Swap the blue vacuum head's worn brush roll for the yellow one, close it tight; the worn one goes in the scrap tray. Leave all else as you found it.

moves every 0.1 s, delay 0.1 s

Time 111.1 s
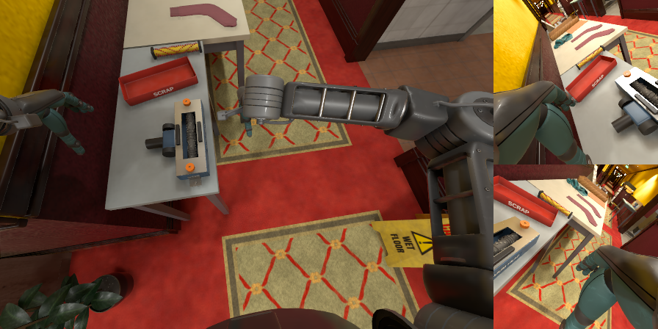C568 R499617337499600500483500599096t515488623i521606624m504606625r487607622e594570295 L403595312500600500516500401096t515512623i521394624m504394625r487393622e371530205 E490569

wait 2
Li501500500r500511501
Li502500500m501500500r500542494
Lm502500500r502564467
Li502500500r503552448
Lr503525455
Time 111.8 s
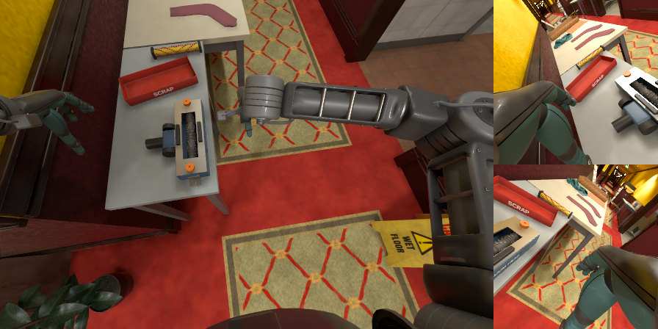C568 R499617337499600500483500599096t515488623i521606624m504606625r487607622e594570295 L403595312500600500516500401096t515512623i523395624m505394625r488436614e371530205 E490569

Lr501503475
Lr500500492
Lr500499496
hold
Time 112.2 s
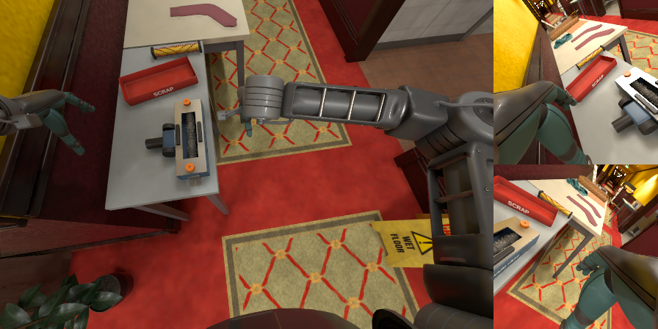C568 R499617337499600500483500599096t515488623i521606624m504606625r487607622e594570295 L403595312500600500516500401096t515512623i524395624m506394625r490460567e371530205 E490569

Ri501500500r500489501
Ri502500500m501500500r500458494
Rm502500500r502436467
Rm502500500r503448447
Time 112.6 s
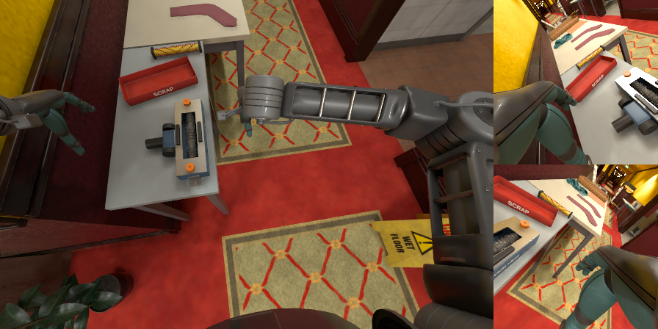C568 R499617337499600500483500599096t515488623i523605624m505606625r488564614e594570295 L403595312500600500516500401096t515512623i524395624m506394625r490460566e371530205 E490569

Ri501500500r502477457
Rr501496478
Rr500499493
Rr500500495
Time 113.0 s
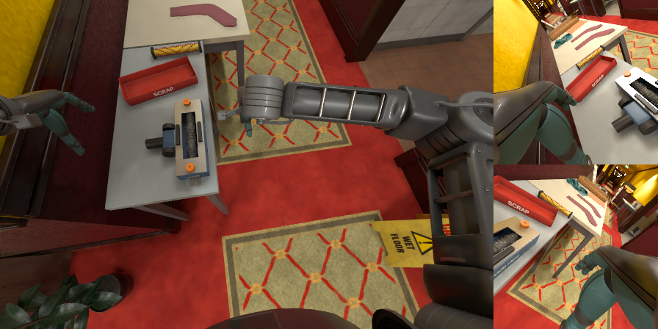C568 R499617337499600500483500599096t515488623i524605624m506606625r490540571e594570295 L403595312500600500516500401096t515512623i524395624m506394625r490460566e371530205 E490569

Rr500501496
L500498500
R500501500e500498500 L500496500e500496500
Re500496500 L500494500e500493500
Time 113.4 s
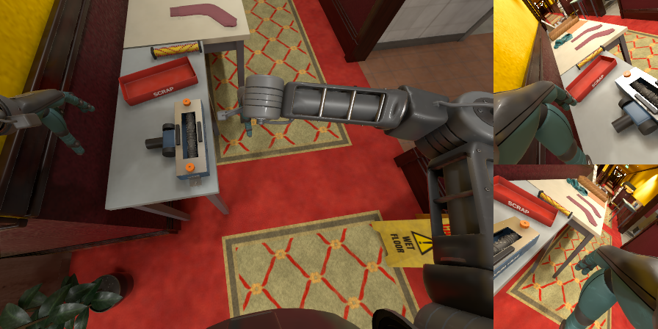C568 R499618337499600500483500599096t515488623i524605624m506606625r490540566e594570295 L403594312500600500516500401096t515512623i524395624m506394625r490460566e371530205 E490569

Re500496500 L500493500e500492500
Re500496500 L500492500e500491500
Re500494500 L500490500e500489500
Re500493500 L500488500e500488500
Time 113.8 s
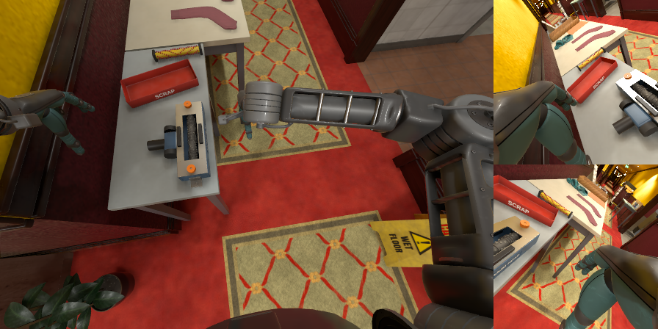C568 R499622337499600500483500599096t515488623i524605624m506606625r490540566e594572295 L403594312500600500516500401096t515512623i524395624m506394625r490460566e371530205 E490569

Re500492500 L500486500e500486500
Re500491499 L500485500e500485500
Re500491499 L500484500e500483500
Re499490499 L500483500e500482500
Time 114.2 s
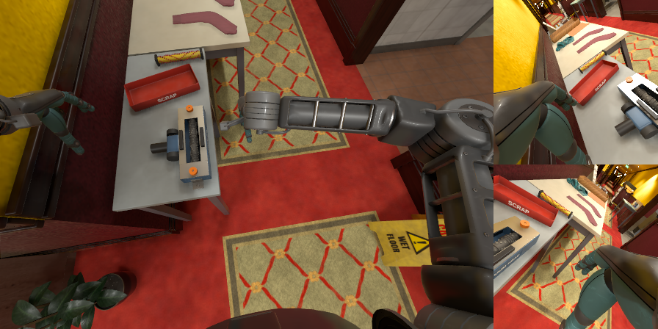C568 R499628337499600500483500599096t515488623i524605624m506606625r490540566e594575295 L403594312500600500516500401096t515512623i524395624m506394625r490460566e371530205 E490569

R500501499e499489499 L500481500e500481500
Re499490499 L500480500e500481500
Re499490499 L500480500e500481500
Re499489499 L500479500e500481500
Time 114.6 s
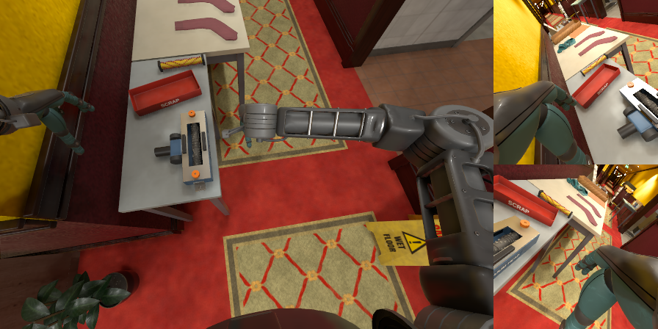C568 R499637337499600500483500599096t515488623i524605624m506606625r490540566e593578295 L403594312500600500516500401096t515512623i524395624m506394625r490460566e371530205 E490569

Re498489499 L500478500e500480500
Re498489499 L500477500e500479500
Re498489499 L500477500e500479500
Re498488499 L500478500e500479500
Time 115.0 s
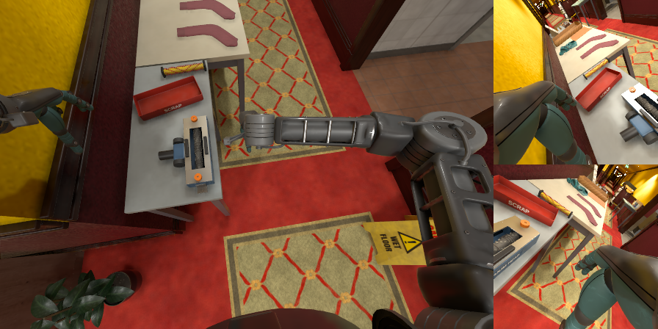C568 R499646337499600500483500599096t515488623i524605624m506606625r490540566e593582294 L403593312500600500516500401096t515512623i524395624m506394625r490460566e371530205 E490569

Re498488499 L500478500e500479500
Re498488499 L500479500e500479500
Re498489498 L500480500e500479500
Re497489498 L500480500e500479500
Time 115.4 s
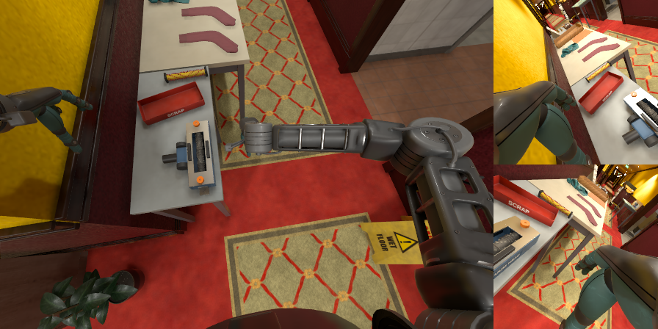C568 R499655337499600500483500599096t515488623i524605624m506606625r490540566e591586294 L403593312500600500516500401096t515512623i524395624m506394625r490460566e371529205 E490569

R500500499e497488498 L500479500e500479500
Re497488498 L500479500e500479500
Re497488498 L500480500e500479500
R501500500e497489498 L500481500e500479501
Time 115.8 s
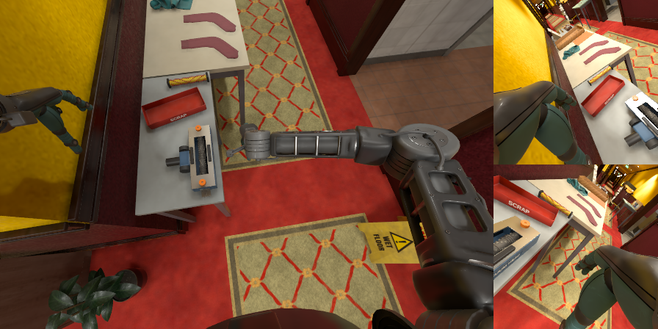C568 R499663337499600500483500599096t515488623i524605624m506606625r490540566e590591293 L403593312500600500516500401096t515512623i524395624m506394625r490460566e371531205 E490569

Re496488498 L500483500e500480501
Re496488498 L500484500e500480501
Re496490498 L500485500e500482501
R500499500e497492498 L500486500e500485500
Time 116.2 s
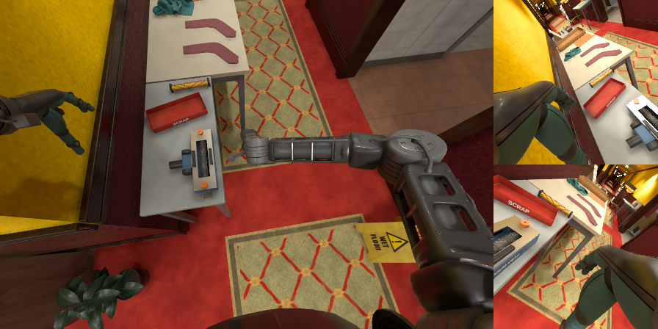C568 R499672337499600500483500599096t515488623i524605624m506606625r490540566e588595292 L403594312500600500516500401096t515512623i524395624m506394625r490460566e371531205 E490569

Re497494498 L500488500e500488500
Re498494499 L500489500e500490500
Re498495499 L500491500e500491500
L500492500e500493500
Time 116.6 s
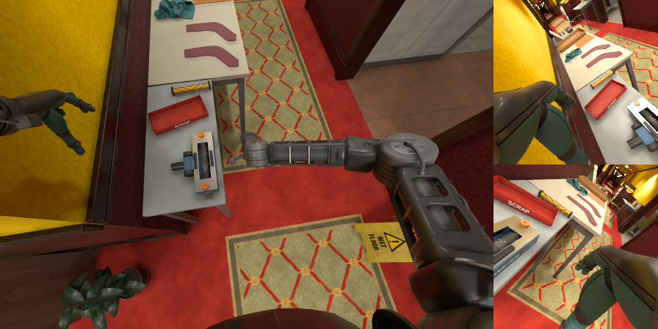C568 R499677337499600500483500599096t515488623i524605624m506606625r490540566e587597292 L403595312500600500516500401096t515512623i524395624m506394625r490460566e371530205 E490569

L500494500e500495500
L500496500e500497500
R500499500
hold
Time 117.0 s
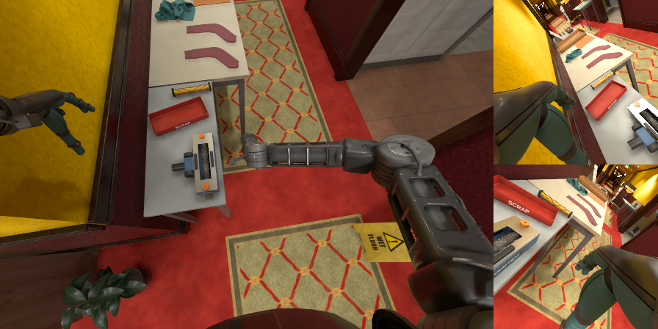C568 R499679337499600500483500599096t515488623i524605624m506606625r490540566e587598291 L403595312500600500516500401096t515512623i524395624m506394625r490460566e371530205 E490569

hold
L502499491t500492501i500511501m500508500
L503499481t500488501i500515501m500512500
L504500471t500487501i500513500m500512500
L505500465t500488500i500511500m500512500
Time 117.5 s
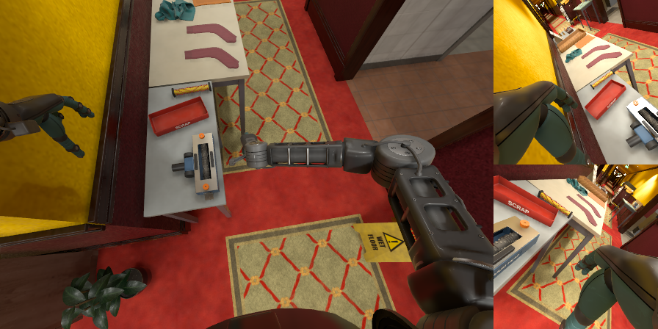C568 R499679337499600500483500599096t515488623i524605624m506606625r490540566e587597291 L404594307500600500516500401083t515503624i524407626m506403625r490460566e368535198 E490569

L505500469t500487500i500512500m500512500
L504500476t500487500i500512500m500512500e490540483
L505500480t500490500i500505500m500511500e496523487
L505500481t500496500i500503500m501505500e504494484
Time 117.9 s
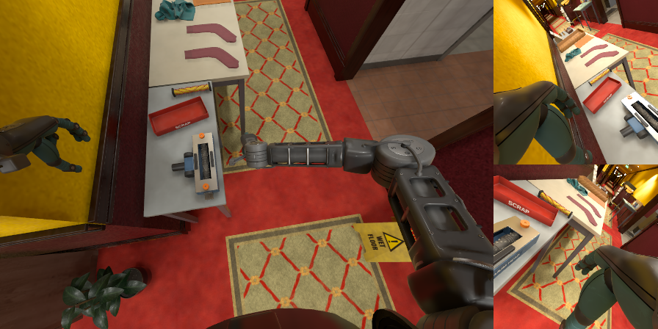C568 R499679337499600500483500599096t515488623i524605624m506606625r490540566e587598291 L406595294501600501516501401054t515488624i524421625m506417625r490460566e364550189 E490569

L502499482t500497500m501504500e508479480
L500499486t500497500i500504500e507484483
L500500493t500499500i500501500m500501500
hold
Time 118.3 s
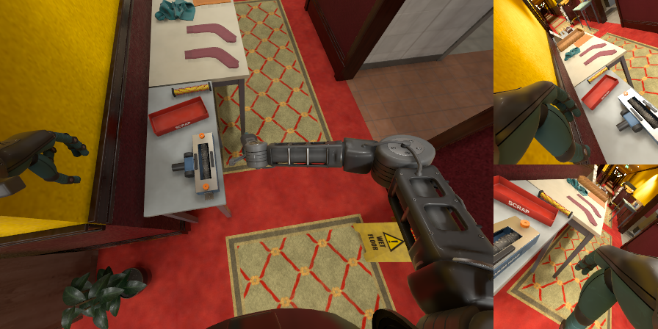C568 R499679337499600500483500599096t515488623i524605624m506606625r490540566e587597291 L407594288500600500516500401047t515484624i524423625m507422625r490460566e367544183 E490569

hold
hold
hold
R498501498499501501500
R496503495497502504500
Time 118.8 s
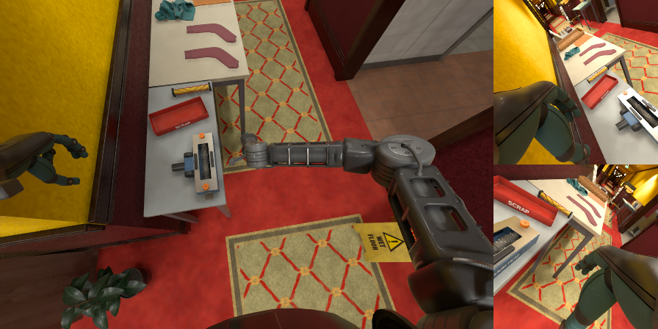C568 R499679337499600500484500599096t515488623i524605624m506606625r490540566e586598291 L407594288500600500516500401046t515484624i524423625m507422625r490460566e367544183 E490569

R493505492495504507500
R491507488493507510500e500504498
R488509485490509513500e500504498
R485509482487511515500e500508496
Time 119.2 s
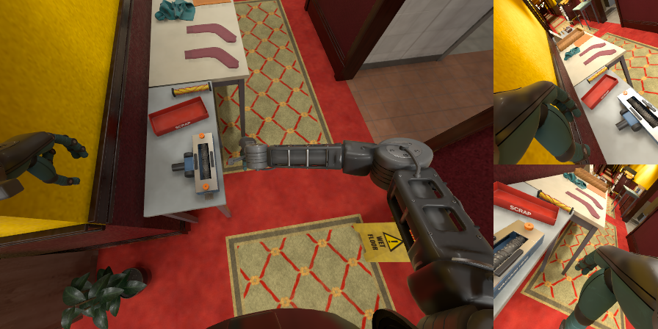C568 R494682332484598490493509599096t515488623i524605624m506606625r490540566e587600290 L407594288500600500516500401046t515484624i524423625m507422625r490460566e367544183 E490569

R482509479485514517500e501510495
R479508477483517520500e501511494
R478507476480520522500e502512493
R477505476477523523500e502513492
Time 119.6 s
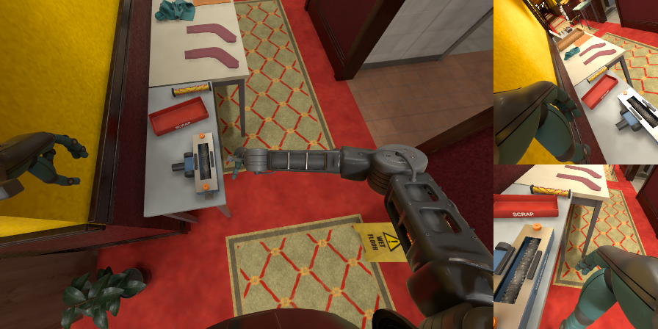C568 R484685321452584474511535593096t515488623i524605624m506606625r490540566e587604287 L407594288500600500516500401046t515484624i524423625m507422625r490460566e367544183 E490569

R476502476474525524500e502514491
R476499477472527525500e503515489
R477496480469530525500e503516488
R477494483465533525500e503517487
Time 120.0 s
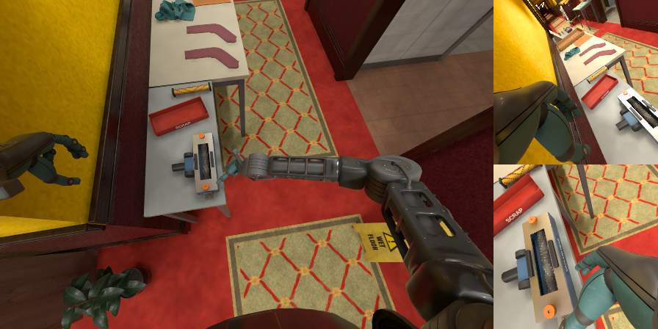C568 R472684311415546474522576561096t515488623i524605624m506606625r490540566e588611283 L407595288500600500516500401046t515484624i524423625m507422625r490460566e367544183 E490569

R478491485462534526500e504518486
R480487487458536528500e505518483
R483482490454537530500e506520480
R487478493450538532500e507521476
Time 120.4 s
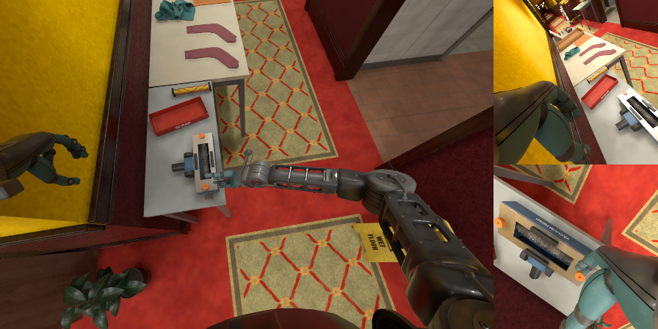C568 R462676307401499511498600494096t515488623i524605624m506606625r490540566e590619276 L407594288500600500516500401046t515484624i524423625m507422625r490460566e367544183 E490569

R493476497447539534500e509522473
R501475502444541537500e510522469
R512477507442542540500e511522465
R522480509444541541500e512520462
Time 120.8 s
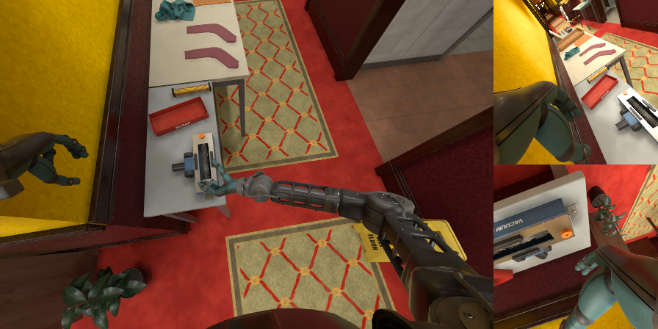C568 R463666310427486567440560447096t515488623i524605624m506606625r490540566e593627266 L407595288500600500516500401046t515484624i524423625m507422625r490460566e367544183 E490569

R532486510448539539500e513517461
R540491508453538537500e513515459
R547499505456538535500e513512459
R551508500459538532500e512509460
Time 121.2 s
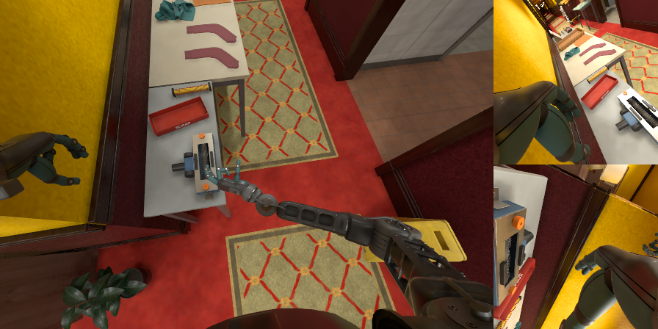C568 R483664315482532593405471491096t515488623i524605624m506606625r490540566e600635245 L407594288500600500516500401046t515484624i524423625m507422625r490460566e367544183 E490569

R553515495462537529500e512506461
R554519488465536527500e511503462
R552521482467536524500e511501464
R549522476470534520500e509499466
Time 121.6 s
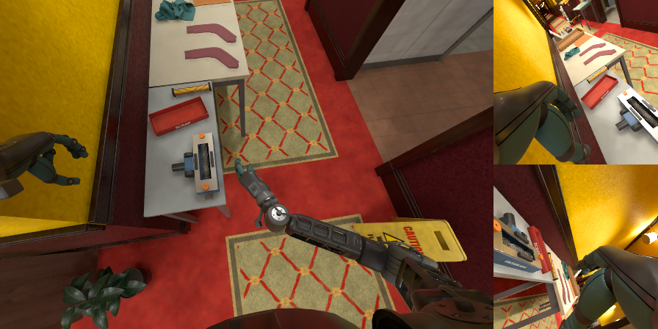C568 R505672311503571570432450553096t515488623i524605624m506606625r490540566e604637232 L407594288500600500516500401046t515484624i524423625m507422625r490460566e367544183 E490569

R545521473473532517500e509498469
R541519470476530514500e508496472
R536516469478527511500e507495475
R531513469481524509500e506495478
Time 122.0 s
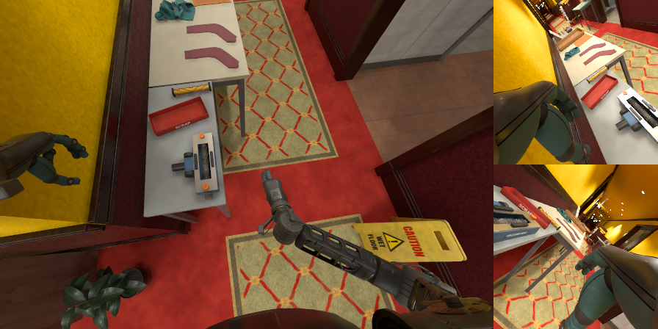C568 R526683295505596529483472595096t515488623i524605624m506606625r490540566e610635216 L407595288500600500516500401046t515484624i524423625m507422625r490460566e367544183 E490569

R526510471484521507500e506496481
R522507473486518505500e505496484
R517505477488515503500e503496487 L500500500
R513504482491511502500e502496490
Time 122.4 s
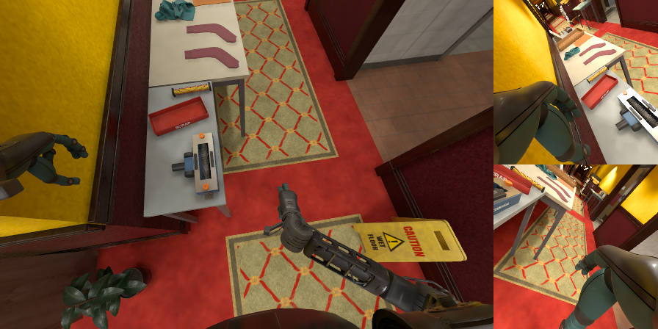C568 R535687284502600508510491599096t515488623i524605624m506606625r490540566e612633210 L407594288500600500516500401046t515484624i524423625m507422625r490460566e367544183 E490569

R509502487494508502500e502497492
R506501492496505501500e501499496
hold
R500500500
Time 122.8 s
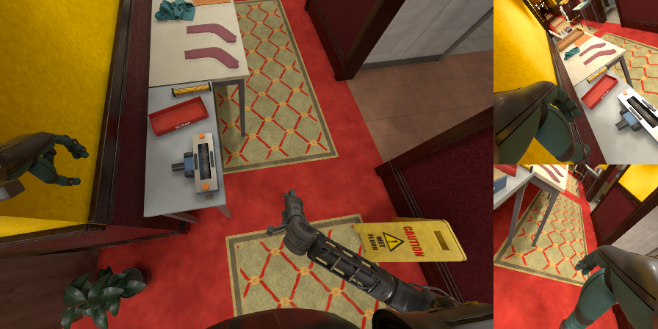C568 R539688278500600500521500598096t515488623i524605624m506606625r490540566e613632207 L407595288500600500516500401046t515484624i524423625m507422625r490460566e367544183 E490569

R500500500
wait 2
L500501500
L499506501
L498514502499501501500e497509505
L498523502498501501500e495515508
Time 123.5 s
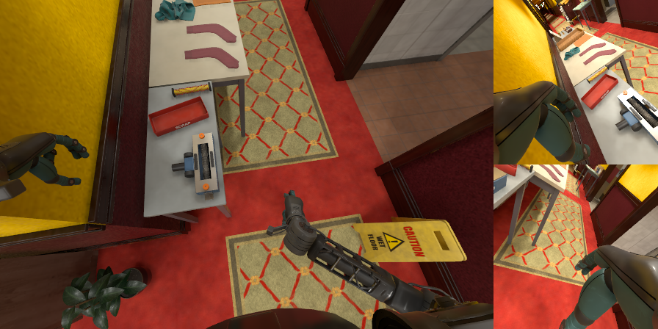C568 R539688278500600500521500598096t515488623i524605624m506606625r490540566e613632207 L407596288500600500516500401046t515484624i524423625m507422625r490460566e367544183 E490569

L498532502497502502500e494518510
L498542502497503502500e494524512
L500550500496504502500e494528512
L504557497496505503500e495534513
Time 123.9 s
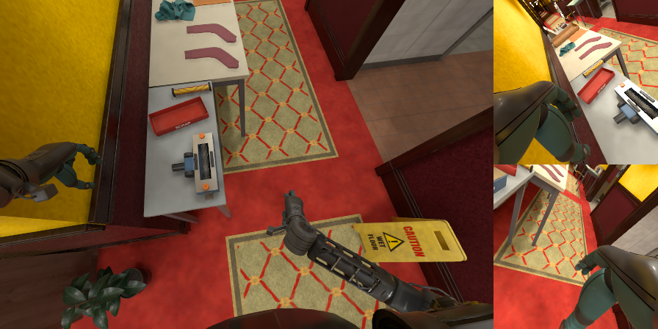C568 R539688278500600500521500598096t515488623i524605624m506606625r490540566e613632207 L406609289498600496513496401046t515484624i524423625m507422625r490460566e364552187 E490569

L508564494496505503500
L514568490496506503500
L521571484496508503500
L529572478496510502500
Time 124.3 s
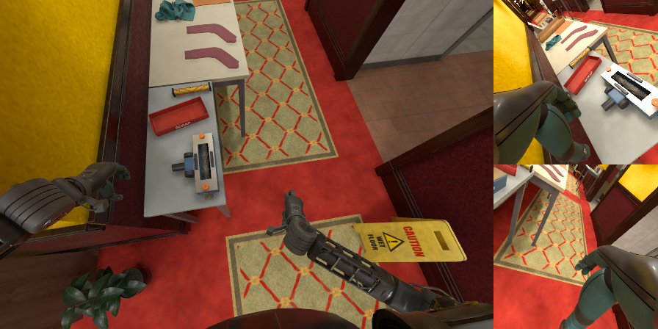C568 R539688278500600500521500598096t515488623i524605624m506606625r490540566e613632207 L409636286493599490505490401046t515484624i524423625m507422625r490460566e363569192 E490569

L537571472496510502500
L544566467497511501500
L551560463499512500500e516547496
L556552460500512499500
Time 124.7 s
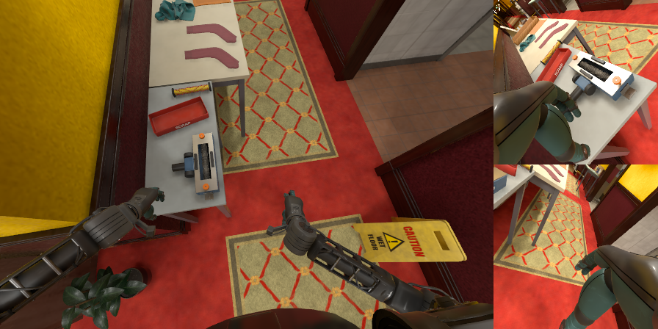C568 R539688278500600500521500598096t515488623i524605624m506606625r490540566e613632207 L424667274489598486490485402046t515484624i524423625m507422625r490460566e366591193 E490569

L560543458501512498500
L562533458502512497500
L562524459502511496500
L560515461503510496500
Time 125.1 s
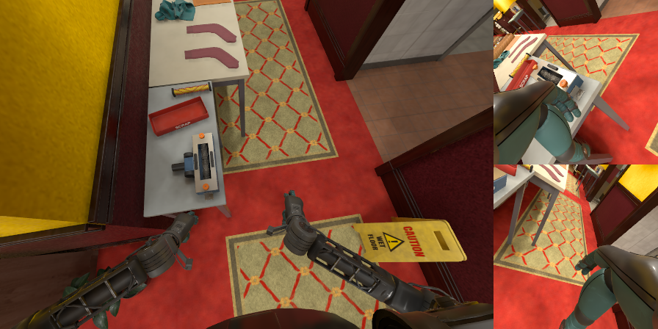C568 R539688278500600500521500598096t515488623i524605624m506606625r490540566e613632207 L454687254490599490470487405046t515484624i524423625m507422625r490460566e379614186 E490569

L557507464504508496500e525526485
L552501468504507495500
L545498474504506495500
L537496478503505496500
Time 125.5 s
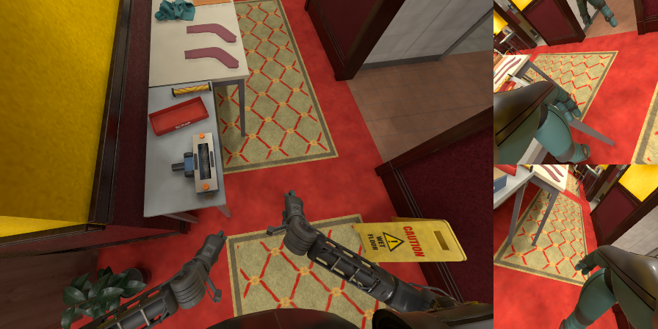C568 R539688278500600500521500598096t515488623i524605624m506606625r490540566e613632207 L476690241495600495459494409046t515484624i524423625m507422625r490460566e387622181 E490569

L528494483502504497500
L519495489502502498500
L511497494501501498500
hold
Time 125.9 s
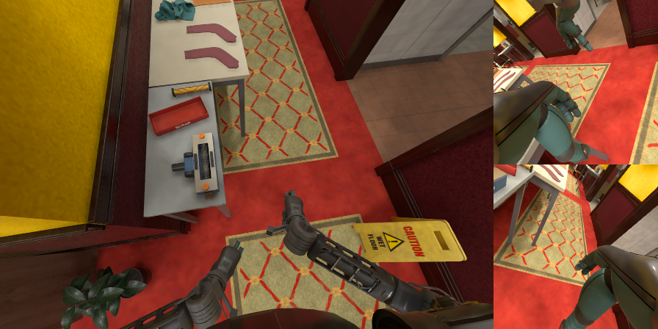C568 R539688278500600500521500598096t515488623i524605624m506606625r490540566e613632207 L489688233499600500454499411046t515484624i524423625m507422625r490460566e394627176 E490569

hold
hold
hold
B501500502
B505500509
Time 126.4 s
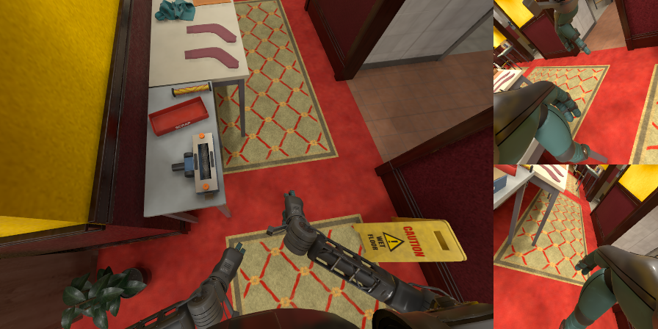C568 R539688278500600500521500598096t515488623i524605624m506606625r490540566e613632207 L490688232500600500454500411046t515484624i524423625m507422625r490460566e394627176 E490569

B512500519
B518500530
B524499539
B530498548
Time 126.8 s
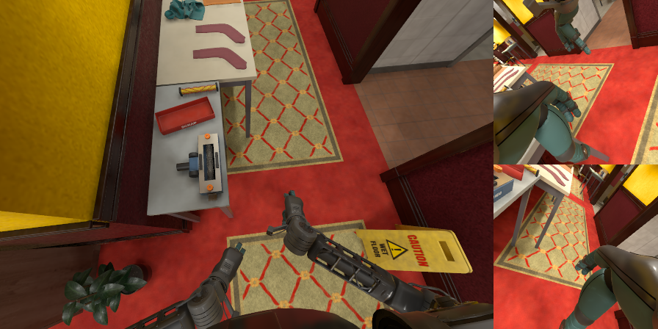C568 R539688278500600500521500598096t515488623i524605624m506606625r490540566e613632210 L490688233500600500454500411046t515484624i524423625m507422625r490460566e395627176 E490569

B535497556
B540494563
B544492568
B547490573
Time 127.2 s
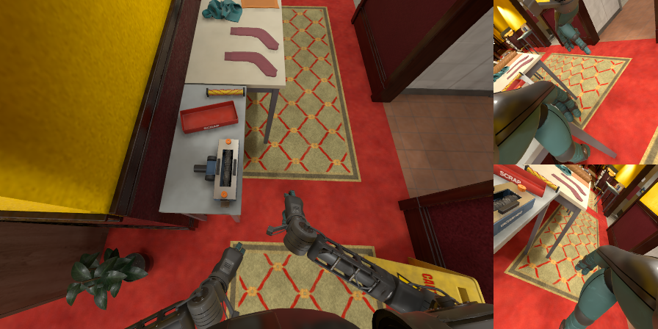C568 R539688278500600500521500598096t515488623i524605624m506606625r490540566e612632212 L490688232500600500454500411046t515484624i524423625m507422625r490460566e395627176 E490569

B549486577
L501500500 B550482579
B549479580
B547476579
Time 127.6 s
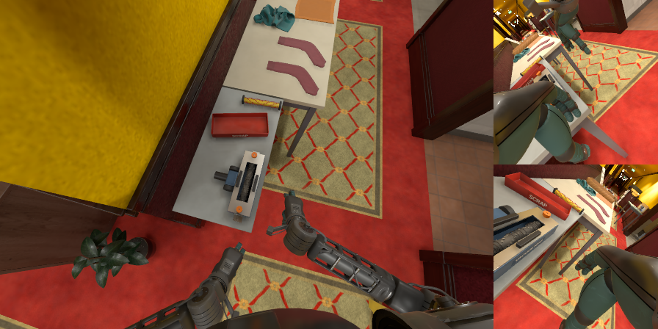C568 R539688278500600500521500598096t515488623i524605624m506606625r490540566e613632213 L490688233500600500454500411046t515484624i524423625m507422625r490460566e396627175 E490569

B544475577
B541474574
B536473569
B532473563
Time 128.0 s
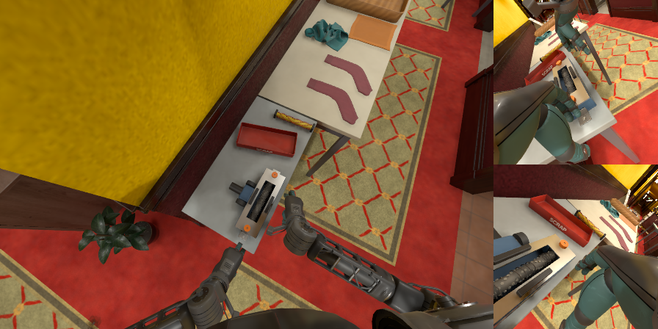C568 R539688279500600500521500598096t515488623i524605624m506606625r490540566e614632211 L490688233500600500454500411046t515484624i524423625m507422625r490460566e396627175 E490569

B527475557
B522478549
B517481541
B512485531
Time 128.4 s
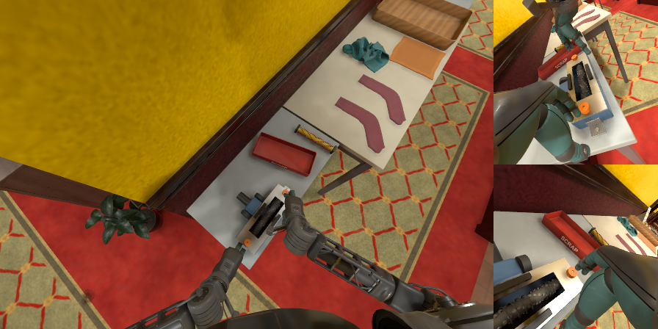C568 R539688279500600500521500598096t515488623i524605624m506606625r490540566e613632209 L490688233500600500454500411046t515484624i524423625m507422625r490460566e395627175 E490569

B508490521
B504495511
hold
hold
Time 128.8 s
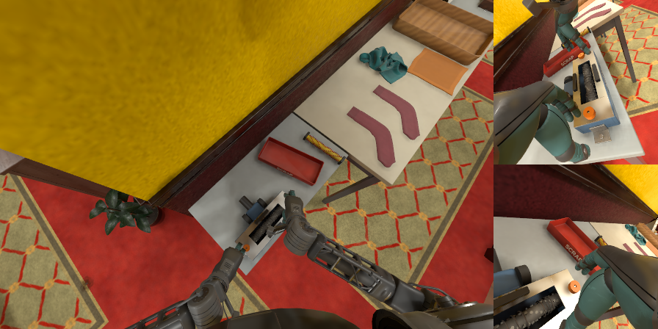C568 R539688279500600500521500598096t515488623i524605624m506606625r490540566e613632207 L490688233500600500454500411046t515484624i524423625m507422625r490460566e394627176 E490569

hold
hold
hold
E493500
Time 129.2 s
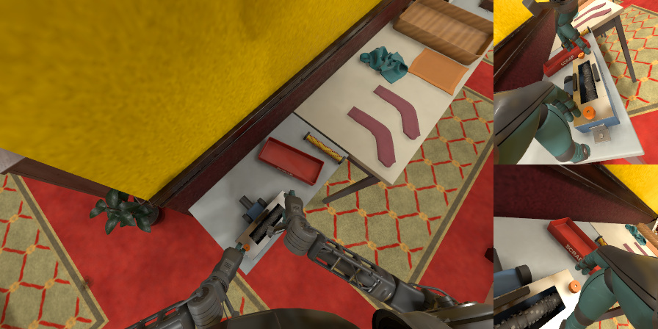C568 R539688278500600500521500598096t515488623i524605624m506606625r490540566e613632207 L490688233500600500454500411046t515484624i524423625m507422625r490460566e394627176 E490569

E476500
E459500
E457500
hold
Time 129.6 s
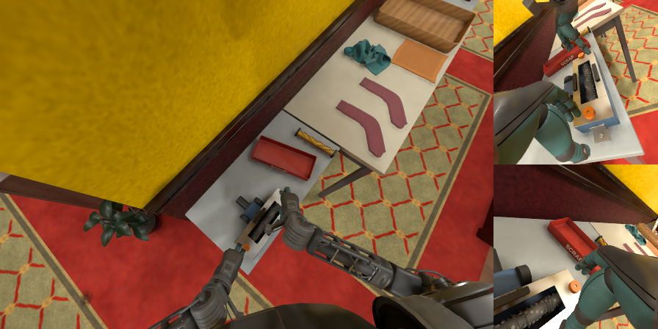C568 R533688283500600500508500600096t515488623i524605624m506606625r490540566e616632222 L491688231500600500466500406046t515484624i524423625m507422625r490460566e403627163 E483569

hold
hold
hold
hold
hold
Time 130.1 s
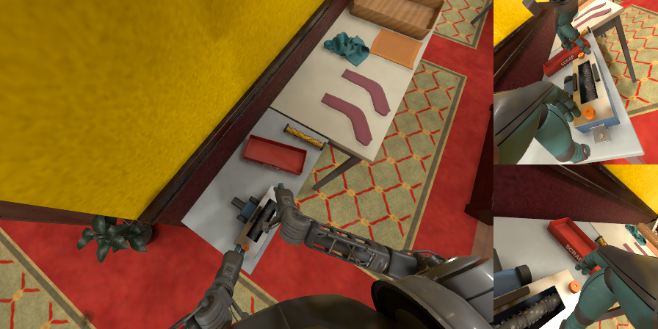C568 R531688285500600500503500600096t515488623i524605624m506606625r490540566e617632228 L491688231500600500471500404046t515484624i524423625m507422625r490460566e407627158 E480569

hold
R504505510t500509501i500488501m500491500 L507505509t500498500i500501500m500501500
R508511521t500512501i500485501m500488500 L514510519t501490499i499505499m500505499r500500498
R511517528500501500500t500513501i500487500m500488500 L520517525500499500500t500495500i500503500m500503500r499500500
R510521526500501500500t500512500i500489500m500488500 L519522524t501487498i499507499m500507498r500500498
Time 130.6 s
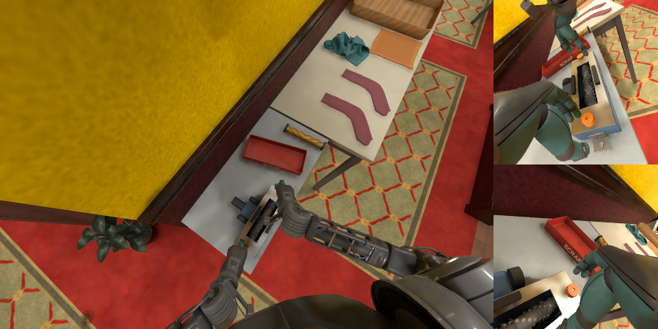C568 R534692292500600500503500600079t515499624i524591625m506595625r490540566e617632231 L496692238500600500471500404037t516478624i523426625m507426625r490460565e414633162 E480569

R507522517t500513500i500488500m500488500 L512523516t499503500i500499500m500500501r500500501
R503520507t500512500i500488500m500488500 L505520507
R500512501t500512500i500490500m500488500 L501512500t499507501m500497501
Rt500509500i500495500m500494500 L500504499
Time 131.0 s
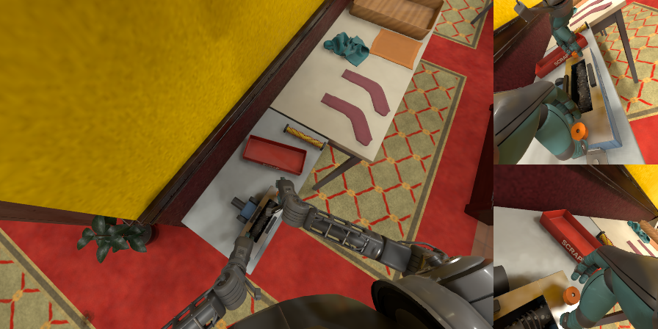C568 R535700297500600499504501600054t515512624i524579625m506582625r490540566e616632232 L500700242500600499471499404038t515479624i523426625m507426626r490460566e419637166 E480569

R500500500t500503500i500497500m500495500
Rt500507500i500495500m500495500 Lt500494500i500505500m500507500
Rt500503500i500495500m500495500 L499500500t500487500i500511500m500512500
Rt500504500i500495500m500495500 Lm500512500
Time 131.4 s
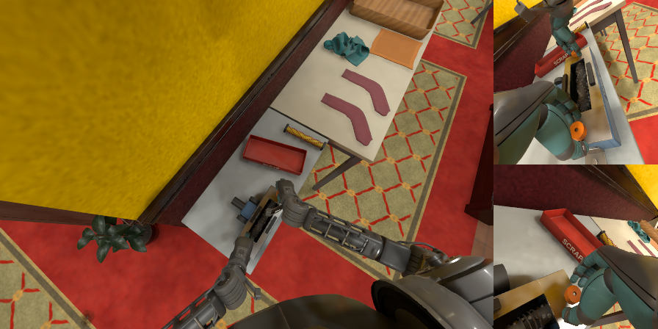C568 R535700297500600500504500600039t515520624i524573625m506575625r490540566e616632232 L500700242500600500471500404034t515478624i523428625m507429626r490460566e419637165 E480569

Rt500504500i500496500m500495500 Lt500496500m500506500
Rt500504500m500495500 Lt500502499i500504500m500500499
Rt500502500m500498500 Lt501494498i500501500m499504498
Rt501510498i499494499m500495499r500500498 Lt502483495i499505498m499509496r500500498
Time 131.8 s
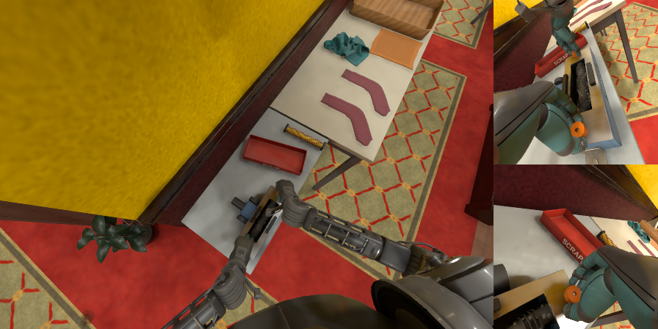C568 R535700297500600500504500600029t515524625i524568625m506569625r490540566e616632232 L500700242500600500471500404023t515473624i524436625m507435626r490460566e419637165 E480569

Rt500501500i501500500m500499500r500499500 Lt502476493i499508497m499512496r500500497
Rt500504500i500495500m500495500r500500501 Lt501481495i499507498m500510497
Rt500501500i500499500m500499500r500500501 Lr500500497
Rt501511497i499494498m500494498r500501498 Lm500510496r500500497
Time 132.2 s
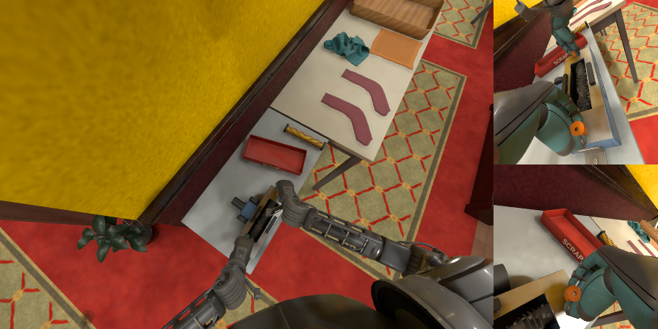C568 R535700297500600500504500600023t515528624i524565626m506566626r490540566e616632232 L499701242500600500471500404019t515470624i524436625m506436626r490460563e419637165 E480569

Rt501516495i499493498m500492497r500500497 Lt501481494i499507498
R500500500500498500500i499493498r500500497 L500500500500498500500r500500497
R500500500500489500500t501515496i499491498m500491497r500500497 L500500500501488500500t501480493i499508497m499511495
R500500500500478500500r500500497e522482520 L501500500501477500500r500499497e527505484
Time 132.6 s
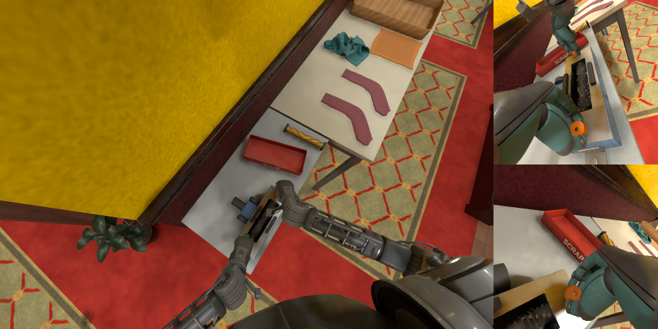C568 R535700297500600500500500600019t516530624i524564625m506565625r490540563e616632232 L499700242500600500475500403019t515470624i524436625m506436626r490459559e419637165 E480569

R501500500500463500500r500500497 L501500500500463500500
R500501500499452500500r500500497 L500500501500453501500t503479493i498509497m500512495r500499498e560507479
R501501500499449500500t501518495 L501499500500449501500t503477492i498510497r500499499
R501501500499452501500t500515496i499493498m500493497r500500498 L500499500500451501500t503481494i498508498m500510496
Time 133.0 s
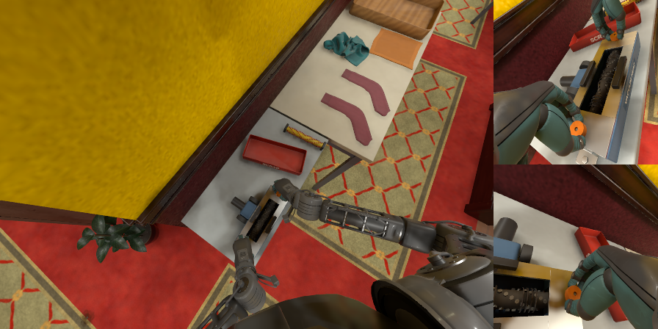C568 R535700297501600500444500583019t516530624i524563625m506564625r490540559e627620245 L500701242500600500533500405018t514470624i524437625m505436625r490458557e437640157 E480569

R501500500499469501500t500506498i500498499m500497499r500500501 L500499500500468501500t501493498i499503499m500504499
R501501501t500499500i500501500m500501500 Lt500501500i500499500m500499500r500501501
R500501500t499497500i500502500m500503500 Lt500503500i500497500m500497500
R501501500500500500500t499495500i500505500m500505500 L500500499500500500500t500505500i500495500m500495500
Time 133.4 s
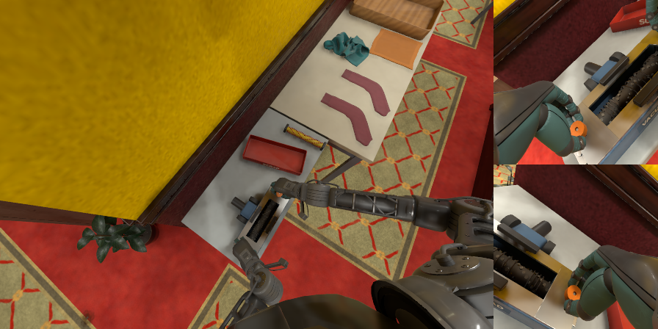C568 R535700297500600500418500557022t517529624i524565625m506566625r490540560e632609258 L499701242500600500565500424021t514471624i524435625m505435626r490458557e456640154 E480569

R500501500t499488500i500513500m500512500r500500503 Lt500512500i500488500m500488499r500501504
Rt499490500i499512500m500509500r500500504 Lt501510500i500489500r500501506
Ri499507500r500500505 Li500494500m501494500
Rm500501500 Lr500500505
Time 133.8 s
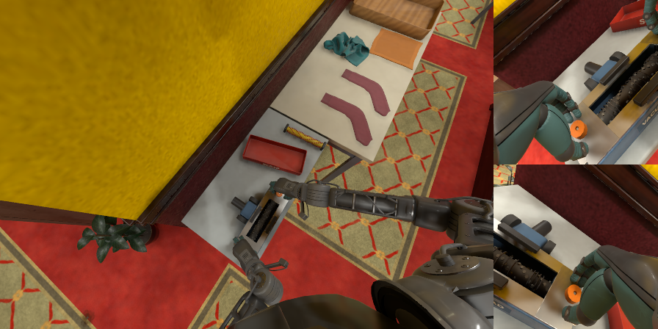C568 R535701297500600500418500557043t515518624i524577625m506576625r490540563e632609258 L499701242500600500566500424043t514482624i524424625m505424625r490460562e456640154 E480569

Ri500499500r500500502
hold
Lr500500501
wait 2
R496499502 L498499505
R491499506 L496499511e497504507
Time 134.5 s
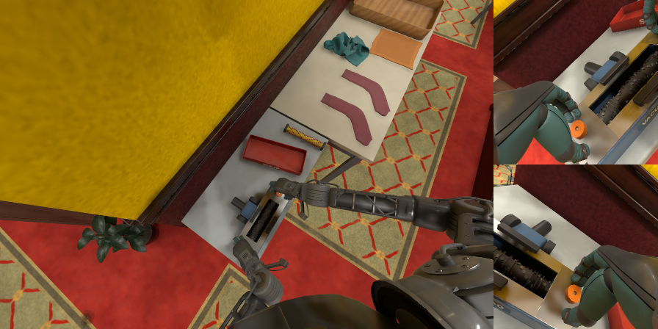C568 R535701297500600500418500557045t515517624i524576625m506577625r490540566e632609258 L499701242500600500565500424044t515483624i524424625m506424625r490460566e456640154 E480569

R490499519 L497499522e502507516
R490499528 L498500529
R481498521t499504500 L486499524t501497500
R469499504t499509500 L470499511t501494500
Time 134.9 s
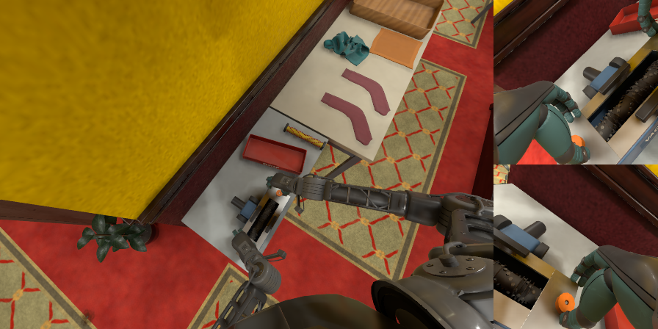C568 R532700303501600500418501557051t516510624i524576625m506577625r490540566e628612262 L499700249500600499565500424048t514487624i524424625m506424625r490460566e457642160 E480569

R477501479t501507500 L474500485t500497500
R498501467t505505500 L493501469
R521500480t503500500 L517500476t499501500
R530500501500500500500t501498500 L531500493t500505501
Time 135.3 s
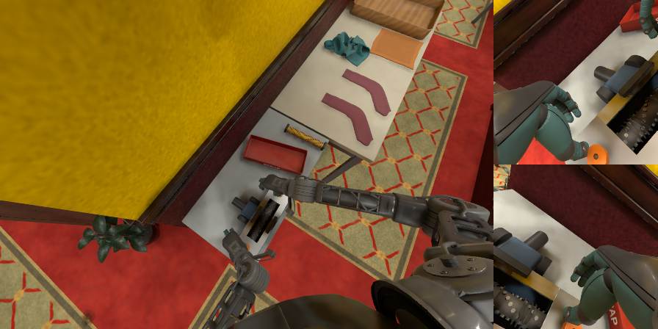C568 R526700297500600500418500557041t515520624i524576625m506577625r490540566e628615259 L491700245500600500565500424039t514478624i524424625m506424625r490460566e452640154 E480569

R520499521t499497500 L526500515t502505501
R503499532t495496500e495496518 L511499529t507503501e512509523
R481498525t493500500 L487498527t507499500
R468498505t495507500 L470499512t504497500
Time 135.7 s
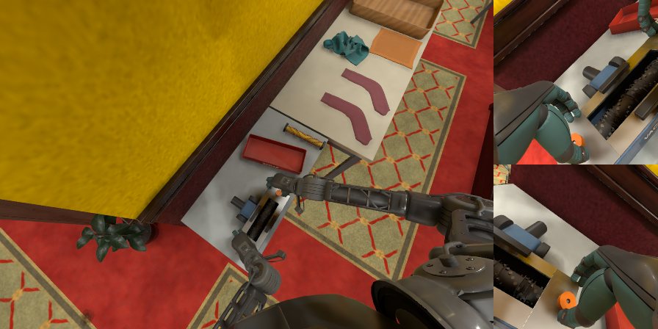C568 R532700305501600500418501557051t515511624i524576625m506577625r490540566e627613264 L498700251500600500565500424048t515487625i524424625m506424625r490460566e456642161 E480569

R478501479t499507500 L476501484t500497500
R497501468t503505500 L493501470
R519501477t505500500 L517500475t496501500
R531502496t505494501 L532501490t497506500
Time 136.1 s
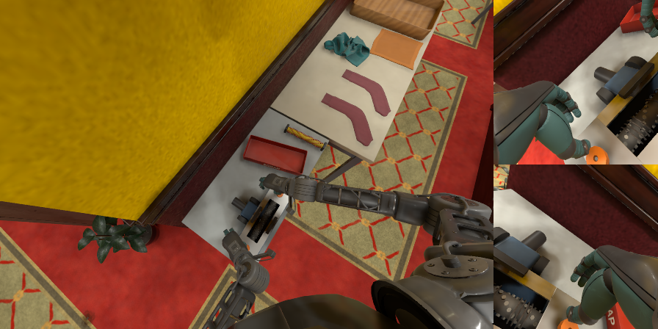C568 R525699298500600500418500557036t512526623i524576625m506577625r490540566e628614260 L490700246500600500566500425038t516477624i524424625m506424625r490460566e452640154 E480569

R524501519t501491501 L529500513t500508501
R505501533t496490501 L513499530t506506501
R482499526t492496500 L487499528t506501500
R468498506t494505500 L471499512t505496500e482501502
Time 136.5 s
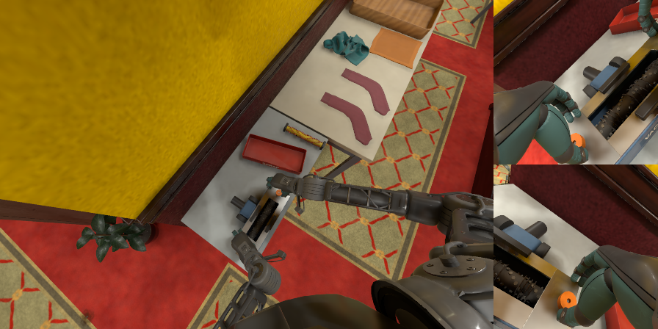C568 R532700303501600499418501557052t519510625i524576625m506577625r490540566e628611263 L499700249500600499565499424050t512489625i524424625m506424625r490460566e458641159 E480569

R476499480t499507500 L475500485t501496500
R494500468t505508500 L490500470t495496500
R517502474t509501501 L515501473t493500500
R531503494t508494501 L532502488t494506500
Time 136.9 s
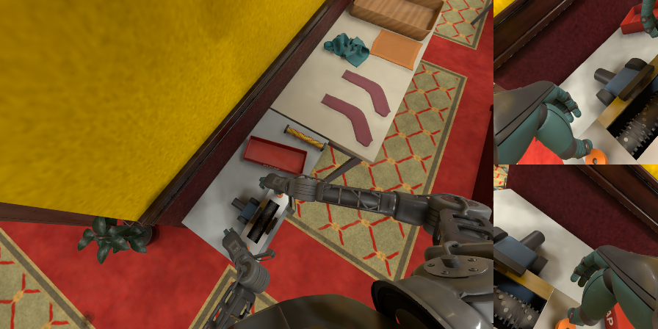C568 R525699298499600500418499557036t512525623i524576625m506577625r490540566e628614260 L490700246499600500566500425037t517476624i524424625m506424625r490460566e452640154 E480569

R524501519t503491501 L530501513t499508501
R505500532t497492501 L513499530t505506501
R482499525t493498500 L487498527t507500501
R468498506t493507500 L471499512t505495500
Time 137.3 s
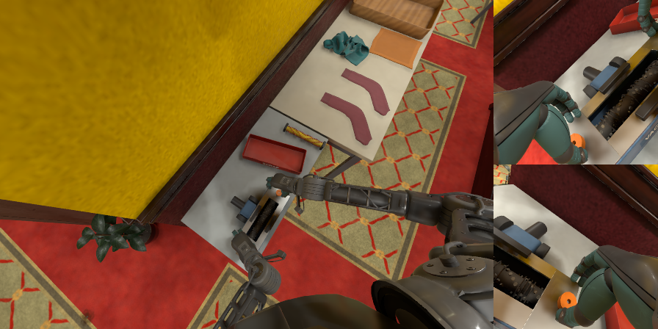C568 R532700303501600499418501557053t521509625i524576625m506577625r490540566e628611262 L499700249500600499565499424051t511489625i524424625m506424625r490460566e458641159 E480569

R475499481t498510500 L474500487t501493500e478496488
R494500468t505509500 L489501470t495493499
R516502474t510503501 L514501472t493499499
R531503493t509494501 L532502487t494505500
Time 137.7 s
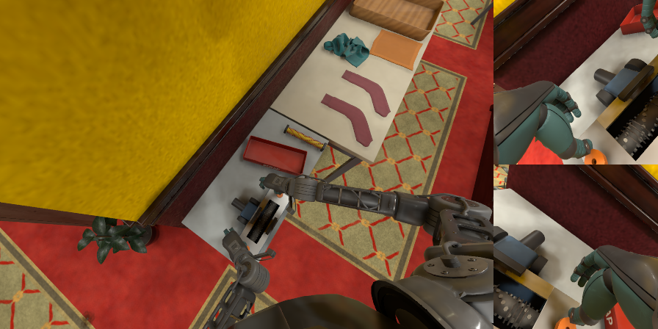C568 R525699298499600500418499557036t512526623i524576625m506577625r490540566e628614260 L490700246499600500566500425037t518475624i524424625m506424625r490460566e452640154 E480569

R524501519t503491501 L530501513t498508501
R505500532t498491501 L514499530t505507501
R482499526t493497500e486509515 L488498528t507501501
R469498507t492507500e482517508 L471498513t505495500
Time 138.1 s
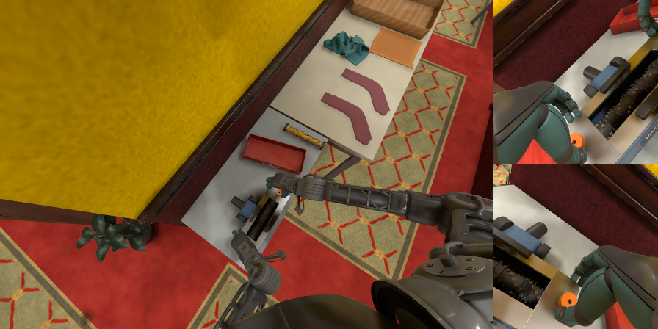C568 R532700302501600499418501557053t523509625i524576625m506576625r490540566e629611262 L499700249500600499565499424050t511489624i524424625m506424625r490460566e458641159 E480569

R474499483t497512499 L473500488t502493500
R492500468t505512500 L488501470t495493500
R515501473t512506501 L514502472t493498500
R531502494t509497501 L531502487t493505501
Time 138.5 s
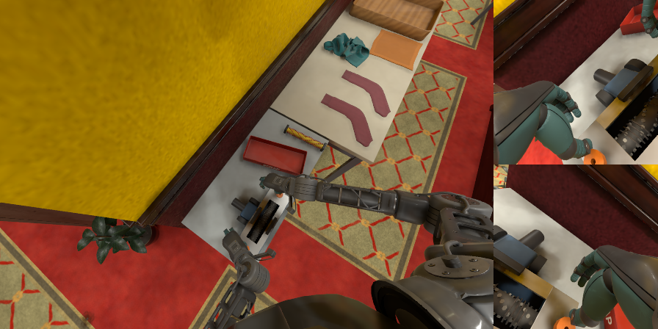C568 R525699300499600501417499556038t509524623i524576625m506576625r490540566e626615261 L490699248500600500566500425037t520476624i524424625m506424625r490460566e453640154 E480569

R522499521t504497500 L529501514t498509501e518506515
R502499533t499498500 L512499531t505507501e512509523
R478499523t498501500 L487498527t508501501
R466499502t500505500 L471499511t506494500
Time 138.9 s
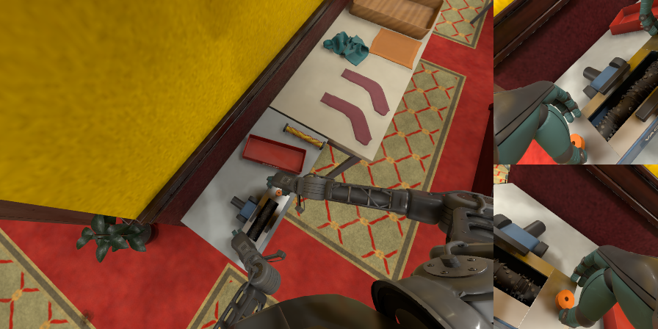C568 R532699305501600500418500557046t516515624i524576625m506576625r490540566e627612264 L498700251500600500565500424049t513488625i524424625m506424625r490460566e457642160 E480569

R478501478t501503500 L476500485t502496500
R499501468 L493500470t499498500
R520500481t499499500 L517501476
R530499497 L531501489t499503500
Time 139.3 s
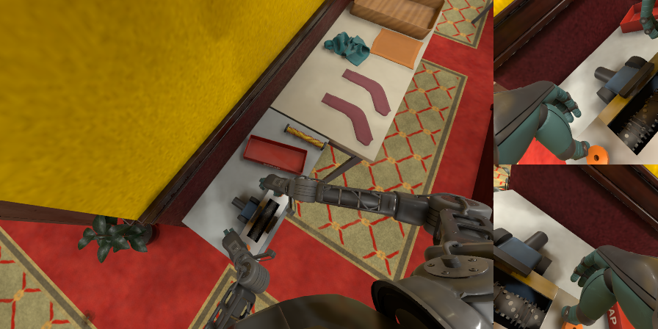C568 R526700297500600500418500557042t517519624i524576625m506576625r490540566e628614260 L491699245500600500565500424042t516481625i524424625m506424625r490460566e453639153 E480569

R525499503 L528499497
R514499499t498499500 L515499496t502500500
R503500496 L503500495
hold
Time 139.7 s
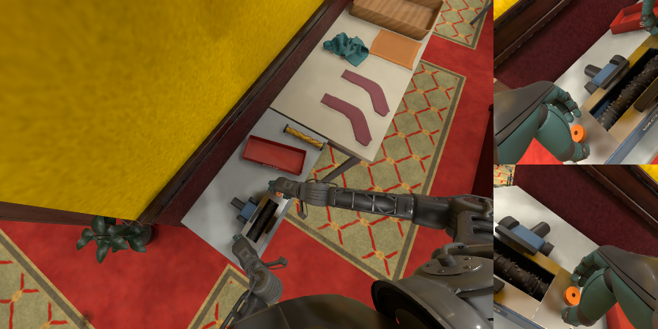C568 R535699297500600500418500557044t515518624i524576625m506576625r490540566e632609259 L499699243500600500565500424044t515483625i524424625m506424625r490460566e457639153 E480569

Lt500499500
hold
hold
R496501502 L497500503
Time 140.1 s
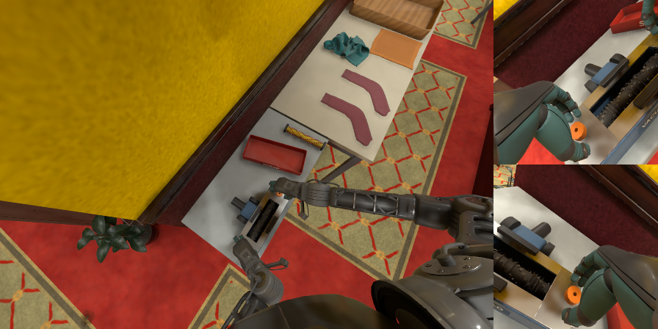C568 R535699297500600500418500557044t515517624i524576625m506576625r490540566e632608259 L500699242500600500565500424044t516483625i524424625m506424625r490460566e458639153 E480569

R492501506 L495500508
R491501518 L497500520e501506514
R491500528 L498500529e504509521
R480499521t500503500 L485500524
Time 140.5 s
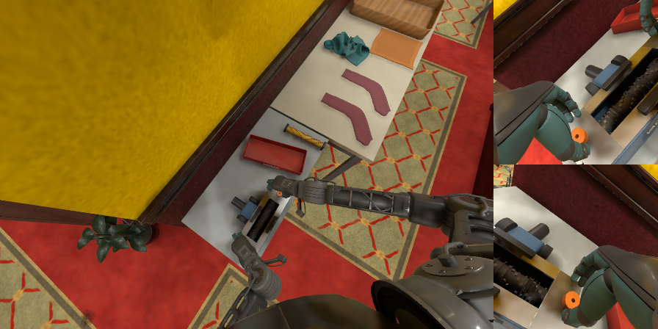C568 R532700302500600500418501557049t514512624i524576625m506576625r490540566e628611263 L499700248500600500565500424046t516485625i524424625m506424625r490460566e458641159 E480569

R469499501t502506500 L471500508
R480501478 L476500484t499500500
R501501470t503501500 L494501471
R521500481500500500500t501499500 L517501476
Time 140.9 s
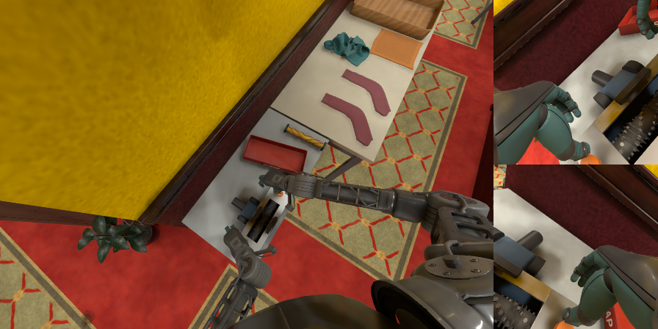C568 R524699302500600500418500557043t515518624i524576625m506576625r490540566e625616263 L490699250500600500565500424042t516480624i524424625m506424625r490460566e454641156 E480569

R529500500t500499500 L530500492t501504500
R519500521 L524499516
R501500530 L507499530
R479499521t498503500e485510514 L484500524e495506514
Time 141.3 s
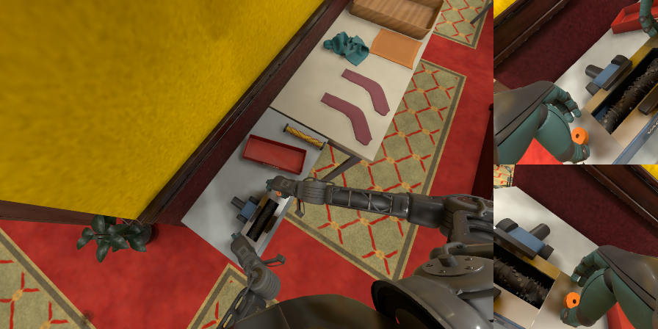C568 R533700300500600500418500557047t516515625i524576625m506576625r490540566e629611261 L499699246500600500565500424046t515484624i524424625m506424625r490460566e458640156 E480569

R468499501t501504500 L471500506t500498500
R479501479t502503500 L477500484
R499501468 L493501470t498500500
R521500480t501499500 L517501475
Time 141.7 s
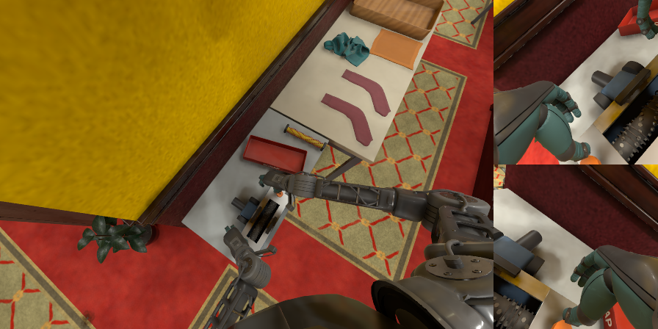C568 R524699302500600500418500557043t514519624i524576625m506576625r490540566e625616263 L490699250500600500565500424042t516481624i524424625m506424625r490460566e454641156 E480569

R530500498 L530500489t500504500
R525499503 L526499497
R513499499 L514499495t502500500
R503500495 L504500494
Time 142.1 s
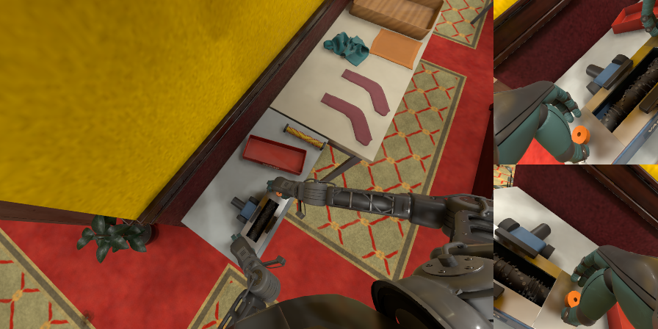C568 R534699297500600500418500557044t515517624i524576625m506576625r490540566e632609260 L499699243500600500565500424045t514484624i524424625m506424625r490460566e458639153 E480569

Lt500499500
Lt500499500
Rt500506500i500494500m500494500 Lt500494500i500505500m500506500
Rt500512500i500488500m500488500 Lt500488500i500511500m500512500
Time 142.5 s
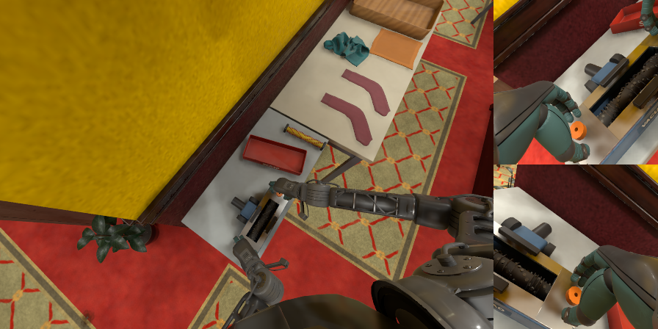C568 R535699296500600500418500557044t515517624i524576625m506576625r490540566e632608260 L500699242500600500565500424044t515483624i524424625m506424625r490460566e458639153 E480569

Rt500512500i500488500m500488500 L500500500t500488500i500511500m500512500
Rt500505500i500495500m500496500 Lt500489500i500510500m500506500
Rt500504499i500498499m500498499 Lt500497500i499504500m500505500
Rt500510497i499496499m500495498r500500497 Lt500500499i499499500m500502499
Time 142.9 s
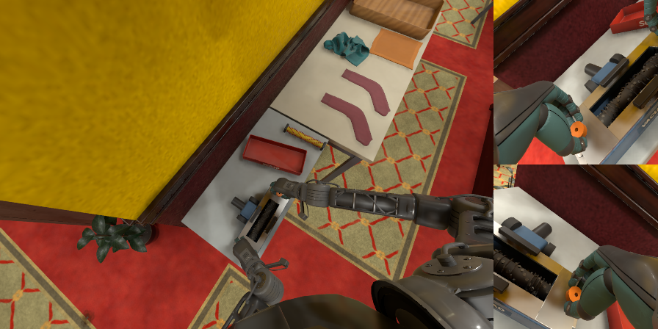C568 R535699296500600500418500557023t516527625i524565625m506566626r490540566e632608260 L500699242500600500565500424022t515472625i524435625m506435626r490460566e458639153 E480569

Rt501516495i499493498m500492497 Lt501494498i499501499m500505498r500500499
Rr500500497 Lt501486496i499505499m500507497r500500497
R500499501t501513497r500500497 L500499500t501488497i500505499
R500494501t500510498i499496499 L500494500r500500497
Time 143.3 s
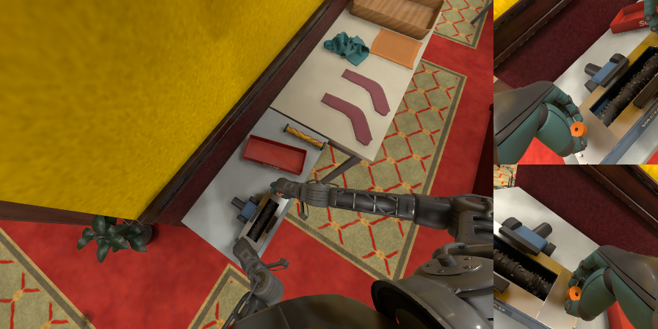C568 R535699296500600500418500557020t516530624i523563625m507566625r490540562e632608260 L500699242500600500565500424020t515471624i523436625m507435626r490460564e458639153 E480569

R500488501r500500497 L500488500m499508497r500500497
R500486501m499494498r500501497 L500486500t500489497i499505498
R500487500i500496499 L500488500r500500497
L500493500t501488497r500499497
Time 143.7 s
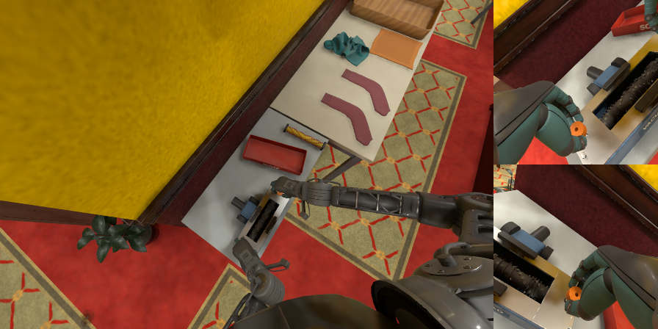C568 R535695297500600500418500557020t515530624i523563625m506565625r490541559e633605261 L500695242500600500565500424020t515471624i524437625m506436625r490460561e458638152 E480569

R500498500r500501498
Rt501511497i499496499m500493498 Lt501487496r500499498
Lr500499498
R499500501 L499500501t501486496i499505499m500508497
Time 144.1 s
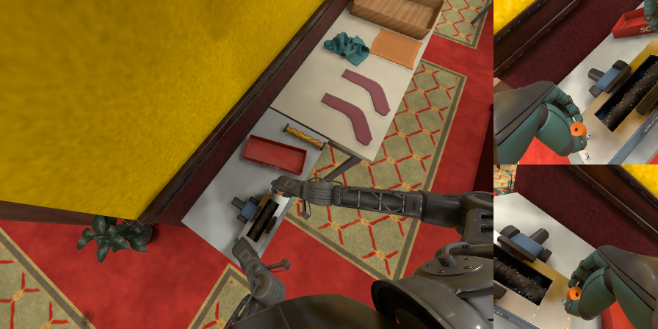C568 R535693297500600500418500557019t515530624i524563625m506565625r490542557e634605261 L500693242500600500565500424020t515471624i524437625m506436625r490459558e458638151 E480569

R491501504 L492500507r500499499e493503505
R480501509 L484501515
R468502515 L473501523i499506498m500509497
R462503518 L468502528t501486496r500499499
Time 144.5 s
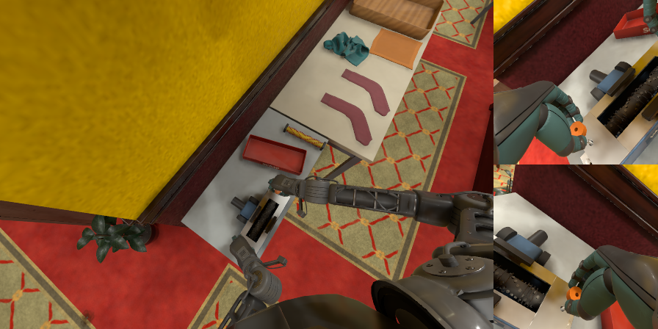C568 R530694298500600500418500557019t515530624i523563625m506565625r490542556e631609262 L496694245500600500565500424019t515471624i523437625m506436625r490458556e456639154 E480569

R458504519 L465505531t501485496
R460508519 L467509530
R472522514 L476522521
R485534507i500495499m500492498r500501499 L487534511e491504511
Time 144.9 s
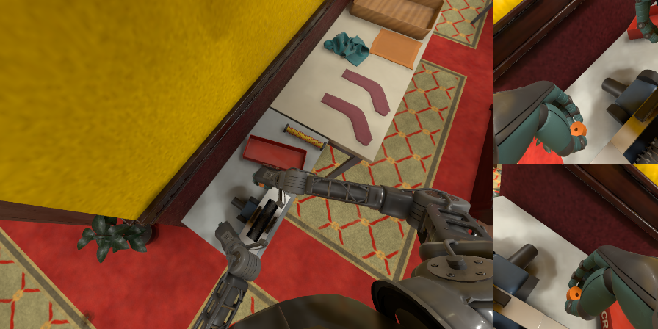C568 R513696307500600500418500557019t515530624i523563625m506565625r490542556e617621267 L482696258500600500565500424019t515471624i523437625m506436626r490457555e452642160 E480569

R495534501t501513496i500494498m500492497 L496533503e494503508
R499527500t501515495m500491496 L499526500
R501520500t501513496m500492497 L500520500
R501515499t500508498i499498499m500495498 L500515500t500488497i499505499m500507497e494502506
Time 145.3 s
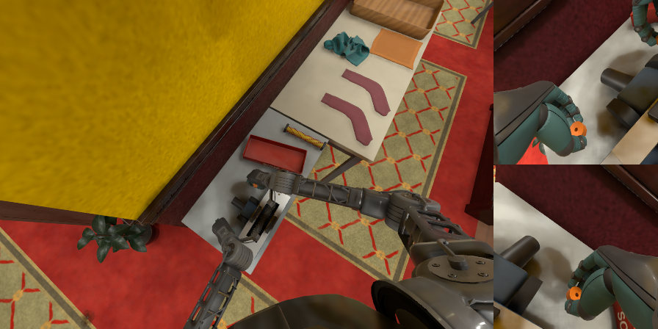C568 R509709309500600500418500557019t515530624i524562625m506565625r490543556e609628266 L479709261500600500565500424019t515471624i523437625m506436626r490457555e450643164 E480569

R500508500t500503500i500499500m500498500 L500508500t500496499i500502500m500502499e492501506
Rt500499500i500501500m500501500 Lt500501500i500499500m500499500
Rt500498500i500503500m500504500 Lt500503500i500497500m500497500
Rt500496500i500506500m500506500 Lt500505500i500495500m500495500
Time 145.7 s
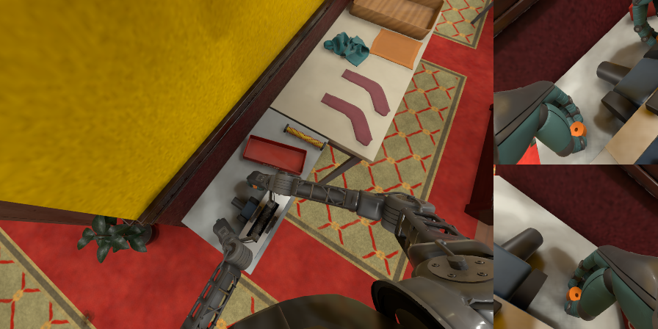C568 R509713309500600500418500557021t515528625i524562625m506565625r490543555e608629265 L479713261500600500565500424021t515472624i523436625m507435626r490457555e448644166 E480569

Rt500494500i500507501m500506500r500498504 Lt500506500i500493500m500493500r500502504
R500500500t500496500i500506501r500497506 Lt500504500i500495500m500495500r500503506
Rm500501500r500498508 Lr500503507
R500498500 L500499500t500505500i500494500m500495499r500501506
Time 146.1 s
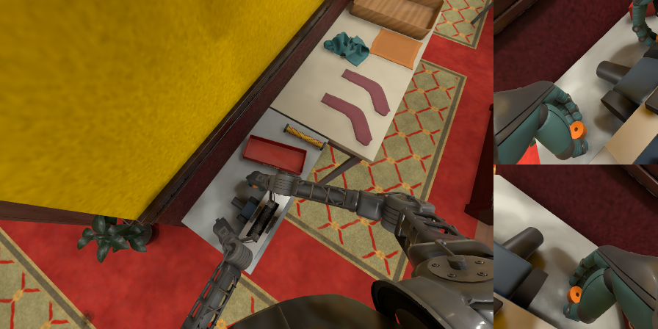C568 R509713309500600500418500557033t515523624i524569625m506572625r490541559e607629265 L479713261500600500565500424034t515478624i523430625m507428626r490459559e448644166 E480569

R500489500i500501500r500500504 L500490500t500517500i500483500m500484499r500500505
R501478500e509491507 L500478500t500528500i500472500m500473500
R503466502r500500502 L503467501t500529499i500471499m500471500
R505461503 L506462502500499500500e502500498
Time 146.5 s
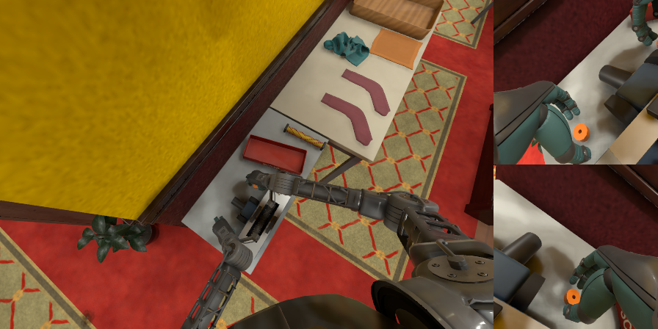C568 R510707308500600500418500557034t515523624i524571625m506572625r490540565e611625267 L479707261500600500565500424076t515498625i524407626m507407626r490460566e448644164 E480569

R504473501 L506475501e490501508
L503491500t501504499e475503518
L498499501e468502524
Le469501526
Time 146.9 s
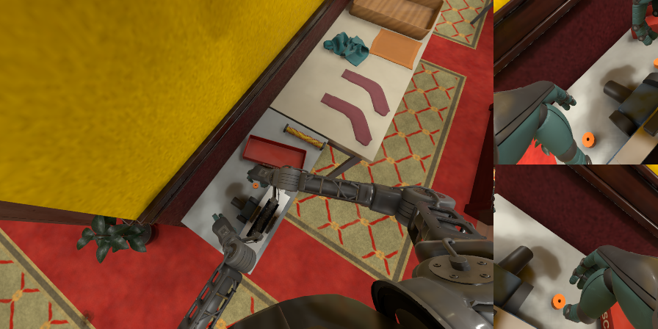C568 R511698309500600500418500557034t515523624i524571625m506571625r490541566e614622268 L481698261500600500566500425096t515512623i524394624m507394625r490460566e439644170 E480569

Le471499526
Le472498527
Le474496528
L500500501500500499500e476495528
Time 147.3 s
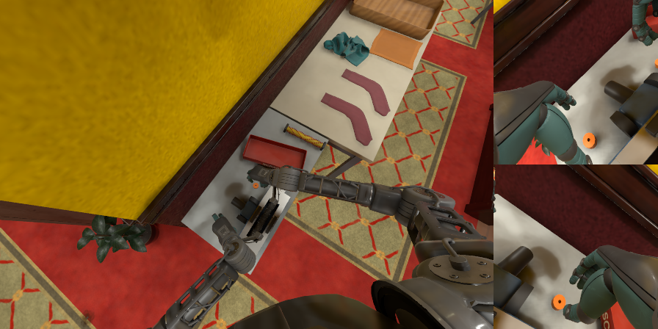C568 R511698309500600500418500557034t515523624i524571625m506571625r490541566e614622268 L480698261500600500566500425096t515513623i524394624m507394625r490460566e427643182 E480569

Le478493529
Le481492530
R505496501t500502500i500499500m500499500 L504496501500499500500e489494528
R519485505t500507499i500497499m500497499r500500499 L518485502500496500500e509502522
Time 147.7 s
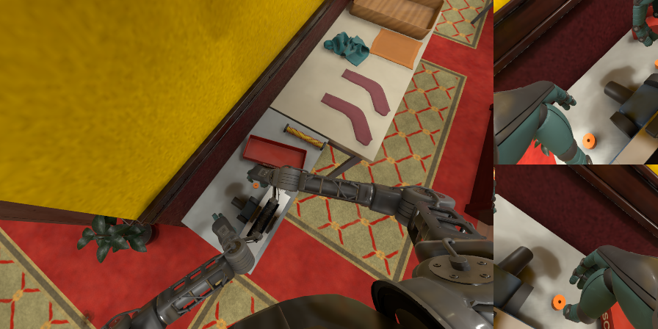C568 R511698309500600500418500557034t515523624i524571625m506571625r490541566e614622268 L480698261500600500566500425096t515512623i524394624m507394625r490460566e421641192 E480569

R533477509t500502500i500499500m500499500r500499500 L533478504500494500500e529509517
R543482511t500499500 L544483506500493500500e542512516
R545490510r500500501 L545491506500492500500e549511515
R545494510 L546495506499492500500e552507514
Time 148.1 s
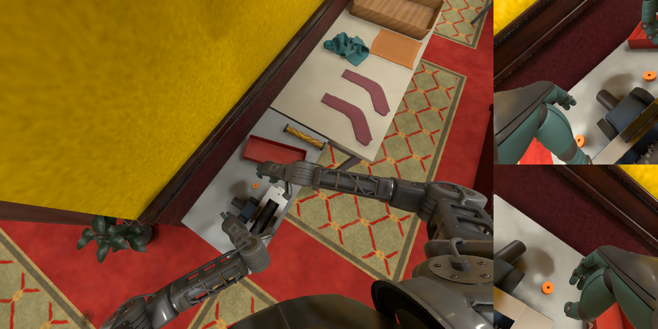C568 R526690313500600500418500557030t515525624i524570625m506570625r490540566e627608269 L495691263500600501573500431096t515512623i523394624m507394625r490460566e436645202 E480569

R542496510 L547497506500492500500e552503513
R532497508 L545497506500492500500e549500513
R521498505 L539498504500493500500e541497515
R509499503 L530498504500495500500e531495512
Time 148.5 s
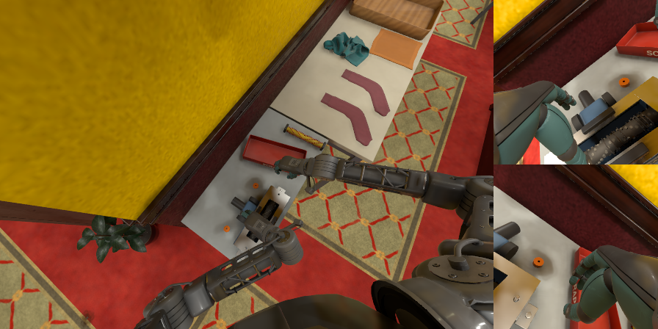C568 R541688316500600500418500557032t515524624i524570625m506570625r490540567e633598268 L513690265500600500580500440096t515512623i523394624m507394625r490460566e453646206 E480569

L520498503500496500500e521496506
L509499501
hold
hold
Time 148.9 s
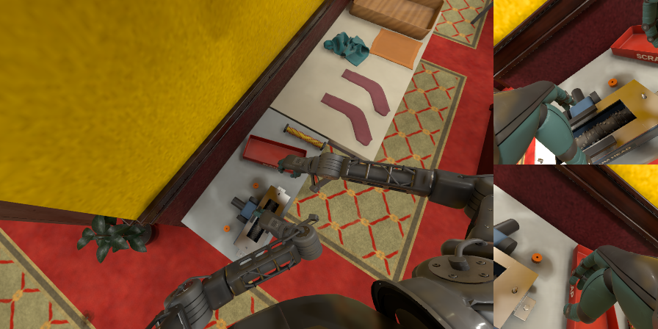C568 R543688317500600500418500557032t515524624i524570625m506570625r490540567e634596268 L522689266500600500583500445096t515512623i523394624m507394625r490460566e463644210 E480569

L495508503
L491516506
R500500500 L490520507e490499505
L492522505e490498510
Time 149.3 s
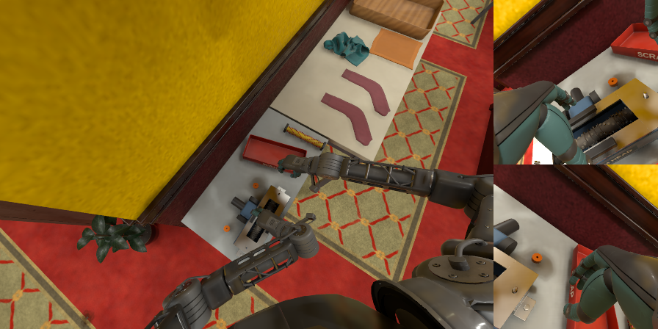C568 R543688317500600500418500557032t515524624i524570625m506570625r490540567e634596268 L520693268500600500583500445096t515512623i523394624m507394625r490460566e461644211 E480569

L495520503e494499507
L499516501
L501509500
hold
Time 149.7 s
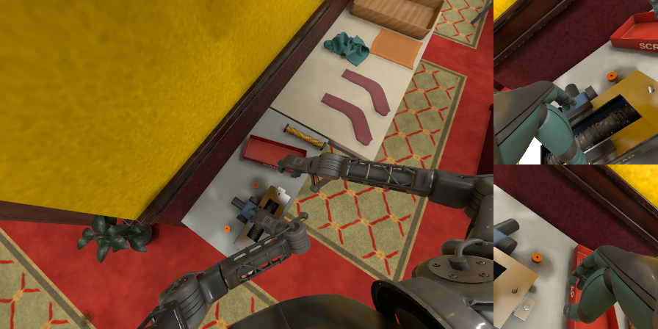C568 R543688317500600500418500557032t515524624i524570625m506570625r490540567e635596268 L518701269500600500583500445096t515512623i523394624m507394625r490460566e459644212 E480569

hold
Lt500495501i500508501m500506500
Lt500488501m500512500
Lt500492501i500507501m500512500
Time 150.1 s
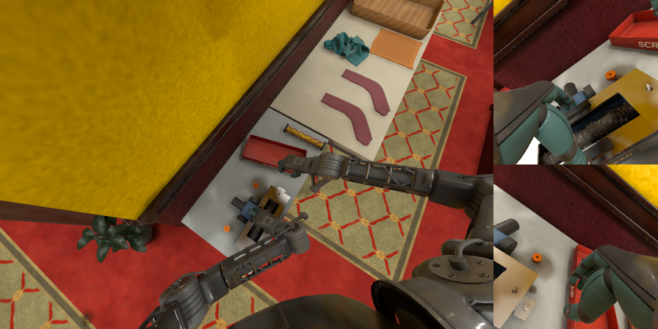C568 R543688317500600500418500557032t515524624i524570625m506570625r490540567e634596268 L518701269500600500583500445096t516510624i523399625m507397625r490460566e460644212 E480569

Lt499494500i500505500m500505500
Lt499494501
Lt500483502i500507501m499507500r500500498
Lt501473502i500511502m499512500r500500497
Lt501471501i499513502m500514500
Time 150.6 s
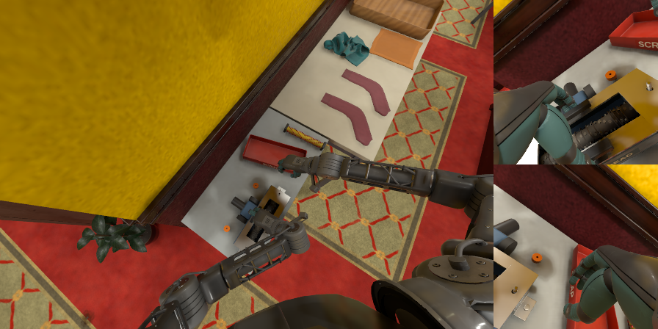C568 R543688317500600500418500557032t515524624i524570625m506570625r490540567e634596268 L518701269500600500583500445085t515503624i523403625m506403625r490460565e460644212 E480569

L499498500t501471500i499515501m500515499r500500497
L499491500r500500497
L500482501
L499476502m500515500r500500497
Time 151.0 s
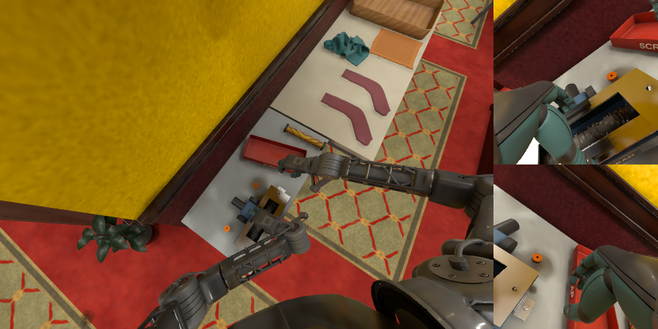C568 R543688317500600500418500557032t515524624i524570625m506570625r490540567e635596268 L518698269500600500583500445084t515502625i523403625m507403625r490459561e459644212 E480569

L494473503
L481475504
L467479504r500499498e469500501
L457487502e461500498
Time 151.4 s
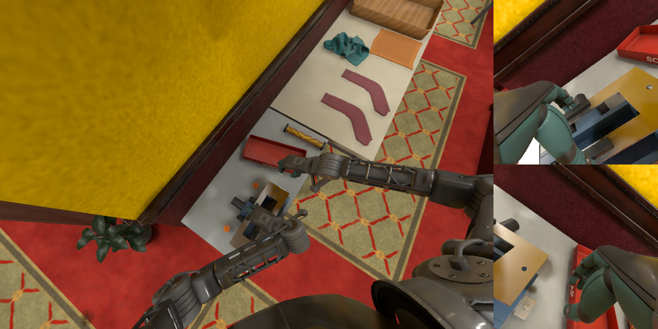C568 R543688317500600500418500557032t515524624i524570625m506570625r490540567e634596268 L510687271500600500583500445084t515502625i523404625m507403625r490459558e451644213 E480569

L453492501e458499493
L452494501r500499499e458497490
L451494501e458494489
L451495501e459493488
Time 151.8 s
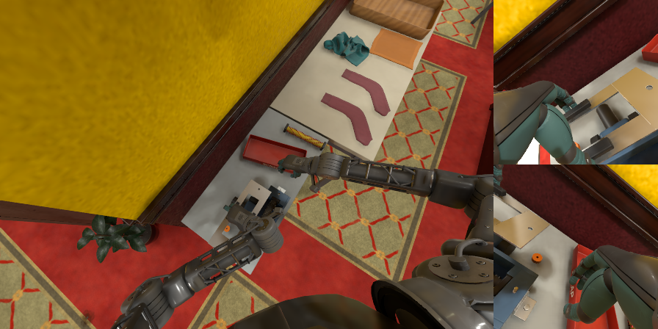C568 R543688317500600500418500557032t515524624i524570625m506570625r490540567e635596268 L492685271500600500583500445084t515502625i523404625m507403625r490458557e437643210 E480569

R499500498 L452495501r500499499e460491487
R495500489 L453495501500500500500e463489486
R490500479500500501500 L456495501e466488486
R484501467501500501500 L466496500e474490489
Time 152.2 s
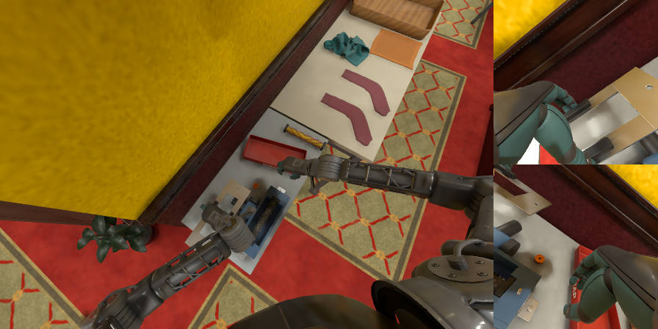C568 R542688314500600500418500557032t515524624i524570625m506570625r490540567e635597267 L471682271501600500583500444084t515502625i523404625m507403625r490457556e420639204 E480569

R481501458501500501500 L478497500e483492493
R479500454501500502500 L489498500
R478500453501500502500
R478500453502500502500
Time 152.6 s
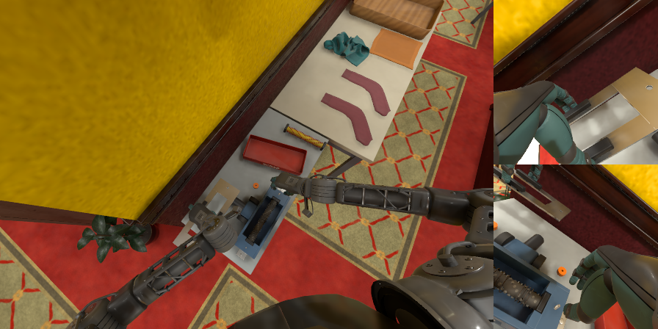C568 R533688296497600501418497557032t515524624i524570625m506570625r490540567e635602262 L463681271500600500583500444084t515502625i523404625m507403625r490457556e412636201 E480569

R478500454
R478501455501500502500
R480501458501500502500
R485500467
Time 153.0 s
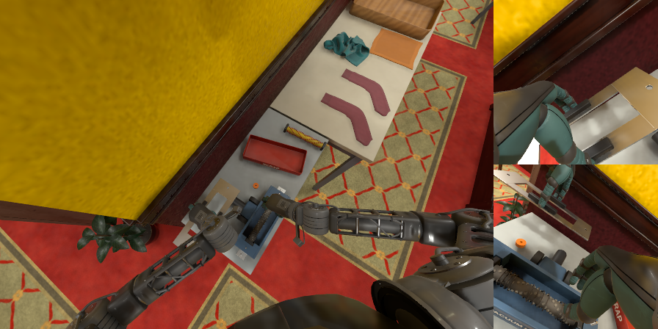C568 R523689276494600504418493557032t515524624i524570625m506570625r490540567e633611252 L463682272500600500583500445084t515502625i523404625m507403625r490457556e412636201 E480569

R489500478
R494500489
hold
hold
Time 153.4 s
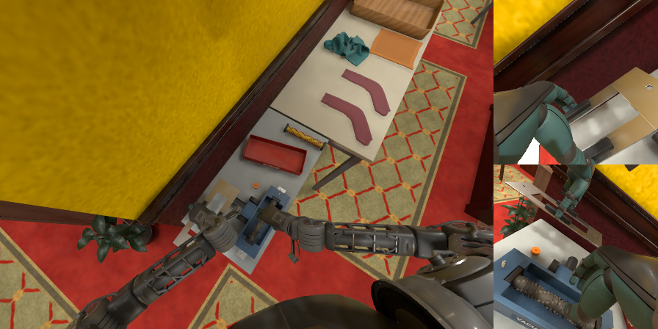C568 R520689267494600504418493557032t515524624i524570625m506570625r490540567e630617246 L463682271500600500583500445084t515502625i523404625m507403625r490457556e412636201 E480569

hold
R497510502501500501500
R494520504
R493526504
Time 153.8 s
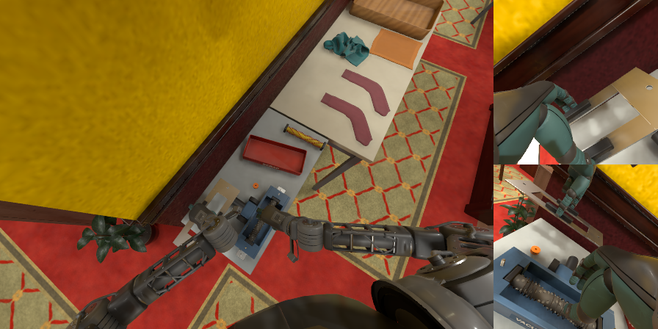C568 R519692268493600505418492557032t515524624i524570625m506570625r490540567e630618245 L463682272500600500583500445084t515502625i523404625m507403625r490457556e412636201 E480569

R494527504
R496525503
R499522501
R500519500500499501500
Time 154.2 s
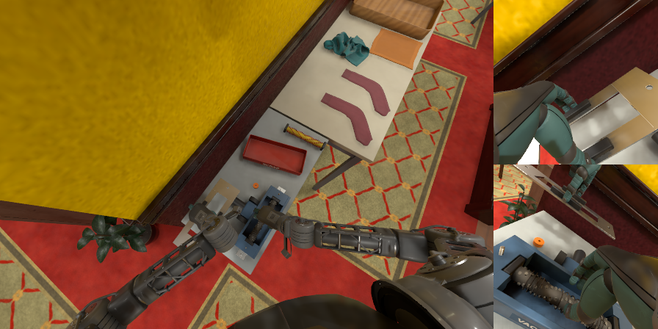C568 R516703270493600505418492557032t515524624i524570625m506570625r490540567e625623243 L463682271500600500583500445084t515502625i523404625m507403625r490457556e412636201 E480569

R500516500
R500509500500500500500 Lt502472500m499515499
hold
Ri500495500m500502501
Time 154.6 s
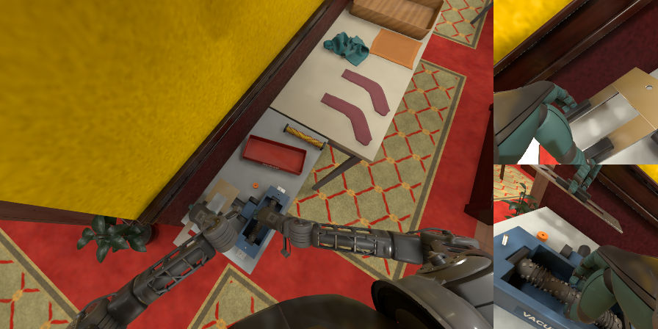C568 R517708270492600505418491556030t515523624i524570625m506567624r490540567e623625242 L463682272500600500583500445084t516503625i523404625m506403625r490457556e412636201 E480569

hold
Ri500495500
Rt500504499i500498499m500500501r500500499 L499499500
Rt501514497i499495498m500497499r500500497
Rt502522494i498491497m500493497
R500501500t502524493i498490497m500492497r500500497
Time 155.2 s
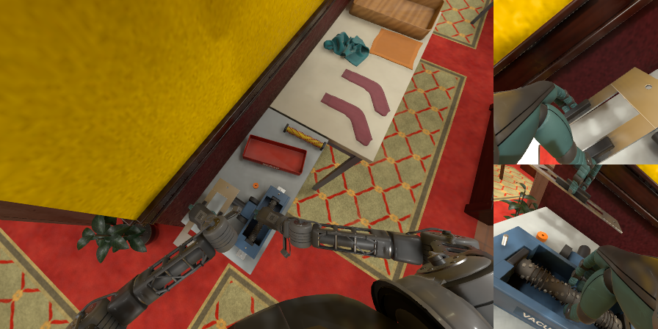C568 R516708270492600505418491556028t515524624i524567625m506566625r490540565e623625241 L463682271500600500583500445084t516503625i523404625m506403625r490457556e412636201 E480569

R500492500i499490497r500500497 Lt500472500
R500482501t502522494m499491497
R500474501r500500497
R500471501r500500497e508490510
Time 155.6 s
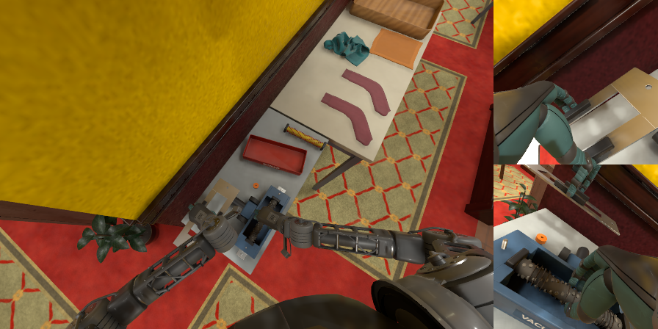C568 R517704270493600505418491556026t515526624i524566625m506566624r490540562e625624242 L463681271500600500583500445084t516503625i523404625m506403625r490457556e412636201 E480569

R501469505500502500500e508489510
R503470513500506500500r500501497e507491508 Lt499472500m500515499
R506482526500511500500e502496505
R508494537500515500500
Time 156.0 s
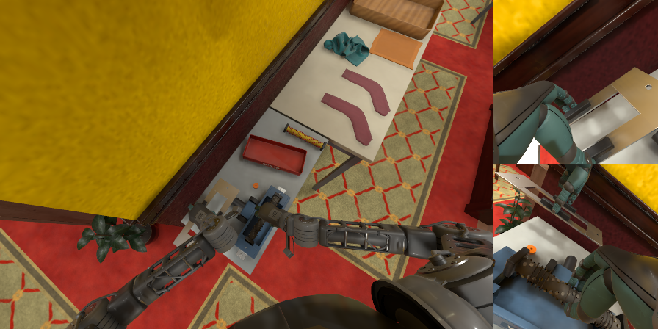C568 R517691272493600505420491560026t515526624i524566625m506566624r490541558e628620246 L463681271500600500583500445084t516503625i523404625m506403625r490457556e412636201 E480569

R509500542500517500500r500501499
R509501542500518500500
R509501542501518500500
R509501542501518500500
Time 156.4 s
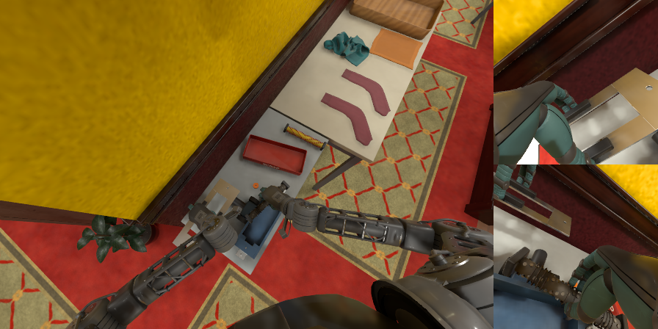C568 R521690289494600506437492577026t515526624i524566625m506566624r490542557e626621247 L463681271500600500583500445084t515503624i523404625m506403625r490457556e412636201 E480569

R509501542500518500500
R509500543500518500500
R509500543501518499500e484511508
R509500542501518499500
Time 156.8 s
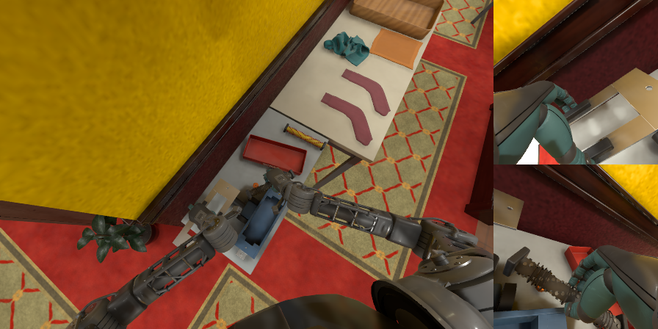C568 R525691308496600507461492592026t515526624i524566625m506566624r490542556e621626248 L463681271500600500583500445084t515503624i523404625m506403625r490457556e412636201 E480569

R509500542500518500500
R510500542500518500500
R510500542501517500500
R509500542501517500500
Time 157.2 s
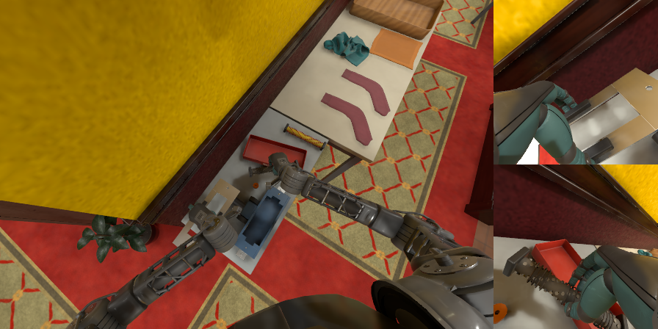C568 R530691329498600508490492599026t515526624i524566625m506566624r490542556e610633253 L463682271500600500583500445084t515503624i523404625m506403625r490457556e412636201 E480569

R509500541500517500500
R508500538500516499500e476507517
R506500530501513499500e481504515
R505500521501509500500
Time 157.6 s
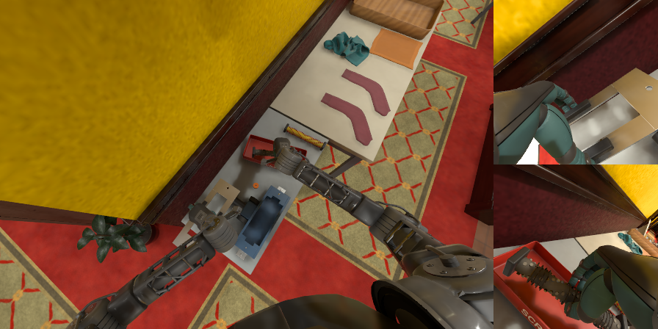C568 R534691346501600508515492599026t515526624i524566625m506566624r490542556e600636259 L463681271500600500583500445084t515503624i523404625m506403625r490457556e412636201 E480569

R503500510
R501499503500501500500
hold
hold
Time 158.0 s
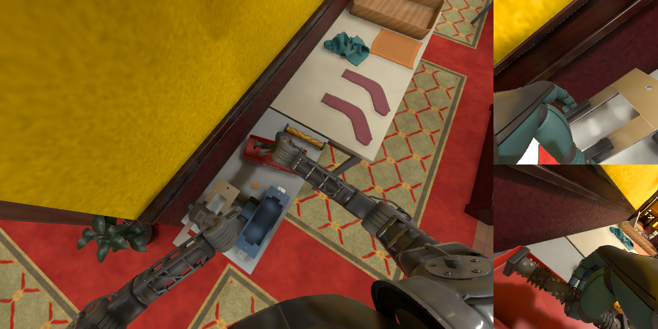C568 R535691349501600508520492598026t515526624i524566625m506566624r490542556e598636260 L463681271500600500583500445084t515503624i523404625m506403625r490457556e412636201 E480569

R500512500
R500525500500501499500
R500531500
R500529500
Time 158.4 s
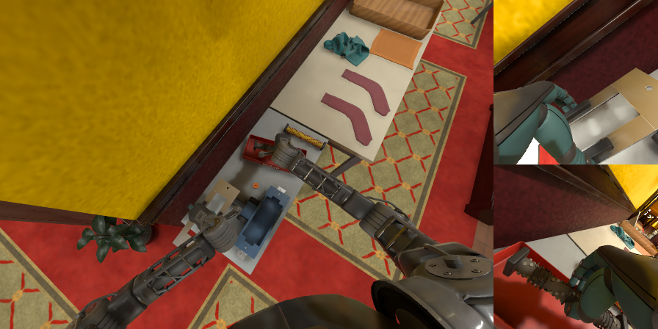C568 R535699349502600508521492597026t515526624i524566625m506566624r490542556e595637259 L463681271500600500583500445084t515503624i523404625m506403625r490457556e412636201 E480569

R500524500
R500519500t501516496i499492498m500492497r500501499
R499510500t500505499i500497499m500497499r500501500
R500502500t500499500i500501500m500501500r500499500
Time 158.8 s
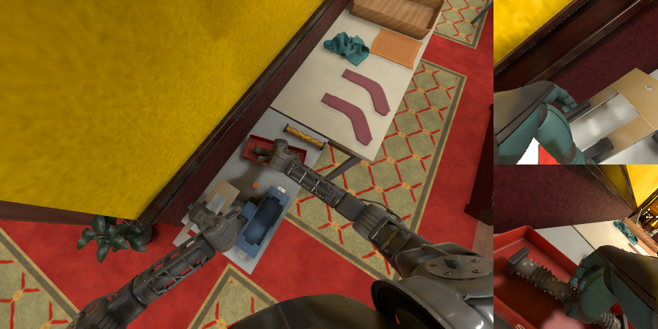C568 R535708350502600508521492597026t514525624i524566625m506566624r490543556e592639259 L463681271500600500583500445084t515503624i523404625m506403625r490457556e412636201 E480569

Rt500497500i500504500m500504500r500499501
Rt500496500i500505500m500505500
hold
Rr500500502
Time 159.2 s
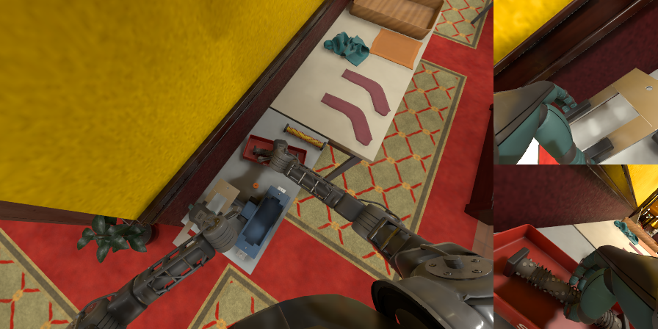C568 R535709349502600508521492597034t514522624i524571625m506571624r490542557e593639259 L463681271500600500583500445084t515503624i523404625m506403625r490457556e412636201 E480569

Ri500501500m500501500r500499505
R500498500t501496500i500505500m500505501r500498506
R500489500m500505501r500499506
R502479501500501500500r500499504
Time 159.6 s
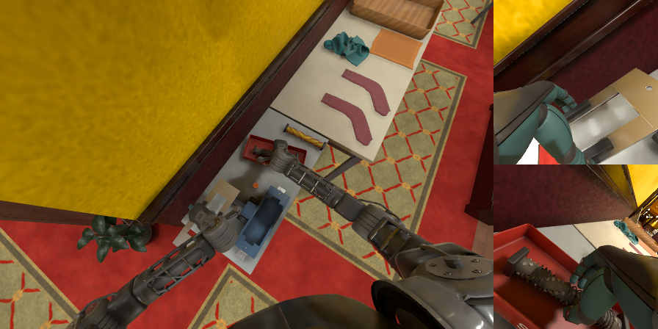C568 R535708349502600508521492597038t514520624i524573625m506573625r490541561e593639259 L463681271500600500583500445084t515503624i523404625m506403625r490457556e412636201 E480569

R511472506500503500500m500502500r500500503e512493505
R520471511500505500500
R532480517500508500500
R539494520500510500500
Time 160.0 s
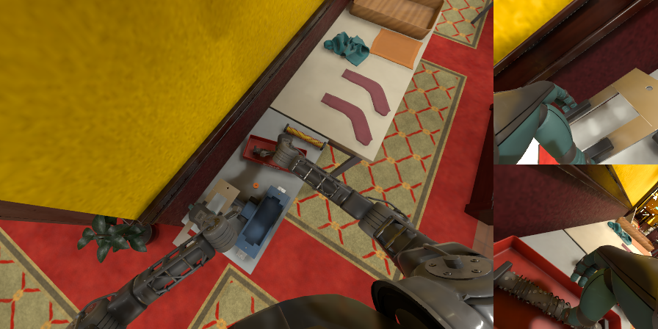C568 R541696353502600508527491596045t515517624i524577625m506577625r490540566e599636260 L463682272500600500583500445084t515503624i523404625m506403625r490457556e412636201 E480569

R542500521500511500500
R543501522500511499500
R542501521500511499500e507493508
R538501519500510500500
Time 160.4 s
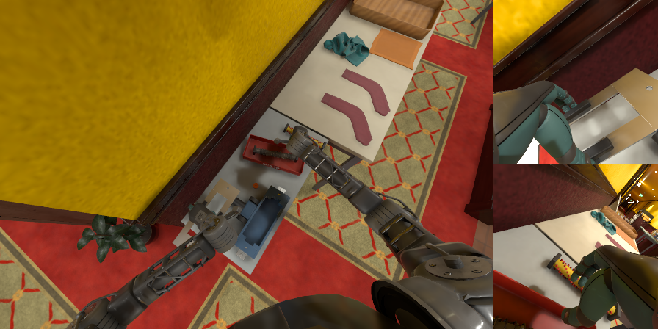C568 R558696361503600507540492591045t515517624i524577625m506577625r490540566e601634262 L463682271500600500583500445084t515503624i523404625m506403625r490457556e412636201 E480569

R530500515500507500500
R520500510500505500500
R510501505
hold
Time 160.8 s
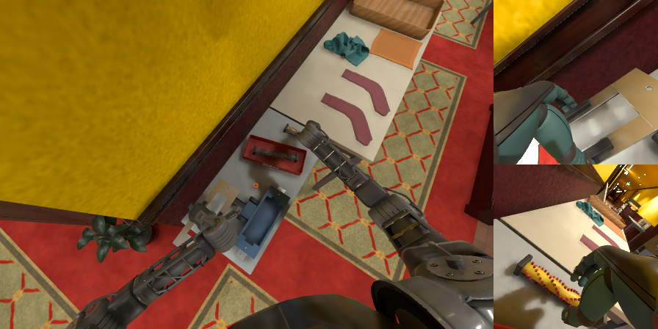C568 R571696367504600507551492586045t515517624i524577625m506577625r490540566e602632265 L463681271500600500583500445084t515503624i523404625m506403625r490457556e412636201 E480569

hold
hold
hold
R503507509t500502500m500499500
R507515518501501500500t500501500
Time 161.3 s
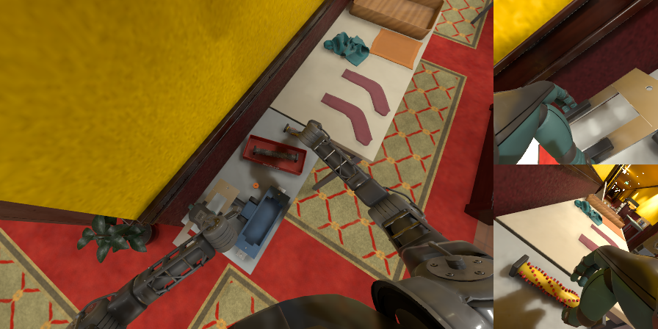C568 R572697368504600507551492586045t515517624i524577625m506577625r490540566e601632266 L463682271500600500583500445084t515503624i523404625m506403625r490457556e412636201 E480569

R507520517
R505524510
R502524504
R501520502500500500500 Lt502472500i499515501m501515499
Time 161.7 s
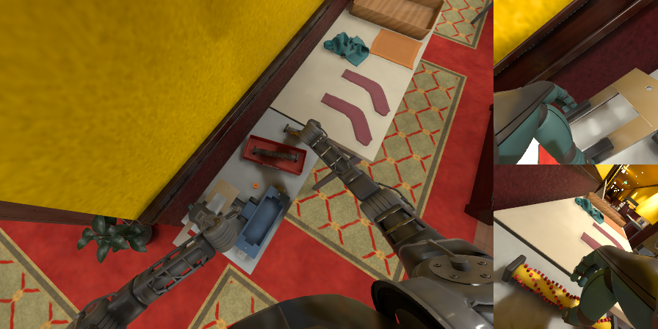C568 R574707374504600507552492585044t515518624i524577625m506576625r490540566e595633270 L463682271500600500583500445084t515503624i523404625m506403625r490457556e412636201 E480569

R500511500
R500503500
hold
Rt500505500i500495500m500494500
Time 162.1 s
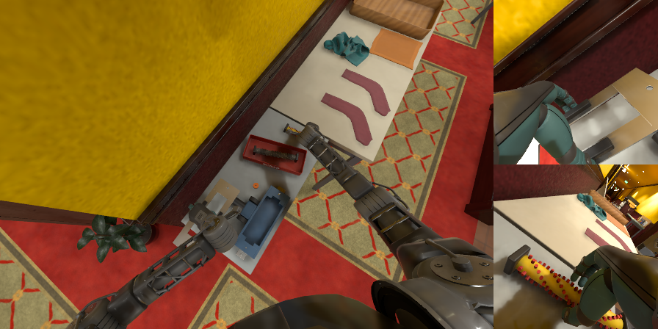C568 R575711374504600507552492585044t515518624i524577625m506576625r490540566e594633270 L463682271500600500583500445084t516503624i523404625m507403625r490457556e412636201 E480569

R500500500t500511500i500489500m500488500
Rt500511500i500489500m500488500
Rt500510500i499489500m500489500
Rt500504499i499500500m500498499
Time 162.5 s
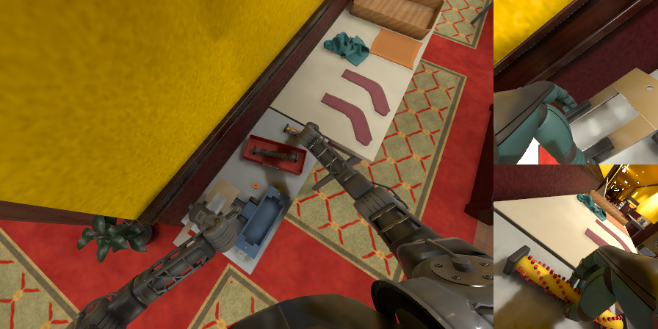C568 R575710375504600507552492585030t515523625i524568626m506568627r490540566e594633270 L463682272500600500583500445084t516503624i523404625m507403625r490457556e412636201 E480569

Rt501514496i499498499m500495497r500500498
Rt502523493i499494497m500492495r500500497
Rt502522493i499491497m500490495
R500499500t502523493i499488497m499486495r500500497
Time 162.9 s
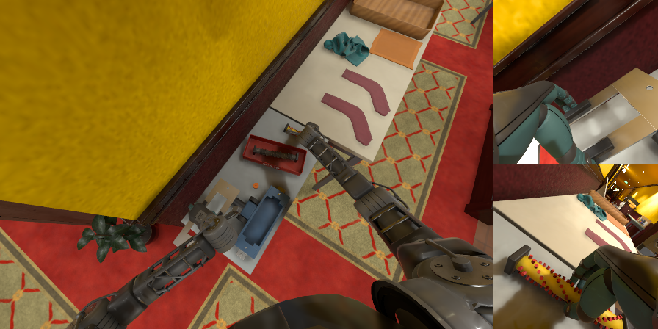C568 R575711374504600507552492585028t515526624i524569625m506569625r490540564e594633270 L463682271500600500583500445084t516503624i523404625m507403625r490457556e412636201 E480569

R500491500r500500497
R500482501
R501474501r500501497
R500470500e514494499
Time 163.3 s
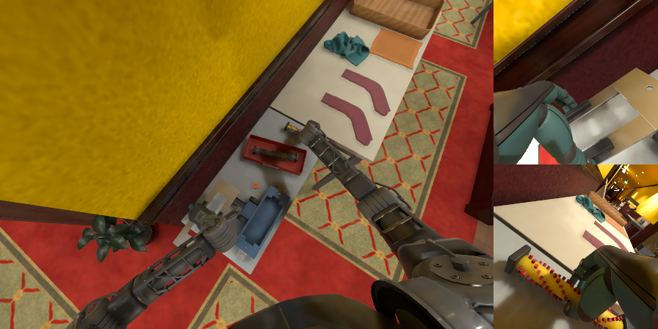C568 R575704374504600507552492585028t516525624i524568625m506568625r490540560e597632269 L463681271500600500583500445084t516503624i523404625m507403625r490457556e412636201 E480569

R499474500e512494500
R499481501t501523493r500501497
R500491500
R500497500
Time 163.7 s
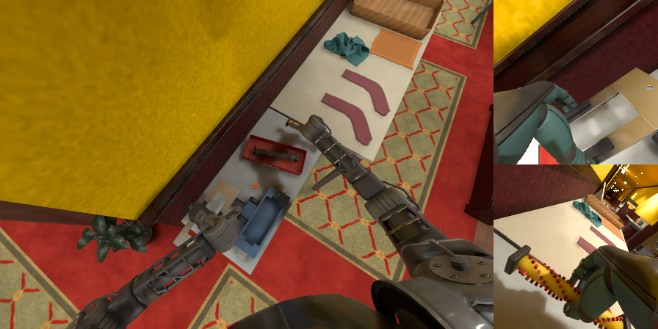C568 R575696374504600507552492585028t516525624i524568625m506568625r490542557e600631269 L463682271500600500583500445084t516503624i523404625m507403625r490457556e412636201 E480569

hold
hold
hold
R495497490499496501500
R488495478498491501500
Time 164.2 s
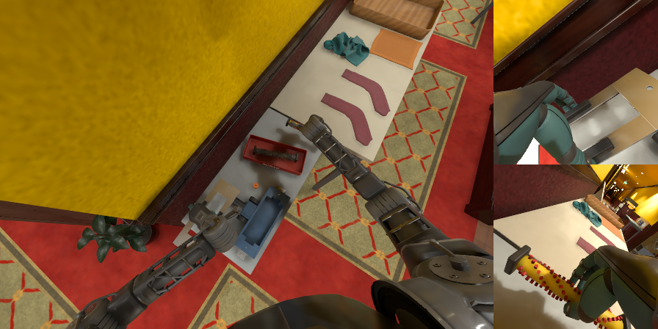C568 R574695374504600507551492586028t515525624i524568625m506568625r490542556e600631269 L463682271500600500583500445084t516503624i523404625m507403625r490457556e412636201 E480569

R483494467498486501500
R478492461497483502500
R476492458496482502500
R476493457496482502500e527489483
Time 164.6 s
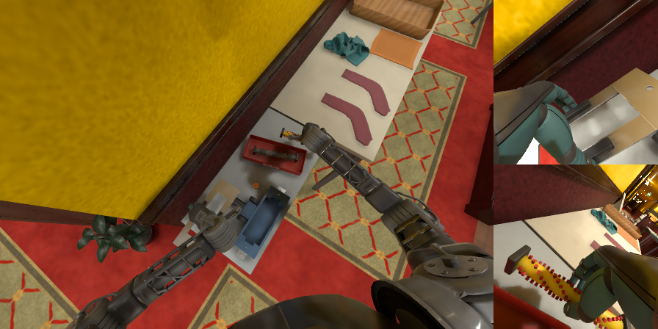C568 R566692359501600504531496595028t515525624i524568625m506568625r490542556e609630261 L463682271500600500583500445084t516503624i523404625m507403625r490457556e412636201 E480569

R475495457496482502500e525488486
R476497457496481502500e521488488
R475499457496481501500e517489489
R475500457496482501500e514490492
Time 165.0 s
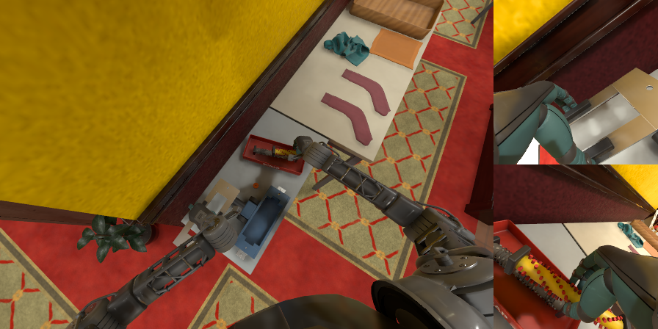C568 R555690340498600499504501600028t515525624i524568625m506568625r490542556e620625254 L463681271500600500583500445084t516503624i523404625m507403625r490457556e412636201 E480569

R475500457496482501500
R476501457495481500500
R475501458495481500500
R475500458496482500500
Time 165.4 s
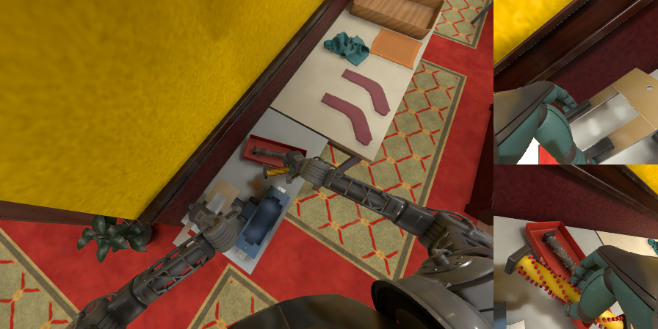C568 R544691320500600492476507597028t515525624i524568625m506568625r490542556e625621251 L463681271500600500583500445084t516503624i523404625m507403625r490457556e412636201 E480569

R475500457496482500500
R475501456496482499500
R475501457496482499500
R475500457496482499500
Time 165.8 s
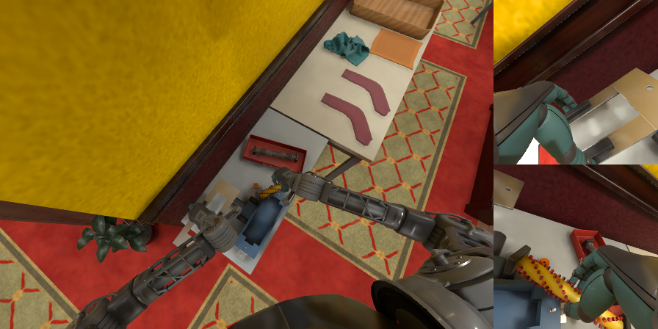C568 R532691299504599487448513584028t515525624i524568625m506568625r490542556e626621250 L463681271500600500583500445084t516503624i523404625m507403625r490457556e412636201 E480569

R475500457496481499500 Lt500472500m499514499
R474500457496481498500
R474500458496482498500
R476500460497484498500
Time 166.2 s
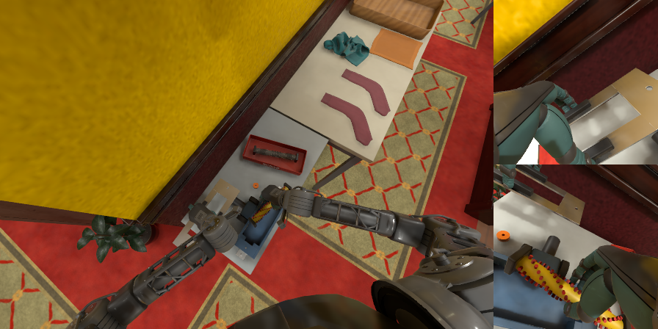C568 R522692282511598484429519568028t515525624i524568625m506568625r490542556e623624250 L463681271500600500583500445084t516503624i523404625m506404625r490457556e412636201 E480569

R482500468498487499500
R487500478498490499500
R494500489
hold
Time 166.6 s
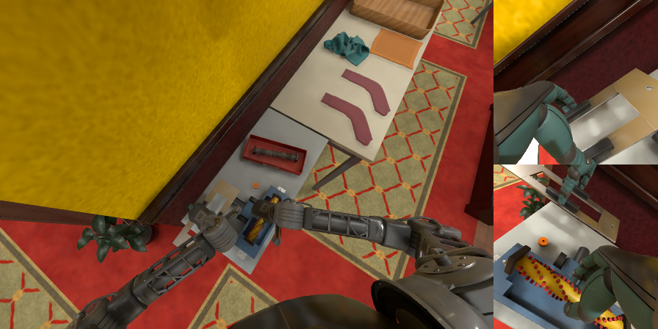C568 R515692269516597484418522554028t515525624i524568625m506568625r490542556e618628249 L463681271500600500583500445084t515503624i523404625m506404625r490457556e412636201 E480569

R500499500
hold
R500500501
R501505502499500501500
R502509503498500502500e503496505
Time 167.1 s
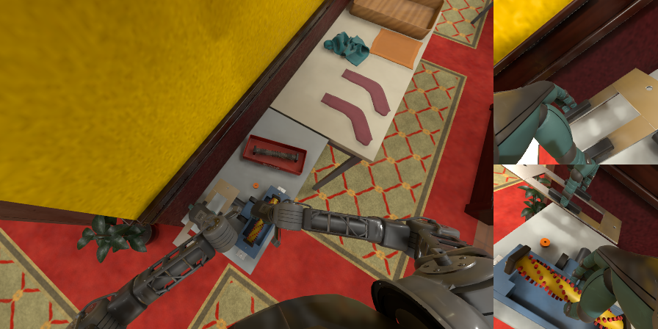C568 R515692269515597483418522554028t515525624i524568625m506568625r490542556e617629249 L463681271500600500583500445084t515503624i523404625m506404625r490457556e412636201 E480569

R502509502
R501507501
R499506499
R499504500
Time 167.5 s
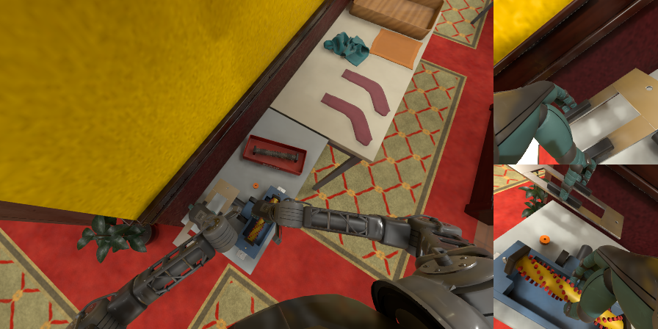C568 R516696270514597482418522553028t515525624i524568625m506568625r490542556e618628250 L463681271500600500583500445084t515503624i523404625m506404625r490457556e412636201 E480569

R501502503
R503502504501499499500
R503503503503499498500t500523493m500488496r500501500
R500504501504500497500
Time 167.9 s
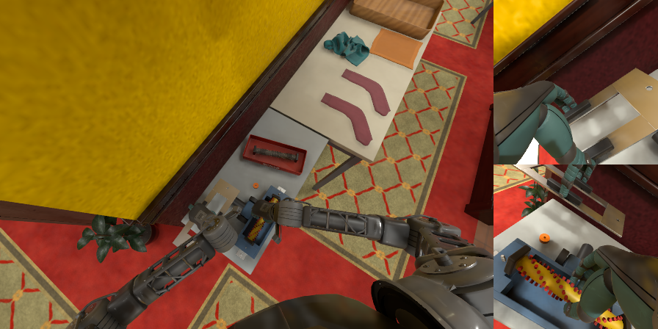C568 R516697271515597483418522553028t516525624i524568625m506568625r490542556e617628250 L463681271500600500583500445084t515503624i523404625m506404625r490457556e412636201 E480569

R498503502
R496502502503500500500
R499502500506500506500
R503503497509500513500
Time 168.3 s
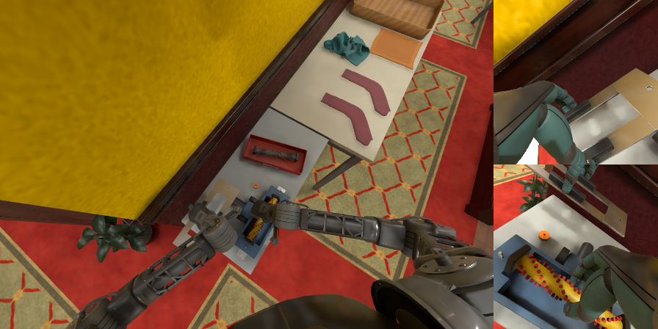C568 R515699271517598487418521554028t516525624i524568625m506568626r490543556e616630249 L463681271500600500583500445084t515503624i523404625m506404625r490457556e412636201 E480569

R506505495511500516500
R505507495511500515500
R504510496506500510500
R502510498502499504500
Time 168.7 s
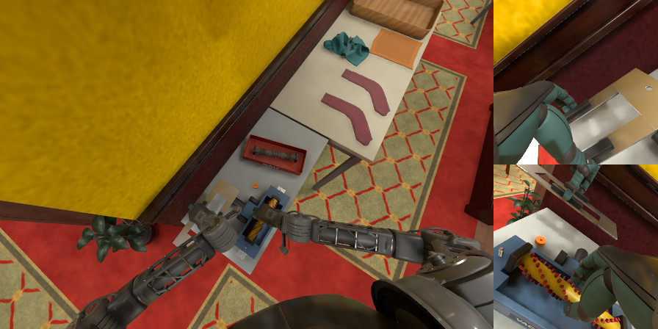C568 R517701270494600503417494555028t515525624i524568625m506568626r490543556e625624239 L463681271500600500583500445084t515503624i523404625m506404625r490457556e412636201 E480569

R500507499
hold
hold
hold
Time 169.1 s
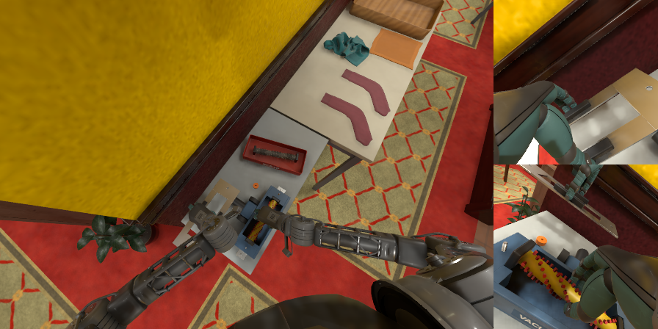C568 R517704270492600503417492555028t515525624i524568625m506568626r490543556e625625238 L463681272500600500583500445084t515503624i523404625m506404625r490457556e412636201 E480569

Rt500512497i499494499m500494498
Rt500501500i500499500m500499500
Rt500498500i500502500m500502500
Rt500496500i500504500m500504500
hold
R500501500i500502500
Rm500502500r500500501
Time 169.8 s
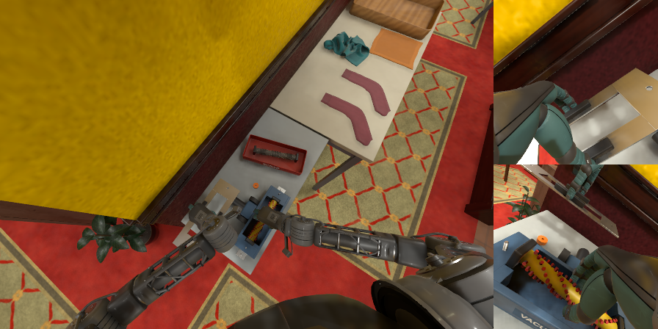C568 R517704269493600503417492555037t515521624i524573625m506572626r490543556e624625238 L463681271500600500583500445084t515503624i523404625m506404625r490457556e412636201 E480569

Rr500498505
R500496500t500501500m500501499r500497506
R500489500m500500499r500498507
R500484501r500499505
R500480501
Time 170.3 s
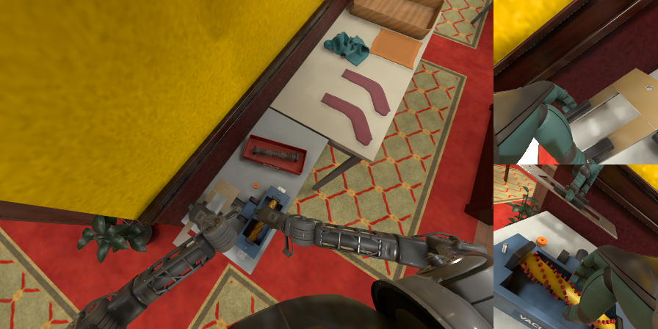C568 R517701269493600503417492555037t515521624i524573625m506573625r490540563e626623239 L463681271500600500583500445084t515503624i523404625m506404625r490457556e412636201 E480569

R500480500r500500502
R500484500
R500490500
R500495500 Lt499472500
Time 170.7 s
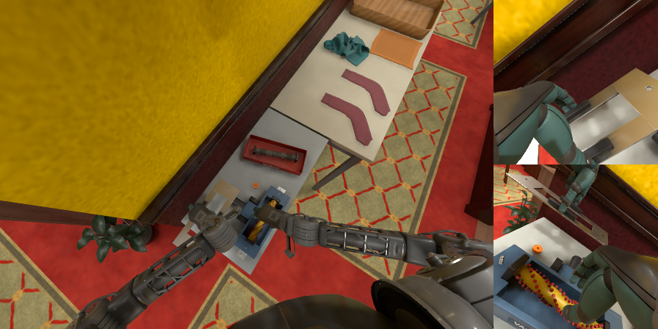C568 R517693270493600503417492555036t515521624i524573625m506573625r490540566e627621241 L463681271500600500583500445084t515503624i523404625m506404625r490457556e412636201 E480569

hold
R500500500
hold
R500501500499501501500t500499500
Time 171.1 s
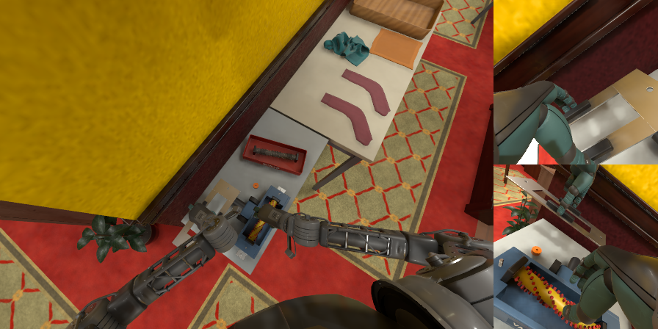C568 R517693269493600503417492555036t515521624i524573625m506573625r490540566e628621241 L463681271500600500583500445084t514503624i523404625m506403625r490457556e412636201 E480569

R500503500496501503500
R501506501494501505500
R501509502492502506500
R501513501493502505500 Lt502472501m500514500
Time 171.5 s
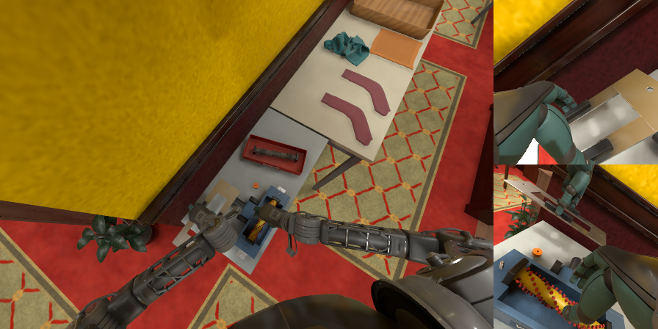C568 R517695269487599497418491556037t515521624i524573625m506573625r490540566e628620242 L463681272500600500583500445084t514503624i523404625m506403625r490457556e412636201 E480569

R500517500496501503500
R500519500
R500518500
R500513500
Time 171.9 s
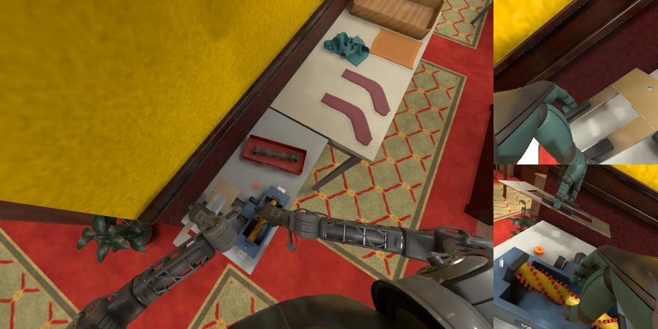C568 R517701270484598492419491558037t515521624i524573625m506573625r490540566e627621242 L463681271500600500583500445084t515503624i523404625m506404625r490457556e412636201 E480569

hold
hold
Rt500506500i500494500m500494500
Rt500512500i500488500m500488500
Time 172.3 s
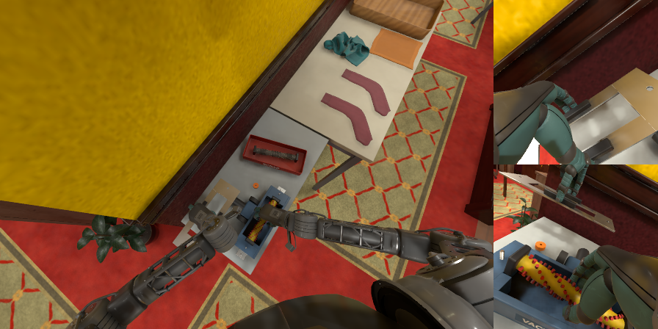C568 R517704269484598492419491558037t515521624i524573625m506573625r490540566e626623241 L463681271500600500583500445084t515503625i523404625m506404625r490457556e412636201 E480569

Rt500512500
Rt500505499i499499499m500500499
Rt501515495i498497497m500497496r500500497
Rt502524491i498492496m500493495
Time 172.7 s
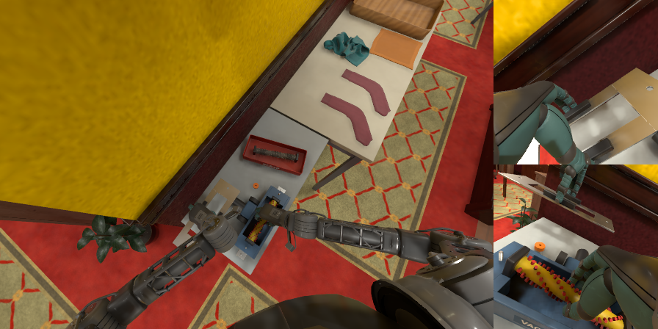C568 R517704270484598492419491558031t515523625i524569626m506569626r490540566e626623241 L463681272500600500583500445084t515503625i523404625m506404625r490457556e412636201 E480569

R500499500t502522493m499491496r500500497
R500491500t502521494i499487497m499488496r500500497
R500482501 Lt503472500
R500474501r500500497
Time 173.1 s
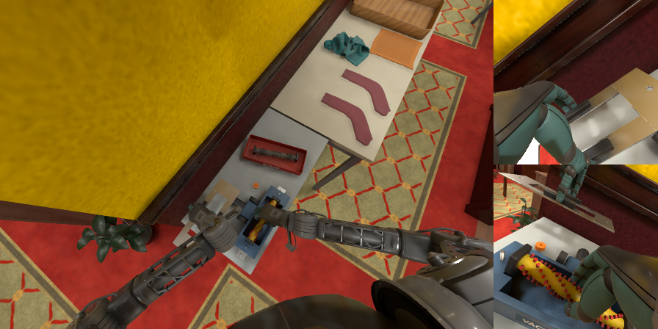C568 R517703269484598492419491558029t515526624i524570625m506570625r490540562e627622241 L463681271500600500583500445084t515503625i523404625m506404625r490457556e412636201 E480569

R499470500r500501497
R500474500
R500482500
R500491500r500501498
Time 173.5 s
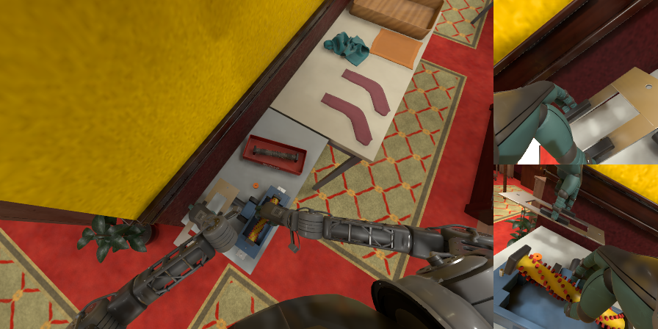C568 R517692269484598492419491558029t515526624i524569625m506569625r490541558e630618244 L463681271500600500583500445084t517503624i523404625m506404625r490457556e412636201 E480569

Lt500472500
R500499500
Rr500501499
hold
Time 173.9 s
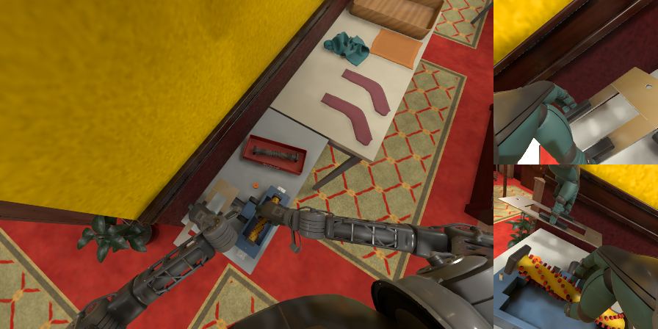C568 R517689269484598492419491558029t515526624i524569625m506569625r490542557e631617244 L463681271500600500583500445084t516503624i523404625m506404625r490457556e412636201 E480569

R499501501499500497500
R498502501499500494500
R496502500498499491500 Lt499472500
R496503499497499488500
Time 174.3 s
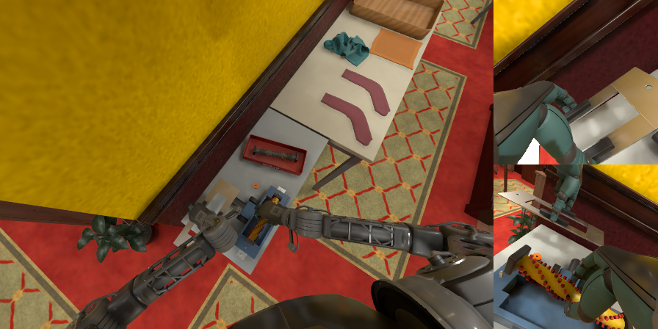C568 R517690269492599490418499558029t515526624i524569625m506569625r490543556e628620246 L463681271500600500583500445084t516503624i523404625m506404625r490457556e412636201 E480569

R496503500498499487500e483514511
R497503500498498488500
R498502500498498490500
R498501500498499493500
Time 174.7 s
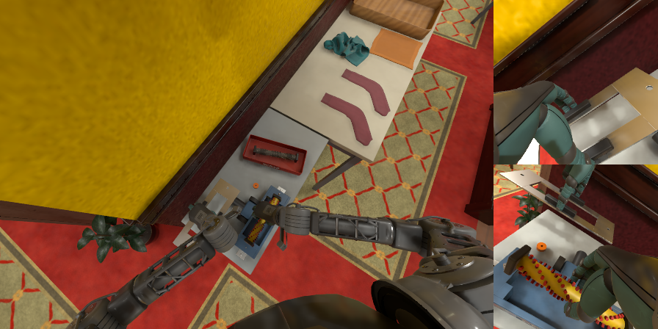C568 R516692269510599487418516556029t515526624i524569625m506569625r490543556e621625250 L463682272500600500583500445084t515503624i523404625m506404625r490457556e412636201 E480569

hold
hold
hold
R500507500
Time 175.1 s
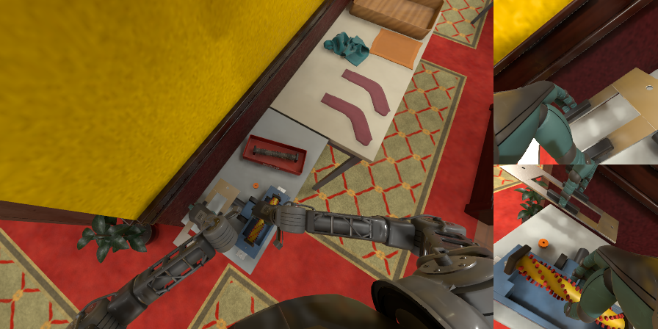C568 R516692269512598486419518555029t515526624i524569625m506569625r490543556e619627250 L463682271500600500583500445084t515503624i523404625m506404625r490457556e412636201 E480569

R500514500
R501513499501500500500
R501509500
R500506501
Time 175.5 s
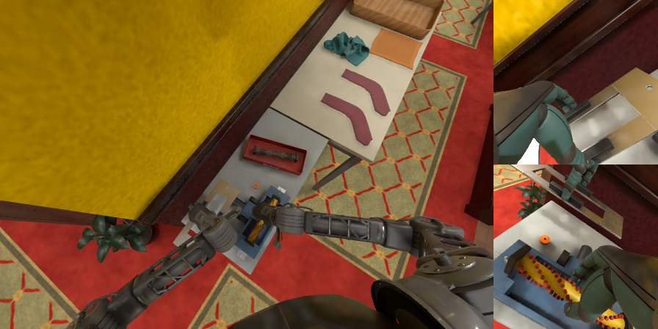C568 R516697269512598487419518556029t515526624i524569625m506569625r490543556e619627249 L463682271500600500583500445084t515503624i523404625m506404625r490457556e412636201 E480569

R499504501
R501502503
R503501505501500499500
R502502504503500498500
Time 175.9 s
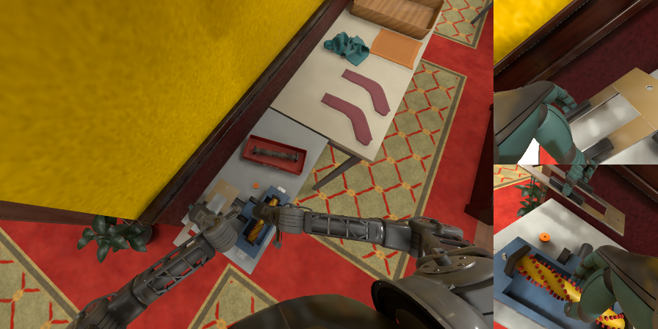C568 R517699270513598487419518556029t515526624i524569625m506569625r490543556e619628249 L463682271500600500583500445084t515503624i523404625m506404625r490457556e412636201 E480569

R500504501504500497500
R498504501
R497502502503500500500
R499502500506500506500
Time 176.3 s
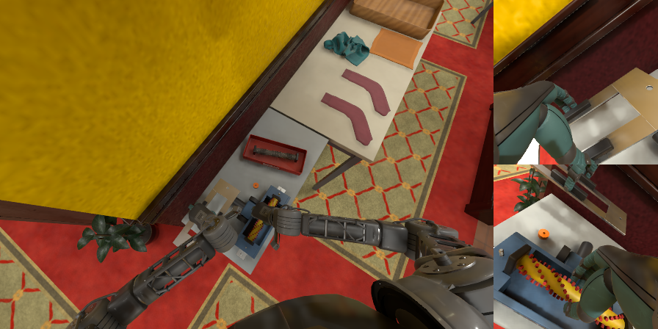C568 R516700270515598491419518556029t516525624i524569625m506569625r490543556e617629248 L463682271500600500583500445084t515503624i523404625m506404625r490457556e412636201 E480569

R502503497509500513500
R504505496511500516500
R504507496511500515500
R503509496506500510500t502523493m500490497
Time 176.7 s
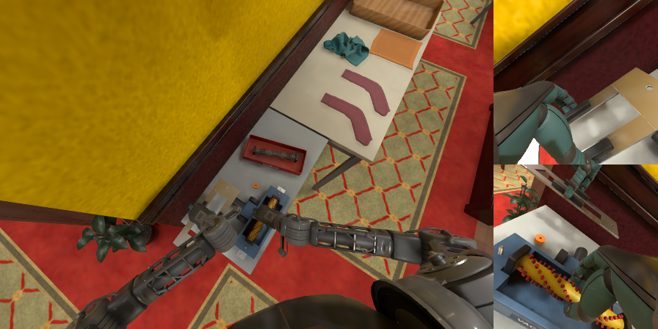C568 R516702270495600506418492557029t515525624i524568625m506569625r490543556e624625239 L463682271500600500583500445084t515503624i523404625m506404625r490457556e412636201 E480569

R502510497502500504500
R501507499
hold
hold
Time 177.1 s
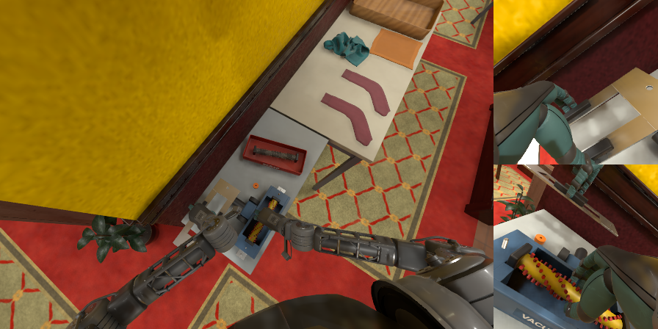C568 R517705269491599508419488557029t515525624i524569625m506569625r490543556e624625236 L463682272500600500583500445084t515503624i523404625m506404625r490457556e412636201 E480569

hold
R500504499t502524492i498487497m500489496 Lt502472500m500514499
R500508499t502525492m499488496
R500508499
R500506499t502518495i499490498m500491497
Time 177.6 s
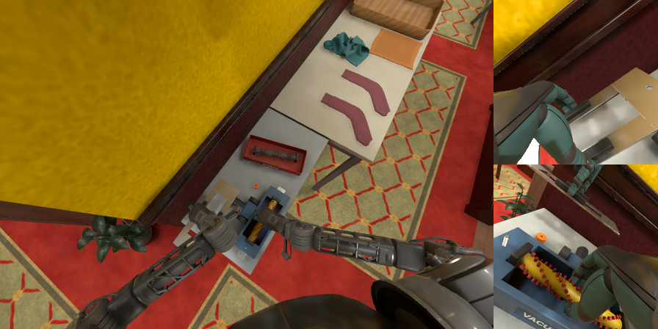C568 R517707269491599508419488557028t515526624i524569625m506569625r490543556e624626236 L463682272500600500583500445084t516503624i523404625m506404625r490457556e412636201 E480569

Rt501506499i500496499m501497499
Rt500499500i500501500m501501500
Rt500498500i500502500m500503500
hold
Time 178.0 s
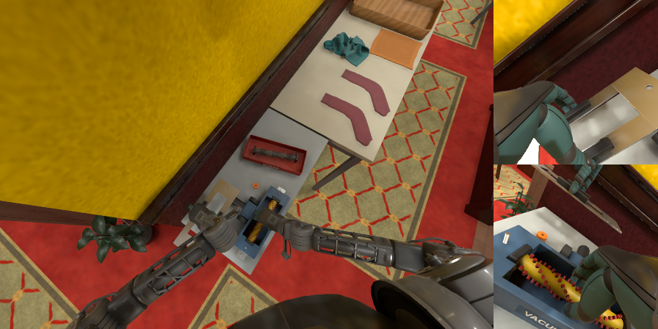C568 R517708269491599508419488557030t515525624i524570626m506569626r490543556e623626235 L463682272500600500583500445084t516503624i523404625m506404625r490457556e412636201 E480569

hold
hold
Rm501503500
Rt501497500
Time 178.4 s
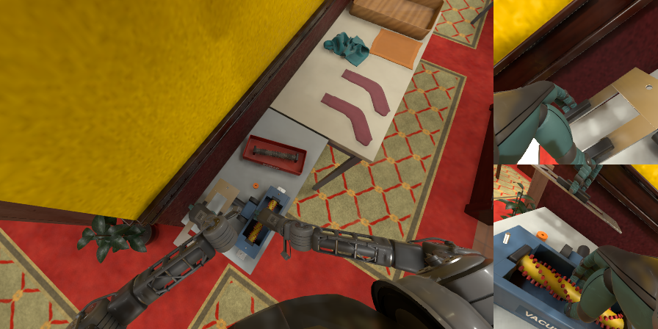C568 R517708269491599508419488557030t515525624i524571626m506569626r490543556e623626235 L463682272500600500583500445084t516503624i523404625m506404625r490457556e412636201 E480569

Rm501504500
Rt501497499
Lt500472500
Rt500496499m501505499
hold
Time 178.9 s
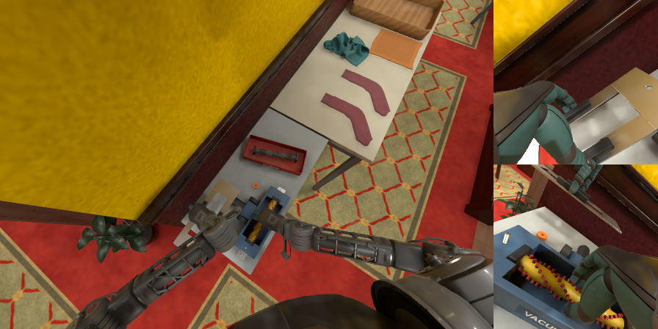C568 R517708269491599508419488557030t515526624i524571626m506569625r490543556e623626235 L463682272500600500583500445084t516503624i523404625m506404625r490457556e412636201 E480569

Rt500495500m501506500
hold
R500500499t500494500m501507500
R500490499
R501476500t500488500i500504500m501512500
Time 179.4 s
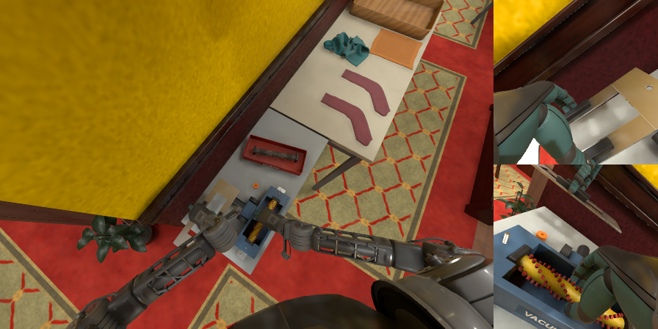C568 R517706269491599508419488557034t515523624i524571626m507572625r490543556e624626236 L463682271500600500583500445084t516503624i523404625m506404625r490457556e412636201 E480569

R503464506r500498505
R507461514500500499500t500497501m499501501r500499505
R515472528499500498500t500502501m499496501r500499506
R522488541498499498500r500499505
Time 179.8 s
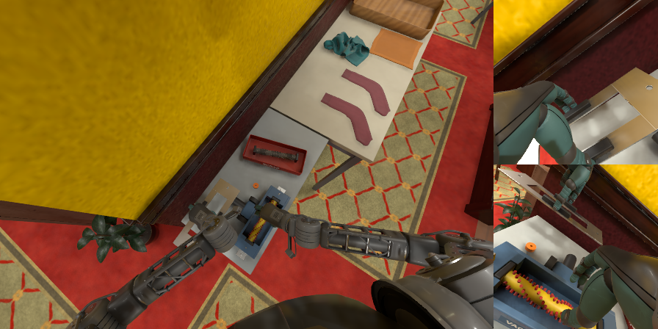C568 R521692275493599507419490557046t515516624i524575626m507578626r490541561e630618243 L463682271500600500583500445084t515503624i523404625m506404625r490457556e412636201 E480569

R525495548497499498500t500502500r500499505
R526496549497500497500 L502500501
R526496548498500497500 L512501501
R526496547498500498500 L525503501
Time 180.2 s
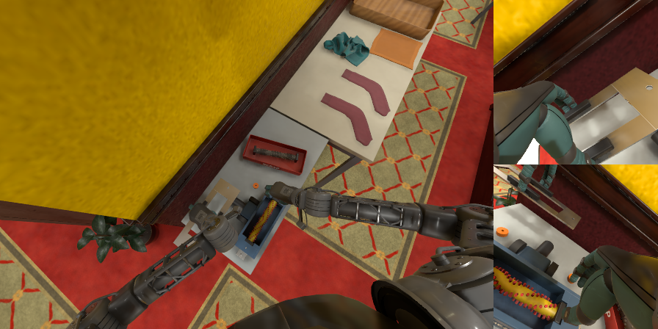C568 R530690293496600504418494557042t515518625i524575626m506576626r490540566e633610254 L463682272500600500583500445084t515503624i523404625m506404625r490457556e412636201 E480569

R526496546498500498500 L539505501
R524496543498500498500 L548506501500500501500e538513518
R518497533498500498500 L553507501e543511519
R513498523 L553507502e545508517
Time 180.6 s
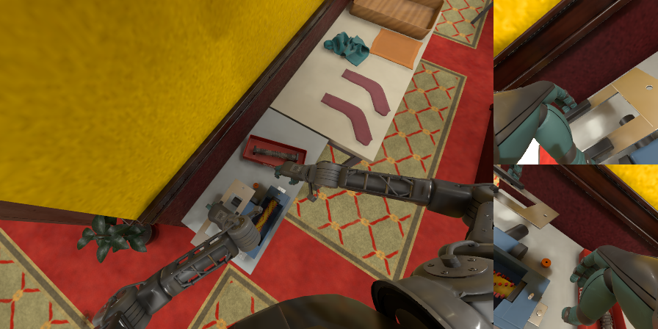C568 R541688312499600501418498557042t515518624i524575626m506576626r490540566e635600264 L481684272499600500583501445084t515503624i523404625m506404625r490457556e424640206 E480569

R506499511 L553507501499500500500e546506515
R502500503 L553507501e547504513
L551510498e545501509
L546513495500500501500
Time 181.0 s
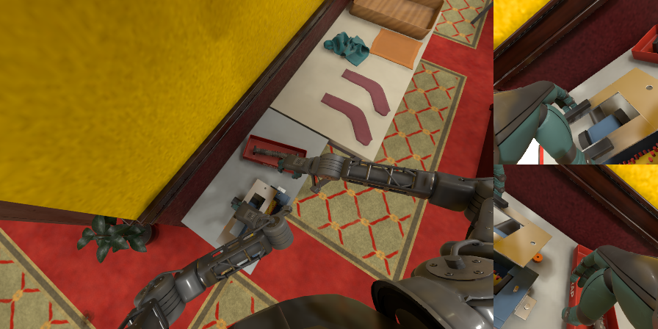C568 R543688317500600500417499556042t515518624i524575626m506576626r490540566e635597266 L507689272499600500583501445084t515503624i523404625m506404625r490457556e449643214 E480569

L535514493
L523513492
R499500500 L510508495
L503503498
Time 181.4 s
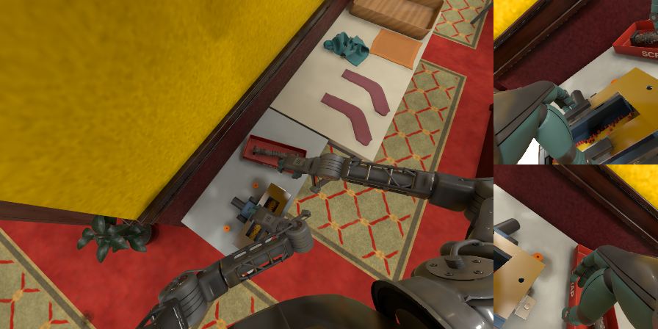C568 R543688316500600501418499557042t515518624i524575626m506576626r490540566e635597266 L518694270498600499583502445084t515503624i523404625m506404625r490457556e459643214 E480569

hold
hold
L499501500500501499500
L499503500
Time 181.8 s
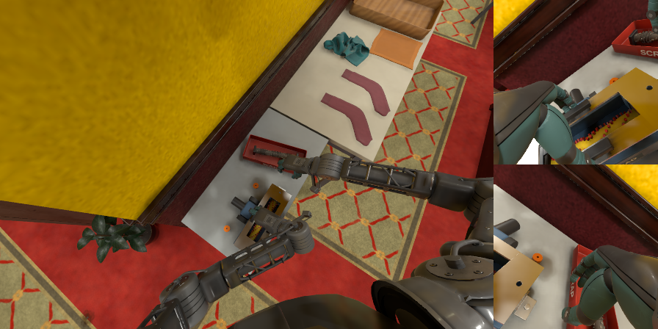C568 R543688316500600501418499557042t515518624i524575626m506576626r490540566e635598266 L518694270499600500583501444084t515503624i523404625m506404625r490457556e459643213 E480569

L500505500
L501505500499500500500
L500506500
L500508500
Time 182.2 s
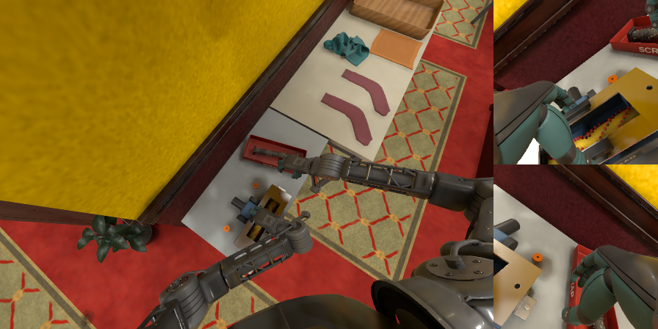C568 R543688316500600501418499557042t515518624i524575626m506576626r490540566e635598266 L518697269499600499583500444084t515503624i523404625m506404625r490457556e460643213 E480569

L500506500
hold
hold
hold
L500504500
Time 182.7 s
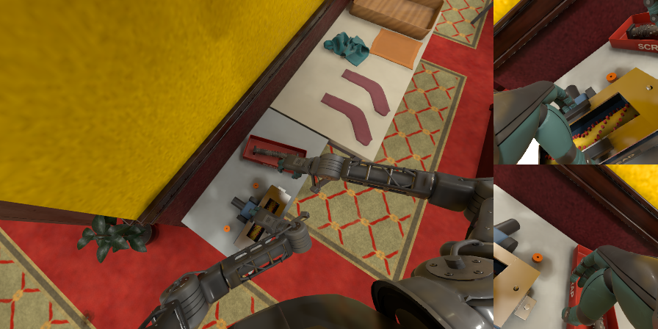C568 R543688316500600501418499557042t515518624i524575626m506576626r490540566e635598266 L518699269499600499583500444084t515503624i523404625m506404625r490457556e460643213 E480569

L500509500t499479501i500512501m500510499
L500507500t500493501i500504501m500504500
Lt500501500i500499500m500499500
Lt500503500i500497500m500497500
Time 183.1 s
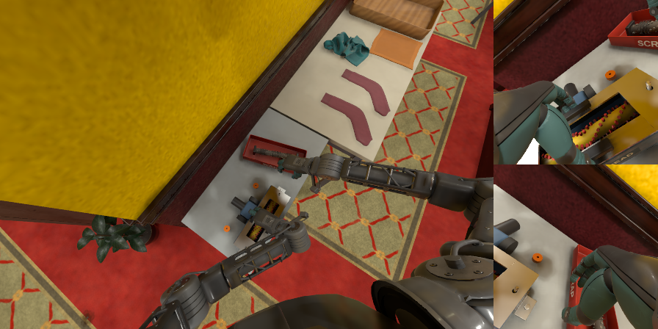C568 R543688316500600501418499557042t515518624i524575626m506576626r490540566e635598266 L518701269499600499583500444085t515504624i523404625m506403625r490457556e460643212 E480569

Lt500504500i500495500m500495500
Lt500505499i500493499m500493500r500502504
Lt500503500i500496500m500496500r500501505
Lr500501506
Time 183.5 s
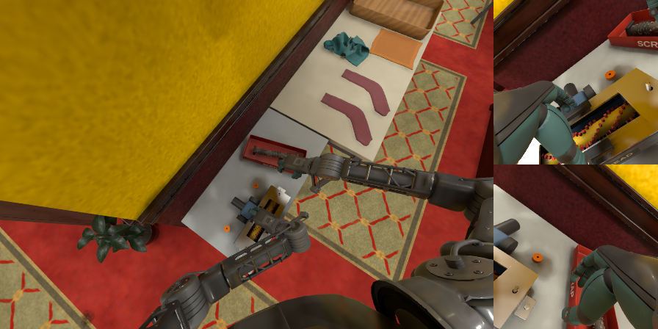C568 R543688316500600501418499557042t515518624i524575626m506576626r490540566e635598266 L518701270499600499583500444096t515510623i523396625m507396625r490458559e460643212 E480569

Lr500501506
hold
L500498500i500501500r500501503
L500489500
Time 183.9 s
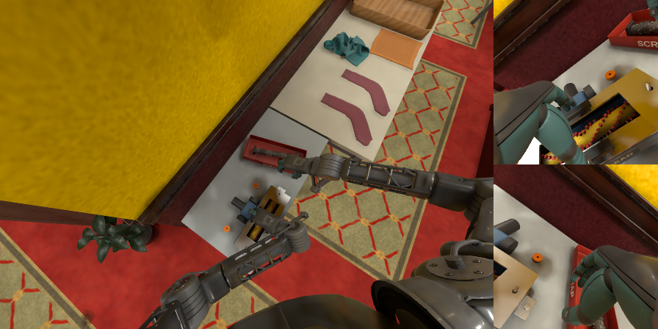C568 R543688316500600501418499557042t515518624i524575626m506576626r490540566e635598266 L518701270499600499583500444096t515510624i523396625m507396625r490459564e460643212 E480569

L497480499t500492501i500505500m500506500r500500501e492500504
L485477496500503500500t500486501i500513500m500512500r500500501
R498500500 L472480492500506500500t500487500i500513500m500512500
R489501496 L461489488500508500500t500490500i500512500m500512500
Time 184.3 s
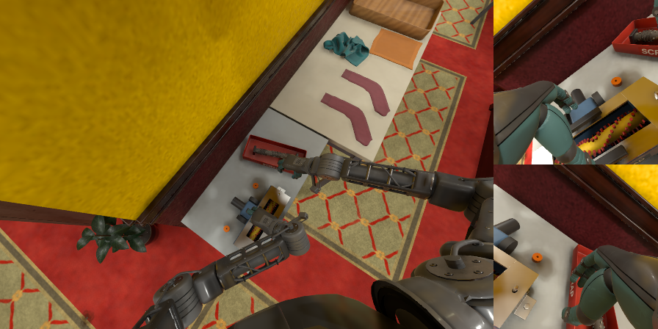C568 R543688317500600501418499557042t515518624i524575626m506576626r490540566e635597266 L514693268499600499581500441079t515500625i523406625m506405625r490460566e456644213 E480569

R479501493 L455498487501509499500t500490500i500512500m500512500
R468502490 L452502487501509499500t500486500i500512500m500512500e443494484
R460502487e480529503 L453503486500509500500t500494500i500506500e445489485
R455502486500500499500 L456508487500509500500t500494500i500502500m500503500r500500499e450487483
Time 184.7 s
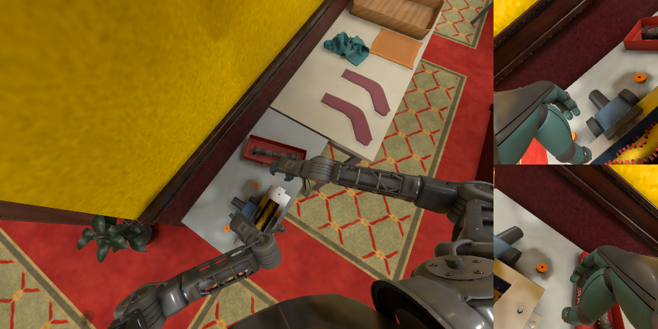C568 R533689313500600500418499557042t515518624i524575626m506575626r490540566e631604266 L495692263500600500573500431051t515486625i523421625m506419625r490460566e433643207 E480569

R456504486 L462514488500508500500t500498500i500503500m500504500r500501500e458487482
R462514488 L475519492500505500500t500497500r500500501e475491488
R472522491 L490520497t500497500r500500501
R485524495 L498513500t501486497i500507499m500507498r500499498
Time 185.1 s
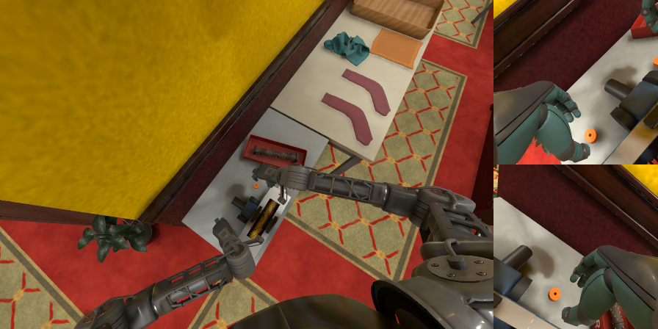C568 R514694307501600500418500557042t515518624i524575626m506576626r490540566e617621266 L481699258500600500565500424043t515483625i523424625m506424625r490460566e416638199 E480569

R495521498 Lt500499500i501500500m500501500r500500499
R500513500 Lm500499500
Lm500497501r500500501
Li500499500r500500501
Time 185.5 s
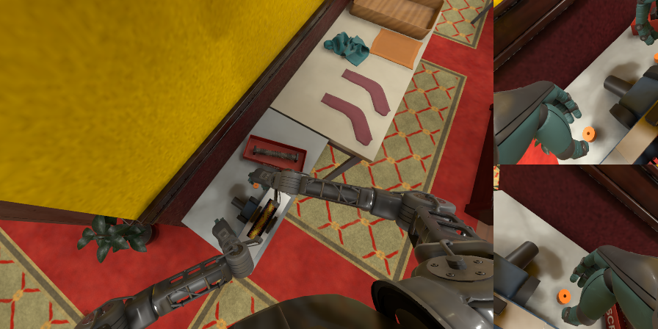C568 R513700307501600500418500557042t515518624i524575626m506576626r490540566e615624265 L481700258500600500566500424041t515481625i524425625m506425625r490460566e416638199 E480569

hold
R499501500 L500502500
R496508503 L498509503
R493515505500501501500 L496516505
R493520506 L495520505
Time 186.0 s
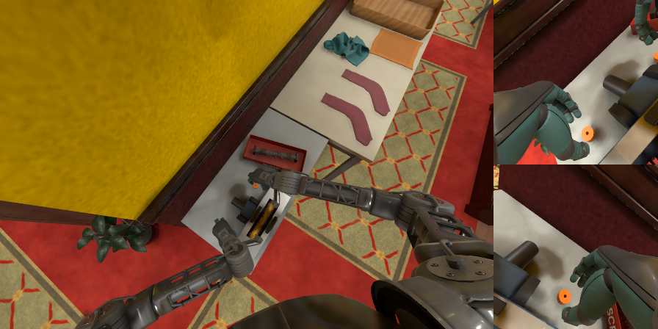C568 R512702307500600500418500557042t515518624i524575626m506576626r490540566e614625265 L480702259500600500565500424041t515481625i524425625m506425625r490460566e416638199 E480569

R495523504 L498522503
R498521502 L499520501
R499516500 L499516500e502501502
R500509500 L500509500
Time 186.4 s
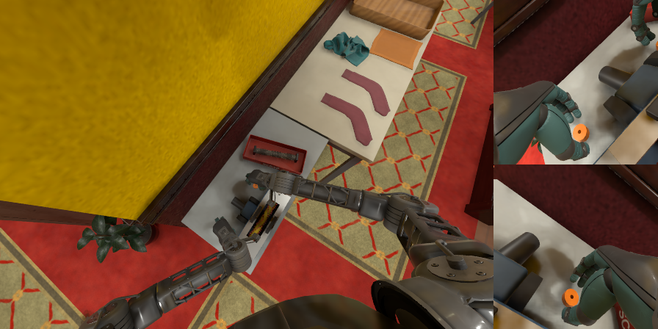C568 R510711309500600500418500557042t515518624i524575626m506576626r490540566e608629264 L479711260500600500566500425041t515481625i524425625m506425625r490460566e418639199 E480569

hold
hold
Rt500506500i500493500m500493500 Lt500493500i500506500m500506500
Rt500512500i500487500m500487500 Lt500487500i500512500m500512500
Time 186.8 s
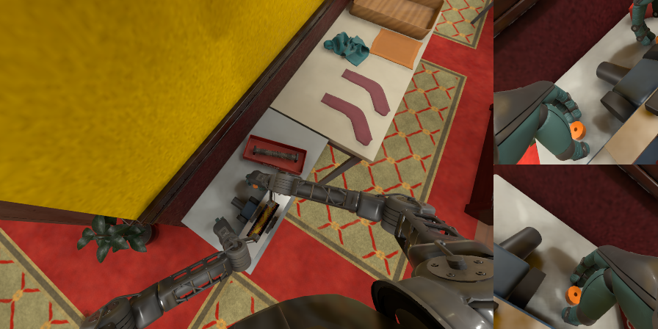C568 R510713309500600500418499557040t515519625i524574626m506574626r490540566e608629264 L479713260500600500566500424039t515480625i524426625m506426625r490460566e418639200 E480569

Rt500512500i500487500m500487500 Li500512500m500512500
Rt500507500i499493500m500493500 Lt500497499i499501500m500501500
Rt500500499m500498499 Lt500492497i499502499m500503498r500500498
Rt500507498i499497499m500496498r500500499 Lt501486495i499504498m500506497r500500497
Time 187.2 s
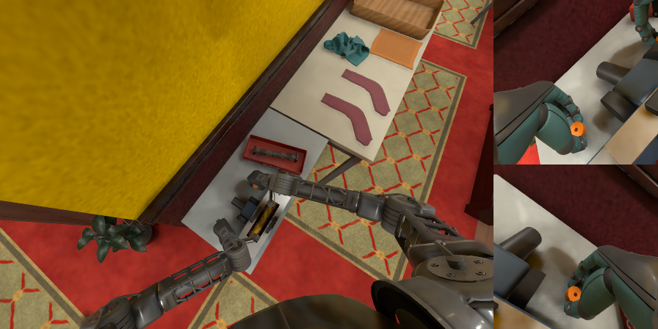C568 R510713309500600500418499557022t515527625i524563626m507564627r490540566e608629264 L479713260500600500566500424023t515472625i524434625m506433626r490460566e418639200 E480569

Rt501514496i499494498m499493497r500500497 Lt501484495i499507498m499509497
Rt501518495i499492497m499491496 Lt501486496i499507498r500500497
R500498500r500500497 L500498500t500492498i500504499m499506498r500500497
R500488500t501517495i499492497m500490496r500500497 L500488500m500506498
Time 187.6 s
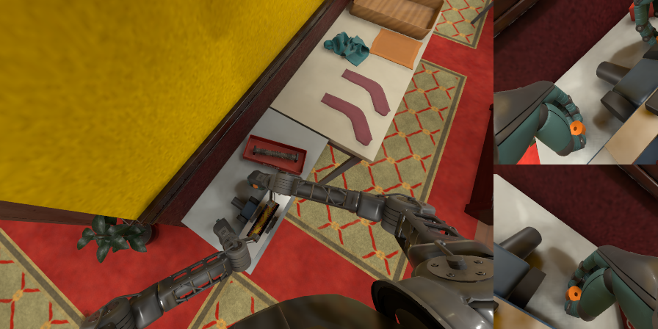C568 R510713309500600500418500557019t515529624i523562625m506563626r490541563e608629264 L479713260500600500566500424019t515469623i523435625m506434625r490460562e418639200 E480569

R501476500t501512497i499495499m500493498 L500476500r500500497
R504463499r500500497 L503464497i499503499
R511458496r500501497 L508458492r500499497e496498501
R526468489t500512497 L520467481t500490498i499504499e505502500
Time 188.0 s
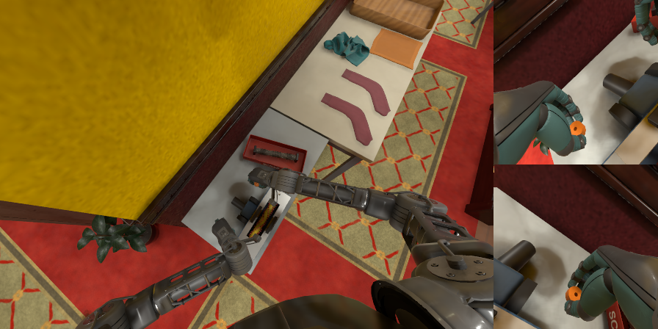C568 R511701309499600501418499557019t515528624i523562626m506564626r490541560e612626265 L480701259500600500566500425020t515469624i523436625m506434625r490460559e416638199 E480569

R539481484t501514497i499493498m500492497r500501497 L530481471t501489497m500507497r500499498e516508496
R546493480t501515495m500491496r500501498 L536493465t501487496i499505499m500508497r500499498e523511493
R543499481 L533498467t501489497m500507498e524511492
R534500486t501516495i499493497r500501499 L525500474t500491498i500503499m500506498r500499499e521508492
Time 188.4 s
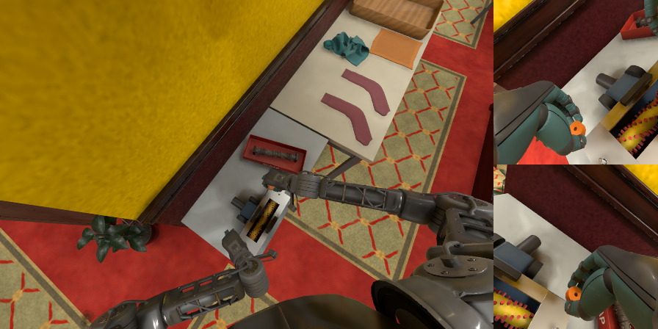C568 R530694301500600501418499557019t515529624i523562626m506563626r490542556e630610261 L494693245500600500566500424019t515469624i523436625m506434625r490458556e424642197 E480569

R524501490 L518500481e515506494
R512501495 L510500491e508503497
R504500498i499493498 L503501497
hold
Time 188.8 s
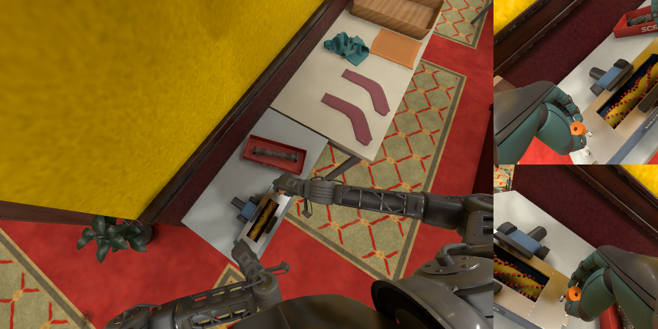C568 R536694298500600500418499557019t515528624i524561625m506563626r490543556e634605259 L499693240500600500566500425020t515470624i524436624m506434625r490457556e428644195 E480569

R500500500499500500500
hold
hold
R496504498 L501504504
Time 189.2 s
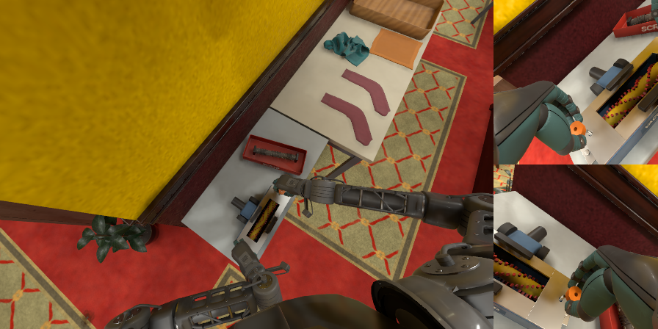C568 R536694298500600500418500557019t515529624i524561625m506563626r490543556e634605260 L499694240500600500566500424020t515470624i524436624m506434625r490457556e428644195 E480569

R494508496501499499500 L503507507
R495507496 L502506505
R499506498500500500500 L501505501
R500507500 L501506500
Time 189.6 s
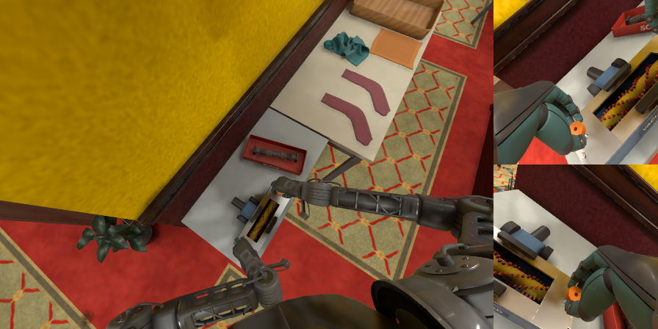C568 R535696297500600500418500557019t515529624i524561625m506563626r490543556e633608259 L500696242500600500566500425020t515470624i524436624m506434625r490457556e429644196 E480569

R500507500 L500507500
R500504500 L499505500
hold
hold
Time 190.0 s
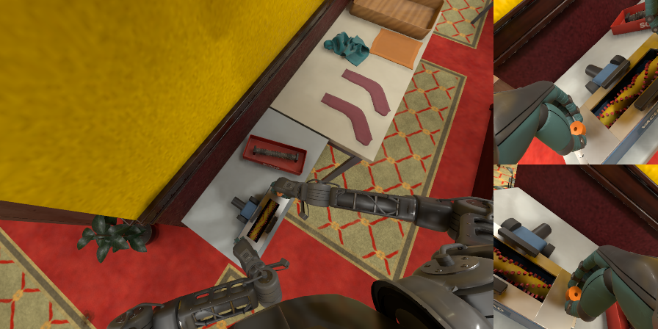C568 R535699297500600500418500557019t515529624i524561625m506563626r490543556e632609258 L500698242500600500566500425020t515470624i524436624m506434625r490457556e430644195 E480569

R500500500
L500500500
R500502500 L500502500
R500504500t500512497i499495499m499493497 L500504500t500493498m500504498
Rt500504499i500498499m500497499 Lt500498500i500501500m500502500
Rt500499500i500501500m500501500 Lt500501500i500499500m500499500
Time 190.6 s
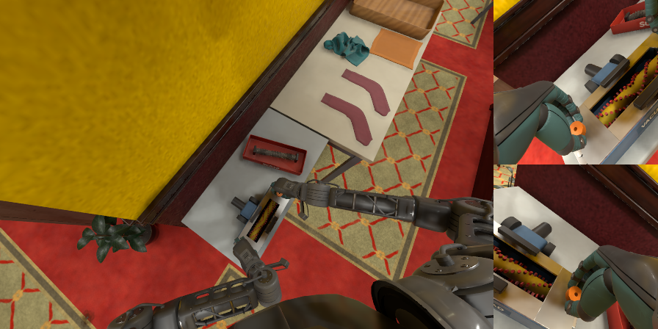C568 R535700297500600500418500557020t515528624i524562625m506564626r490543556e632610258 L500700242500600500566500424020t515470624i524436625m506434625r490457556e430644195 E480569

Rt500497500i500503500m500503500 L500500500t500503500i500497500m500497500
Rt500495500i500505500m500505500 Lt500505500i500494500m500495500
Rt500488500i500515500m500514499r500498504 Lt500512500i500489501m500490500r500502504
Rt500492500i500512500m500511500r500497506 Lt500510500i500492501m500493500r500501505
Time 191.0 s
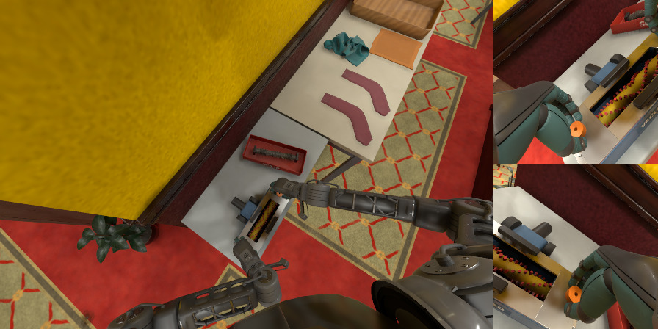C568 R535700297500600500418500557028t515524624i524566625m506568626r490543556e632609258 L500700242500600500566500424028t515474624i524431625m506430625r490457556e430644195 E480569

Rm500507500r500498508 Li500495500r500500507
Rm500501500 Lm500499500r500501506
Rr500500504 Li500499500r500501505
hold
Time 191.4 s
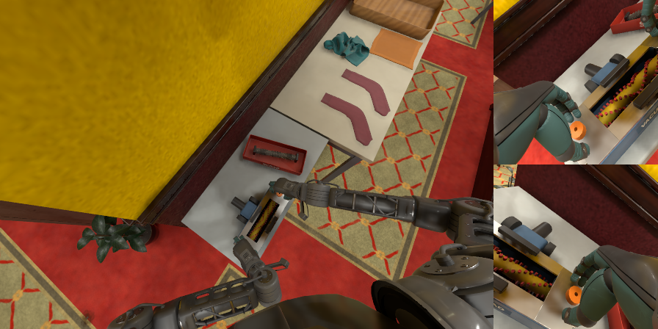C568 R535700297500600500418500557045t515517624i524576625m506577625r490540564e632609258 L500700242500600500566500424043t515483624i524424625m506424625r490460565e430644195 E480569

hold
R496501504r500500501 L496500504
R490501506 L490501507500499500500
R478501502 L478501506e482494501
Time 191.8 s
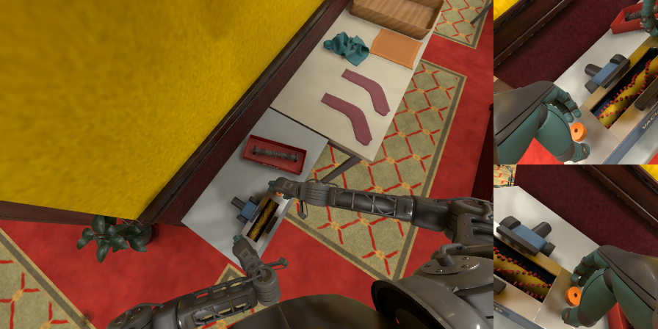C568 R534700298500600500418500557045t515517624i524576625m506577625r490540566e631610258 L499700243500600500566500425044t515483624i524424625m506424625r490460566e429644195 E480569

R471501499 L471500505
R473500512t501504500 L477500518
R486499528t501507500 L492500531t499492500
R513499527t500505500 L517499525t502492500
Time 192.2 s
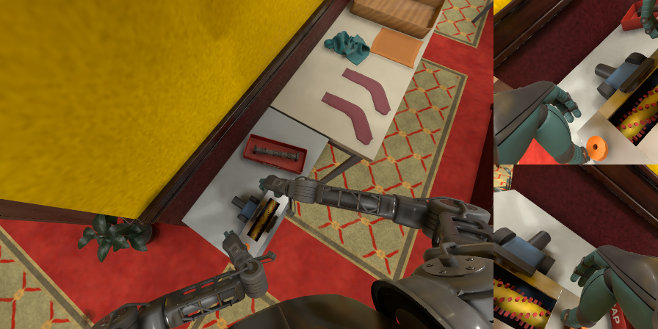C568 R523700303500600500418500557045t516517624i524576625m506577625r490540566e624618262 L490700250500600500566500425046t511485624i524424625m506424625r490460566e423642197 E480569

R530500511t499502500 L532500504t504495500e526507511
R526501487t499499500 L523501481t502500500
R510501471t499496500 L504501471t500504500
R486501474t501496500e499507492 L482500478t499504500
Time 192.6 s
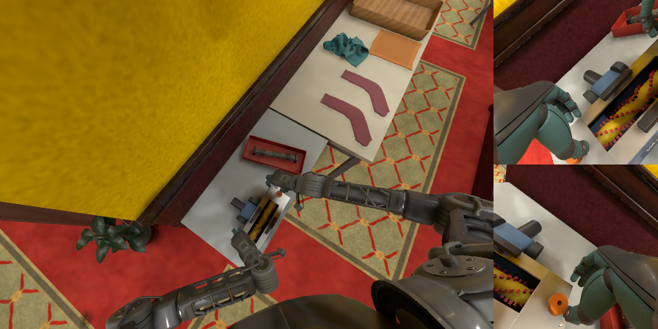C568 R533700301500600501418500557042t510519624i524576625m506577625r490540566e629612259 L498700246501600500566500425040t521479624i524424625m506424625r490460566e428644197 E480569

R470501485t505497501 L469501493t494504500
R470499509t507501501 L473501515t492499500
R484499528t505508500 L490500531t494493499e499498516
R512499528t502506500 L517499526t499492499
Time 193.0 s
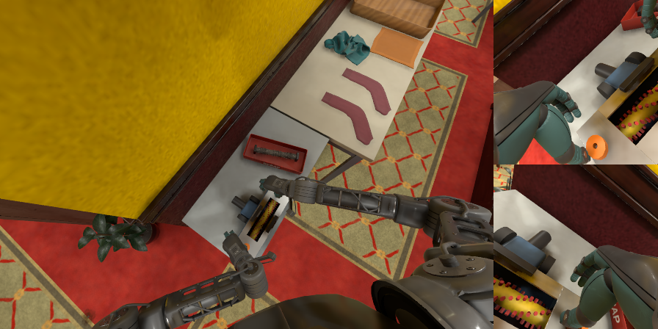C568 R524700303500600500418500557046t519516625i524576625m506577625r490540566e624617262 L490700250500600500566500425046t510485624i524424625m506424625r490460566e423641198 E480569

R529500512t498504500 L531499506t503495500
R527501487 L524500482t504500501
R512502470t497495500 L506501469t504505501
R488502471t500493500 L483502475t500508501e483495488
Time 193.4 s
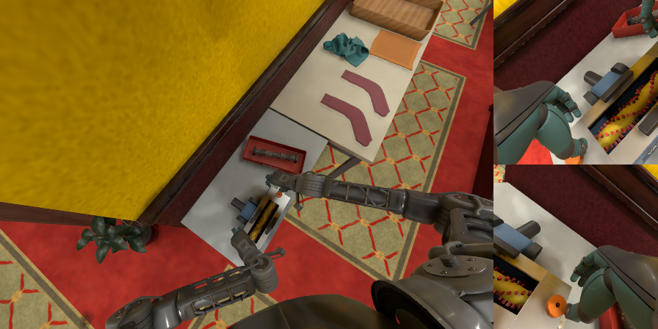C568 R533700302501600501418500557040t510522624i524576625m506577625r490540566e629612260 L498699247501600501566500425037t521476624i524424625m506424625r490460566e428644197 E480569

R470502483t505494501 L469502491t494508501e473491494
R469500507t508500501 L472501514t491502500e482493504
R483499528t507508500 L489501530t492493500e499498514
R511498528t502506500 L516499526t498491500
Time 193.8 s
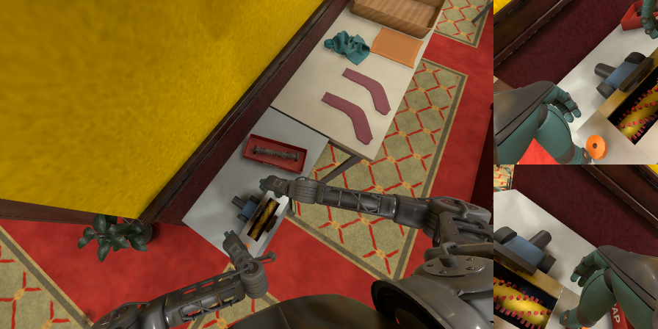C568 R524700303500600500418500557047t519515625i524576625m506577625r490540566e624617262 L490700249500600499566500425050t508489624i524424625m506424625r490460566e423641198 E480569

R529499512t499504499 L531499508t505492500
R528501487t497501500 L526500483t507498500
R513502470t497496500 L508501469t506505501
R488503471t500493501 L483502474t501508501e483496488
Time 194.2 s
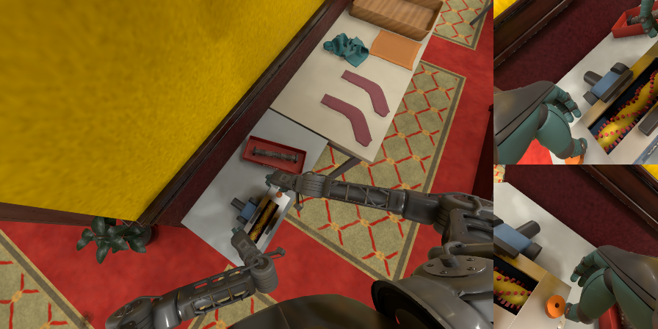C568 R533700303500600501418500557038t514524624i524576625m506577625r490540566e628612261 L499700248501600501566500425036t517475623i524424625m506424625r490460566e429644199 E480569

R470502483t505494501 L469502491t495509501
R469500507t508500501 L472501514t491503500
R483499527t506508500 L488500530t492494499
R511499528t502506500 L515499527t498491499
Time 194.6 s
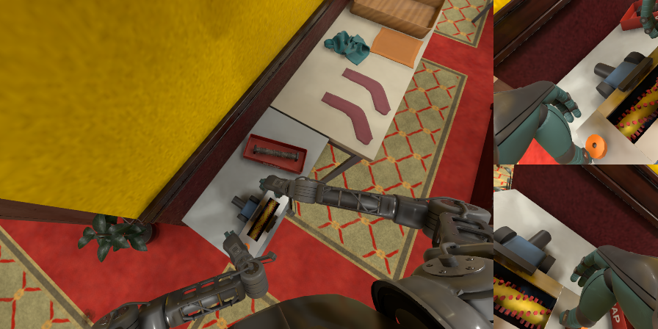C568 R524700303500600500418500557047t519515625i524576625m506577625r490540566e624618262 L490700249500600499566500425051t508490624i524424625m506424625r490460566e423641198 E480569

R529500512t498504499 L531499509t505491500e525507511
R528501487t497501500 L526501483t508498501e517506500
R513502470t497496500 L507502469t506504501
R488502470t499493501 L483502474t502508501
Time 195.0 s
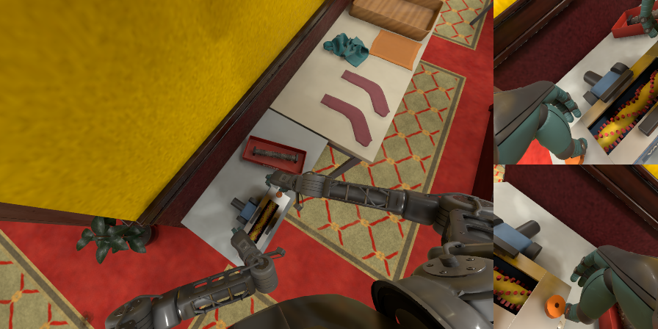C568 R533700302501600501418500557040t511522624i524576625m506577625r490540566e629612259 L498700247501600501566500425037t521476624i524424625m506424625r490460566e428643198 E480569

R470502483t505494501 L469502491t495508501
R469501506t508500501 L472501513t490503500
R482499526t507509500 L488500530t490493500e499497515
R510498528t502510500 L515499527t497489500e516503518
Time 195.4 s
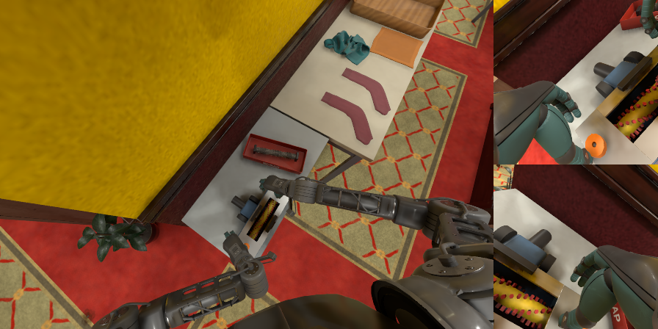C568 R524701300500600500418500557052t518510625i524576625m506577625r490540566e625617260 L490700247500600499566499425053t512492624i524424625m506424625r490460566e423641196 E480569

R529499515t497508499 L531499510t505490500
R529501489t495502500 L527500484t508497501
R516502470t496497500 L511501468t507504501
R506502471t498496500 L501502470t502507501
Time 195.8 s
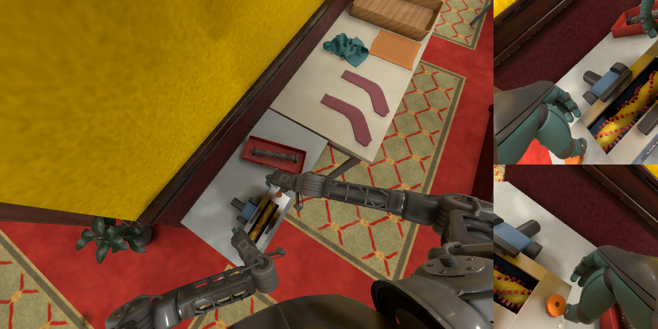C568 R533700302501600501418500557039t511523624i524576625m506577625r490540566e629612259 L499700247501600501566500425036t520475624i524424625m506424625r490460566e429644198 E480569

R504501481t504495501 L502502481t496509501
R503500492t505497500 Lt495506500
Rt502498500 L501499500t498502500
Rt500499500 L500500500
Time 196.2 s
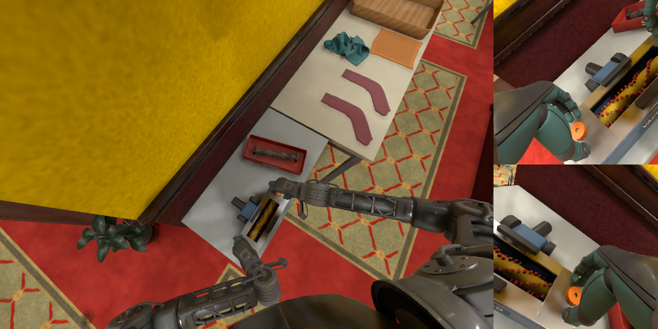C568 R535700297500600500418500557044t515517624i524576625m506577625r490540566e631611257 L500700242500600500566500425044t516483625i524424625m506424625r490460566e429644196 E480569

hold
hold
hold
R497500503 L500500519e502499513
R491500505 L499501532500501501500
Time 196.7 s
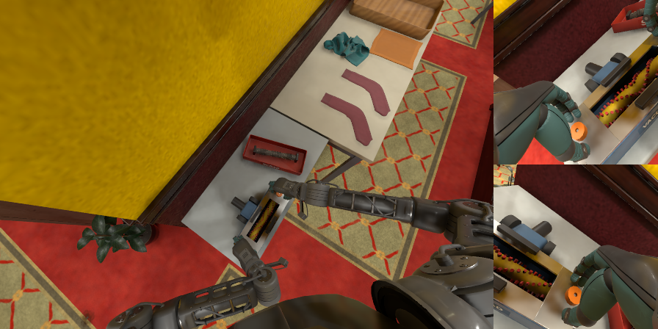C568 R535701297500600500418500557045t515517624i524576625m506577625r490540566e631611257 L500700242500600500566500425044t515483624i524424625m506424625r490460566e429644196 E480569

R479499503 L497500513
R471500498e483519505 L492500482
R473500509t502506500 L479500477
R486500528t502510500 L472500490500500500500
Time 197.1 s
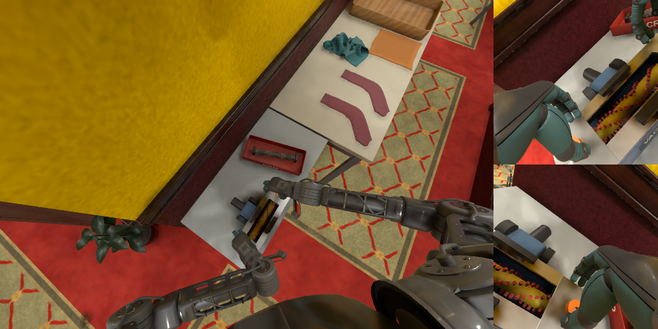C568 R526701298500600500418500557052t515510624i524576625m506577625r490540566e625617260 L497700244500600500565500424045t517484625i524424625m506424625r490460566e426643197 E480569

R510499528t499508500 L499500495t498497500
R529500513t496505500 L531500495e524507504
R528501488t498500500 L529500513e524505515
R511501472t499495500 L504500532e509500519
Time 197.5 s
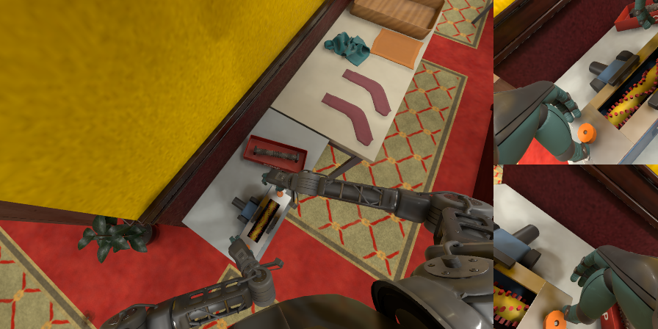C568 R529700306500600500418500557038t515523624i524576625m506577625r490540566e626614263 L498701242500600500566500424044t515483625i524424625m506424625r490460566e428644196 E480569

R486500474t501494500 L490500514
R476500480t506496500 L490500483
R497500487t510503500 L481500475t500501500
R524499499t509508500 L474500486
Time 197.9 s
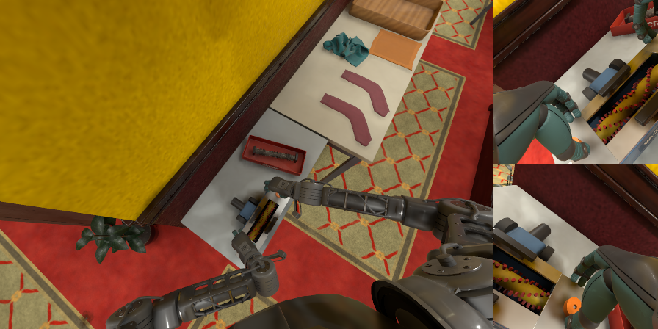C568 R528701296500600500418500557050t512511624i524576625m506577625r490540566e628614258 L498700244500600500565500424044t518483625i524424625m506424625r490460566e426643196 E480569

R520500521t503504500 L498500497t497497499
R497500534t499502500 L524500498e519506505
R490500512 L521500498
R494500482t498501500 L507500499
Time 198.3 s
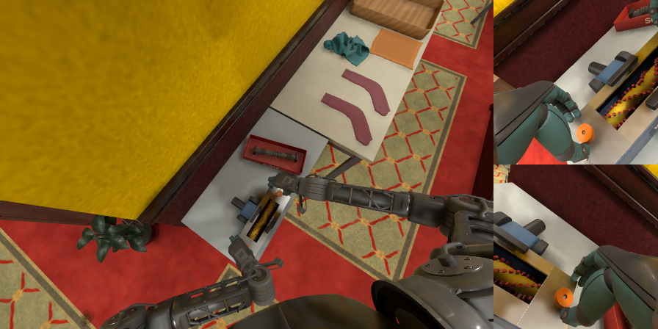C568 R533700305500600501418500557045t516517624i524576625m506577625r490540566e629612261 L499700242500600500566500424044t515483624i524424625m506424625r490460566e429644196 E480569

R486501473
R476500480
R498500490t506505501
R526499500t505509500
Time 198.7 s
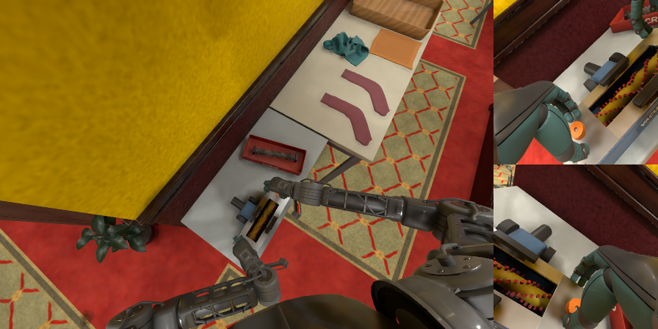C568 R528701297500600500418500557051t512510624i524576625m506577625r490540566e627615258 L500701242500600500566500425044t515482624i524424625m506424625r490460566e429644196 E480569

R523500520t502504500
R497500533t500501500
R487500512t499499500
R495500482t499499500
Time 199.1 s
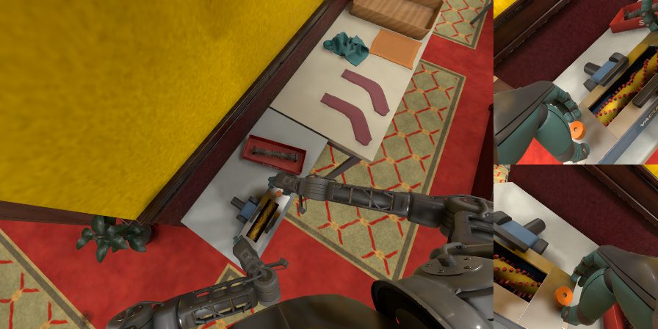C568 R533701304500600500418500557044t516518625i524576625m506577625r490540566e629611261 L500701242500600500566500424044t515482624i524424625m506424625r490460566e429644196 E480569

R488501472
R476501479t505499500
R497500489t507504500
R526499499t506509500
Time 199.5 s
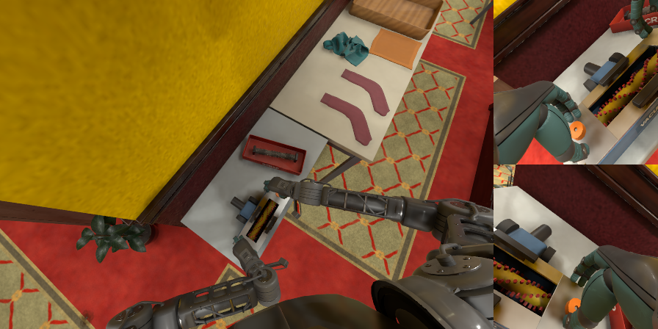C568 R528701297500600500418500557052t512510624i524576625m506576625r490540566e627615258 L500701242500600500566500424044t515482624i524424625m506424625r490460566e429644196 E480569

R523500520t501503500
R497500533t499501500
R487500512
R495500482t499500500e501501495
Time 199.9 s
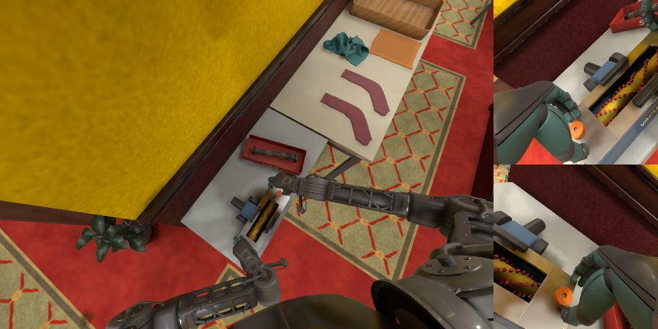C568 R532700305500600501418499557045t515517624i524576625m506577625r490540566e629612261 L499701242499600500566500424044t515482624i524424625m506424625r490460566e429644196 E480569

R490501471
R479500479t505500500
R495500491t508504500
R519499501t506508500
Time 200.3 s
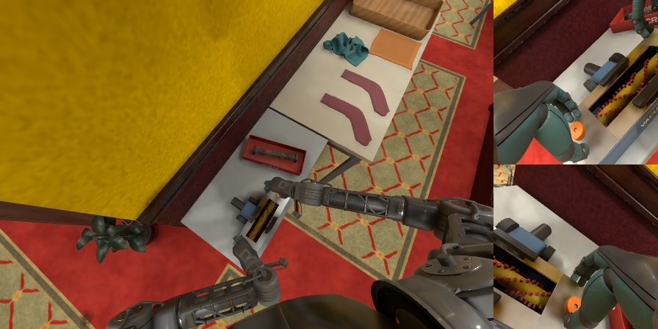C568 R529701297500600500418500557051t511511624i524576625m506577625r490540566e628615258 L500701242500600500566500424044t515482624i524424625m506424625r490460566e429644196 E480569

R523500503t502503500
R509500501t499501500
Rt498499500
Rt498505500i500494500m500494500 Lt500495500i500506500m500506500
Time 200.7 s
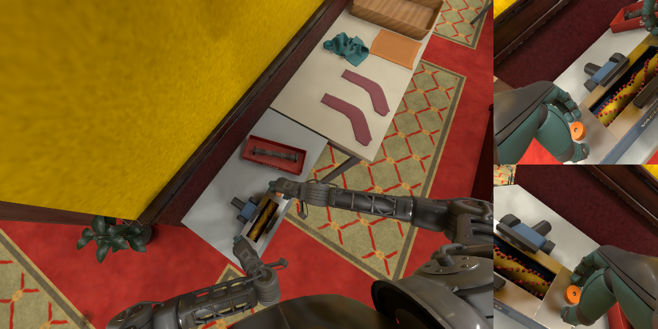C568 R535701297500600500418500557043t517518624i524576625m506577625r490540566e631610258 L500701242500600500566500424044t515482624i524424625m506424625r490460566e429644196 E480569

Rt499511500i500488500m500488500 Lt500489500i500512500m500512500
Rt500511500i500488500m500488500 Lt500489500i500512500m500512500
Ri500495500m500493500 Lt500490500i500506500m500505500
Rt500504499i499499499m500499499r500500499 Lt500502500i500505500m500505500
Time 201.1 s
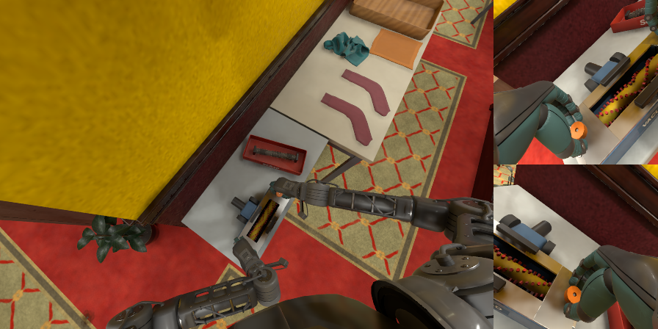C568 R535701297500600500418500557026t515526625i524566625m506567625r490540566e631610258 L499701242500600500566500424025t515474624i524434626m507434625r490460566e429644196 E480569

Rt501512496i499497498m500497497r500500497 Lt501496499i499503499m500503499
Rt502516495i499495498m500496497 Lt502486496i499507498m499508497r500500497
Rt502517495i499494499m500495498r500500497 Lt503476492i498510496m499510495
R499499501500502500500t502518494i499493498m499494498r500500497 L500500500500502500500i498511496r500500497
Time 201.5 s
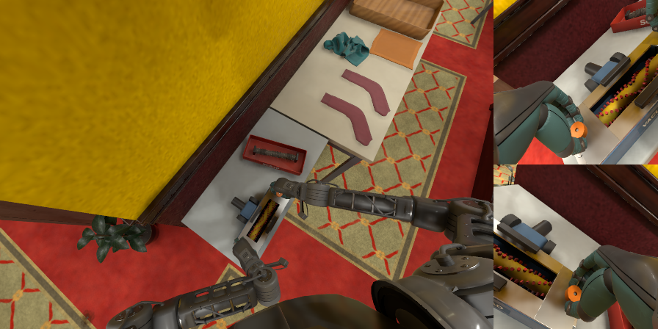C568 R535701297500600500418500557021t515529624i523564624m506564624r490540563e631610258 L500701242500600500566500424020t515472624i524437625m506436625r490460564e429644196 E480569

R498499501500511500500t502520493i499492497m499492497 L500500501500511500500t502476492i498513496m500512495r500500497
R497500501500523500500i499492497r500500497 L499499501500523500500t501480494i499511497m500511496
R497499501500537500500t503522493i499490498m500490497r500501497 L499499501500537500500t500483495i499510497m500509497r500500497e464484517
R498499501501548500500t504523493i499491498 L500500502500547500500t501480494i499511497m500510496r500500497
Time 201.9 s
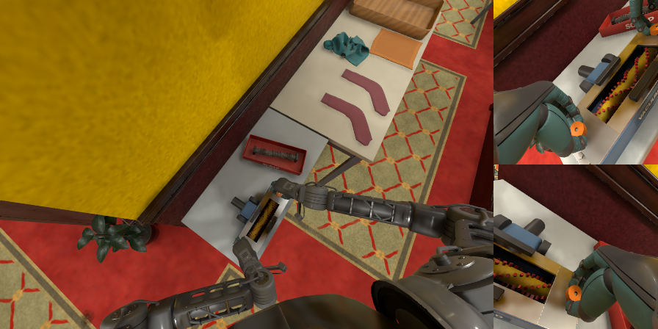C568 R535701297500600499433501575019t513529623i523563624m506564624r490540560e629618248 L500701242499600500545500411019t516472624i524437625m506437625r490459561e420640200 E480569

R498499501501553500500t506523493r500501497e464545447 L500500502499552499500t501477492i498512496m500511495e454470526
R499499501501550500500t508524492m500489496r500501498 L500500501499550499500t500475491r500499497
R500499501501532499500 L501500501500531499500m500509496
R500499500501513499500t512524492m499487495r500501499 L502499500500511499500t496475491i499513495m500507497
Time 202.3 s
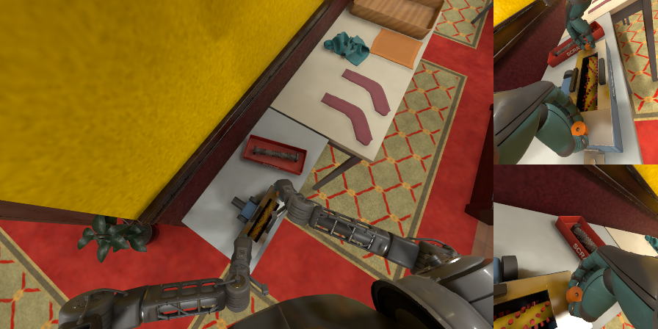C568 R535701297499600499498501600018t508530623i524561624m507565625r490542557e615633230 L499701242499600500476500403018t519472624i523437625m506440624r490459557e405629209 E480569

Lr500499499
Rt514524492r500501499
hold
Lt494476492r499499500
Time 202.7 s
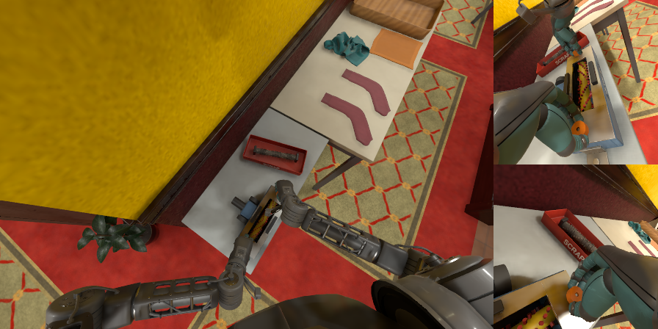C568 R535701297500600500503500600018t509530623i524561624m506565625r490543556e614634229 L499701242499600500472500404018t519471624i524437625m506440624r490458556e404629209 E480569

Rt507512497i499496499m500493498 Lt497488496i499507498m500504498
Rt499500500i500499500m500499500 Lt501500500i499500500m500501500r500501500
Rt499498500i500502500m500502500 Lt501502500i500498500m500498500r501501500
Rt500496500i500504500m500504500 Lt500504500i500496500m500496500
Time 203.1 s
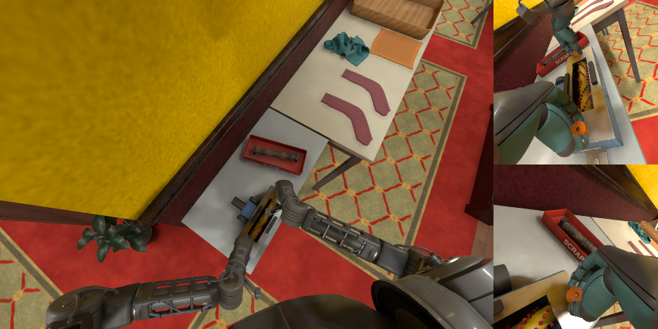C568 R535701297500600500503500600019t509529624i524561625m506565625r490543556e614634229 L499701242499600500472500404020t519472624i524436625m506440624r489457556e404629209 E480569

Rt503493500i500509500m500507500r500499503 Lt498507500i500492500m500489500r500501502
Rt505493500i500510500m500507500r500499505 Lt497506500m500488500r500501505
Rt505496501i500507501m500503500r500499505 Lt497503500r500500507
Rr500499506 Lt497500500m500497501r500501506
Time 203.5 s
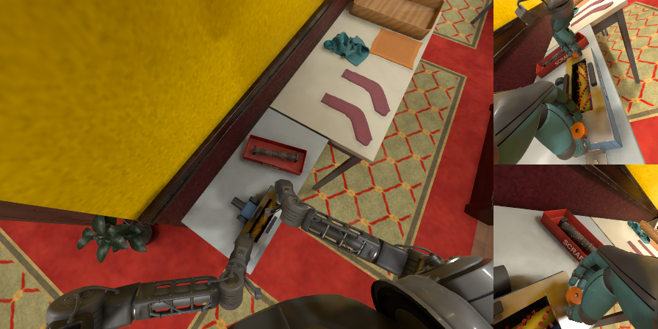C568 R535701297500600500504500600036t512521624i524571625m506573625r490542559e613634229 L500700242500600500472500404036t517480624i524428625m506428625r490459559e404629209 E480569

R500494500t502489501i500511501m500510500r500499505 L500495500t498510500i500489500m500490501r500501505
R500484500t501484500i500517500m500517500r500499504 L500484500t499516500i500483500m500485500e496496505
R502473497500499500500 L502473498m500486500r500500502e496496505
R506463492500497500500r500499501 L506464492500498500500e500499502
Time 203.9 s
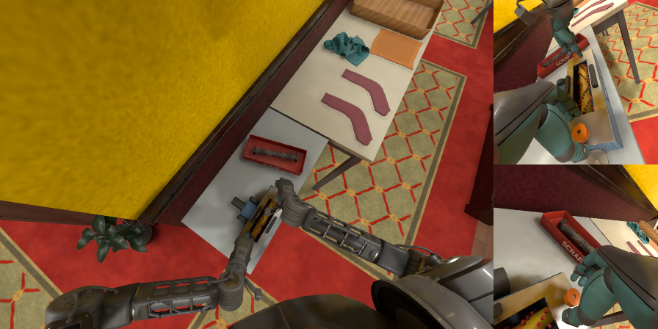C568 R535696297500600500504500600060t514510625i524585626m506585625r490541565e615633229 L500696242500600500472500404060t515490624i524415626m506415625r490460565e403628210 E480569

R511461484499496500500 L511462485500496500500e507505499
R514465479499495500500r500500501 L515464480500494500500e514512497
R513472480500495500500 L514471480500494500500
R510479484500496500500 L511479484500496501500
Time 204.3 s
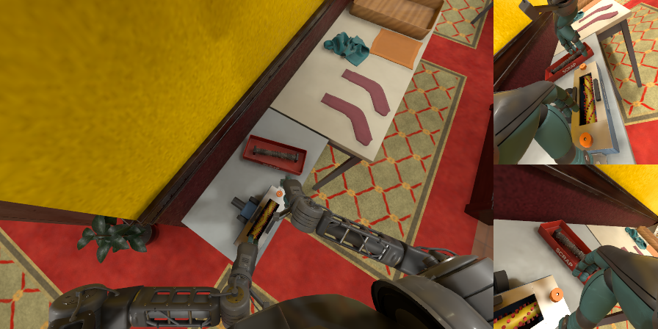C568 R539682291500600500498500600070t514505624i524589625m506589625r490540566e624626229 L504682236500600500477500403069t515495624i524411625m506411625r490460566e406630210 E480569

R506487490500497500500 L506488490500498501500
L503495496
R500499499
hold
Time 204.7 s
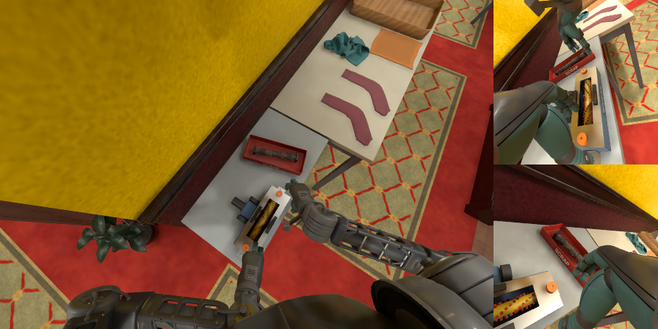C568 R542675286500600500493500600070t514505624i524589625m506589625r490540566e629620228 L507675231500600500481500402070t515495624i524411625m506411625r490460566e411633209 E480569

hold
hold
hold
hold
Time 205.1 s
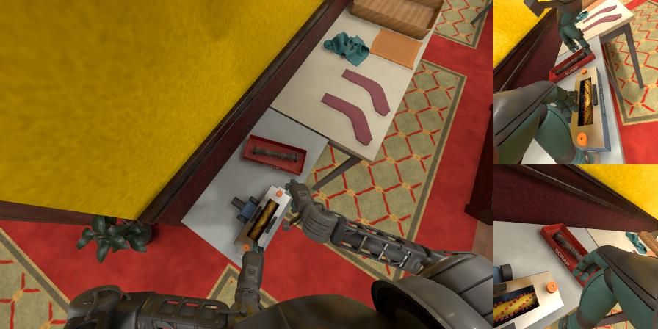C568 R542675286500600500493500600070t514505624i524589625m506589625r490540566e629620228 L507675231499600500481500402070t515495624i524411625m506411625r490460566e411633209 E480569

hold
hold
hold
hold
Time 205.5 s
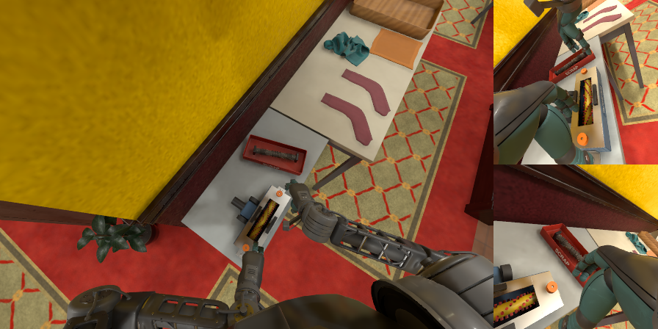C568 R542675286500600500493500600070t514505624i524589625m506589625r490540566e629620228 L507675231499600500481500402070t515495624i524411625m506411625r490460566e411633209 E480569

done
